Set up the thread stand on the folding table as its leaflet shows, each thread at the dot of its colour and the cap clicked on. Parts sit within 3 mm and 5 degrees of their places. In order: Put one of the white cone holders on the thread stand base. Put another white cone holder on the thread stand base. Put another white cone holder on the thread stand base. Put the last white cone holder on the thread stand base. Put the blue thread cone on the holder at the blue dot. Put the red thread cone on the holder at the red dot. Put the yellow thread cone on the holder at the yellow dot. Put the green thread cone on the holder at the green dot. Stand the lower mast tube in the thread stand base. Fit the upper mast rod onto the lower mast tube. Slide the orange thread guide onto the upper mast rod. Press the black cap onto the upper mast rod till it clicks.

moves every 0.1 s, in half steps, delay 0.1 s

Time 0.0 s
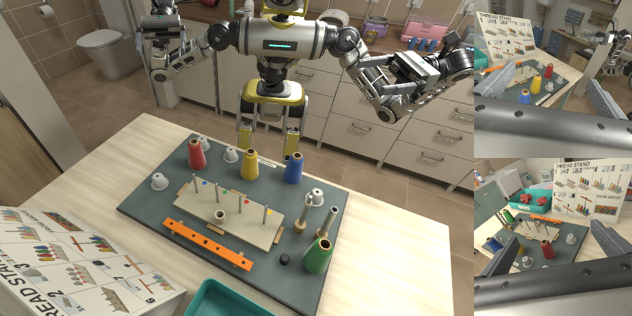C546 R448572423511529405401499489110e420622495 L582572390401507488488495599110e641628436

hold
B505500494
B518500481
B534499465
B543498455
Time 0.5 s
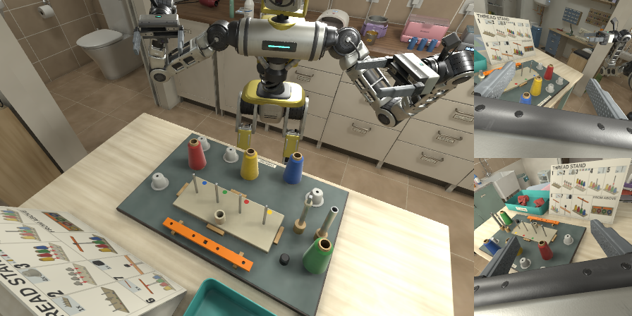C546 R445572423507529404400499492110e420622495 L577572385401507491491496600110e639628431

R497502496 L495502496 B543498455
B533499466
B517500483
L505498504
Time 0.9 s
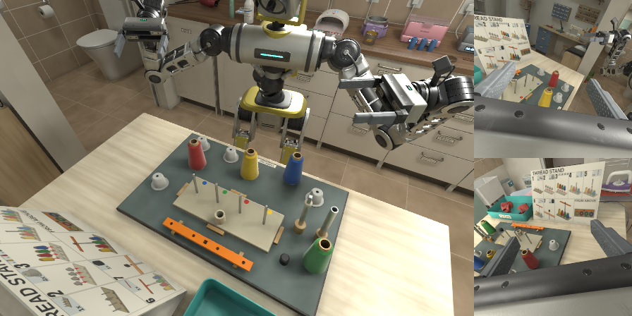C546 R433572417496529404400499504110e417622493 L559572364400507503503495600110e627628403

hold
hold
hold
hold
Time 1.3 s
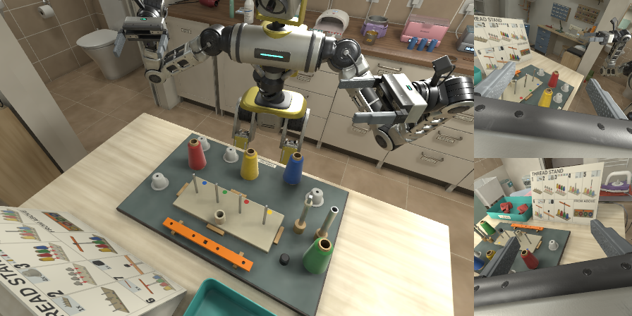C546 R433572418496529404400499504110e417622493 L560572365400507503503495600110e626628401

hold
R503516486506498501460
R506534470513494502460
R509556451519490503460
R511574436525486503481
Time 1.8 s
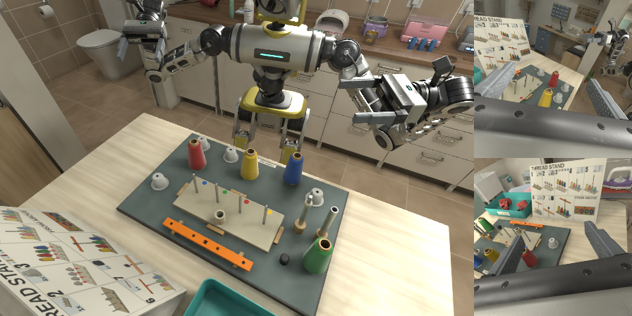C546 R434575415498533406400499502077e417621494 L560572365400507503503495600110e626628401

R515582429527486504500
R515582427527486504500
R514574435525486503500
R511564445522488504500
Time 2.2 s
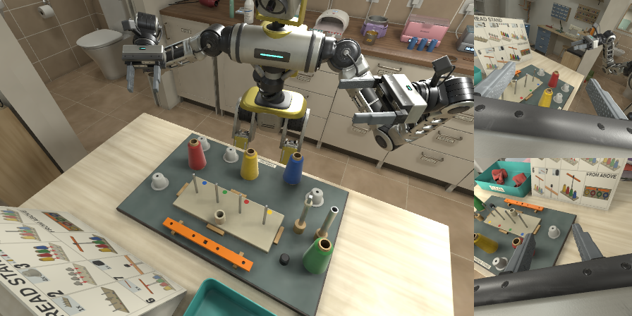C546 R437592400506551414400497491058e414614496 L560572365400507503503495600110e626628401

R510556452519490503500
R508544461514492503500e481420493
R501534471513494502500e490472475
R501530476511496501500e498522454
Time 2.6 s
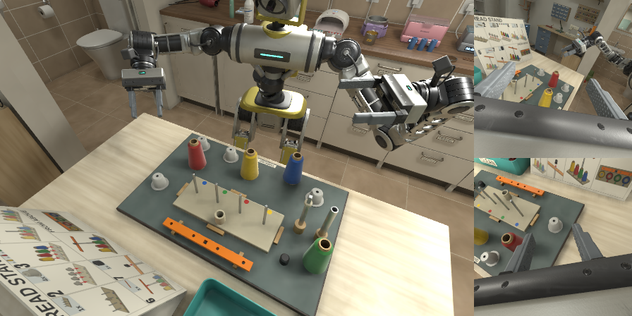C546 R439604390511563423402496483058e408596495 L560572365400507503503495600110e626628401

R504530473511496501500e501542447
R506530474510494503500e505542449
R507540463514492503500
R508564446521490502500
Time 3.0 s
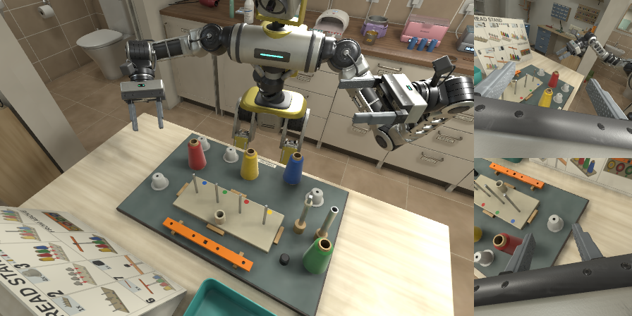C546 R439611384513569429402497479058e408603485 L560572365400507503503495600110e626628401

R512576435527486504500
R513574437526486506500
R511558450521490503500
R508540466514494503500
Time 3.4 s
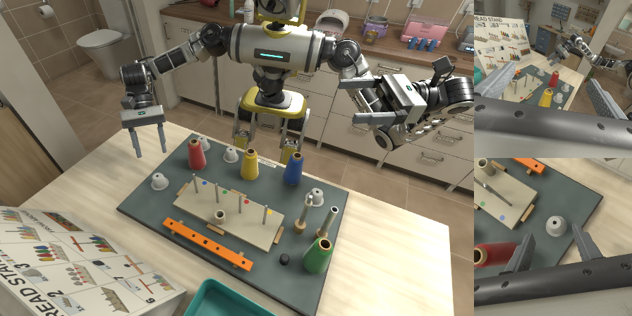C546 R442625372517581444405499469058e413613465 L560572365400507503503495600110e626628401

R503522481508496502500
R499508493
R500502500
hold
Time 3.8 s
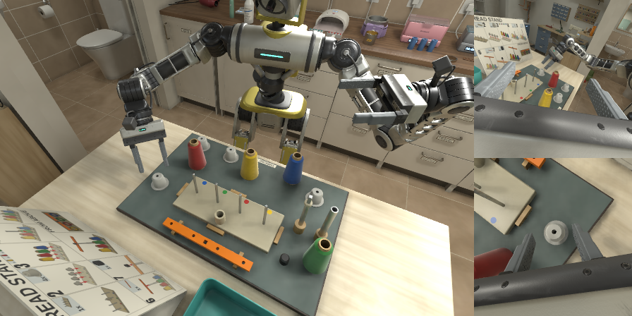C546 R443631367518585451406500466058e416614458 L560572365400507503503495600110e626628401

hold
R500516496
R502534492
R505544489
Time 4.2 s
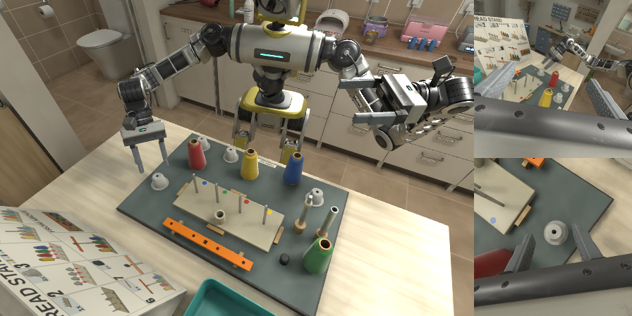C546 R443633367518585450406500466058e416615458 L560572365400507503503496600110e626628401

R504544491
R504538491
R502528492
R502516496
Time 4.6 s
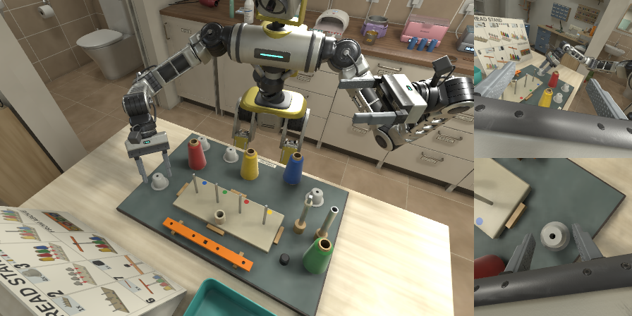C546 R443642364518585450406500466058e418618458 L560572365400507503503495600110e626628401

R501506498
hold
hold
R500500500500500500473
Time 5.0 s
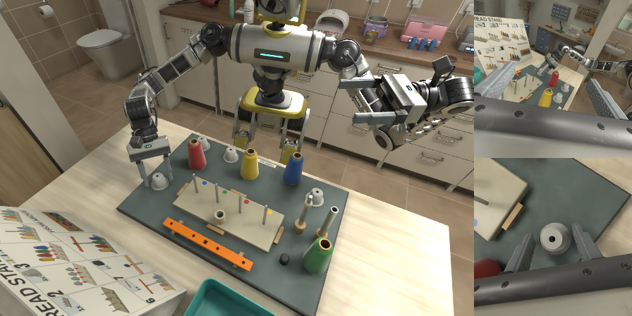C546 R444644364518585450406500466058e418619458 L560572365400507503503495600110e626628401

hold
hold
hold
hold
R500500500500500500493
R500500500500500500504
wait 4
R500484500
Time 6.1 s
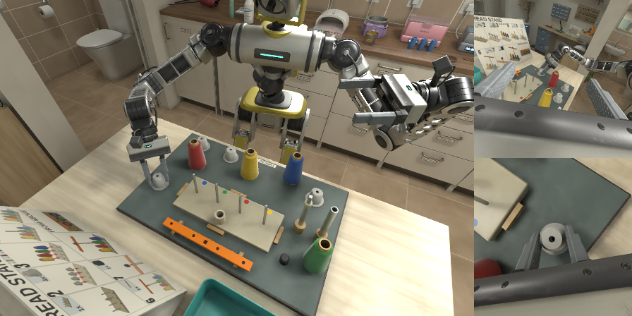C546 R444644364518585450406500466036e418619458 L560572365400507503503495600110e626628401

R500464500
R505442498500498500500
R511428496500496500500
R521416493500492500500
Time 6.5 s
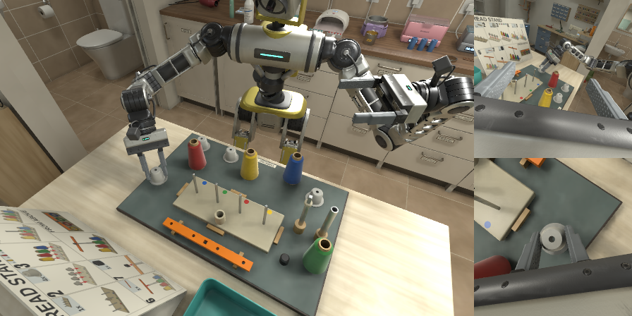C546 R445635364519585451406500465036e418616456 L560572365400507503503495600110e626628401

R529412490500486500500
R542418487500484500500
R553428483500484500500
R570456476500484500500
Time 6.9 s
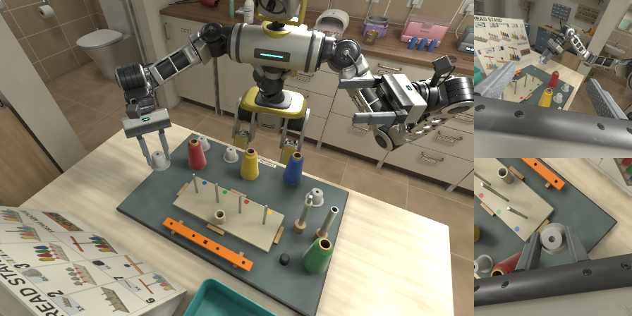C546 R452617361523585452410500456036e419610447 L560572365400507503503496600110e626628401

R583484472500484500500
R580506472500486500500
R567514477498488499500
R546516483498492499500
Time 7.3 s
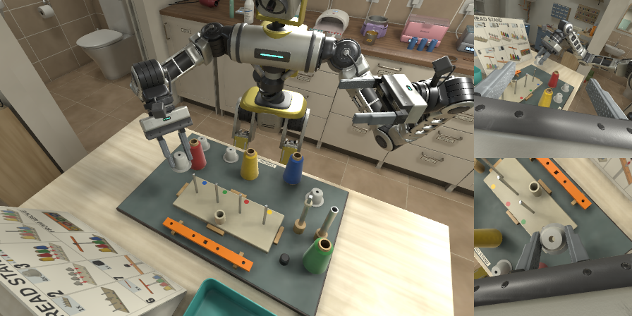C546 R468614356528585456416500446036e426607435 L560572365400507503503495600110e626628401

R529514490
R513506495500498500500
R504502500
hold
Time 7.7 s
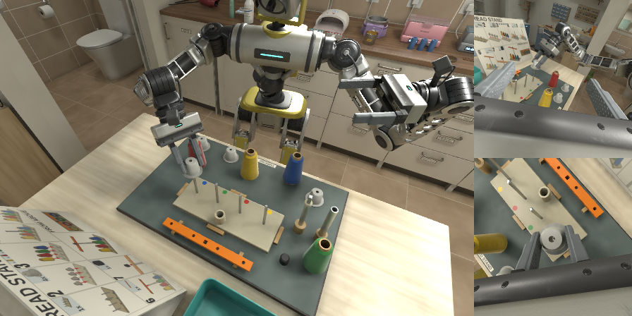C546 R474616354530585456417500444036e429608432 L560572365400507503503495600110e626628401

hold
R500506500
R500514500
R500518500
R500516500
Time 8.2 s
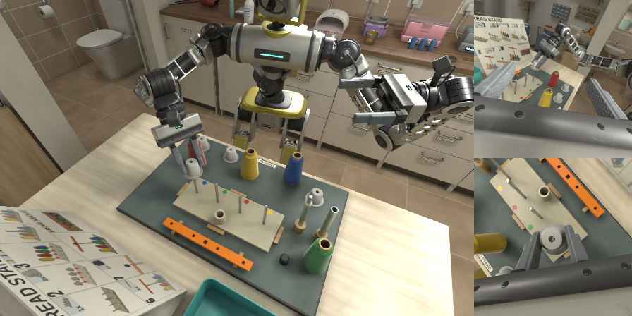C546 R474618354530585456417500444036e429609432 L560572365400507503503495600110e626628401

R500518500e502516505
R499524502
R500538500
R500548500
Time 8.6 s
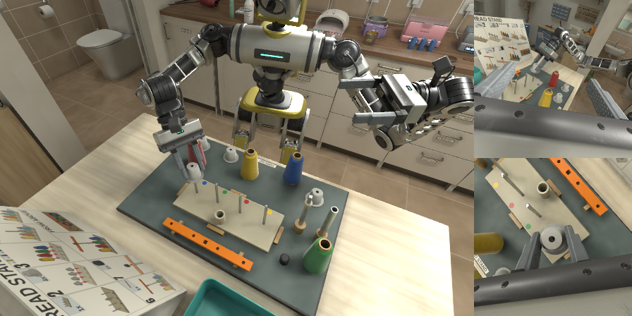C546 R474622354530585456417500444036e429612434 L560572365400507503503495600110e626628401

R500556500
R500556500
R500550500
R500540500
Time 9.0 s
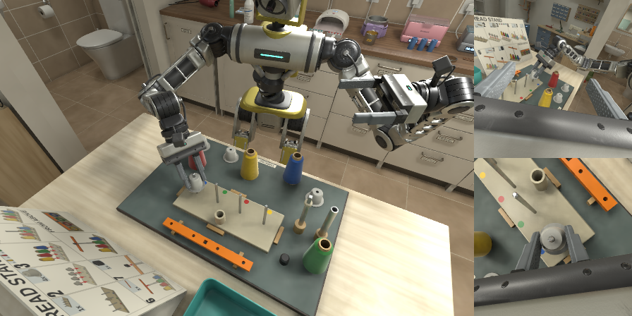C546 R474633354530585456417500444036e429617437 L560572365400507503503495600110e626628401

R500528500
R500518500
R500510500
hold
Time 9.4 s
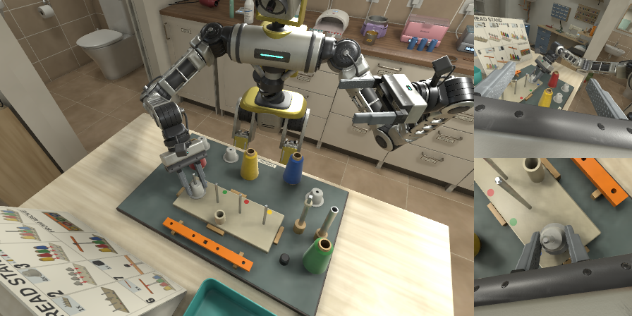C546 R474640354530585456417500444036e429619439 L560572365400507503503495600110e626628401

hold
R500500500500500500515
hold
hold
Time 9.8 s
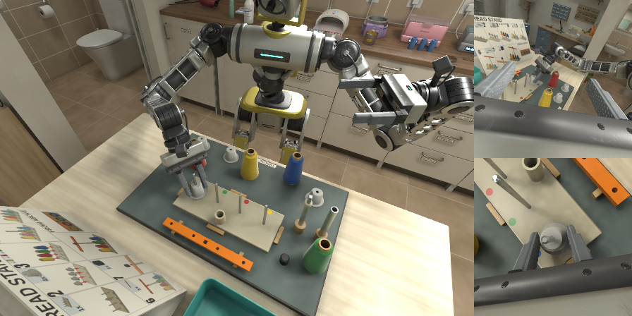C546 R474640354530585456417500444051e429620439 L560572365400507503503495600110e626628401

hold
R499496502
R494482508
R489464517
R484446528
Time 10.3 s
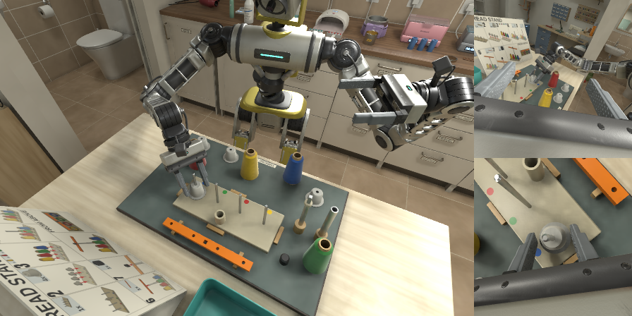C546 R473639354530585456417500444051e429619439 L560572365400507503503495600110e626628401

R483434539
R487424549500494500500
R494424562502488501507
R498432577504486502500
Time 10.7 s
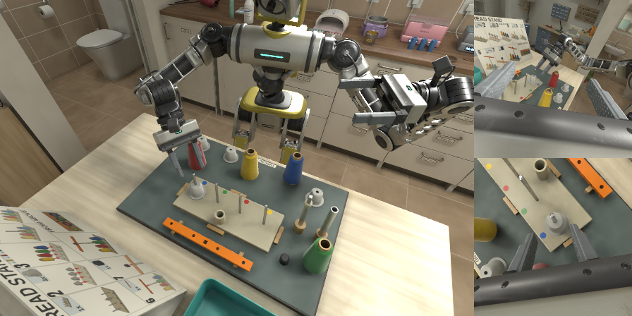C546 R470625362530585456418500442051e424614442 L560572365400507503503495600110e626628401

R500446591504484502500e475486532
R501472603502484501500e469494554
R500500609504484502500e468502571
R500528605504484502500
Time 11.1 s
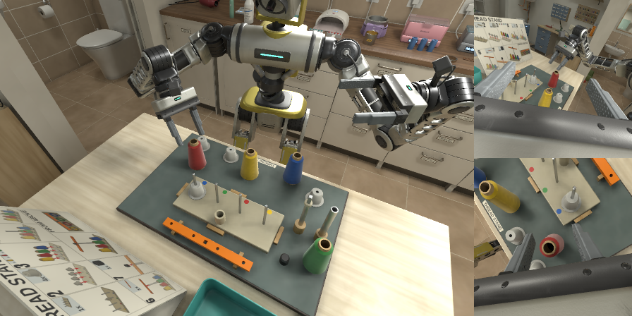C546 R470614381534586461425499434058e418610450 L560572365400507503503495600110e626628401

R500550596504484502500
R502566579504486502500
R502568559502488501500
R501556538503490499500
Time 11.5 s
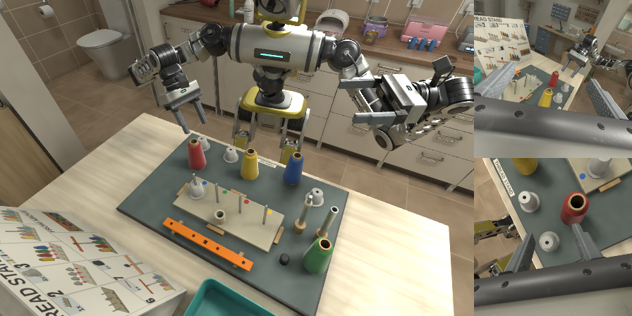C546 R470623402536587466433499426058e412611470 L560572365400507503503496600110e626628401

R499536524503494499500
R498518513502496501500
hold
R500500500500500500500
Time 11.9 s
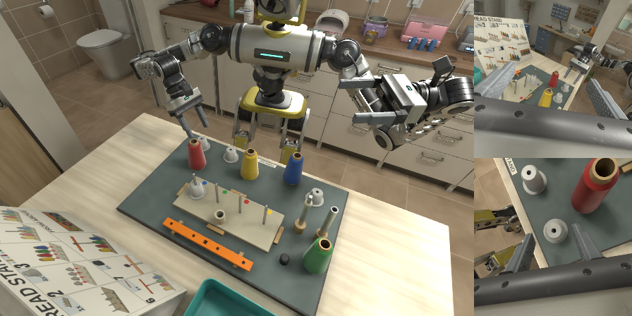C546 R470631408538587469437500423058e411611479 L560572365400507503503495600110e626628401

hold
R501502498
R504518497
R507534495
R508542493
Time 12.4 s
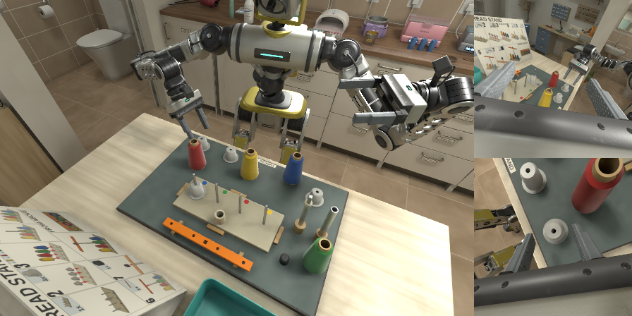C546 R471634407538587469437500423058e411611480 L560572365400507503503495600110e626628401

R508544493
R508538493
R507528495
R504516497
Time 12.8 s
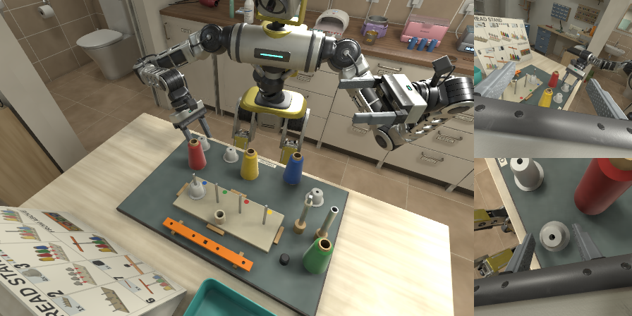C546 R472643406538587469437500423058e412615480 L560572365400507503503495600110e626628401

hold
hold
R500500500500500500473
hold
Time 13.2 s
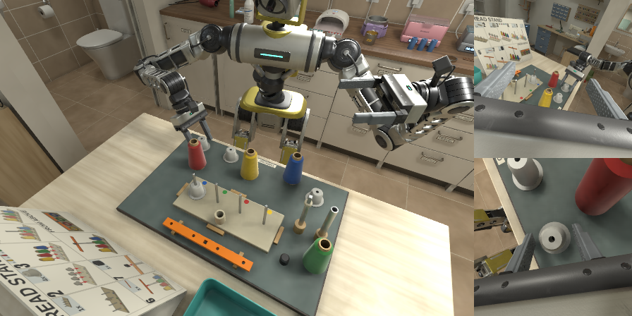C546 R473644406538587469437500423058e413616480 L560572365400507503503496600110e626628401

hold
hold
hold
R500500500500500500493
R500500500500500500504
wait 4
R500482500
R503460499
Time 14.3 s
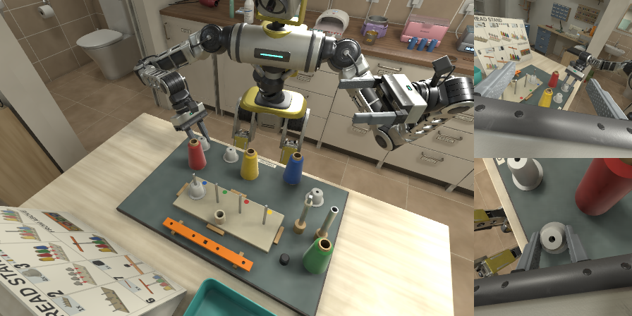C546 R473644405538587469437500423036e413616480 L560572365400507503503495600110e626628401

R511444492500506500500
R521436484500514500500
R535428475500524500500
R546428465500532500500
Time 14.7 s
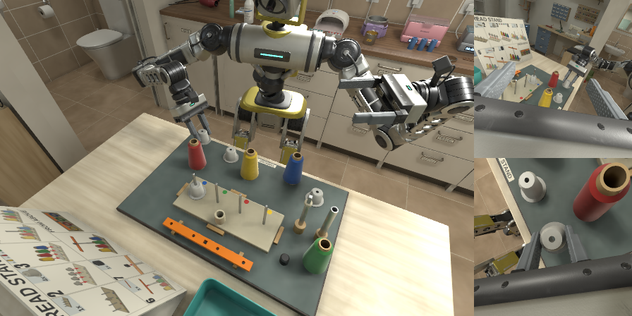C546 R475633404536587467433500426036e413615472 L560572365400507503503496600110e626628401

R549432455500536500500
R547438449500538500500e535462383
R542450441500538500500e529440400
R538462432498538499500e532438416
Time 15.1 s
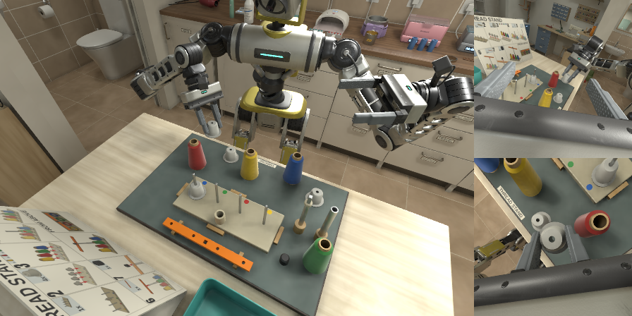C546 R485618395526587459416500445036e420612448 L560572365400507503503495600110e626628401

R534476421498538499500e532442429
R529488414498538499500e543454434
R518496413498536499500
R509502413498536499500
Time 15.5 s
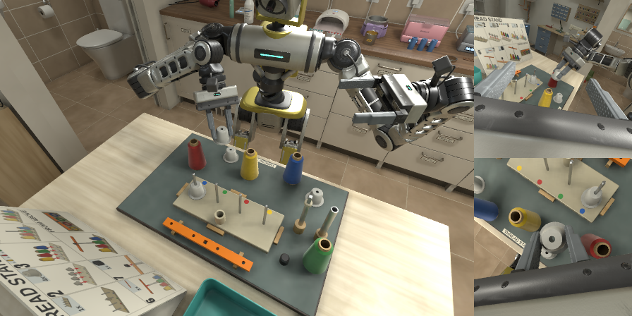C546 R492613378514587453404499471036e428600431 L560572365400507503503495600110e626628401

R498506408500538500500
R491510404500536500500
R481514411498532499500
R473514422498530499500
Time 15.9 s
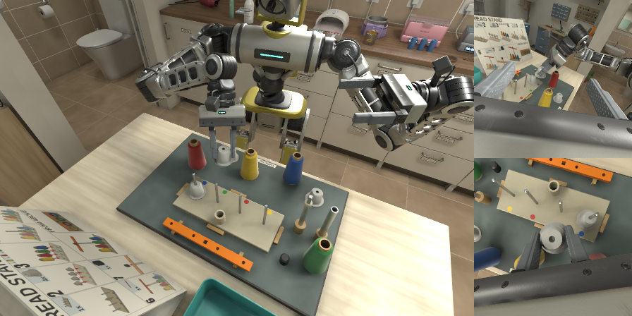C546 R493614359500588452400499498036e438597421 L560572365400507503503495600110e626628401

R476512444498522499500
R484508463498514499500
R491504482
hold
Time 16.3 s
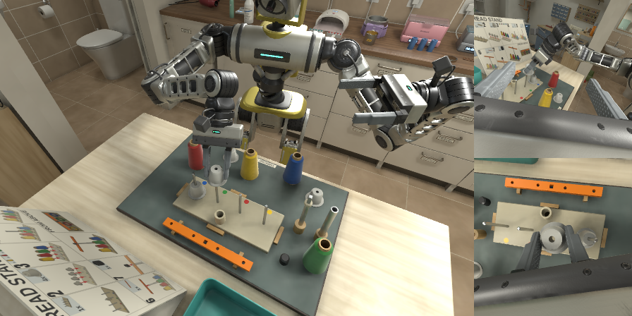C546 R489616346492587451401500515036e443596417 L560572365400507503503495600110e626628401

hold
hold
R499508502
R499514502
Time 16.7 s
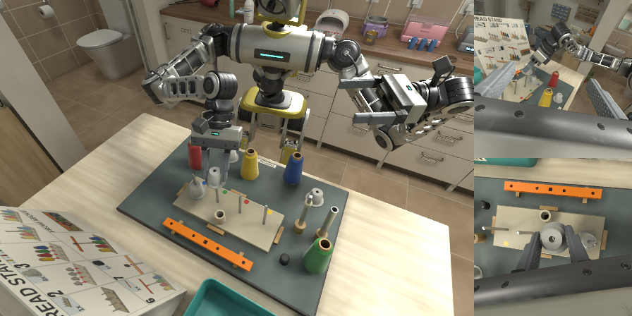C546 R488616345492587451401500515036e443596417 L560572365400507503503495600110e626628401

R500518500
R502518501
R502520501
R500522500
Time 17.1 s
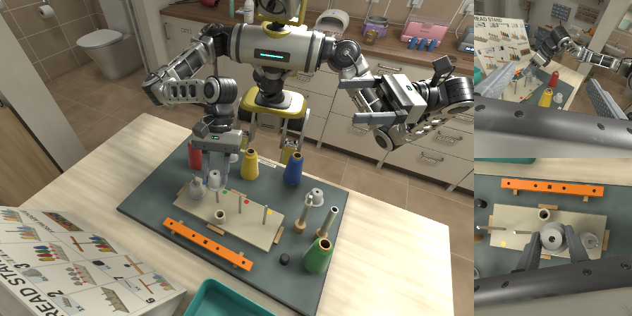C546 R488620346492587451401500515036e443598418 L560572365400507503503495600110e626628401

R500536500
R500550500
R500556500
R500554500
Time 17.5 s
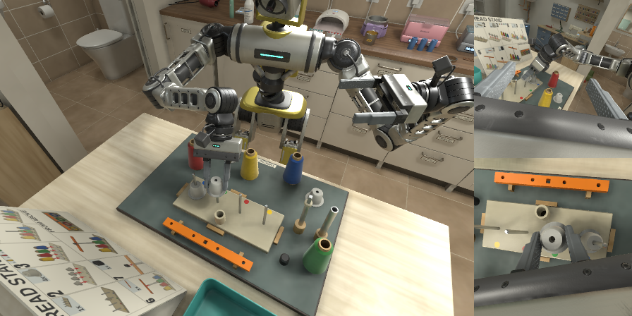C546 R488627346492587451401500515036e442602419 L560572365400507503503495600110e626628401

R500550500
R500542500
R500530500
R500520500
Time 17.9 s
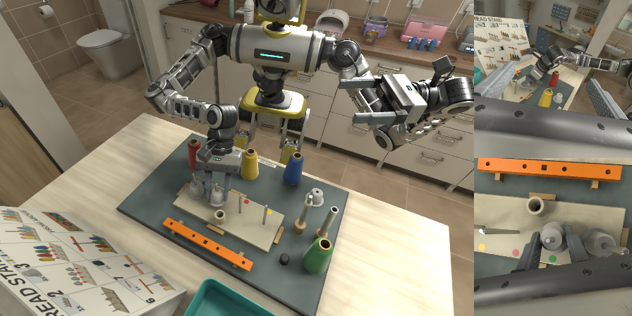C546 R488638346492587451401500515036e442607421 L560572365400507503503495600110e626628401

hold
hold
hold
R500500500500500500515
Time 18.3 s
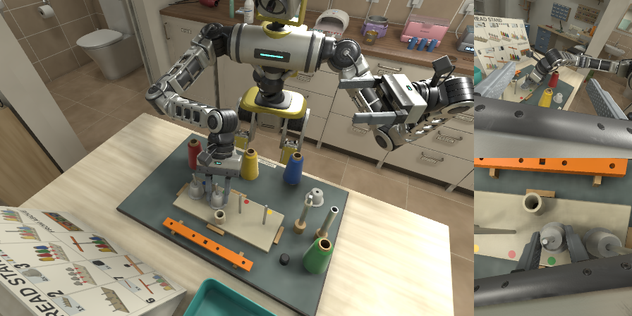C546 R488640346492587451401500515036e442608421 L560572365400507503503495600110e626628401

hold
hold
hold
R500492504
R502476514
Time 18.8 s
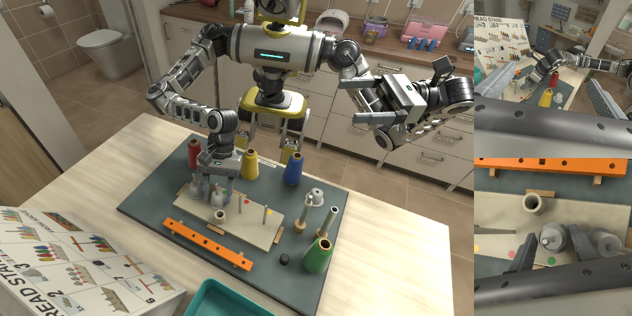C546 R488640346492587451401500515051e442608422 L560572365400507503503495600110e626628401

R504460529
R506450543
R508454548500494500500
R508470548500480500500
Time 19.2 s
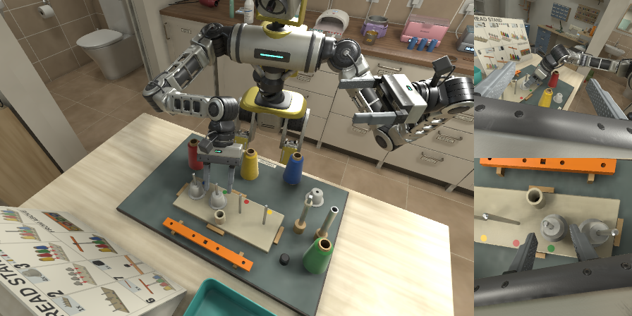C546 R489633351492587451401500515051e440606422 L560572365400507503503495600110e626628401

R509486551500470500507
R509494555500466500500
R510498561500464500500
R510502565500462500500
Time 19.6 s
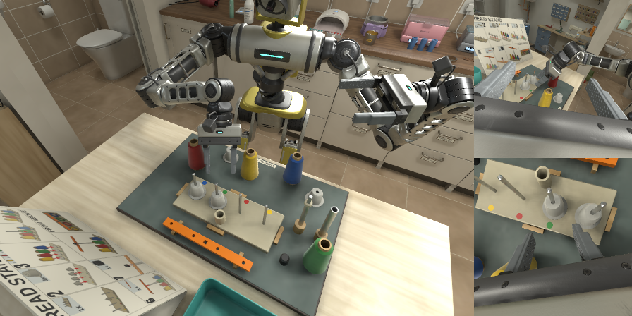C546 R491628363502587450400500496058e433605427 L560572365400507503503495600110e626628401

R510504565498464499500
R509506564498464499500
R509508564500464500500
R510508565500464500500
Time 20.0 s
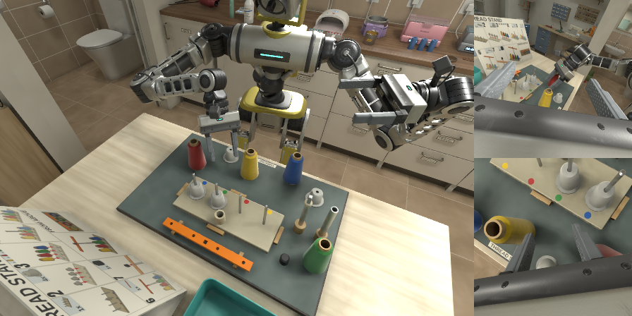C546 R493629377516586451405500469058e425607436 L560572365400507503503495600110e626628401

R510508563501466498500
R508508557501468498500
R507508546500474500500
R505506531500482500500
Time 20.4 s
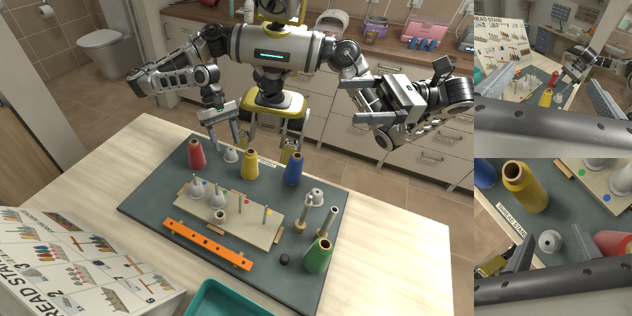C546 R495631390528586457416500446058e419608446 L560572365400507503503495600110e626628401

R503502517500490500500
hold
hold
hold
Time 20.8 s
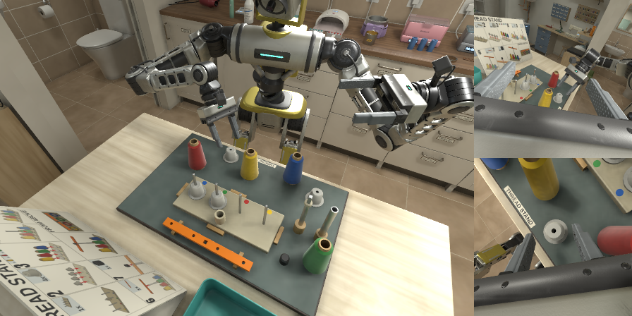C546 R495631395531586459421500439058e417608449 L560572365400507503503495600110e626628401

R502518496
R505534494
R509544491
R507544490
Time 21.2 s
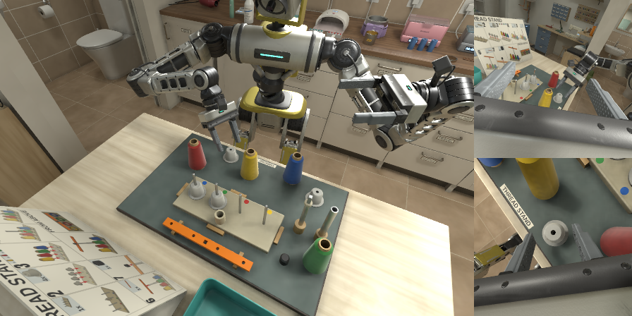C546 R496636394531586459421500439058e418610449 L560572365400507503503495600110e626628401

R506538492
R504528495
R504516497
R501506498
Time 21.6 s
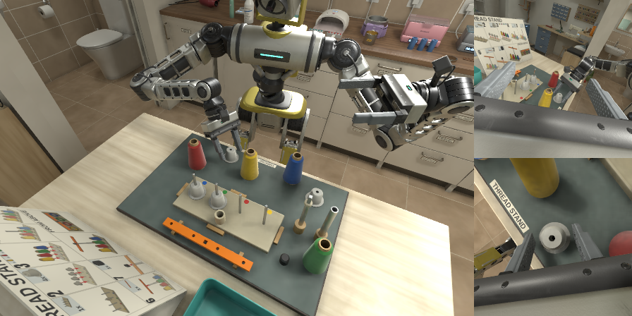C546 R497643392531586459421500439058e419614450 L560572365400507503503495600110e626628401

hold
hold
R500500500500500500473
hold
hold
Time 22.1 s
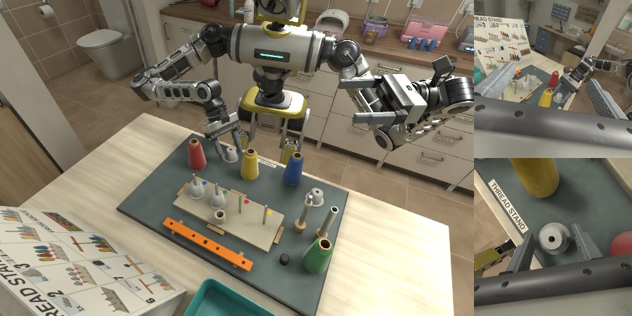C546 R497644392531586459421500439058e420614450 L560572365400507503503495600110e626628401

hold
hold
R500502500500500500494
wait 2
R500482500
R501460498
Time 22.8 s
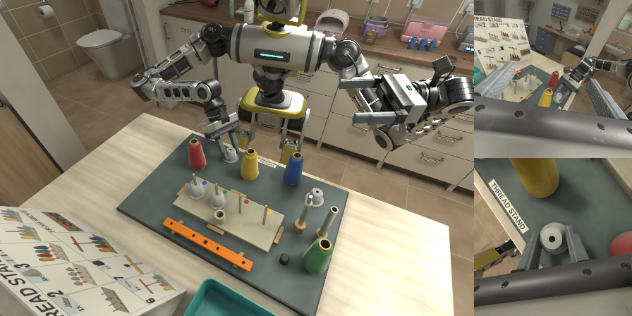C546 R497644392531586459421500439036e419614450 L560572365400507503503496600110e626628401

R501442489500506500500
R501434480500514500500
R502430470500526500500
R504430460500534500500
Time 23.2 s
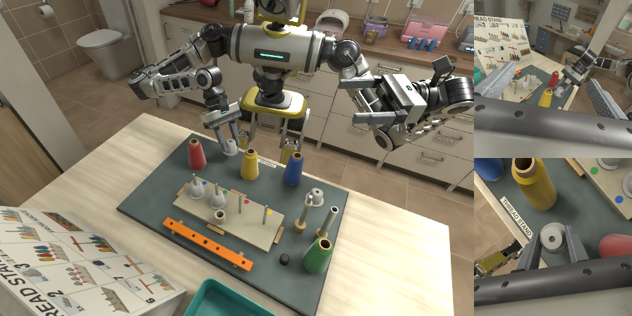C546 R497631389528586457417500445036e421610444 L560572365400507503503495600110e626628401

R505434453500538500500
R505440449500538500500
R504450442500538500500
R505462436500538500500
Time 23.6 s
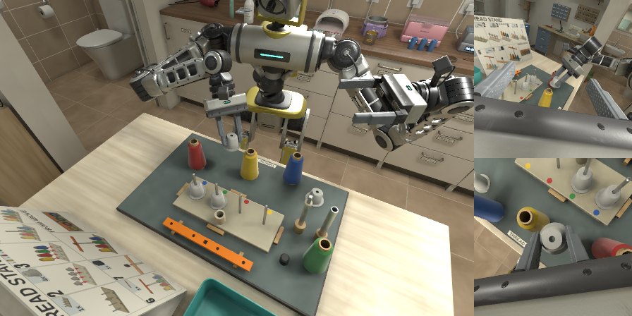C546 R498617379516586451405500470036e428602431 L560572365400507503503496600110e626628401

R507476430499538502500
R509486427499536502500
R507494426498536499500
R508500424498538499500
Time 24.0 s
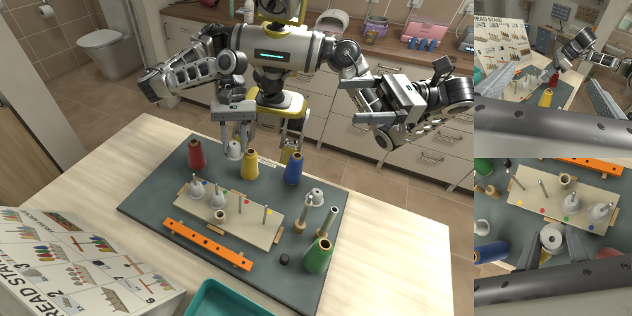C546 R500613364501586449400500497036e439596420 L560572365400507503503495600110e626628401

R509506422498538499500
R509510422500536500500
R508512424499532502500
R508514433497530501500
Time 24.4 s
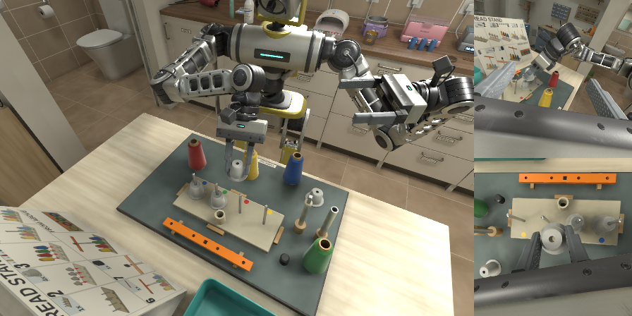C546 R502614347487586451403500525036e452593413 L560572365400507503503495600110e626628401

R507512450498522499500
R502510468498514499500
R501506485
hold
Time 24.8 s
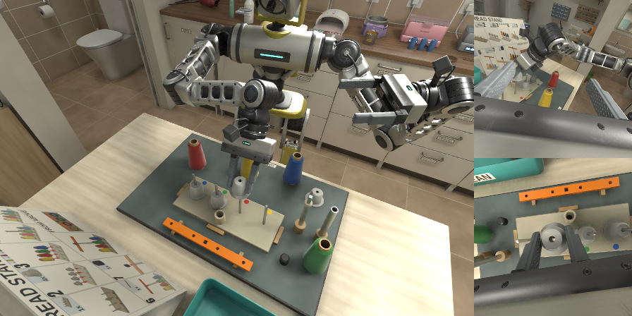C546 R503616337480586453408500539036e462591409 L560572365400507503503495600110e626628401

R500500500
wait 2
R500506500
R500514500
R500518500
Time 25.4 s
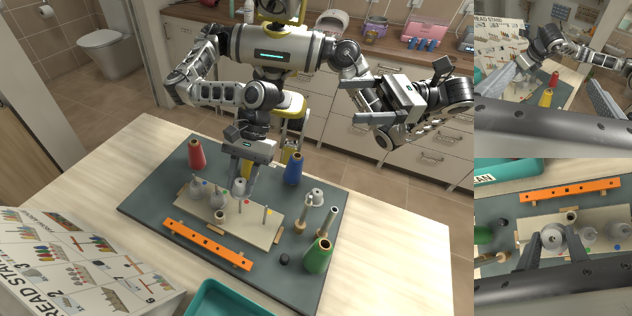C546 R503617337480586453408500539036e462591409 L560572365400507503503495600110e626628401

R500516500
R500518500
R500524500
R500538500
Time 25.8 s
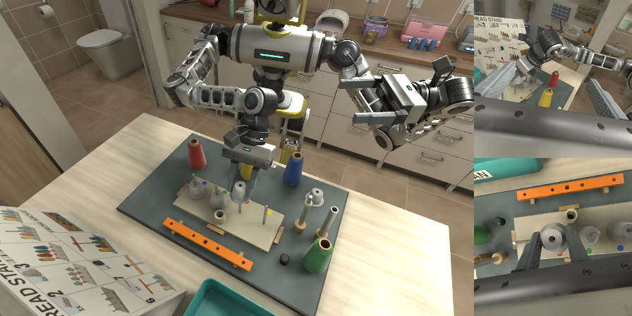C546 R503620337480586453408500539036e462593409 L560572365400507503503495600110e626628401

R500550500
R500554500
R500554500
R500550500
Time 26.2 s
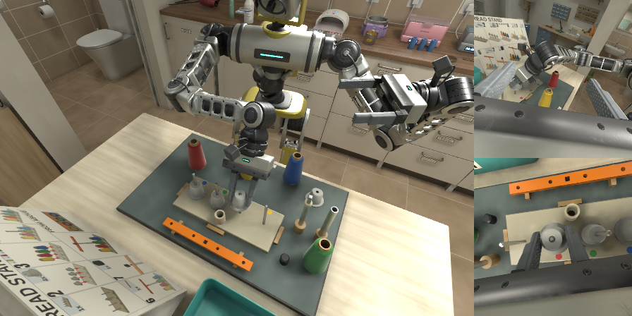C546 R503630337480586453408500539036e461598410 L560572365400507503503495600110e626628401

R500542500
R500530500
R500518500
hold
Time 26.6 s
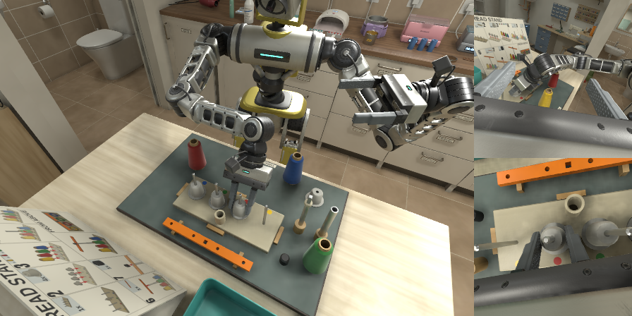C546 R503639337480586453408500539036e461602411 L560572365400507503503495600110e626628401

hold
hold
R500500500500500500515
hold
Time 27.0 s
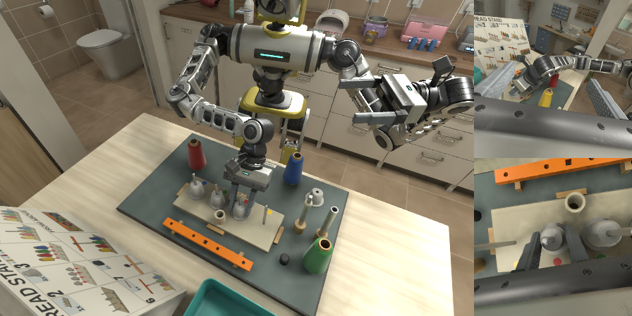C546 R503640337480586453408500539036e461603411 L560572365400507503503495600110e626628401

hold
hold
R502492505
R505474513
R506456525 L500506500501498498460
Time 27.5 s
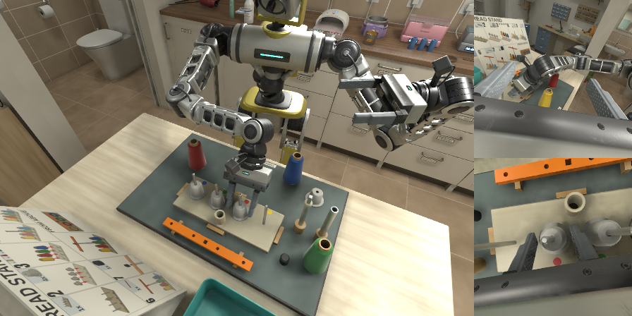C546 R503640338480586453408500539051e461603411 L560572365400507503503495600110e626628401

R504444538 L499518497502496492460
R491440549500498500500 L497532492503492484462
R475446561500490500500 L496548489506486478500
R458450568500486500500e427472527 L495560487506484474500
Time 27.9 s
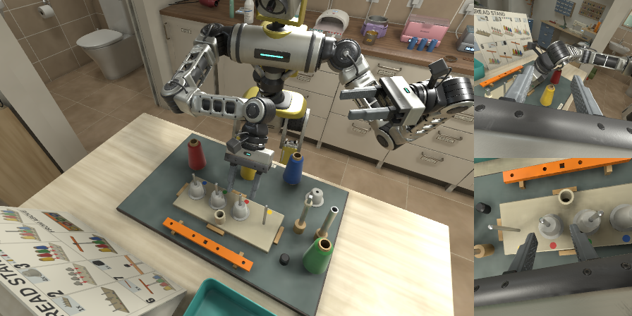C546 R503629345480586452408500538051e457599412 L560576364401513500499494600058e628628402

R448454575500484500500e414470538 L495566487508482470500
R442456578499484502500e412466548 L496566485509482469500
R442458578500484500500e418462554 L498566486508482470500
R438458577500484500500e421472562 L498566486506482470500
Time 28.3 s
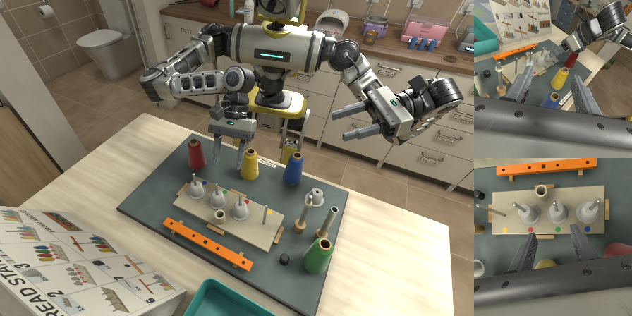C546 R493618361486585449404500527051e439593420 L559589361406533489485490598058e634626407

R434462572500484500500e423486571 L497568488508482470500
R427464567500484500500e427488580 L497564488508482470500
R421466562500484500500 L500564487508482470500
R415470556502484501500 L500566487507482468500
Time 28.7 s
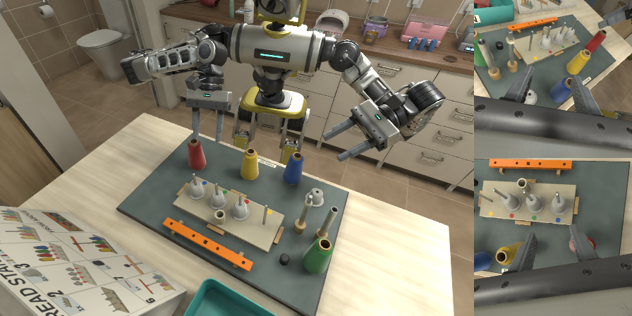C546 R479610377492584447401500516051e423589435 L558604358418554480470490595058e638624409

R410474547500484500500 L500564487507482468500
R406476543500484500500 L502564487508482470500
R405476540500484500500 L501564489508482470500e490498484
R409478536500484500500 L503560490507484472500e483502480
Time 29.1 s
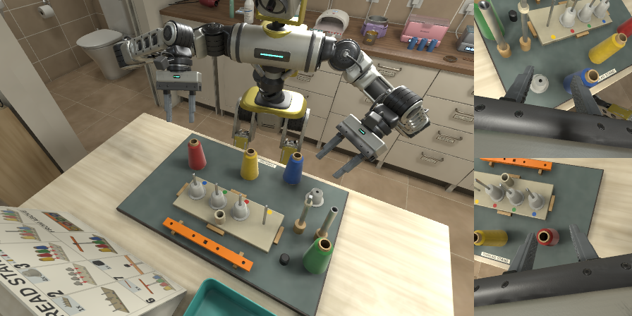C546 R460604387498584446400500504051e410588458 L558618355436572473455493589058e639620407

R415482532499486502500 L501552489506486474500
R431486527499490502500 L502542492505488480500
R454490517500492500500 L502528496503490486500
R473494509 L501518498502494492500
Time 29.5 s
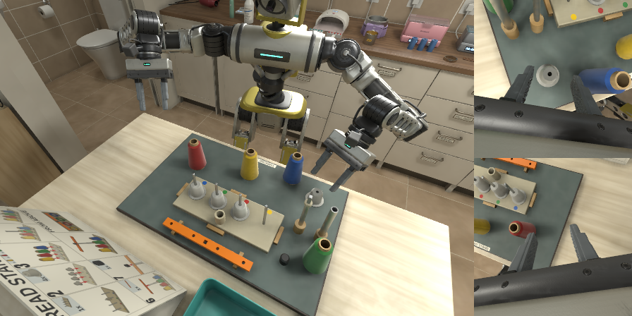C546 R442600395503584446400500494051e406587479 L559629353454584471445499583058e636621404

R489498504
hold
hold
hold
L496516498
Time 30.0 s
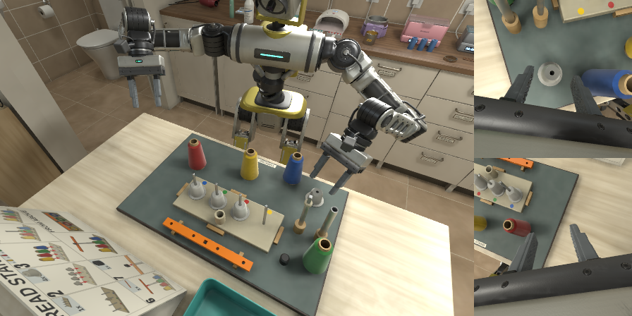C546 R439599396505584446400500492051e406586482 L559631353457585470443500582058e635621403

L492534494
L490544493
L490544493
L491538496
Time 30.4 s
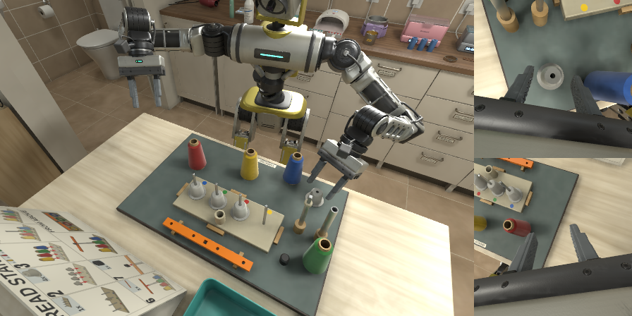C546 R439599396504584446400500492051e406586482 L558637352457585470443500582058e634623404

L493530496
L497516496
L500506500501500498500
L500500500
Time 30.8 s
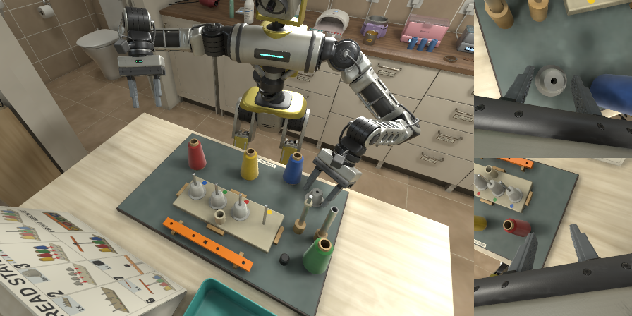C546 R439599396504584446400500492051e406586482 L556644351457585470443500582058e634625405

hold
hold
L500500500500500500474
hold
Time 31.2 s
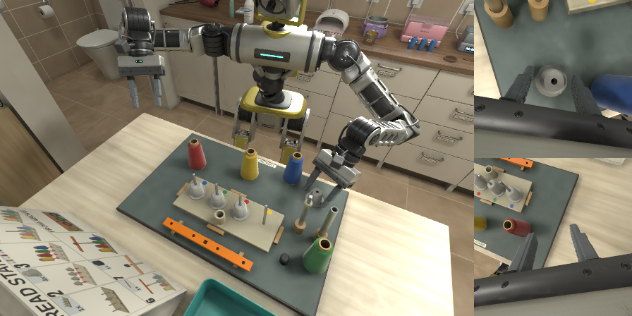C546 R439599396504584446400500492051e406586482 L556644351458586471443500582058e633625405

hold
L500502500
hold
L500502500500500500494
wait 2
L500480500
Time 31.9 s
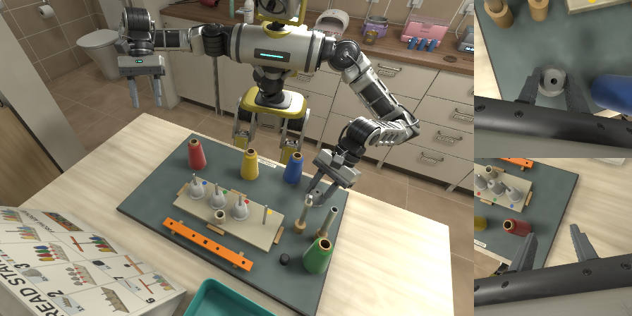C546 R439599396504584446400500492051e406586482 L556644351458586470443500582036e633625405

L498456499
L488430492499494502500
L478416487500488500500
L468406480500480500500
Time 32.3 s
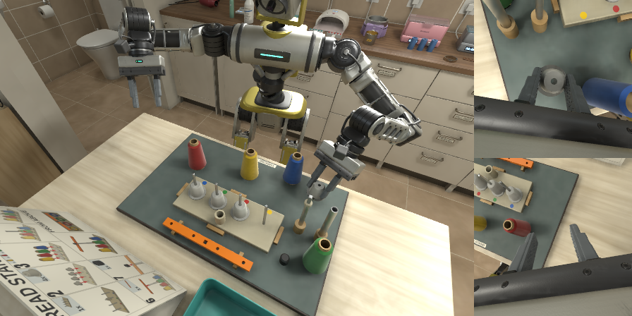C546 R439599396504584446400500492051e406586482 L555633350458585469440500580036e631623401

L457406474500476500500
L439422466500472500500e425450430
L424444456500470500500e429436436
L414470449499470502500e420450450
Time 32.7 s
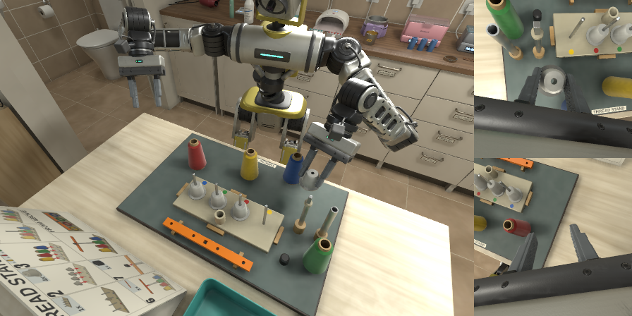C546 R439599396504584446400500492051e406586482 L544615344465586462426500568036e617615387

L410492447497472501500
L413510451497476501500
L423516458499482502500
L444516468499486502500
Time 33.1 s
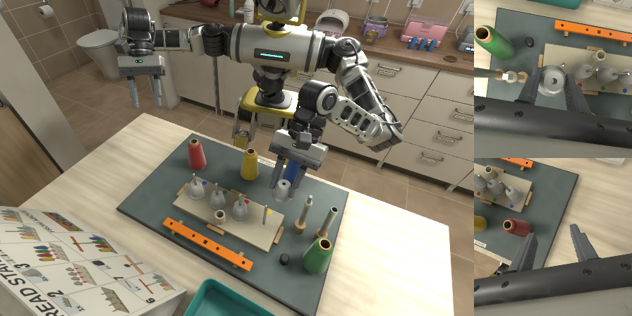C546 R439599396504584446400500492051e406586482 L525614333473586456415500552036e599607378

L465514481500490500500
L483508489
hold
L500502500
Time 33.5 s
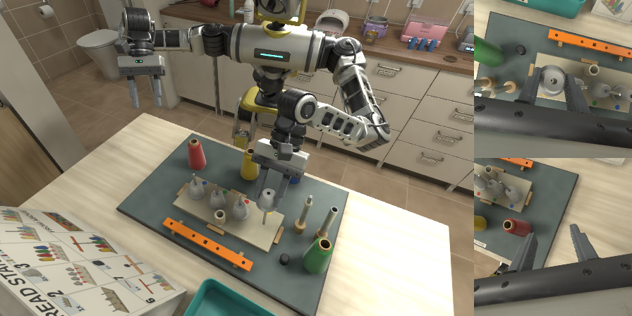C546 R439599396504584446400500492051e406586482 L518616329476586455412500547036e589606377

hold
hold
hold
L500506500
L500514500
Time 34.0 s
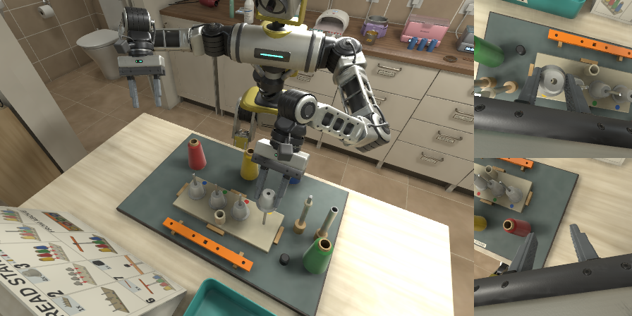C546 R439599396504584446400500492051e406586482 L518616329476586455412500547036e590606377

L500518500
L500516500
L500518500
L500524500
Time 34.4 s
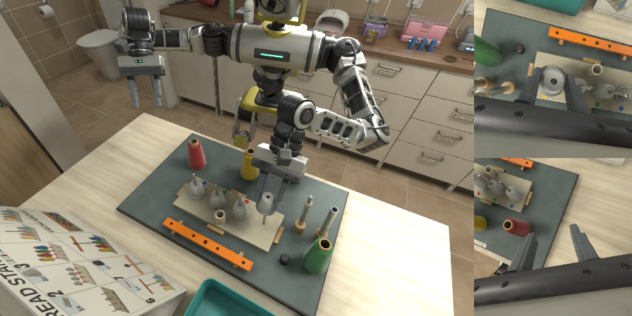C546 R439599396504584446400500492051e406586482 L518620329476586455412500547036e590607377

L500536500
L500548500
L500556500
L500556500
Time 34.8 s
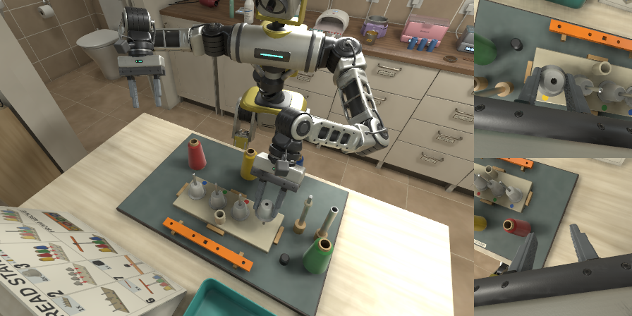C546 R439599396504584446400500492051e406586482 L518629329476586455412500547036e592611378

L500550500
L500542500
L500528500
L500518500
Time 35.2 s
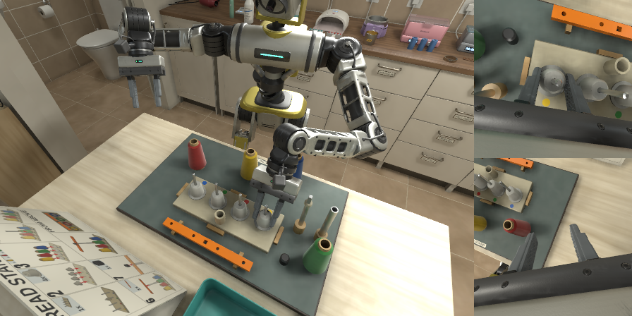C546 R439599396504584446400500492051e406586482 L518639329476586455412500547036e594616381

L500508500
hold
hold
L500500500500500500515
hold
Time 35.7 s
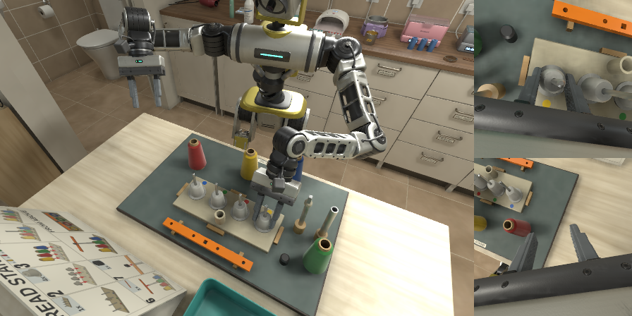C546 R439599396504584446400500492051e406586482 L518640329476586455412500547036e594617381

hold
hold
L502490505
L506474514
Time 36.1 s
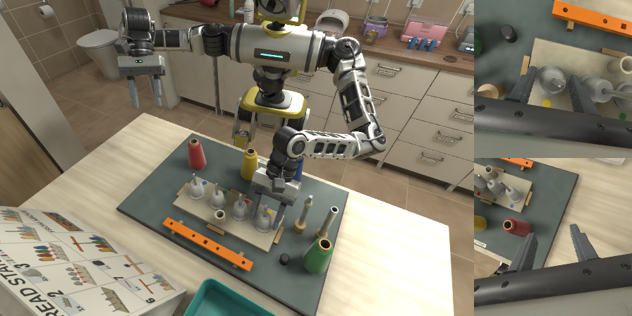C546 R439599396504584446400500492051e406586482 L518640329476586455412500547051e594617381

L515456525
L521442535
L525444539500508500500
L524454538500520500500
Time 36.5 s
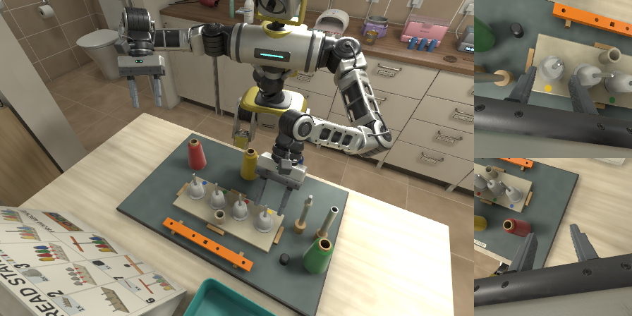C546 R439599396505584446400500492051e406586482 L522630335475586455412500548051e596615380

L525464539500530500511e536496504
L529466545500536500500
L533470552501540498500
L533472552500540500500
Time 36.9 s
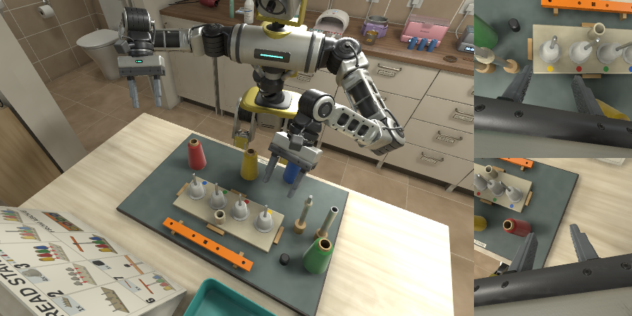C546 R439599396505584446400500492051e406587482 L528622345466585461425500567062e605613381

L534476552500538500500
L535480555502538501500
L538486559503538499500
L540492560501538498500
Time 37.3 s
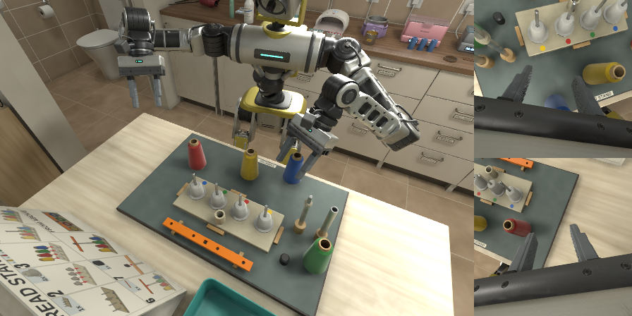C546 R439599396505584446400500492051e406587482 L535617356456585473448500585062e616612384

L539496557500536500500
L534498552500534500500
L528500543502528501500
L521502530502518501500
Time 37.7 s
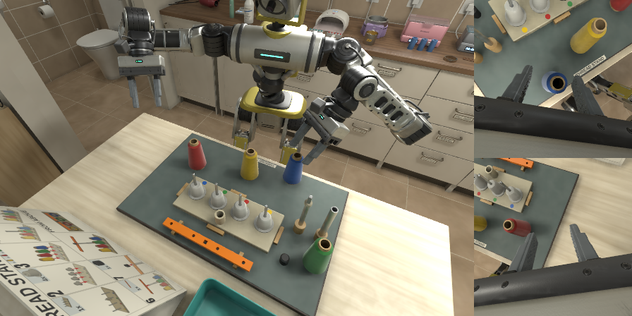C546 R439599396505584446400500492051e406587482 L543616368450585485472501596062e626611390

L512502517500510500500
hold
hold
hold
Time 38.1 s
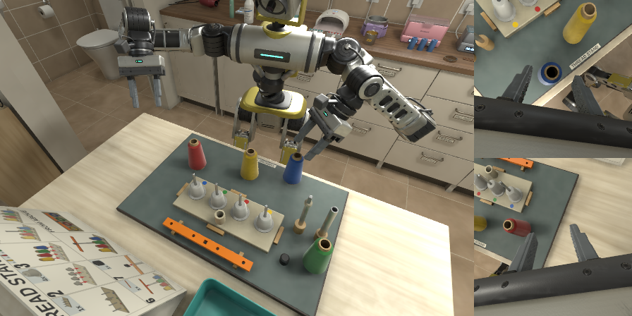C546 R439599396505584446400500492051e406587482 L546616372449585488478501598062e630611393

L496518498
L490536497
L488546497
L487544498
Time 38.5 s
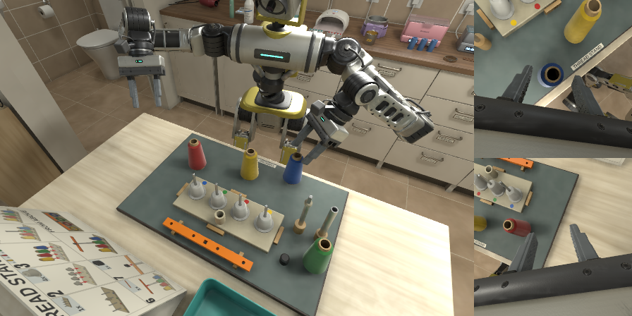C546 R439599396504584446400500492051e406587482 L544621371449585488478500598062e630613394

L490538497
L492530498
L496518498
hold
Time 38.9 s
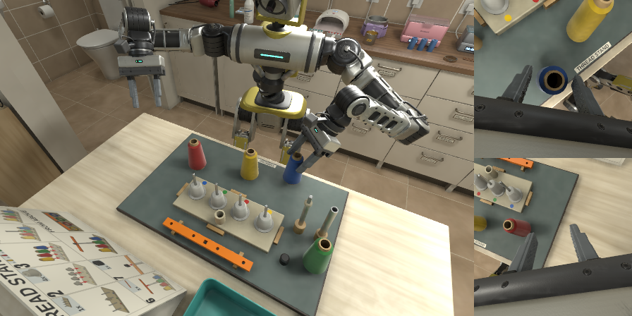C546 R439599396504584446400500492051e406587482 L542629371449585488478500598062e630616396

hold
L500500500501500498476
hold
L500502500
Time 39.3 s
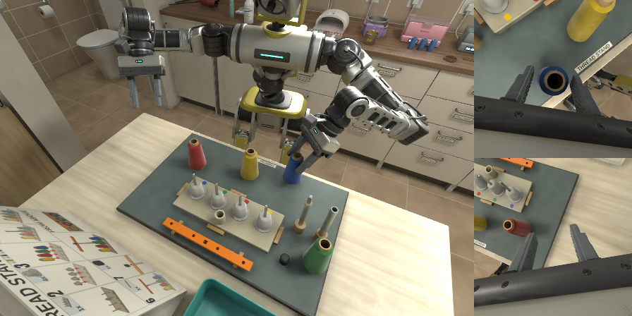C546 R439599396504584446400500492051e406587482 L542629371450586489478500598044e630617396

L500502500
hold
L500502500500500500492
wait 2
L500480500
L496456500
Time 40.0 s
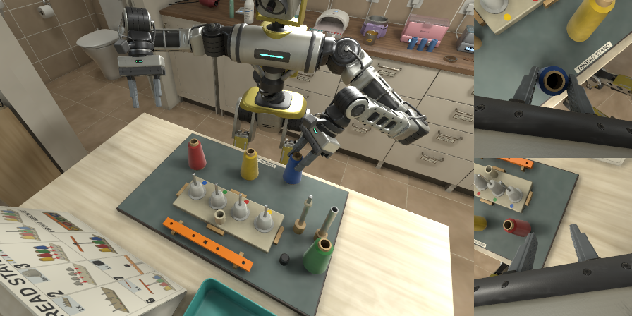C546 R439599396504584446400500492051e406587482 L542629371450586488478500598044e630617396

L480430495500496500500
L462418490500494500500
L444412486500490500500
L432416485499488502500e419442443
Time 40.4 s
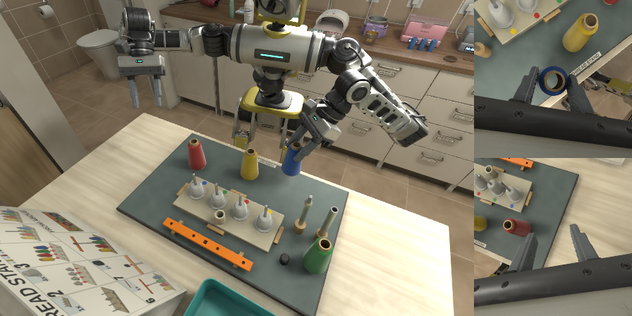C546 R439599396504584446400500492051e406587482 L538616370450586487476500597044e622612388

L419426483499488502500e417434451
L409442480499488502500e419430460
L400462478500486500500e417444470
L394480475499486502500e409462480
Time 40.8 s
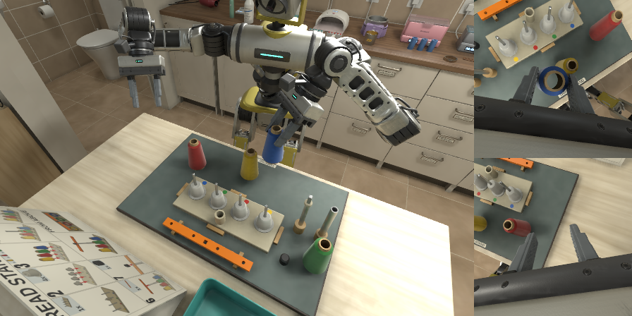C546 R439599396504584446400500492051e406586482 L521600366452586483467500594044e604598377

L392492474499486502500
L391500473499486502500
L390506475499488502500
L392510476499488502500
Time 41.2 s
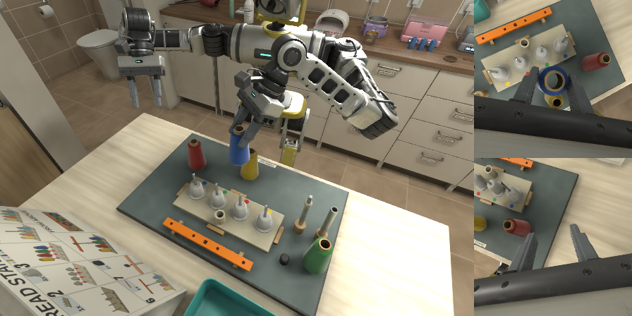C546 R439599396504584446400500492051e406586482 L498598360454586478457500591044e584591374

L400514476499488502500
L412516479499490502500
L435512484499494502500
L458508491499496502500
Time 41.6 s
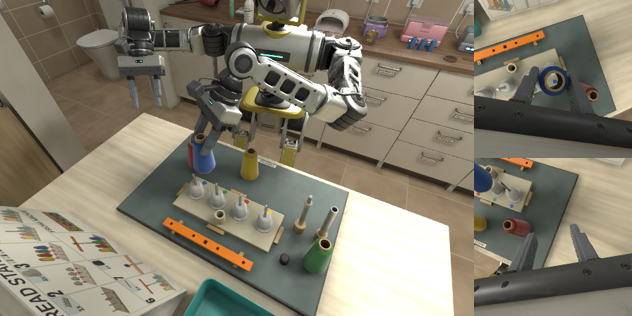C546 R439599396504584446400500492051e406586482 L477600356456586474450500587044e565586377

L480506495
hold
L501502498
hold
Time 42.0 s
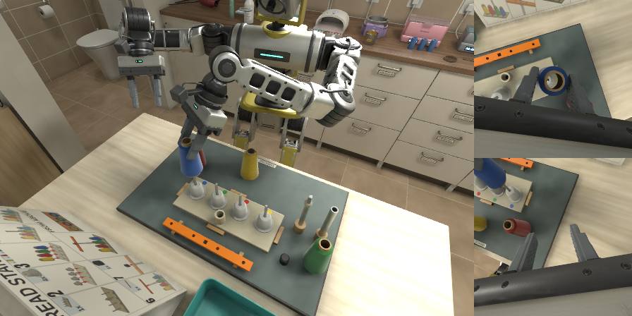C546 R439599396504584446400500492051e406586482 L471601355456585473448500586044e560586379

hold
L503506499
L503514499
L503518499
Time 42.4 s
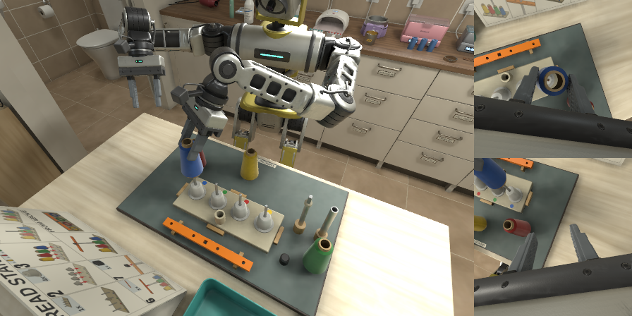C546 R439599396505584446400500492051e406586482 L471602354455585473448500586044e560586379

L500520500
L500528500
L500538500
L500552500
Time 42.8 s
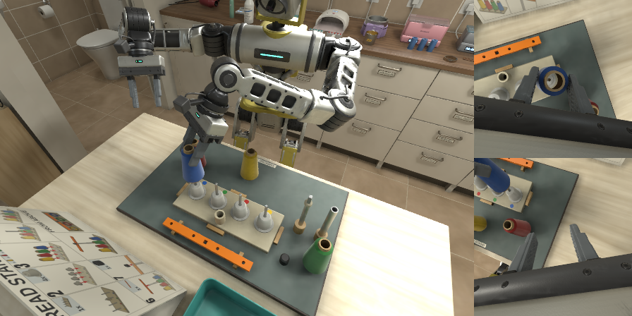C546 R439599396505584446400500492051e406586482 L472608354455585473448500586044e561589378

L500560500
L500560500
L500552500
L499538502
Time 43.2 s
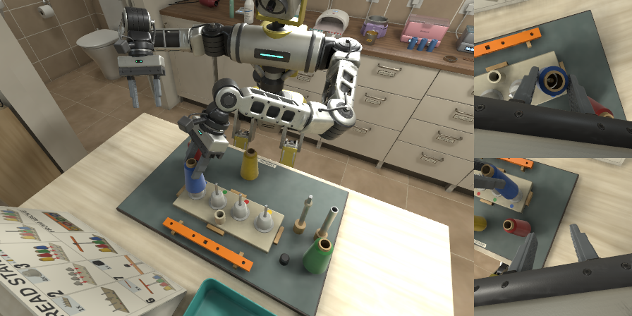C546 R439599396504584446400500492051e406586482 L472620354456586473448500586044e563596378

L499522502
L502510501
hold
L500500500
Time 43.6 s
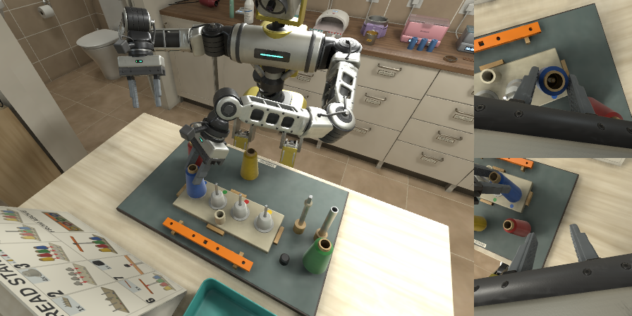C546 R439599396504584446400500492051e406586482 L472625354455585473448500586044e564599379

hold
L500500500500500500510
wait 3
L502498501
L509482504
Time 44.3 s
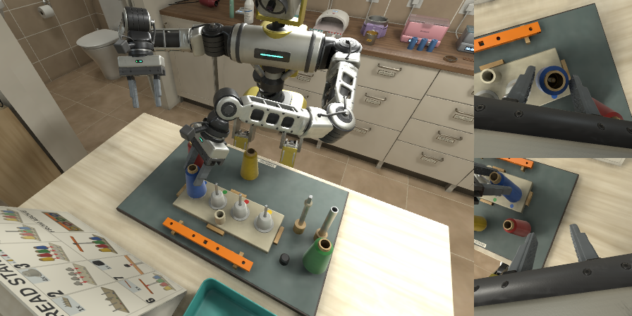C546 R439599396504584446400500492051e406586482 L472625354455585473448500586054e564599379

L516464512
L523450527
L521446544500504500500
L503464571499512502500e503498499
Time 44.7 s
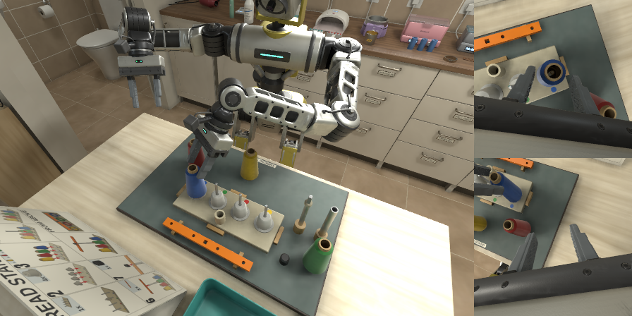C546 R439599396505584446400500492051e406586482 L475618357455585473448500586054e567596377

L487488594498518504500e491512505
L478506600498520504500e483516507
L479514588498518504508e480514508
L485516566499514502500e485518508
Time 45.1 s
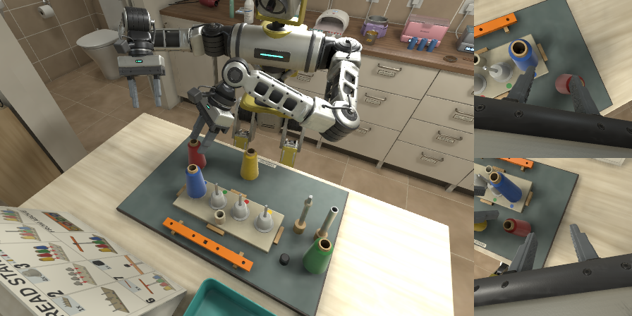C546 R439599396505584446400500492051e406586482 L473614375451584477458500591054e566597378

L491510542499510502500e491508505
L494504522e494506504
Le497502501
hold
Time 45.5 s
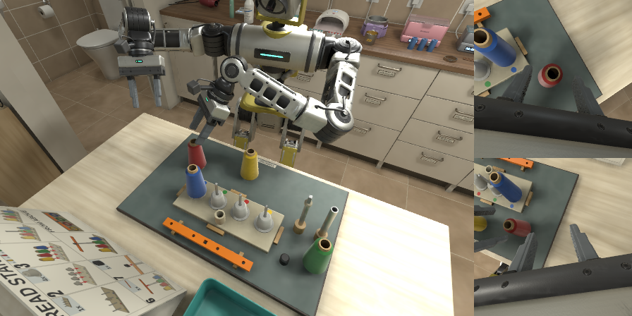C546 R439599396505584446400500492051e406586482 L471616385448583480465501594062e563600379

hold
hold
hold
L496518498
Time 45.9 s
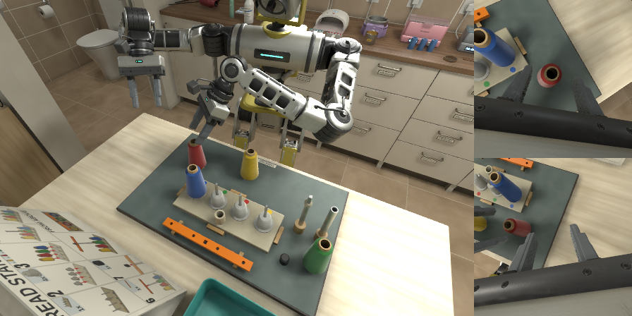C546 R439599396504584446400500492051e406587482 L471616386448583481465500594062e563600379

L491536496
L489546495
L488544497
L490540497
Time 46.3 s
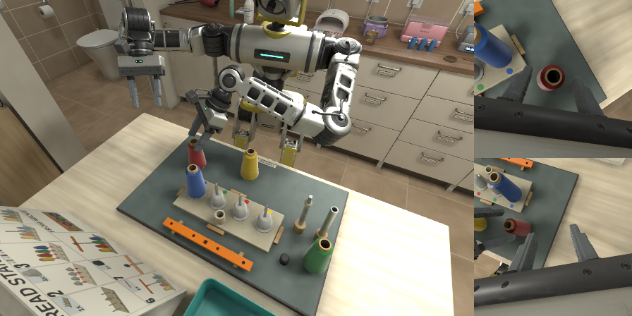C546 R439599396504584446400500492051e406587482 L469624385448583481465500594062e563603380

L493530496
L496518498
hold
hold
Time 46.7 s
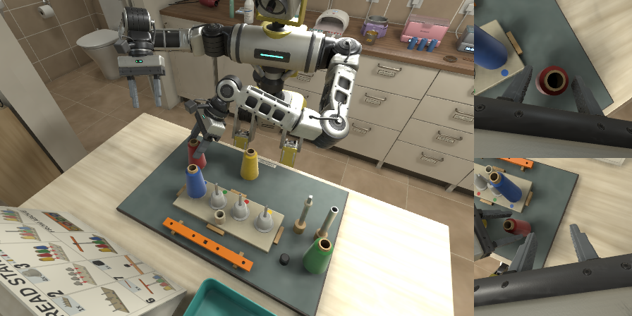C546 R439599396504584446400500492051e406587482 L468629384448583481465500594062e563606381

L500498500500500500476
L500500500
hold
hold
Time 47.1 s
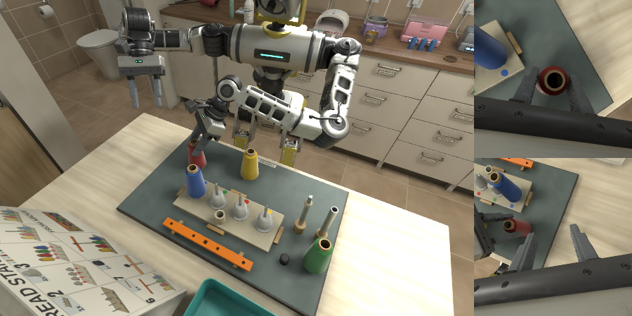C546 R439599396504584446400500492051e406587482 L468629384448583480465500594044e563606381

hold
L500502500501500498492
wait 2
L500482500
L502458496502498501500
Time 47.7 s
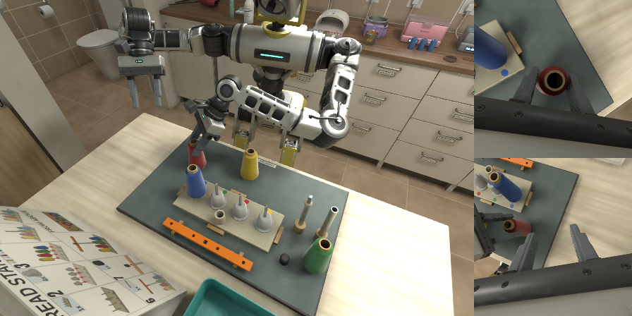C546 R439599396504584446400500492051e406587482 L468629384449584481465500594044e563606381

L509432487501494503500
L519418476500490500500
L527410462500486500500
L535412450500482500500
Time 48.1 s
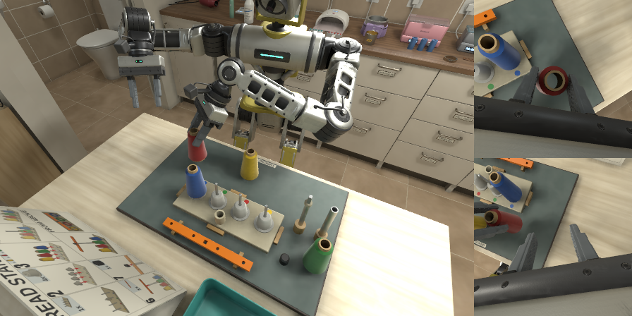C546 R439599396504584446400500492051e406587482 L471614381449583478461500592044e563599379

L546424438500480500500
L553440428498480499500
L560464418500480500500
L563484413500478500500
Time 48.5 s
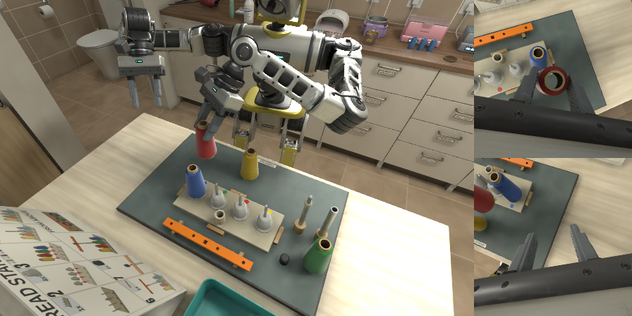C546 R439599396505584446400500492051e406587482 L481599367453583471448500585044e568589376

L566498410500478500500
L565506412498480499500
L560512418500482500500
L552516430500486500500e532516498
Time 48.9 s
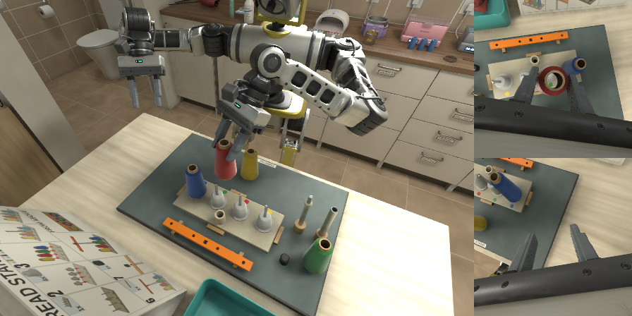C546 R439599396505584446400500492051e406587482 L495599348458583464435500576044e579589374

L539514448500490500500
L525510468500492500500
L512504484
hold
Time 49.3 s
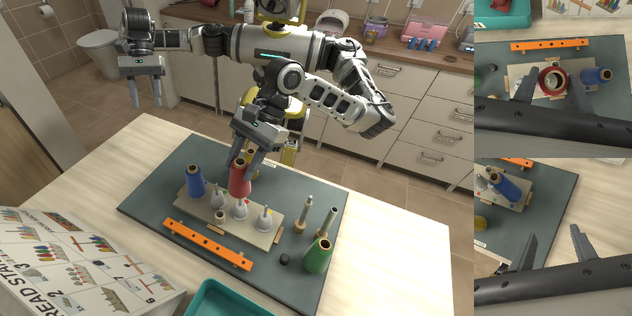C546 R439599396504584446400500492051e406586482 L502601338460583462430499571044e585591374

L500500500
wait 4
L499498502
hold
hold
hold
L502508501
L502516501
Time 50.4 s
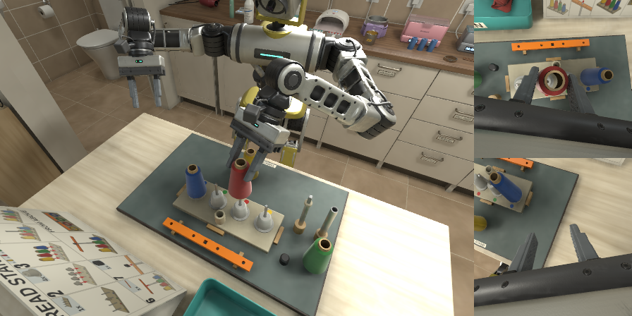C546 R439599396504584446400500492051e406586482 L502601338460583462430499571044e585591374

L503520499
L501520498
L500526500
L500538500
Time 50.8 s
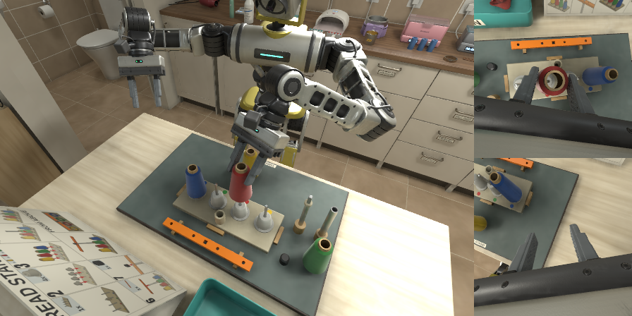C546 R439599396504584446400500492051e406586482 L503605337460583462430500571044e586594374

L500552500
L500560500
L499560502
L500554500
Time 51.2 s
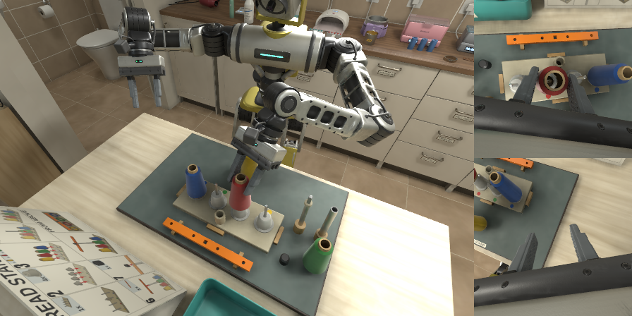C546 R439599396505584446400500492051e406586482 L503616338460583462430499571044e588599375

L500538500
L502522501
L500510500
L500502500
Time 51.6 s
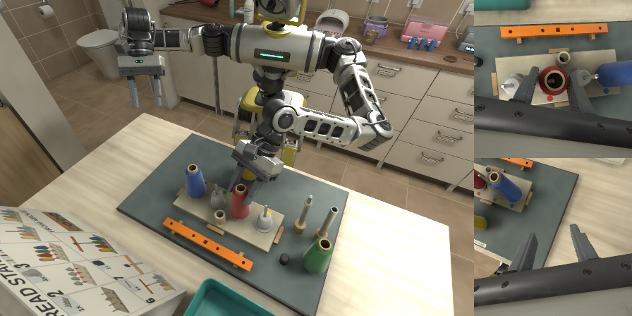C546 R439599396504584446400500492051e406586482 L503624338460583462430499571044e590604376

hold
hold
L500500500500500500510
hold
hold
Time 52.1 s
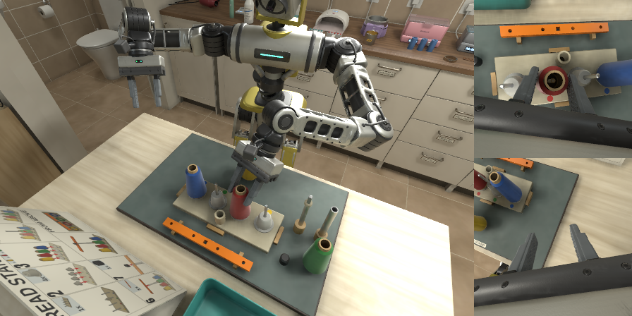C546 R439599396504584446400500492051e406586482 L503625338460583461430500571052e590604376

hold
L503492504
L509478509
L517462520
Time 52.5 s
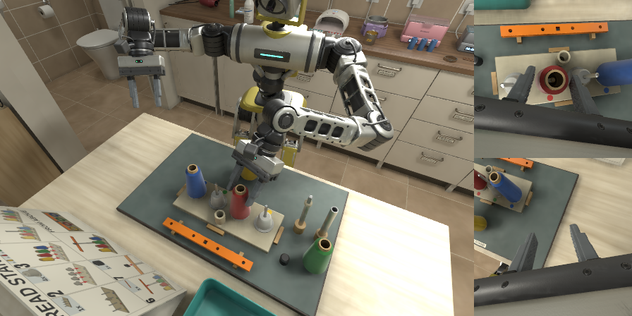C546 R439599396504584446400500492051e406586482 L503624338461583462430500571054e590604376

L523450531
L525454550501502498500
L521468575501508498500
L519486589501512498500
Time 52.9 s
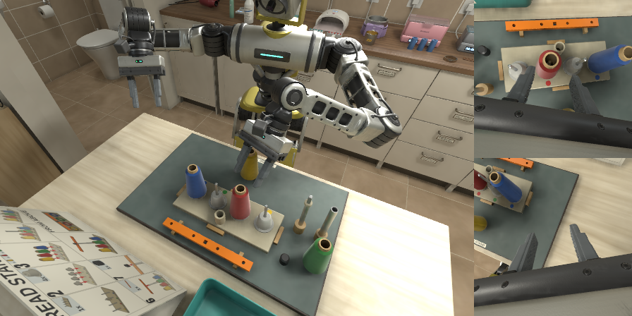C546 R439599396505584446400500492051e406586482 L508614347460584462431500572054e593600375

L517502597504514497500
L515512596504514497508
L513514587502512496500
L510514570502508496500
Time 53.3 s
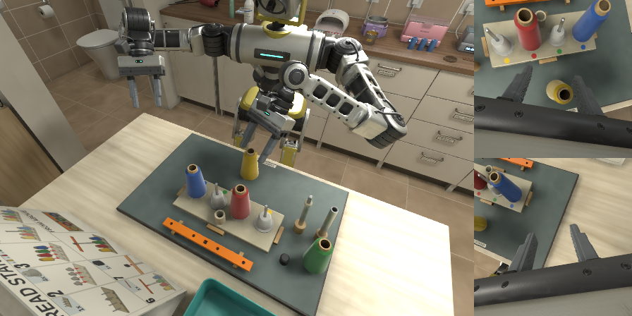C546 R439599396505584446400500492051e406586482 L511614367458584467438500578062e597601376

L506512547503506499500
L502508528503504499500
hold
hold
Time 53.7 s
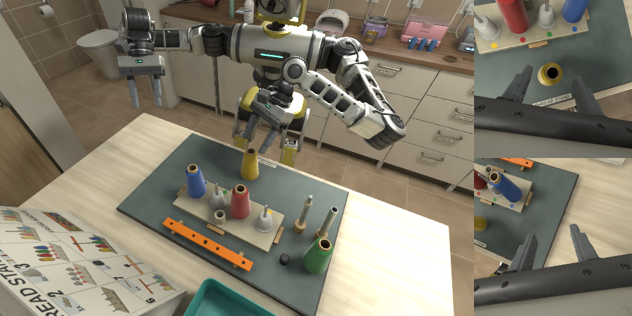C546 R439599396504584446400500492051e406586482 L513616376458585469441500581062e598603377

L500500500
hold
L498508499
L495526496
L492540494
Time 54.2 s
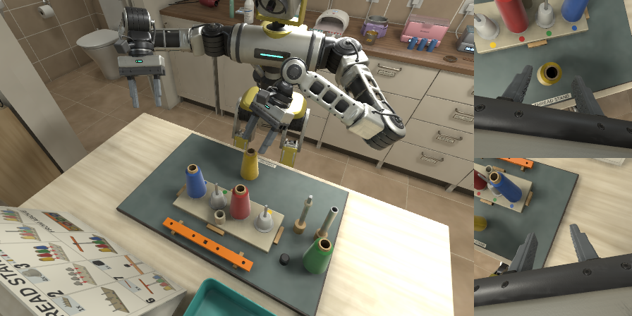C546 R439599396504584446400500492051e406586482 L512618376458585469441500581062e597603377

L490546493
L490542493
L492536494
L495524496
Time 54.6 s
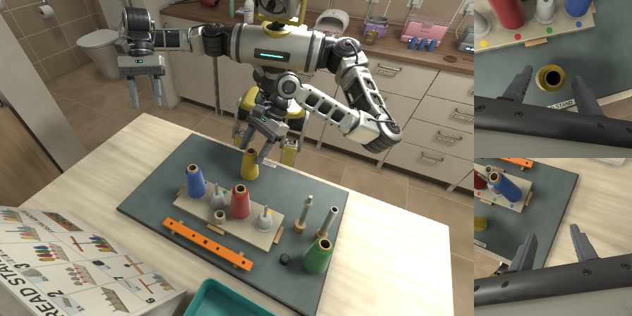C546 R439599396504584446400500492051e406586482 L510627374458585470441500581062e598608378

hold
L500502500
L500500500500500500476
hold
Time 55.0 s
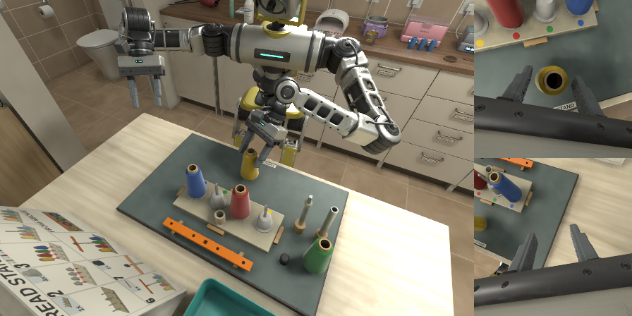C546 R439599396504584446400500492051e406586482 L510629374458585469441500581062e598610379

hold
L500502500
hold
L500502500500500500492
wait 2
L500482500
L504458497
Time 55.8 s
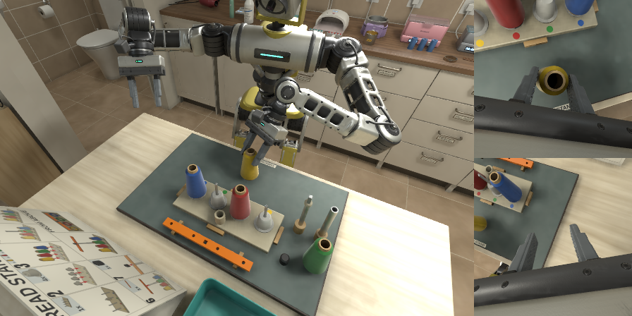C546 R439599396504584446400500492051e406586482 L510629374458585469441500581044e599610379

L513436482498496499500
L527426467500492500500
L540422450500490500500
L546426438500486500500
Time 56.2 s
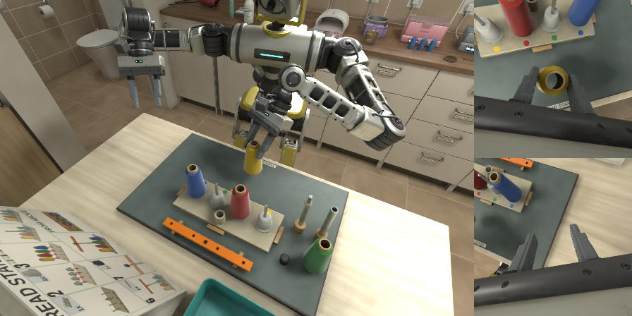C546 R439599396505584446400500492051e406586482 L513617370459585468439500579044e599603377

L543434425500484500500
L535442415499482502500
L518460404497482501500
L501478398498484499500
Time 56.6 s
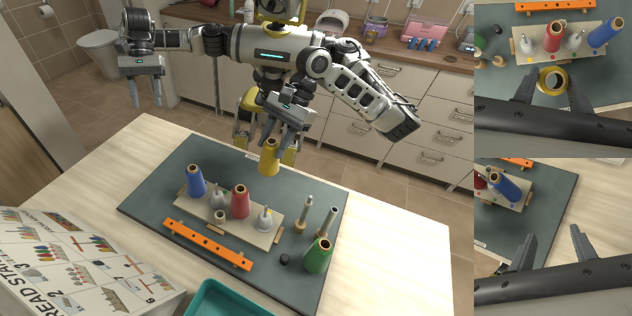C546 R439599396504584446400500492051e406586482 L522603355463585464430500572044e603595376

L485496404500486500500
L477506415500488500500
L479508438498490499500
L485506462497494501500
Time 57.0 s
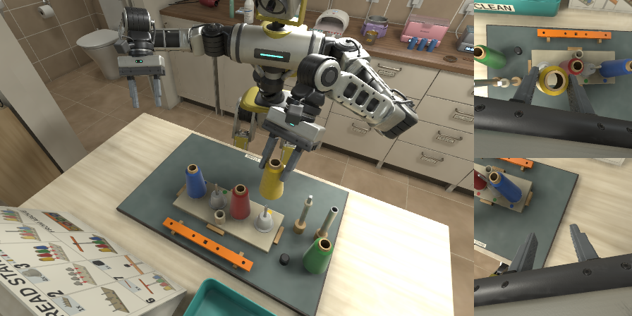C546 R439599396504584446400500492051e406586482 L520601335467586461423499564044e597591375

L491504482
hold
hold
hold
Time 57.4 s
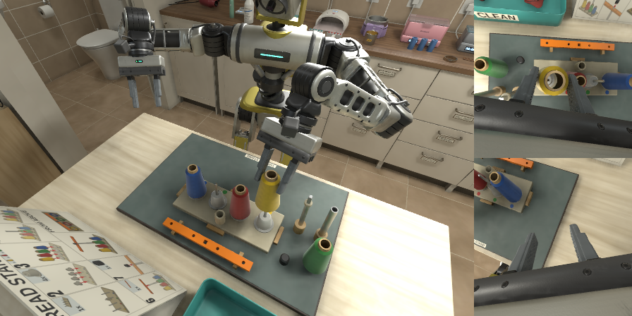C546 R439599396504584446400500492051e406586482 L518601329468585459421500562044e594591374

L501506503
L501512503
L500516500
L500518500
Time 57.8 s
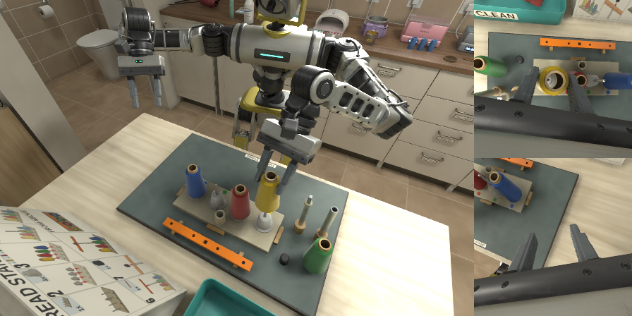C546 R439599396504584446400500492051e406586482 L518603330467585459421500562044e595591374

L500518500
L500520500
L500534500
L500548500
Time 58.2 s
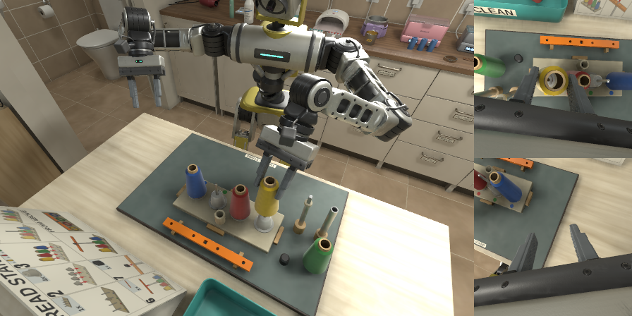C546 R439599396505584446400500492051e406586482 L518608330467585459421500562044e596594375

L500554500
L502554501
L502548501
L500540500
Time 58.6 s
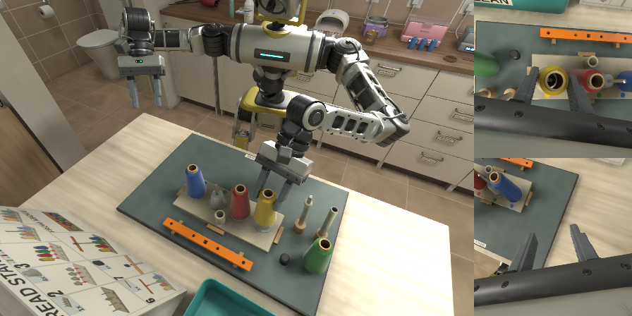C546 R439599396505584446400500492051e406586482 L518619330468585459421500562044e598600376

L498528499
L499518502
L499508502
L500502500
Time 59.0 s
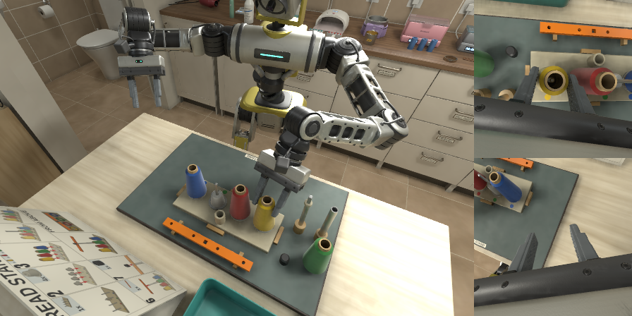C546 R439599396504584446400500492051e406586482 L518625330467585459421500562044e599603377

hold
hold
L500502500500500500510
hold
hold
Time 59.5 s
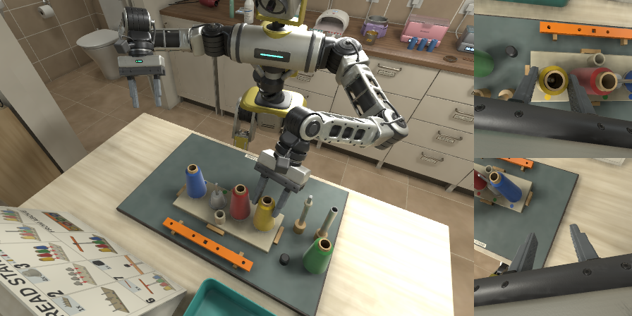C546 R439599396504584446400500492051e406586482 L518625330467585459421500562054e599603377

hold
L505490504
L508476511
L514458511
L522446506500502500500
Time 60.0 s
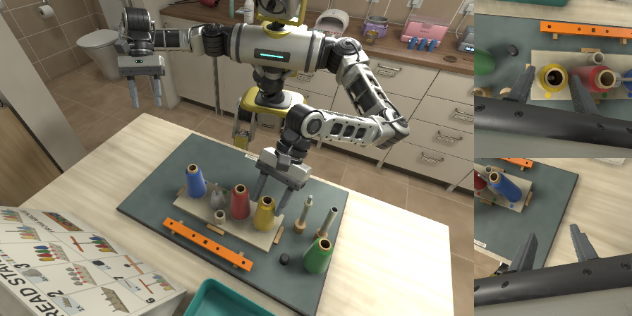C546 R439599396504584446400500492051e406586482 L519623331467585459421500562054e600602377

L523452494500510500500
L517470479499522502500
L510488465499532502500
L510496452499536502500
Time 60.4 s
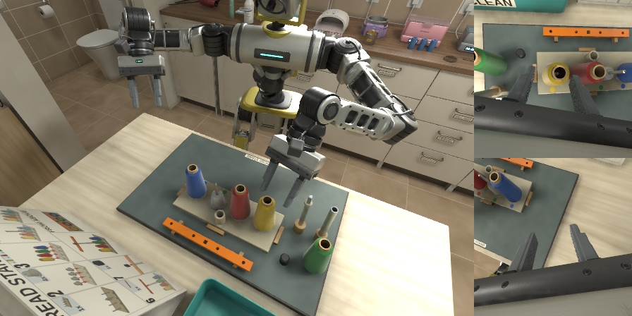C546 R439599396505584446400500492051e406586482 L523614330464585462427499568054e603598376

L513500446499536502508
L517500448499536502500
L523502453497536501500
L529504459497538501500
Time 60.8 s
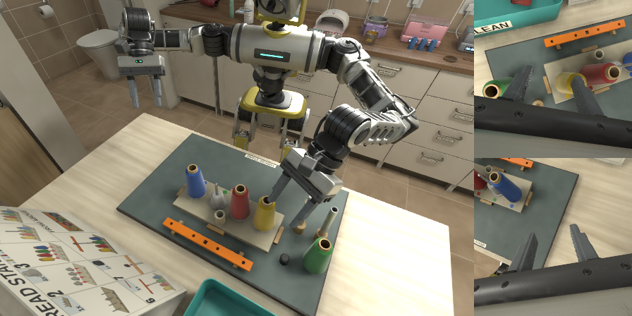C546 R439599396504584446400500492051e406586482 L526613319454584473447499585062e602596376

L535504464498538504500
L543504472498536504500
L551508478497536501500
L555508483497536501500
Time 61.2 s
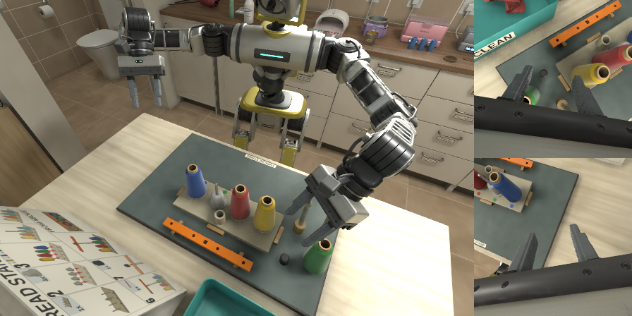C546 R439599396504584446400500492051e406586482 L533614311446583486472499596062e600594375

L556508485499534502500
L551508487499532502500
L540506491497526501500
L528504493498518499500
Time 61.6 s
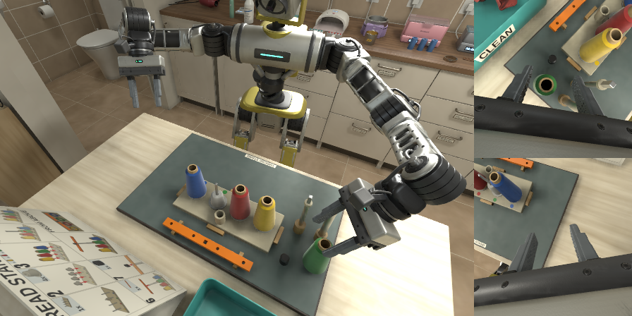C546 R439599396504584446400500492051e406586482 L545616308443582499497499600062e597590375

L517502497500510500500
L507500499
hold
hold
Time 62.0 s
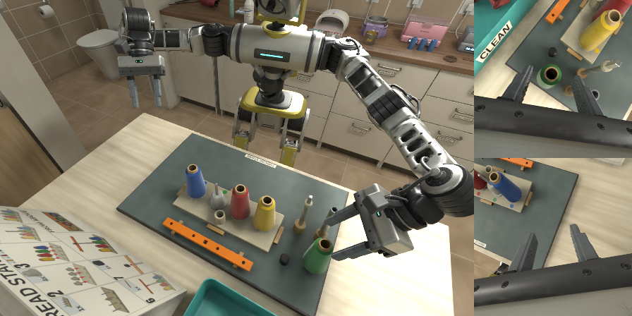C546 R439599396504584446400500492051e406586482 L549616307443582504506500600062e594586374

L496518500
L491538500
L488548501
L487544500
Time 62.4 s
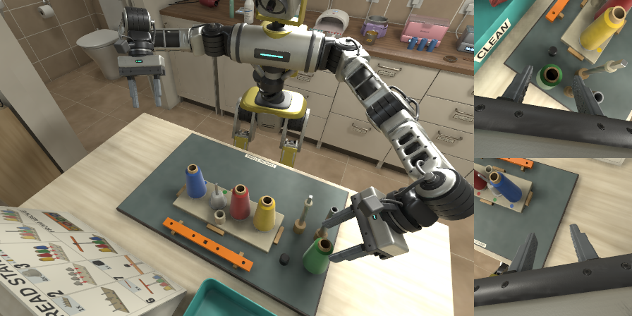C546 R439599396504584446400500492051e406586482 L548620307443582504506500600062e595589374

L488538501
L491530500
L496516500
L498506499
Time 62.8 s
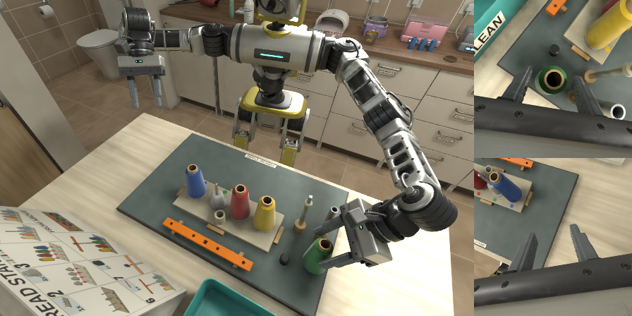C546 R439599396504584446400500492051e406586482 L546628307443582504506500600062e594593374

hold
L500500500
L500500500498500499476
hold
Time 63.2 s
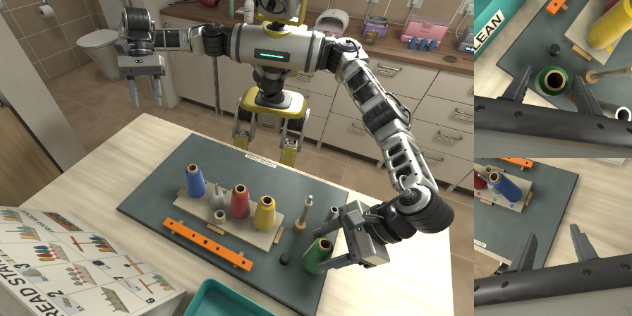C546 R439599396504584446400500492051e406586482 L546629307443582504506500600062e594594375

hold
L502502501
hold
L502502501501500498492
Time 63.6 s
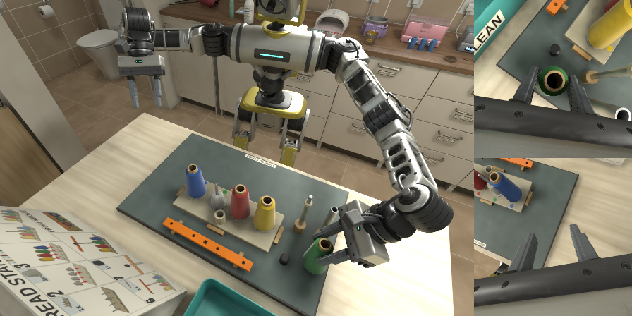C546 R439599396505584446400500492051e406586482 L546629307443582503506501600044e595594375

hold
hold
L500482500
L497460501
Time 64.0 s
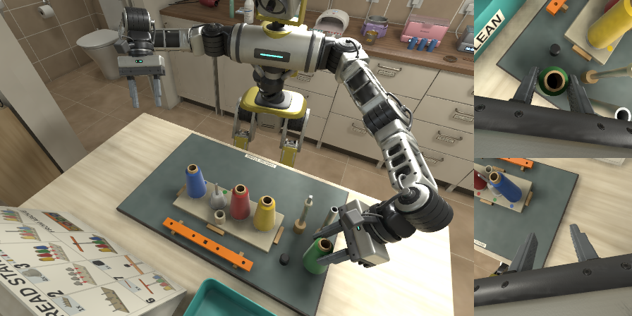C546 R439599396505584446400500492051e406586482 L546629307443582503506501600044e595594375

L487436500502494501500
L476428499502488501500
L461418499499480502500
L448412497500472500500
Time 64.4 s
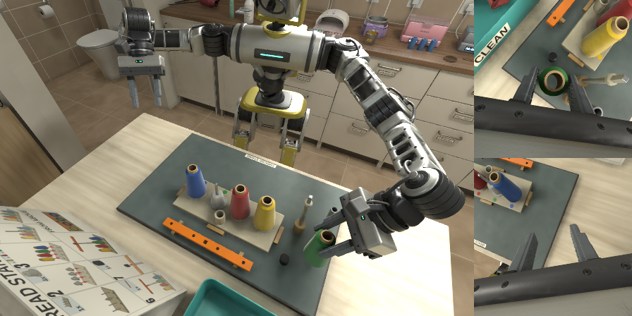C546 R439599396504584446400500492051e406586482 L543618307443582501502499600044e593588374

L442410496500468500500
L436412500500466500500
L431422509497466501500
L425432517499464502500e472482502
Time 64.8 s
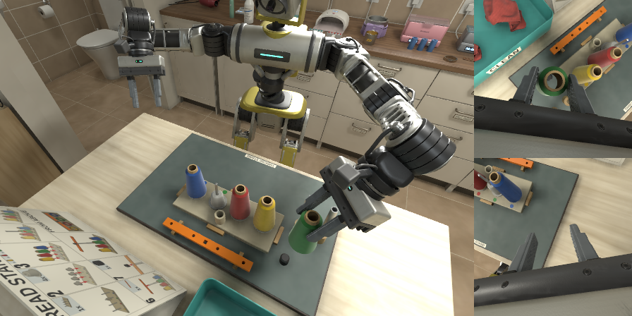C546 R439599396504584446400500492051e406586482 L531599306445583489479500598044e589580374

L419448529500464500500
L413464542500464500500
L415484552500466500500
L418498558501466503500
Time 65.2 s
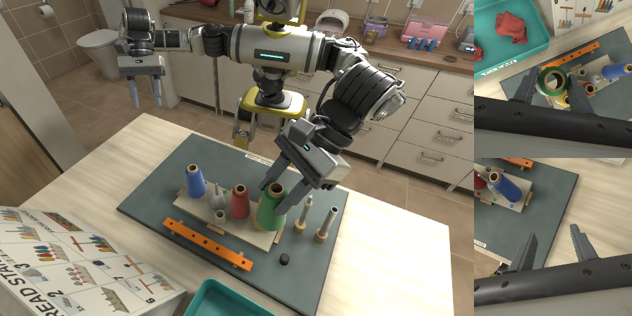C546 R439599396505584446400500492051e406587482 L514587313450582474454501589044e583577374

L423512562501466503500
L432522567502466501500
L442534574502466501500
L451542576500468500500e472524502
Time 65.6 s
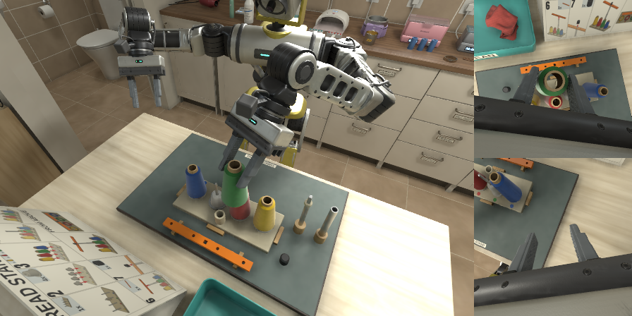C546 R439599396504584446400500492051e406587482 L497589326457582462434500575044e578579375

L462546573500470500500
L473544565503474499500
L483534548503480499500
L490522531502488501500
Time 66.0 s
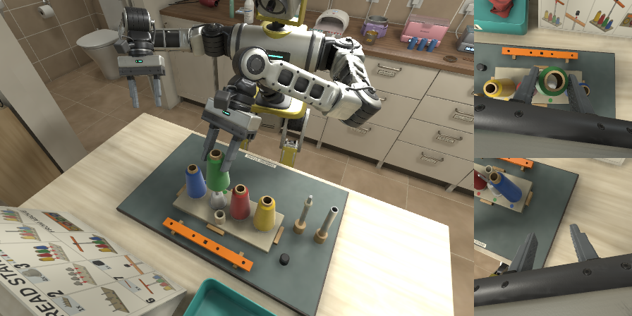C546 R439599396505584446400500492051e406586482 L489598341467582453419500558044e572583375

L496510513
L498502504500498500500
L500500500
hold
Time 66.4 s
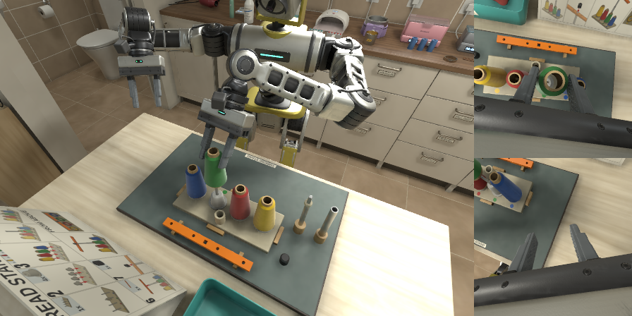C546 R439599396504584446400500492051e406586482 L487601345469582452416500554044e570585376

hold
L501506498
L501512498
L500516500
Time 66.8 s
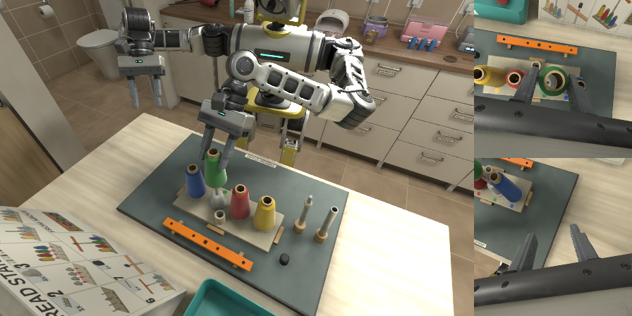C546 R439599396504584446400500492051e406586482 L487602345470582452416500553044e570585376

L500516500
L500518500
L502522501
L502534501
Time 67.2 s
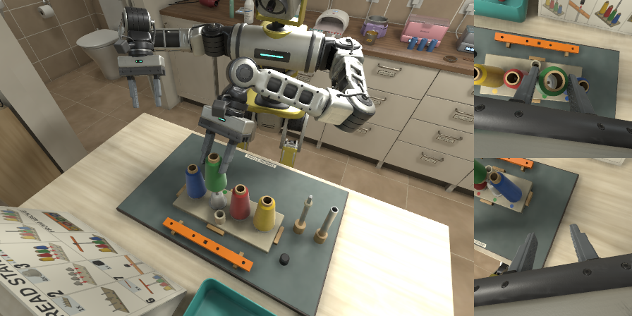C546 R439599396504584446400500492051e406586482 L487606345469582452416500554044e571587376

L500548500
L500554500
L499554502
L500548500
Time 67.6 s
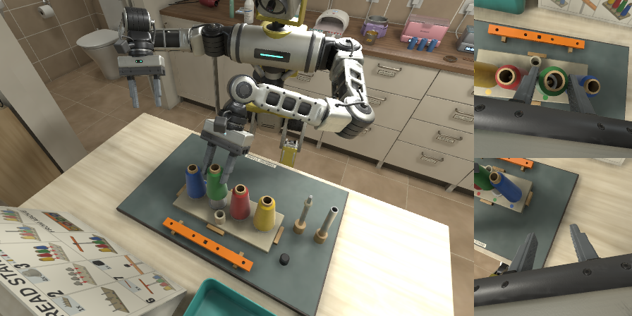C546 R439599396505584446400500492051e406586482 L487616345470582452415500553044e573592375

L500542500
L500528500
L500518500
hold
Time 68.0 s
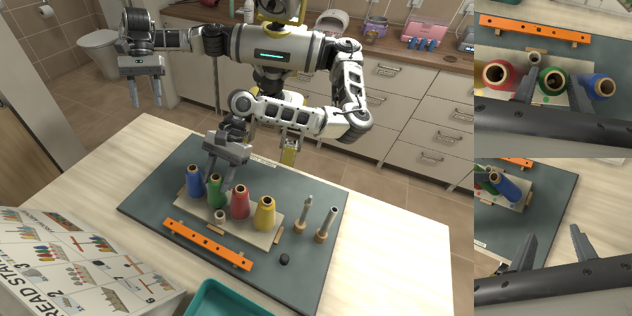C546 R439599396504584446400500492051e406586482 L487624345469582452416500554044e574597376

hold
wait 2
L500500500500500500510
hold
hold
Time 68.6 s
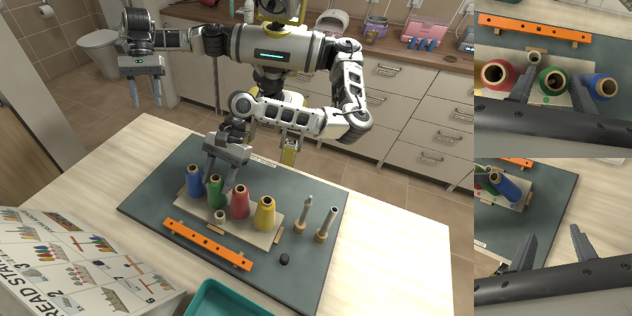C546 R439599396504584446400500492051e406586482 L487625345469582452416500554054e574597376

hold
L501498503
L505486509
L511468514
L520450519
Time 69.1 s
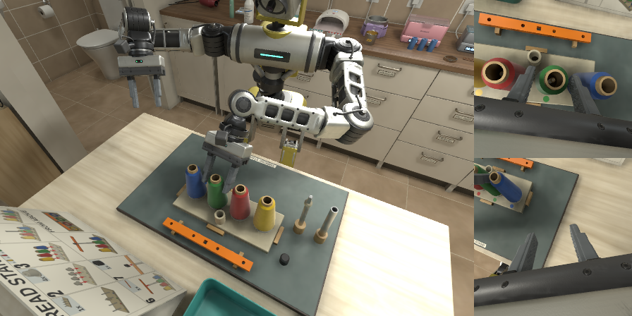C546 R439599396504584446400500492051e406586482 L488624346469582452416500554054e574597376

L527438518
L539432506500496500500
L550430493501494498500
L563432480501494498500
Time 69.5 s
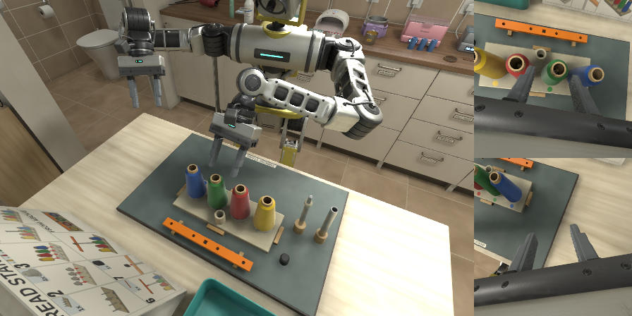C546 R439599396505584446400500492051e406586482 L494611349470582451415500553054e578591375

L572438471500494500484
L582452464500494500500
L588468461500494500500
L591484460500494500500
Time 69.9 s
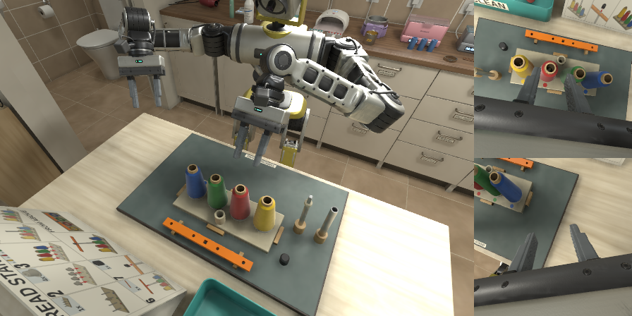C546 R439599396505584446400500492051e406586482 L509598343472582450413500549038e589585374

L594496459503492499500
L594506459501492498500
L594512459500492500500
L591524460500494500500
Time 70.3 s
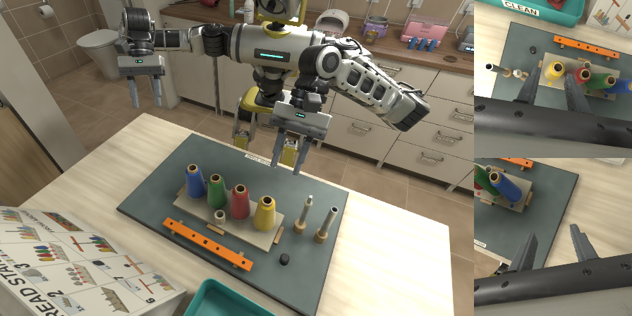C546 R439599396505584446400500492051e406586482 L529596335475583449410500544038e604586376

L588532461500494500500
L577536464501494498500
L565536472
L545530480500496500500
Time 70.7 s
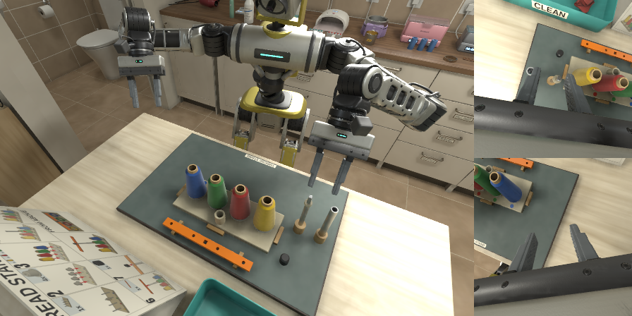C546 R439599396505584446400500492051e406586482 L548603326478583448408500540038e618591381

L529520487
L514508494
hold
L500500500
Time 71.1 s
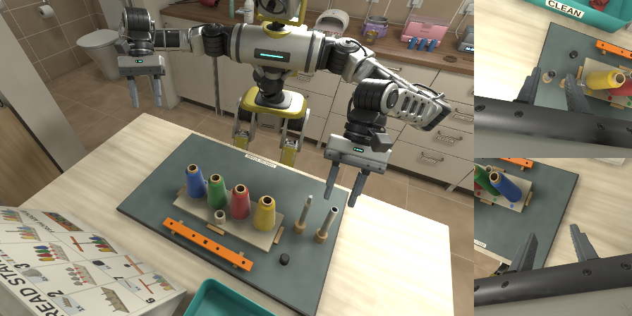C546 R439599396505584446400500492051e406586482 L555607323478583448408500538038e624593384

hold
L498502499
L497518496
L496534494
L496542489
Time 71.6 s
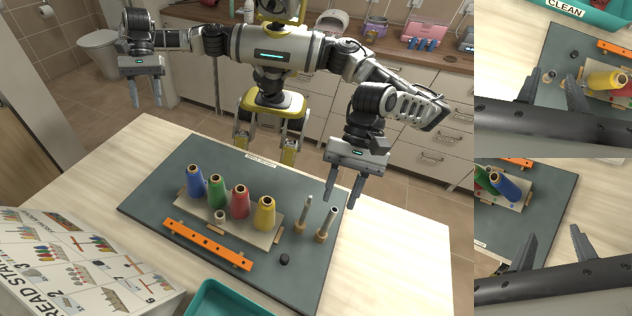C546 R439599396504584446400500492051e406586482 L554610323478583448408500538038e624593384

L496544489
L495538491
L496528494
L497516496
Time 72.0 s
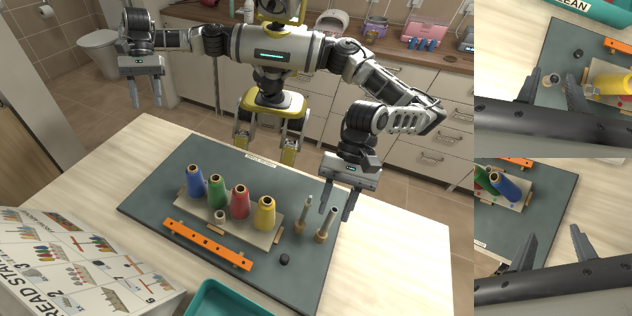C546 R439599396504584446400500492051e406586482 L554618321479583448408500538038e624597384

hold
hold
L500500500500500500471
hold
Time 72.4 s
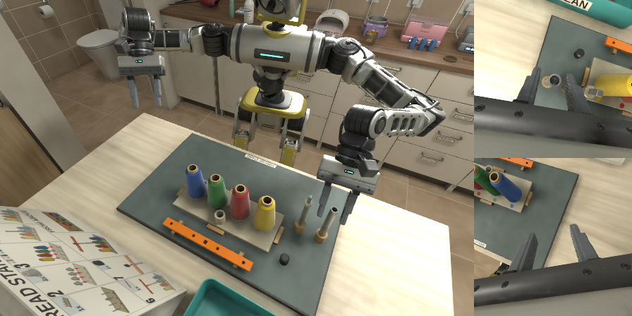C546 R439599396504584446400500492051e406586482 L553620320478583448408500538036e624598384

hold
hold
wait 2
L500482500
L500462500
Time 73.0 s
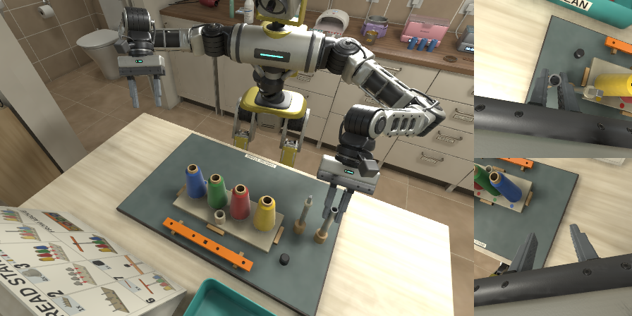C546 R439599396504584446400500492051e406586482 L554620320479583448408500538016e624598384

L498442499
L492434498
L470444494500506500500
L443460490500512500500
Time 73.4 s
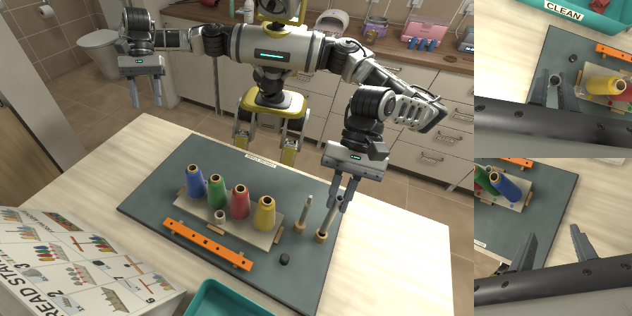C546 R439599396504584446400500492051e406586482 L552607320478583448408500539016e621594382

L417480484500516500500
L400494482500518500500
L391500487498520499500
L391500496497520501500
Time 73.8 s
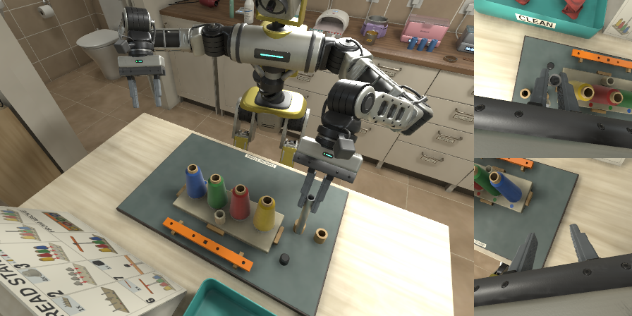C546 R439599396504584446400500492051e406586482 L533604317472583452413500550016e607590377

L393500510499520502500
L395502524500522500500
L397502538500522500500
L403504548499520502500
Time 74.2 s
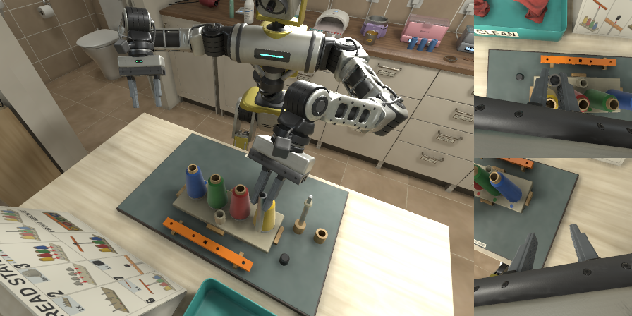C546 R439599396504584446400500492051e406586482 L510604320465583457422500563016e590588374

L414504549499518502500
L424504545500516500500
L444502533500512500500
L464502523500508500500
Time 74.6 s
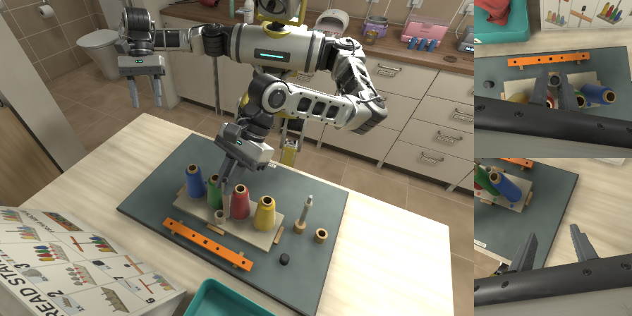C546 R439599396504584446400500492051e406586482 L492605330460583461431500572016e578588374

L484500510
hold
hold
hold
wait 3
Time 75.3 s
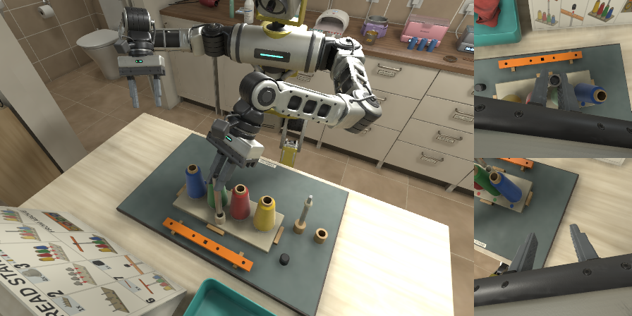C546 R439599396504584446400500492051e406586482 L489605332459583462433500574016e575587375

L503500499
hold
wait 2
L499508502
L499514502
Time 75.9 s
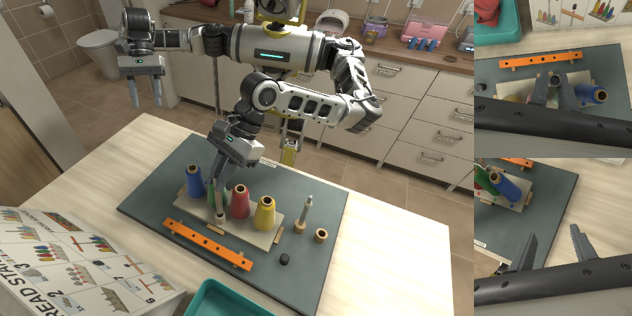C546 R439599396504584446400500492051e406586482 L490605331459583462433500574016e575587375

L500518500
L500516500
L500516500
L500518500
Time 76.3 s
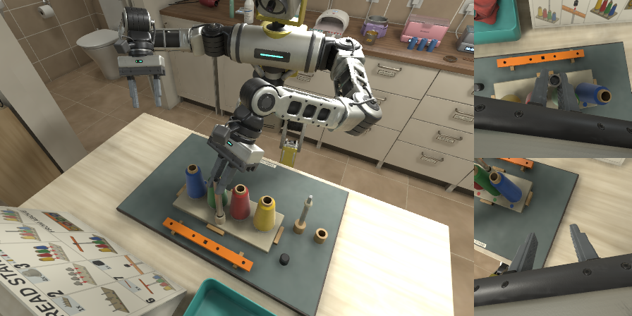C546 R439599396504584446400500492051e406586482 L489609332459583462433500574016e576589375

L500526500
L502532501
L503528499
L500520500
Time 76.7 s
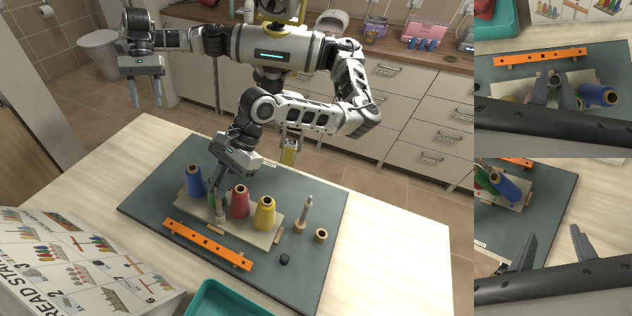C546 R439599396504584446400500492051e406586482 L489614332459583462433500574016e577592375

L500510500
hold
hold
L500502500501500498517
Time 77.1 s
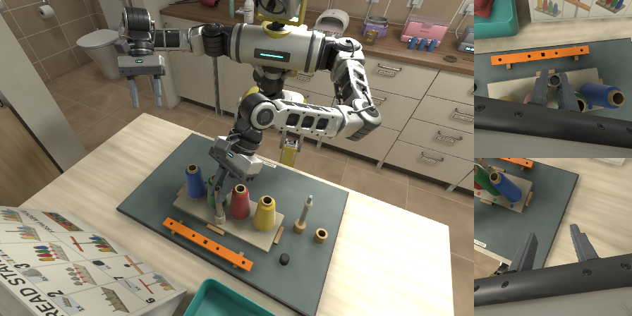C546 R439599396504584446400500492051e406586482 L489616332458583462433500574016e577594375

hold
hold
hold
L503490504
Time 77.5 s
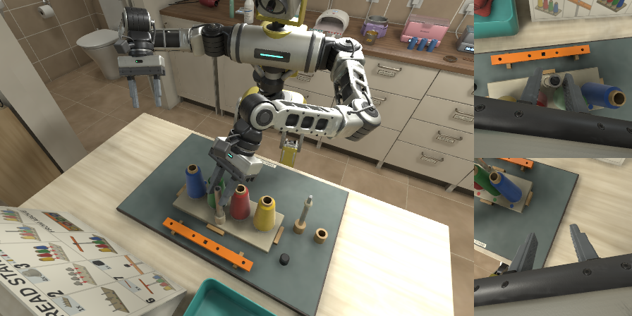C546 R439599396504584446400500492051e406586482 L490617332459583462433500574033e577594375

L509476509
L517456515
L523442520
L531432518500496500500
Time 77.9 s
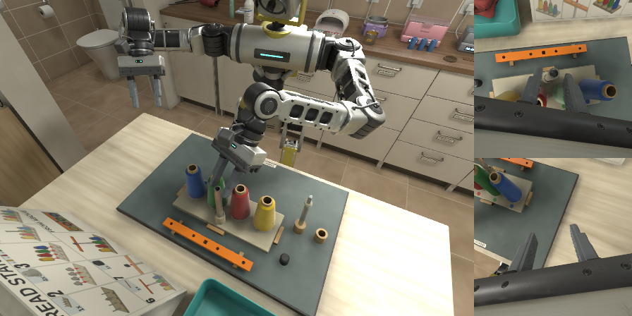C546 R439599396505584446400500492051e406586482 L492610334459583462433500574033e578591374

L539430508500490500500
L557444497500488500500
L583474489500488500500e557500497
L601494485500486500500
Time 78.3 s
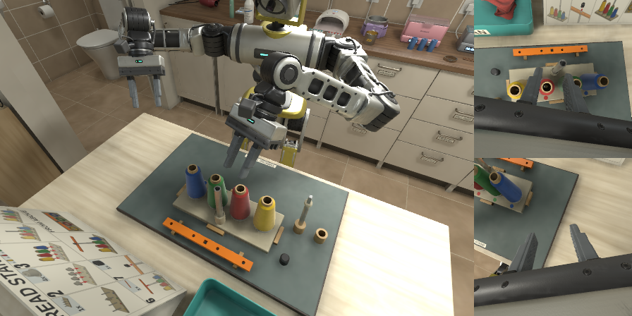C546 R438599396505584446400500492051e406586482 L503597335461583459428500569033e584585374

L605502485500486500500
L605502487500486500500
L605506487502486501500
L598522486503484499500
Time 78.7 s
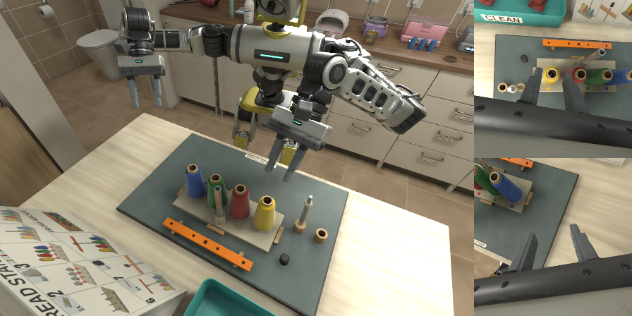C546 R439599396505584446400500492051e406587482 L525597332465583455421500561033e601588375

L587544487501482498500
L564564491500484500500
L537574493500486500500
L515568496500490500500
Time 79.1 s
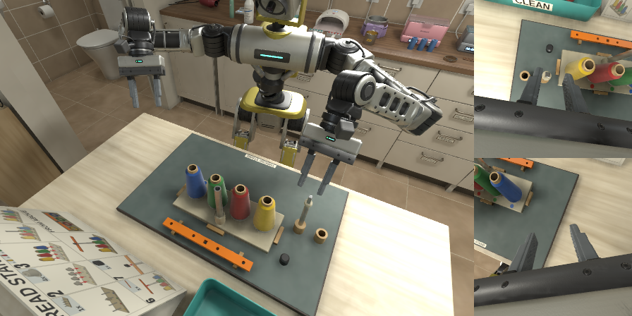C546 R439599396505584446400500492051e406587482 L542607330471583452414500551033e616593380

L504550500500494500500
L502528501
L500512500
L500502500501500498506
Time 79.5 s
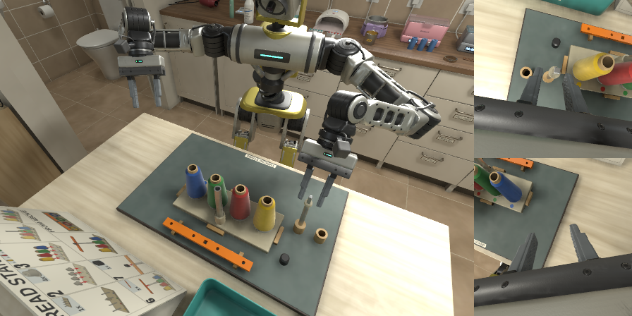C546 R439599396504584446400500492051e406587482 L543617330473583451412500548033e620598382

hold
hold
hold
L498500499
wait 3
L499516497
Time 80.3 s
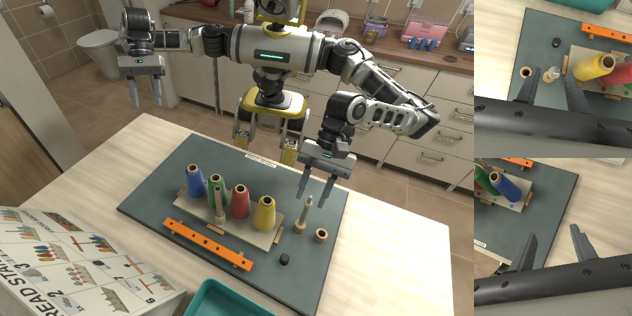C546 R439599396504584446400500492051e406587482 L543617330473583451412500548039e619598382

L497534492
L496546489
L494544490
L495538493
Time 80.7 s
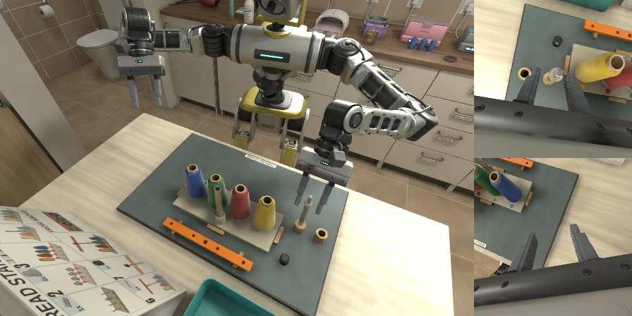C546 R439599396504584446400500492051e406587482 L542623328473583451412500548039e619601383

L496528494
L497516496
hold
hold
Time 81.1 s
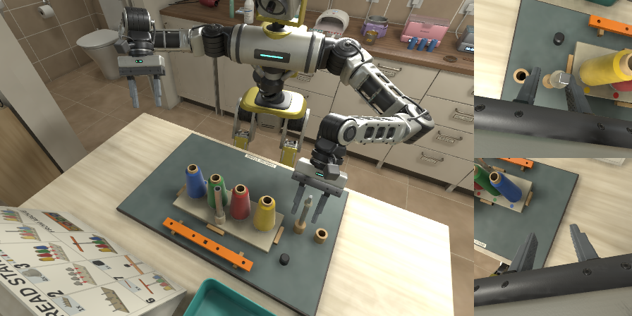C546 R439599396504584446400500492051e406587482 L541629327473583451412500548039e619603383

L500500500500498500468
hold
L500502500
hold
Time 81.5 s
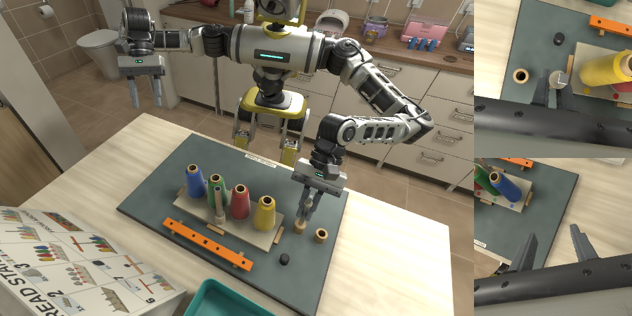C546 R439599396504584446400500492051e406587482 L541629327474583451412500547011e619604383

hold
hold
L501482498
L500462500
L498442499497502501500
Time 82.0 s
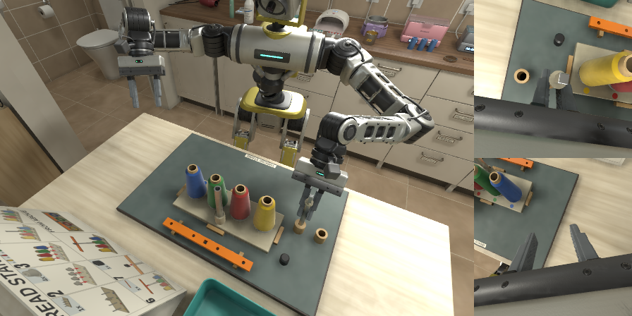C546 R439599396504584446400500492051e406587482 L541627327474583451412500547011e619603383

L497436501
L488430501500500500500
L477428502
L458426504
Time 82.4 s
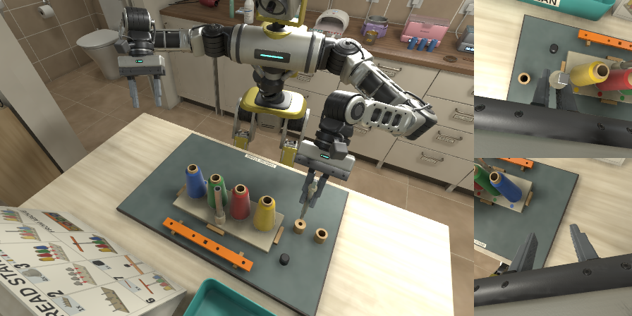C546 R439599396504584446400500492051e406587482 L540613327473583451412500548011e616598381

L442424505
L430424506
L423428507
L416440508
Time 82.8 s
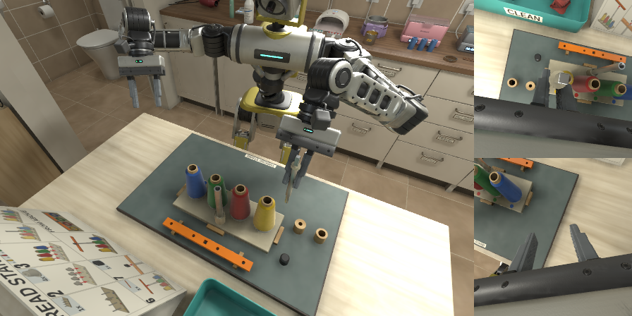C546 R439599396504584446400500492051e406587482 L527597328473583451412500548011e603589375

L409454509
L403472508500502500500
L400486509
L407494508
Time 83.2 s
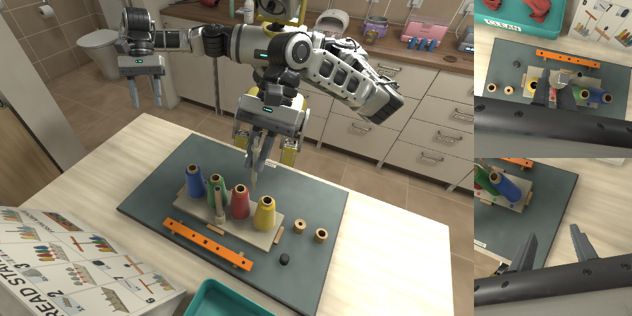C546 R439599396504584446400500492051e406587482 L507588330474583451412500548011e584580374

L419498507
L440500504
L461500503
L481498502
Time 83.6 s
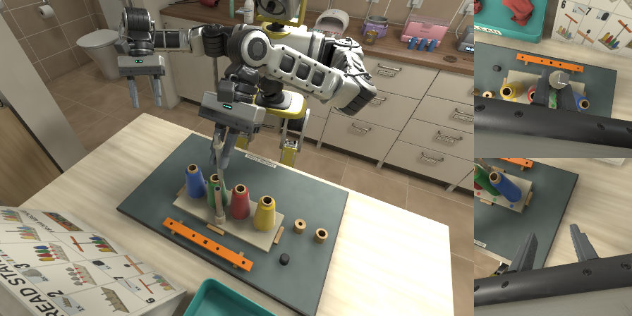C546 R439599396504584446400500492051e406587482 L491588331473583451412500548011e568575377

hold
hold
hold
L502504501
L502508501500498500500
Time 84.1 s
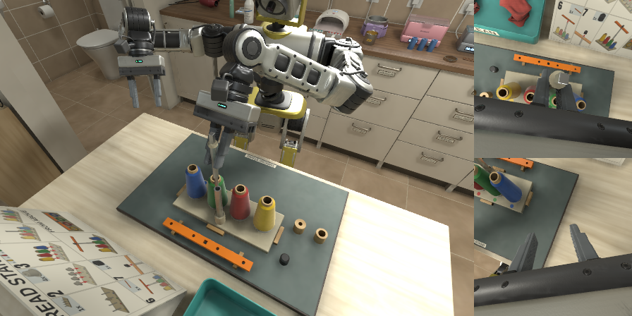C546 R439599396504584446400500492051e406587482 L490588331473583451413500548011e566575378

L502510501
L500512500502498501500
L500512500
L500512500
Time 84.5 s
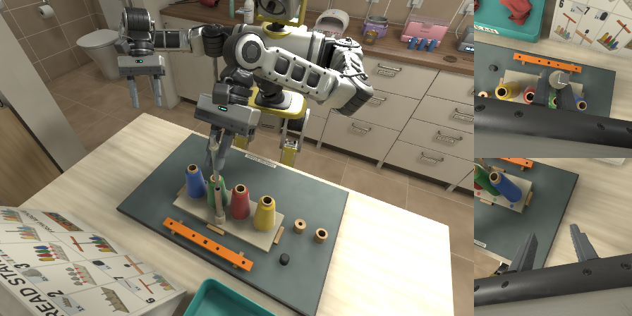C546 R439599396504584446400500492051e406587482 L490590331474583451412500547011e566576377

L500512500
L500512500
L500510500
L500510500
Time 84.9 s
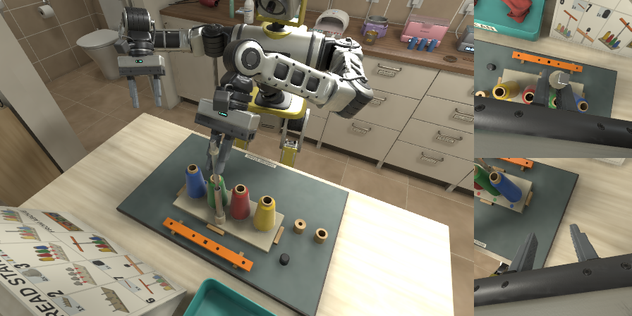C546 R439599396504584446400500492051e406587482 L490593331474583451412499547011e567578377

L502510501
L502512501
L500512500
L500512500
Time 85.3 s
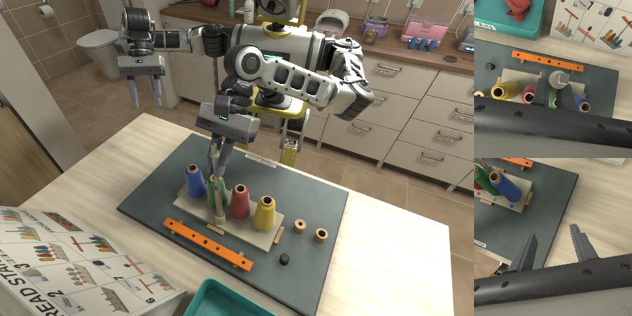C546 R439599396504584446400500492051e406587482 L490595331473583451412499547011e568579377

L500510500
L500510500
L500512500
hold
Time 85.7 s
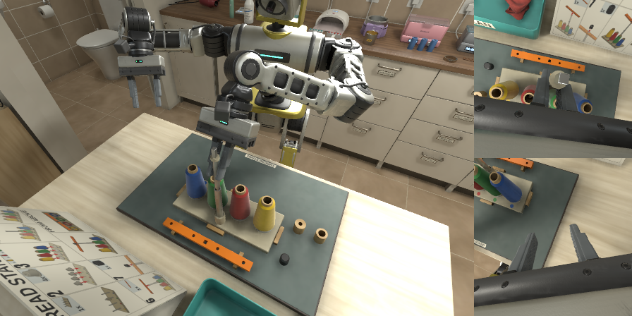C546 R439599396504584446400500492051e406587482 L490597331473583451412499547011e568581376

L500504500
hold
hold
hold
L500502500500500500521
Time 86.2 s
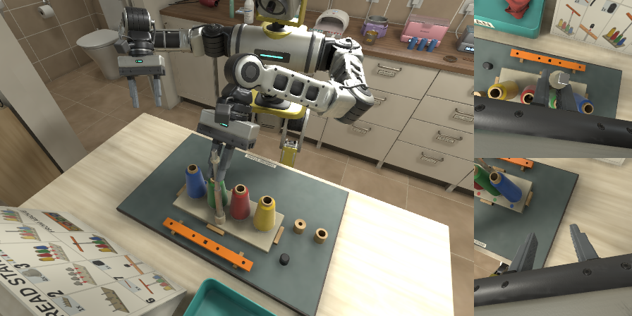C546 R439599396504584446400500492051e406587482 L490598331473583451412499547011e568581376

hold
hold
L504492506
L511480519
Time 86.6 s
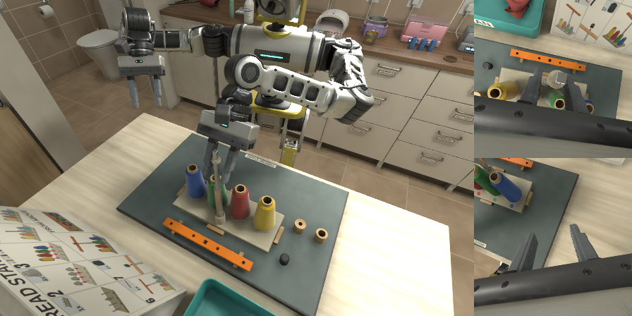C546 R439599396504584446400500492051e406587482 L490598332474583451412500547032e568581376

L524470532
L540466542
L561474539501502498500
L581488531501506498500
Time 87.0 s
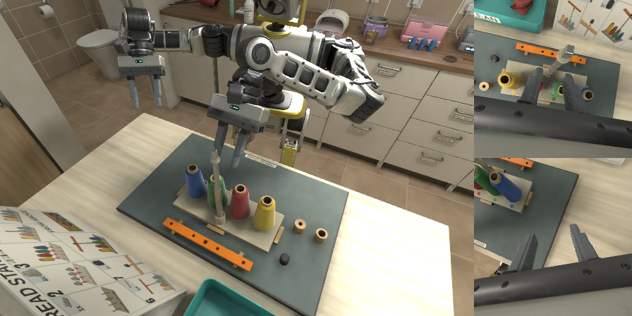C546 R439599396505584446400500492051e406587482 L497592339473583451412500547032e573580375

L593502523501508498500
L601508521500508500500
L602510519502506501500
L605510518503506499500e604512515
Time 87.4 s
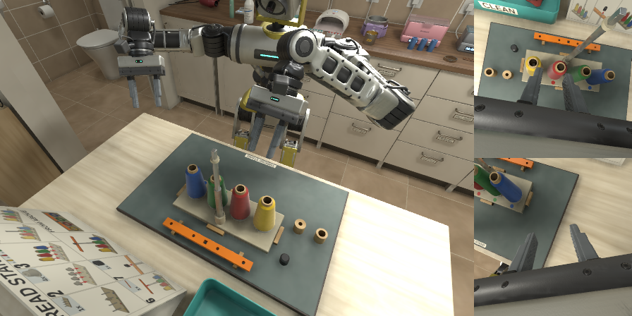C546 R439599396505584446400500492051e406587482 L517592344471583452415500552032e592583374

L605512518501508498500e608506524
L605512518501508498500
L602512519503508499500
L600514518503506499500
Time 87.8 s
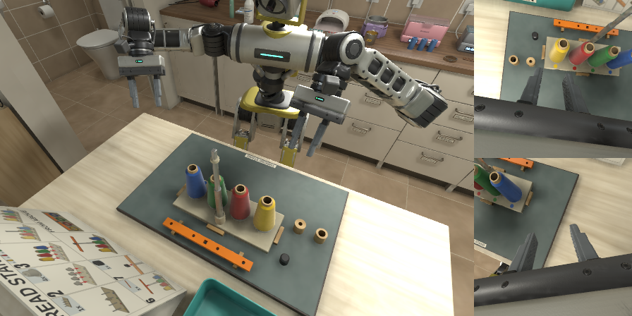C546 R439599396505584446400500492051e406586482 L539595348469583454417500556032e615586379

L601514516501506498500
L603512517501508498500
L596512518
L586512515500506500500
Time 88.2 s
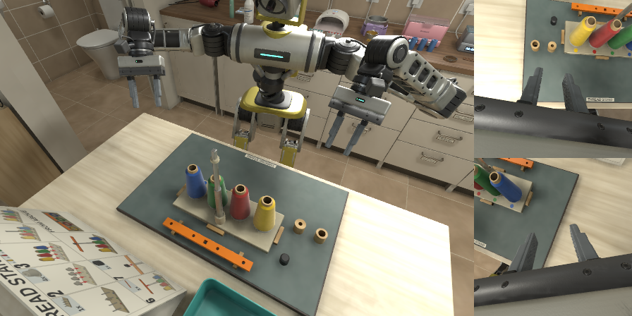C546 R439599396505584446400500492051e406586482 L561597352467584456420500561032e635589392

L568508511
L547506508501504498500
L524504505
hold
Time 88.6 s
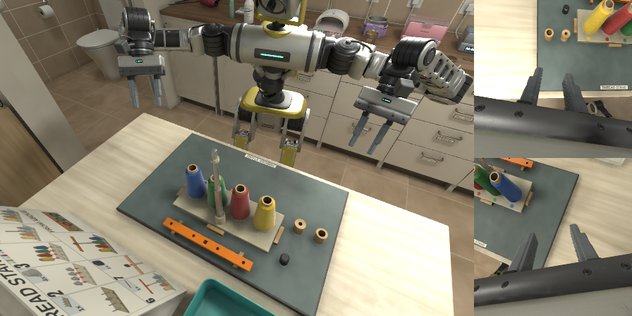C546 R439599396505584446400500492051e406586482 L574599354466584457422501563032e648588406

hold
hold
B500500506
B500500521
R501500498 L503500499 B500500538
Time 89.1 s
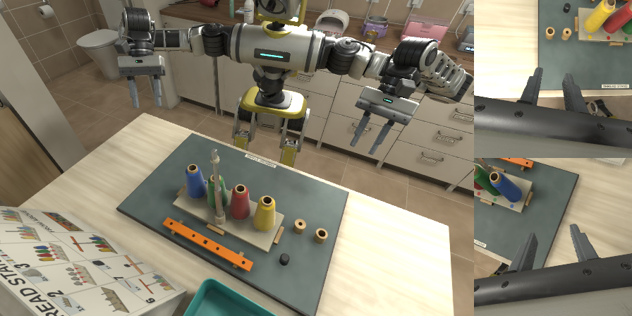C546 R439599395505584446400500491051e406586481 L575599354466584457422501563032e649588407

L504500500 B500500547
R503500499 B500500544
B500500530
hold
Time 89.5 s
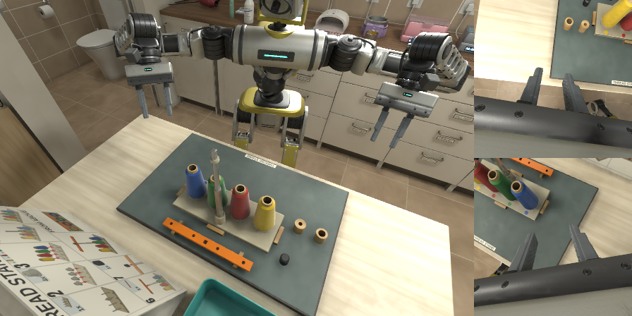C546 R450599384511584447402500479051e407586465 L590599360472584454415500553032e657588422

R496500503 L496500498
hold
hold
hold
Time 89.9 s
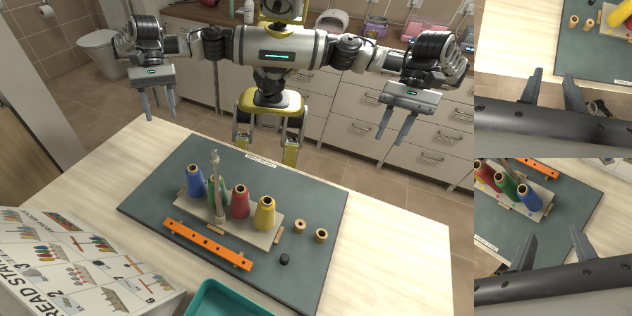C546 R451599382512584447403500477051e407586463 L592599361473584453414501551032e658588424

R506504483500494500489
R512510461500486500500
R521518435498478499500
R528522416498470499500
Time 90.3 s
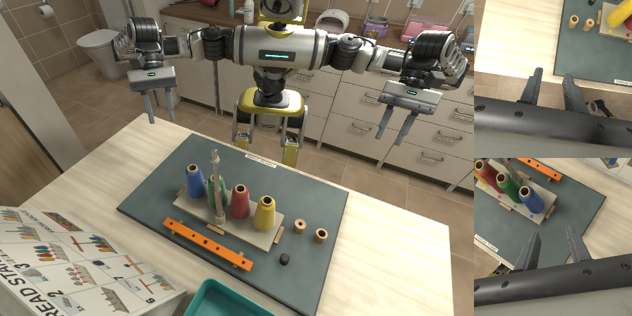C546 R453600378515584448404500473040e408587459 L592599361473584453414501551032e658588424

R532528407498466499500
R533534405498466499500
R531542408498466499500
R529546414498466499500
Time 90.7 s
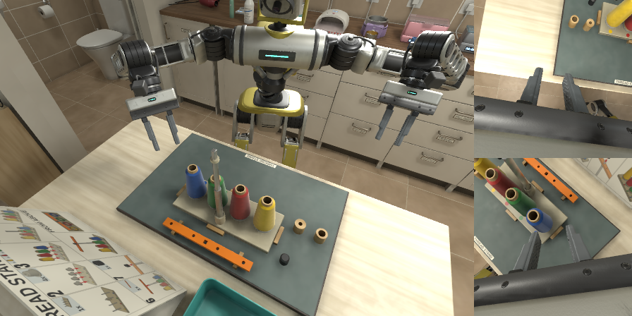C546 R459606359528583452413501451040e413592442 L592599361473584453414501551032e658588424

R527552417498464499500
R528558420496464498500
R527566422496464498500
R525568426496466498500
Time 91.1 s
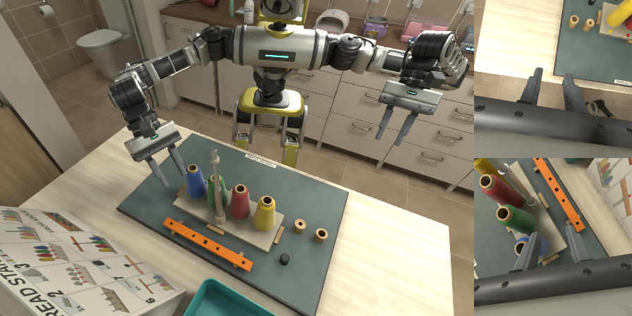C546 R465617341540583461429501430040e423597427 L592599361473584453414501551032e658588424

R523562431498468499500
R520554441497472501500
R514540458497480501500
R509526473498488499500
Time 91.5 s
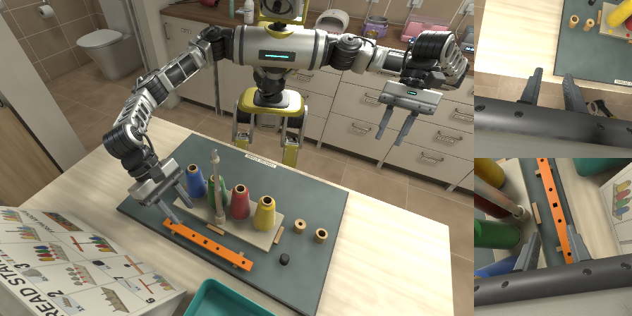C546 R471630327549582471448501415040e437599413 L592599361473584453414501551032e658588424

R503510486498494499500
hold
R500500500
hold
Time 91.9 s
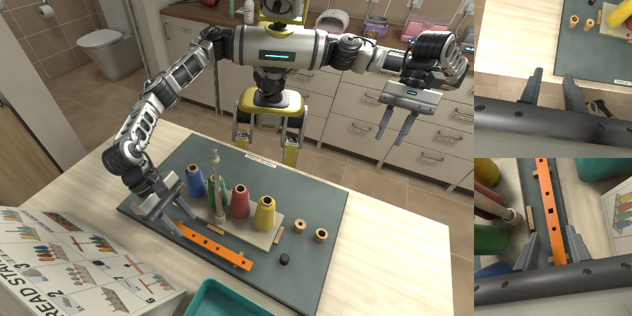C546 R472634323551581473453500412040e443598409 L592599361473584453414501551032e658588424

R500504500
R504514497
R506528496
R509538495
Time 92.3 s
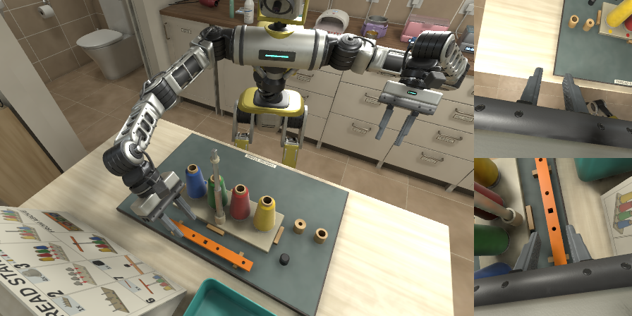C546 R472635323551581473453500412040e443599409 L592599361473584453414500551032e658588424

R509540495
R509534495
R506526496
R504516497
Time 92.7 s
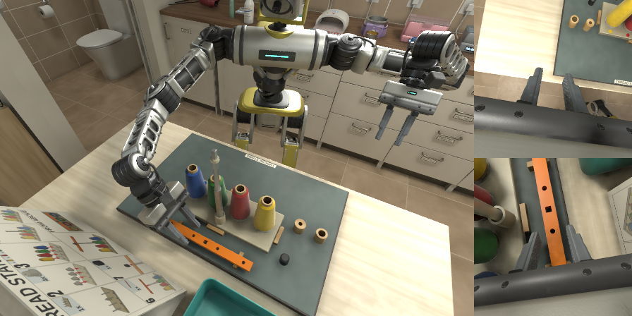C546 R474643322551581473453500412040e446602409 L592599361473584453414500551032e658588424

hold
hold
R500500500499500502472
hold
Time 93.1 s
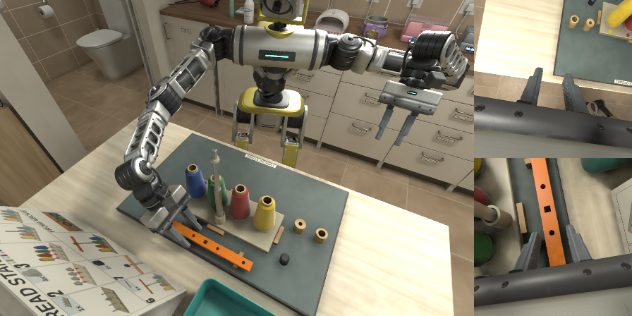C546 R474645322551581473453500412040e447603409 L592599361473584453414500551032e658588424

hold
hold
hold
hold
R500482500
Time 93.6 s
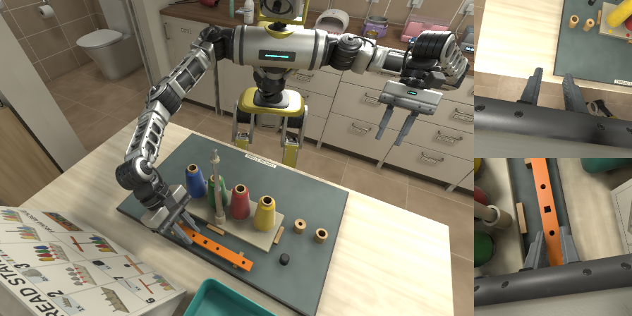C546 R474645321551582473453499412021e446603409 L592599361473584453414500551032e658588424

R500462500
R502436501499500502500
R503418504500500504500
R502406505498500508500
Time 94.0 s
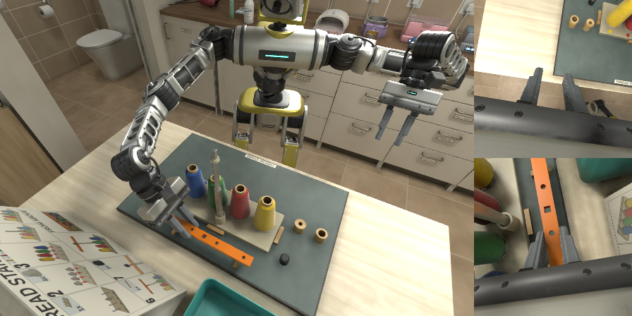C546 R475635322550582472453499412021e445600409 L592599361473584453414500551032e658588424

R504400506497500512500
R503398508496500513500
R503398508496500513500
R504398506496500513500
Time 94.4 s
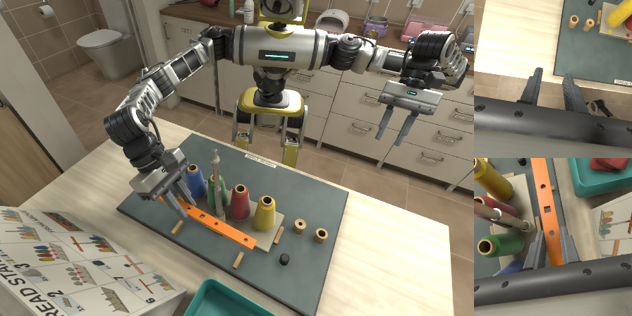C546 R475614323542586470453492412021e443589408 L592599361473584453414500551032e658588424

R505396507496500513500
R505396507496500513500
R504398506497500512500
R504398506497500514500
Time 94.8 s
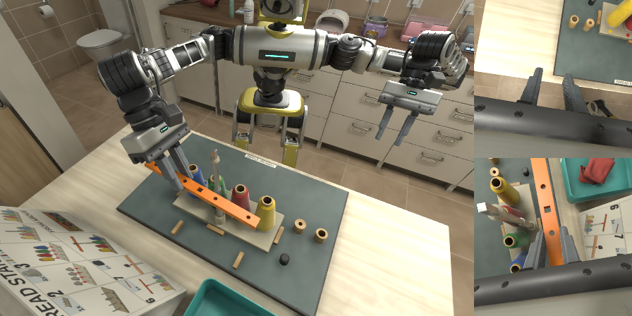C546 R476591325534588467454485412021e447576407 L592599361473584453414501551032e658588424

R505402512497500514500
R523420531495500515500
R538446550495500515500
R543482559496500513500
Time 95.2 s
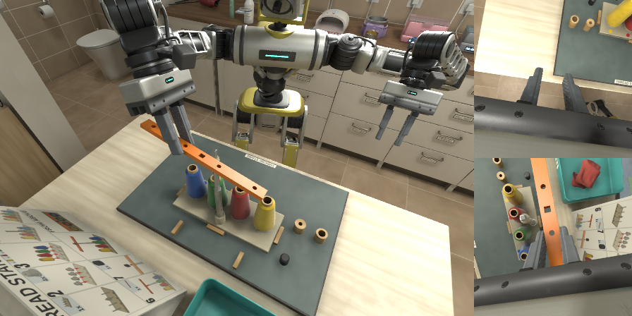C546 R480572330524590465456477413021e453562407 L592599361473584453414500551032e658588424

R543506557497500510500
R532520544499498506500
R522518528500498504500
R509512513
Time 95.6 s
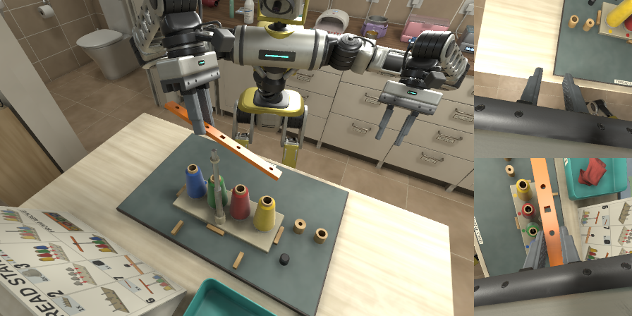C546 R487573340517591463459472413021e446564410 L592599361473584453414500551032e658588424

R505504504
hold
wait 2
R498502495
R495502491
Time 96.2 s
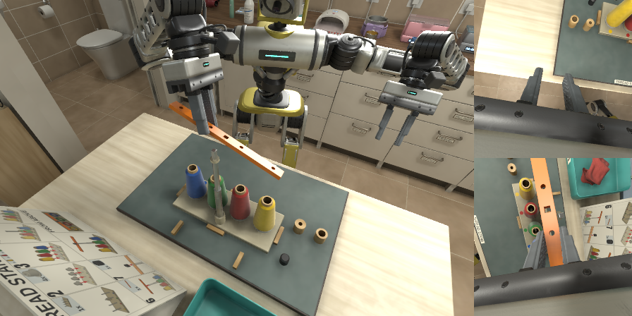C546 R488574341517591463459472413021e445565410 L592599361473584453414500551032e658588424

R496504489
R495504491
R493504492
R490504493
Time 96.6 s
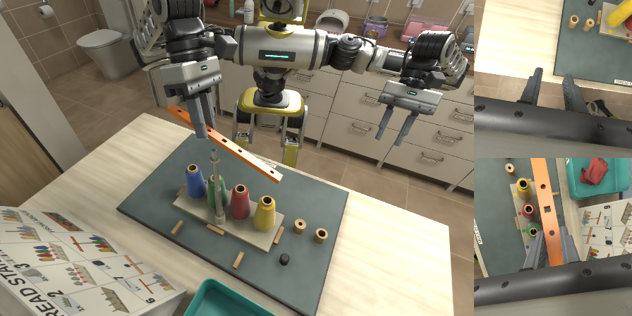C546 R487575339517591463459472413021e446565410 L592599361473584453414500551032e658588424

R489504495
R491504496
R491504496
R490504497
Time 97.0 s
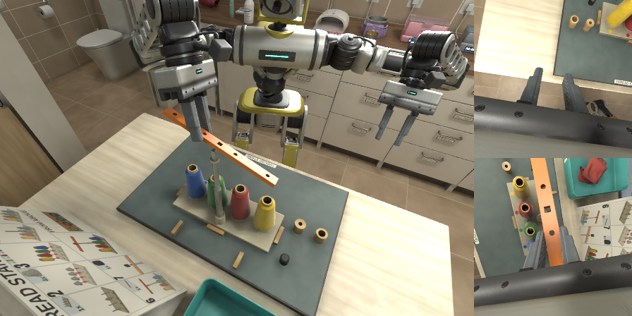C546 R485576338517591463459472413021e446566410 L592599361473584453414500551032e658588424

R492502498
R495502497
R495502497
hold
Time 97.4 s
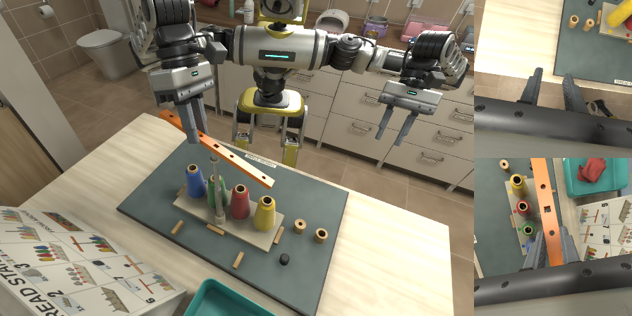C546 R484576337517591463459472413021e445566410 L592599361473584453414500551032e658588424

R496502500
R494502499
R495504497
R496504498500500496500
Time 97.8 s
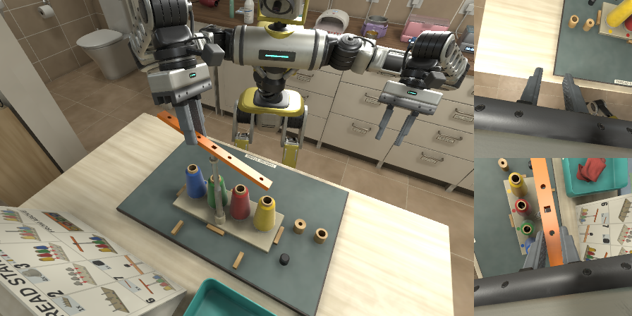C546 R483577337517591463459472413021e444567410 L592599361473584453414500551032e658588424

R498506499503500490500
R498506499504500482500
R496508498506500478500
R497510501506500478500
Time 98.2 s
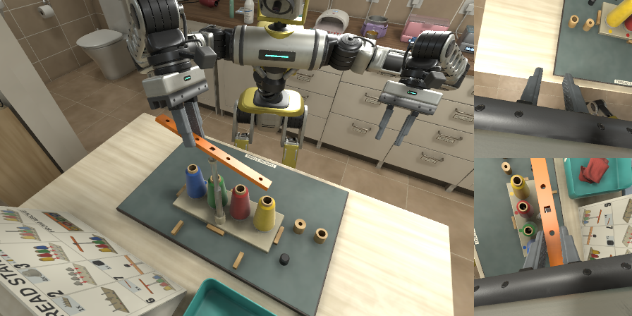C546 R482578337523590464457477413021e443568411 L592599361473584453414500551032e658588424

R499508502506500478500
R500508500507500481500
R501508498507500481500
R503510499505500480500
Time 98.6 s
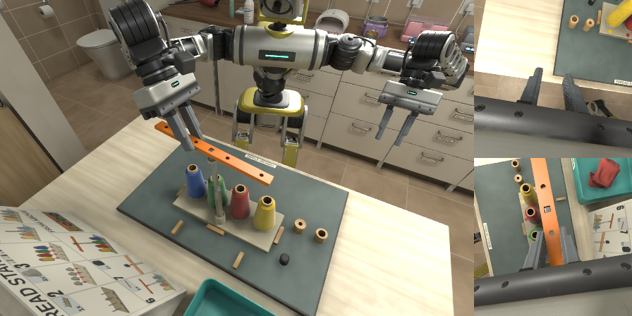C546 R481580337537587469454488412021e441572411 L592599361473584453414500551032e658588424

R504510502505500480500
R504510502506500483500
R504510502503500488500
R504510502
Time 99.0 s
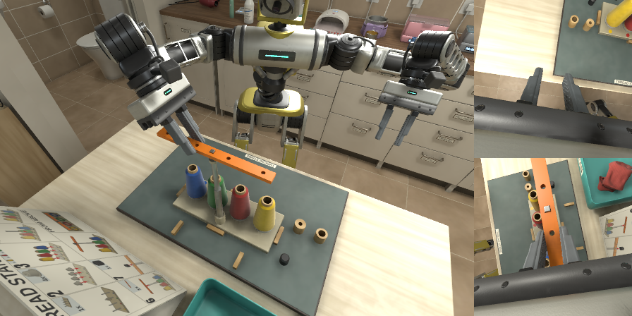C546 R482582337549583473453499412021e440576411 L592599361473584453414500551032e658588424

R502512501501500498500
R502512501
R500508500
R500504500
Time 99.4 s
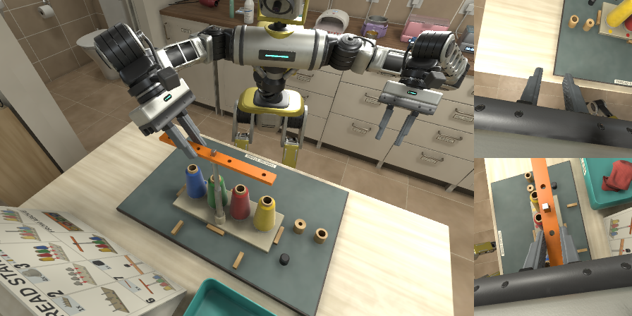C546 R483585337551582473453500412021e439578411 L592599361473584453414500551032e658588424

hold
hold
R500502500500500500515
hold
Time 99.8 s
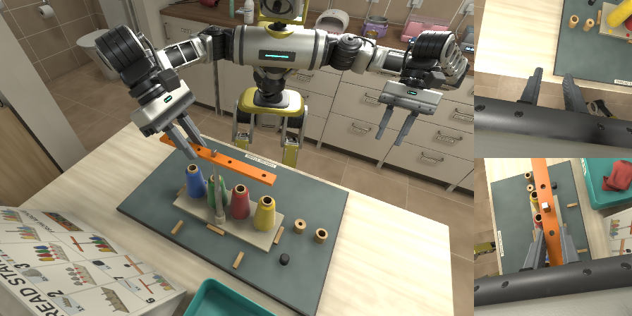C546 R483585337551581473453500412022e439578411 L592599361473584453414500551032e658588424

hold
hold
R496492503 L494504495500502500510
R490478506 L481510484500506500500
R480464514500502500500 L462520468499512502500
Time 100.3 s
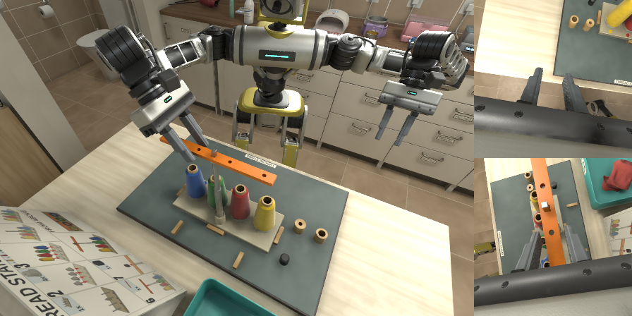C546 R482585337551581473453500412036e439578411 L592599360472584453414500551034e658588423

R469458527500504500500 L444532450499518502500
R465462541502512501500 L431538440499522502500
R461474552502524501500 L424542436497524501500
R459484562502532501500 L424542436496524503500
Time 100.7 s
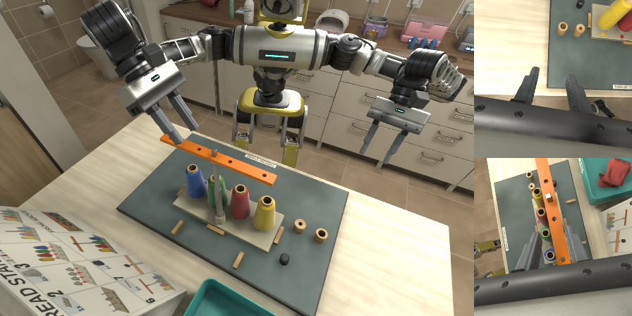C546 R477577343550582471449500414036e435575415 L581605351466584457421500562042e651593412

R455494569502536501500 L424542436496524503500
R456504572502536501500 L423542434498524504500
R458520568502536501500 L423542434499524502500
R461534561502536501500 L425542434497524501500
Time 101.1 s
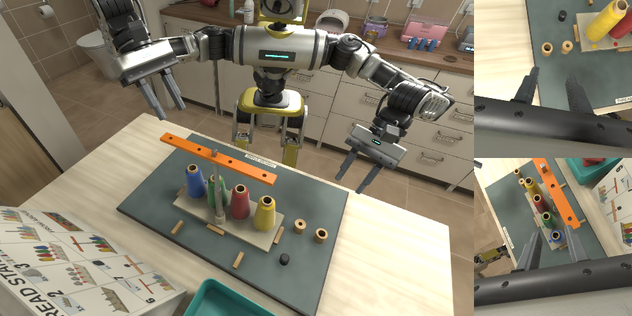C546 R467575357540582460429500430036e422578428 L564615337457582463434499575042e638599400

R463546558502536501500 L425542434496524503500
R465556554502536501500 L426542433496524503500
R465562554504534502500 L425542434496524503500
R468562551504534502500 L427538435496524503500
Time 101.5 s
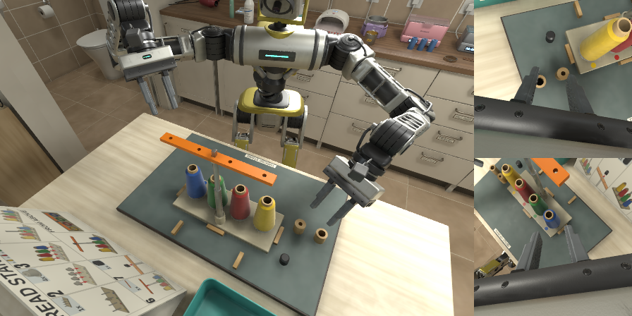C546 R459584370527583451412500452036e412583444 L548624323450581471449499586042e621603390

R470558548502530501500 L433536441496522503500
R476546540502524501500 L448528452497518501500
R484532528503518499500 L463520466497512501500
R490518515501510498500 L479510479499506502500
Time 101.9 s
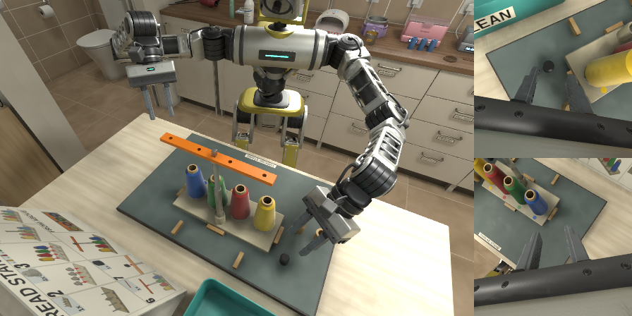C546 R453597380515584447404500472036e407585460 L534632311445581479464500593042e600601384

R495508506500504500500
R499502502 L499500497
hold
L500500500
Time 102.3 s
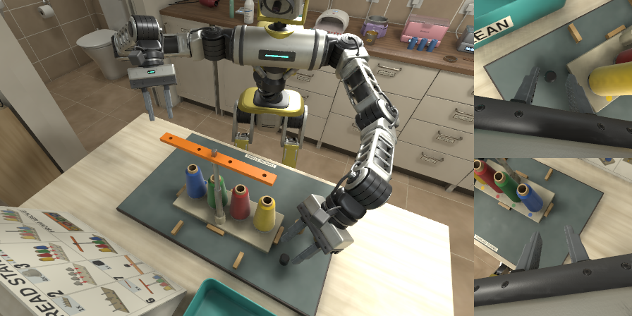C546 R452599382512584447403500477036e407585464 L531634308443580480466500594042e595600383

L498506499
L495520497
L491534496498500499500
L488540497
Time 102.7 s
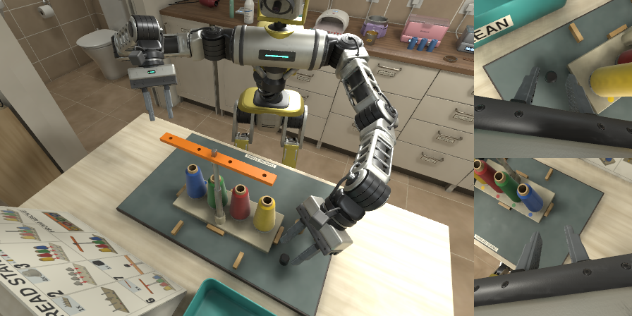C546 R452599382513584447403500477036e407585463 L531635308443580480466500594042e594600383

L490538497
L493530496
L495520497
L498512499
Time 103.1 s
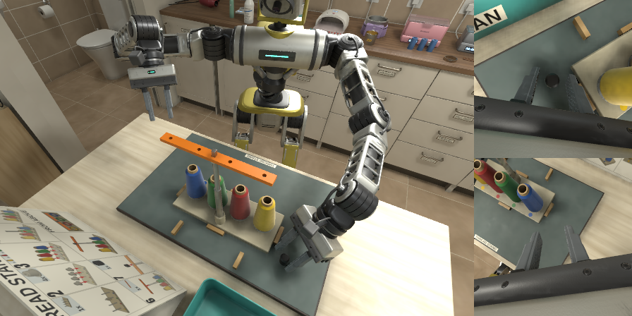C546 R452599382513584447403500477036e407585463 L528643307444580479466500594042e591603383

hold
hold
L500500500500500500469
hold
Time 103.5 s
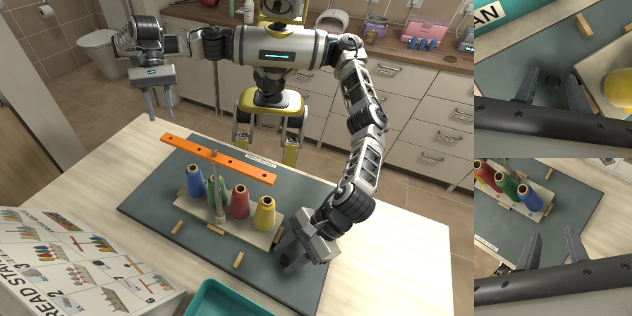C546 R452599382513584447403500477036e407585463 L528645307444580479466501594042e590603383

hold
hold
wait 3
L500482500
L501460503
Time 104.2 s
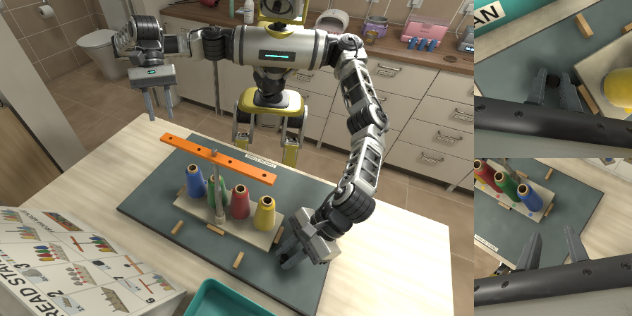C546 R452599382513584447403500477036e407585463 L528645307444580479466501594021e590603383

L499436515
L498424530
L497418547502500501500
L498416559502498501500
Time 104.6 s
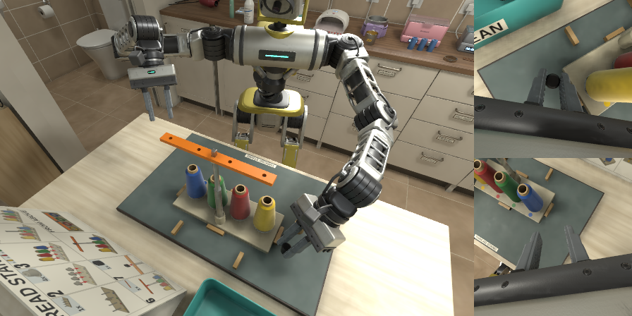C546 R452599382513584447403500477036e407585463 L528633310444580479466501594021e596600383

L497416565
L497416565
L493416564502498501500
L490414562
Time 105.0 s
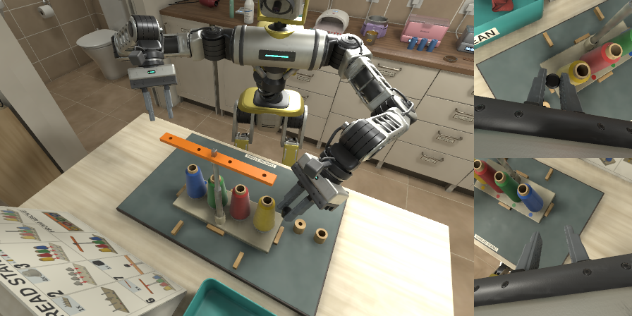C546 R452599382513584447403500477036e407585463 L527615324444580479465500594021e605596384

L477414556
L463414544500498500500
L443420530
L430426515500498500500
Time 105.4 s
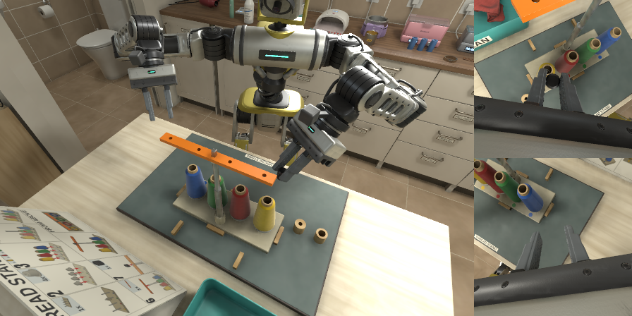C546 R452599382513584447403500477036e407585463 L523596335444580478463500593021e605588383

L420434501
L413442491
L418450486500498500500
L429458485
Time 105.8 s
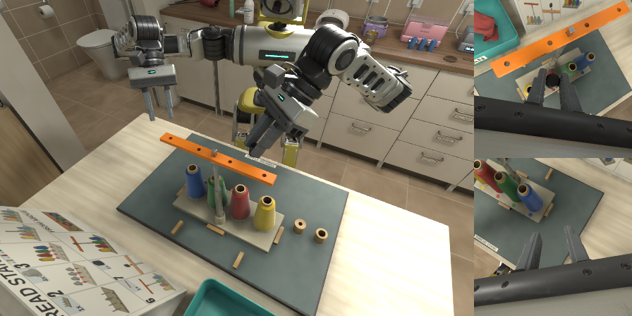C546 R452599382512584447403500477036e407585463 L506582337444580478462500593021e588576382

L448470488497498501500
L466480492
L484490497
hold
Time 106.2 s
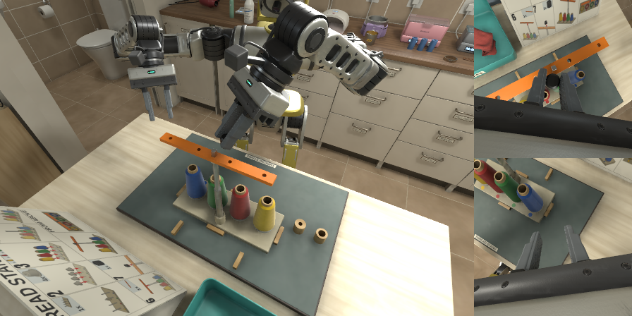C546 R452599382512584447403500477036e407585463 L494575334445580477461500592021e573567386

hold
hold
hold
hold
L496500498
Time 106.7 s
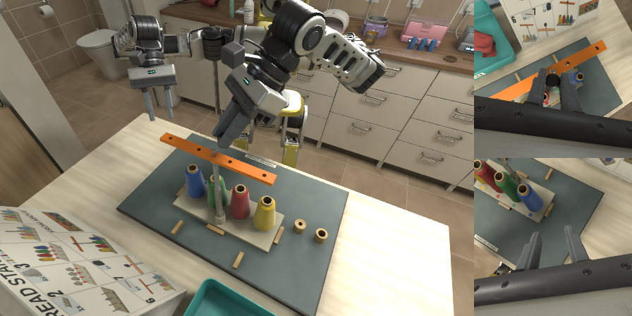C546 R452599382513584447403500477036e407585463 L494574334445580476461500592021e573566386

L491500496
L489500495
L488502497
L488502497
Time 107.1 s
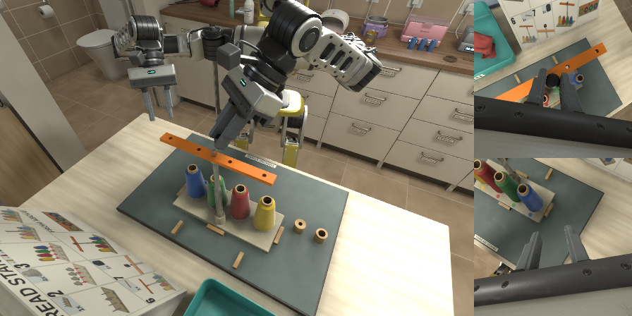C546 R452599382513584447403500477036e407585463 L492574333445580477461500592021e571566387

L489502495
L489502495
L489502495
L493504496
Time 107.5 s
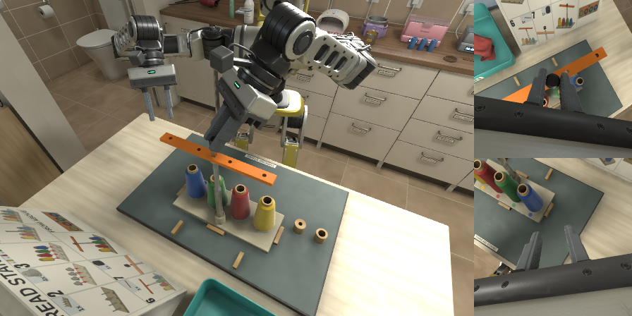C546 R452599382513584447403500477036e407585463 L490575332445580477461500592021e567565388

L497508501
L500512500
L501514498
L500512500
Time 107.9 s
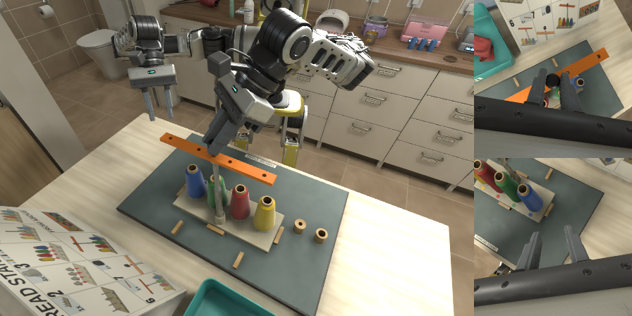C546 R452599382513584447403500477036e407585463 L489577332445580476461500592021e567566388

L500512500
L500512500
L500512500
L500510500
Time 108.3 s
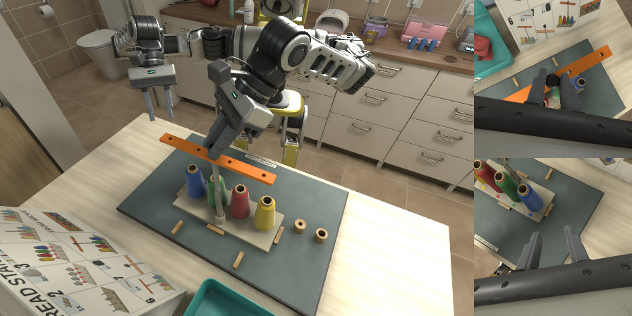C546 R452599382513584447403500477036e407585463 L489579332445580477461500592021e568568387

L500514500
L501518498
L501522498
L499526497
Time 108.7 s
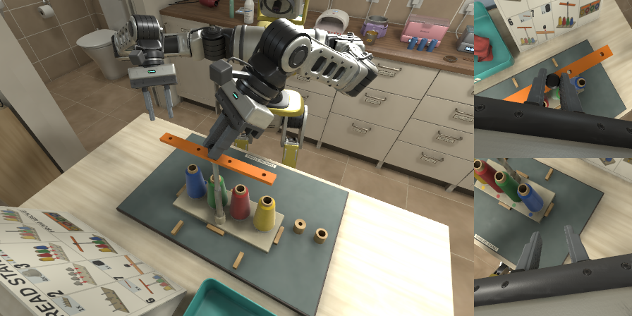C546 R452599382513584447403500477036e407585463 L489580332444579476461501592021e569569386

L499530497
L500534496
hold
hold
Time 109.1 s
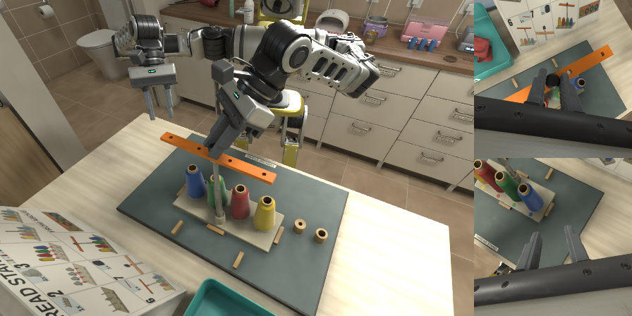C546 R452599383512584447403500477036e407585463 L489580333443578475461501592021e571570386

hold
L499518493
L499504493
L497502496
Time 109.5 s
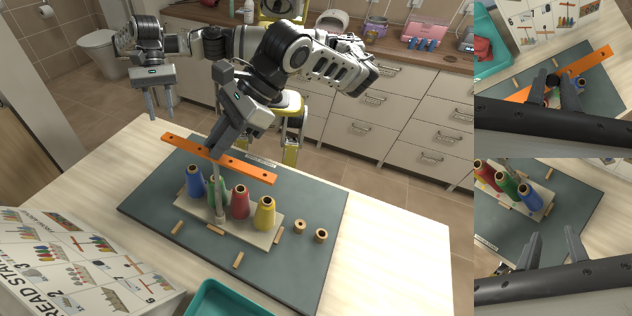C546 R452599382512584447403500477036e407586463 L489580332444579476461501592021e570569386

L498502499501500498515
hold
hold
hold
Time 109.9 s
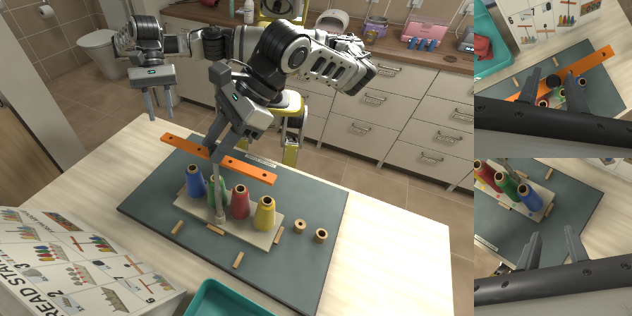C546 R452599382513584447403500477036e407586463 L489580332445580476461500592036e569568387

L501496503
L507486504
L516472508
L529460519
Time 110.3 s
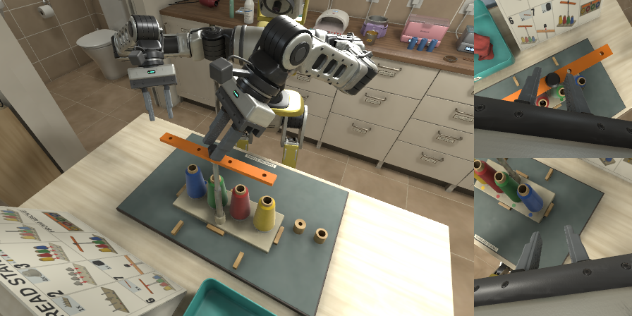C546 R452599382513584447403500477036e407585463 L490578333445580476461500592036e569568387

L538454532
L546458547e551502487
L551466560
L548476561
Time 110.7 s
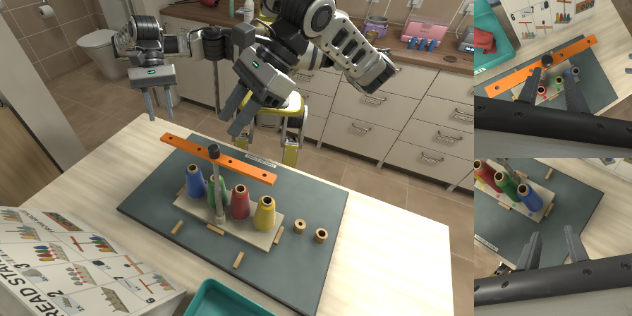C546 R452599382513584447403500477036e407586463 L498569341444580476461501592036e578566385

L542482556
L531488542
L520492528
L509496513
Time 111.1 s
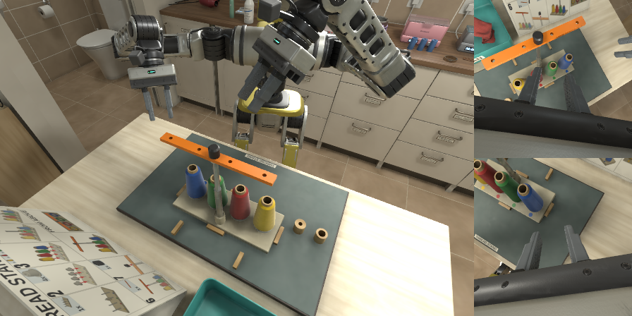C546 R452599382513584447403500477036e407586463 L507565351444580476461501592036e588568384

hold
hold
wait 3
L498500499
L496500498
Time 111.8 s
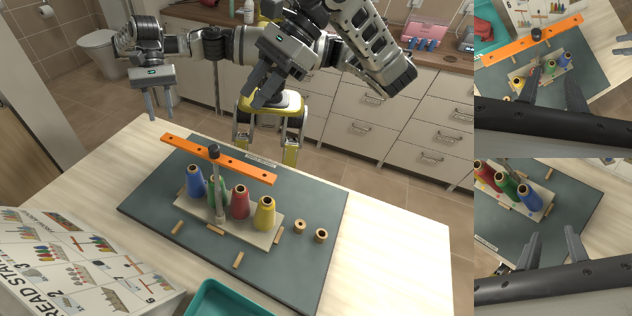C546 R452599382513584447403500477036e407586463 L507565352445580476461500592036e590568384

hold
L500500500
hold
hold
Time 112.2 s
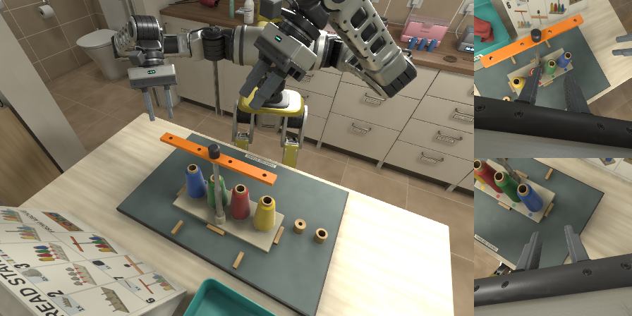C546 R452599382513584447403500477036e407586463 L507565352445580476461500592036e589567384

hold
hold
hold
hold
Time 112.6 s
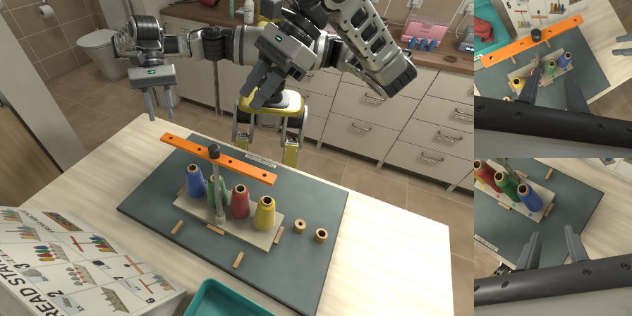C546 R452599382513584447403500477036e407586463 L507565352445580476461500592036e589568384

hold
hold
hold
hold
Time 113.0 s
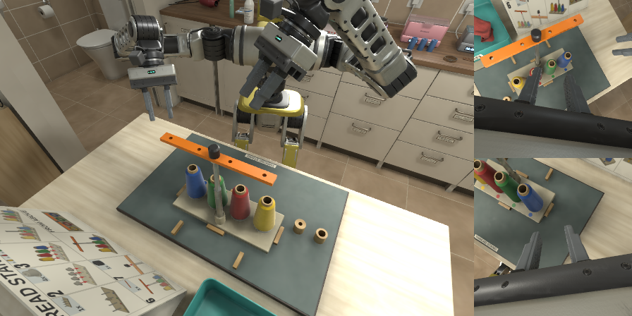C546 R452599382513584447403500477036e407586463 L507565352445580476461500592036e589568384

done
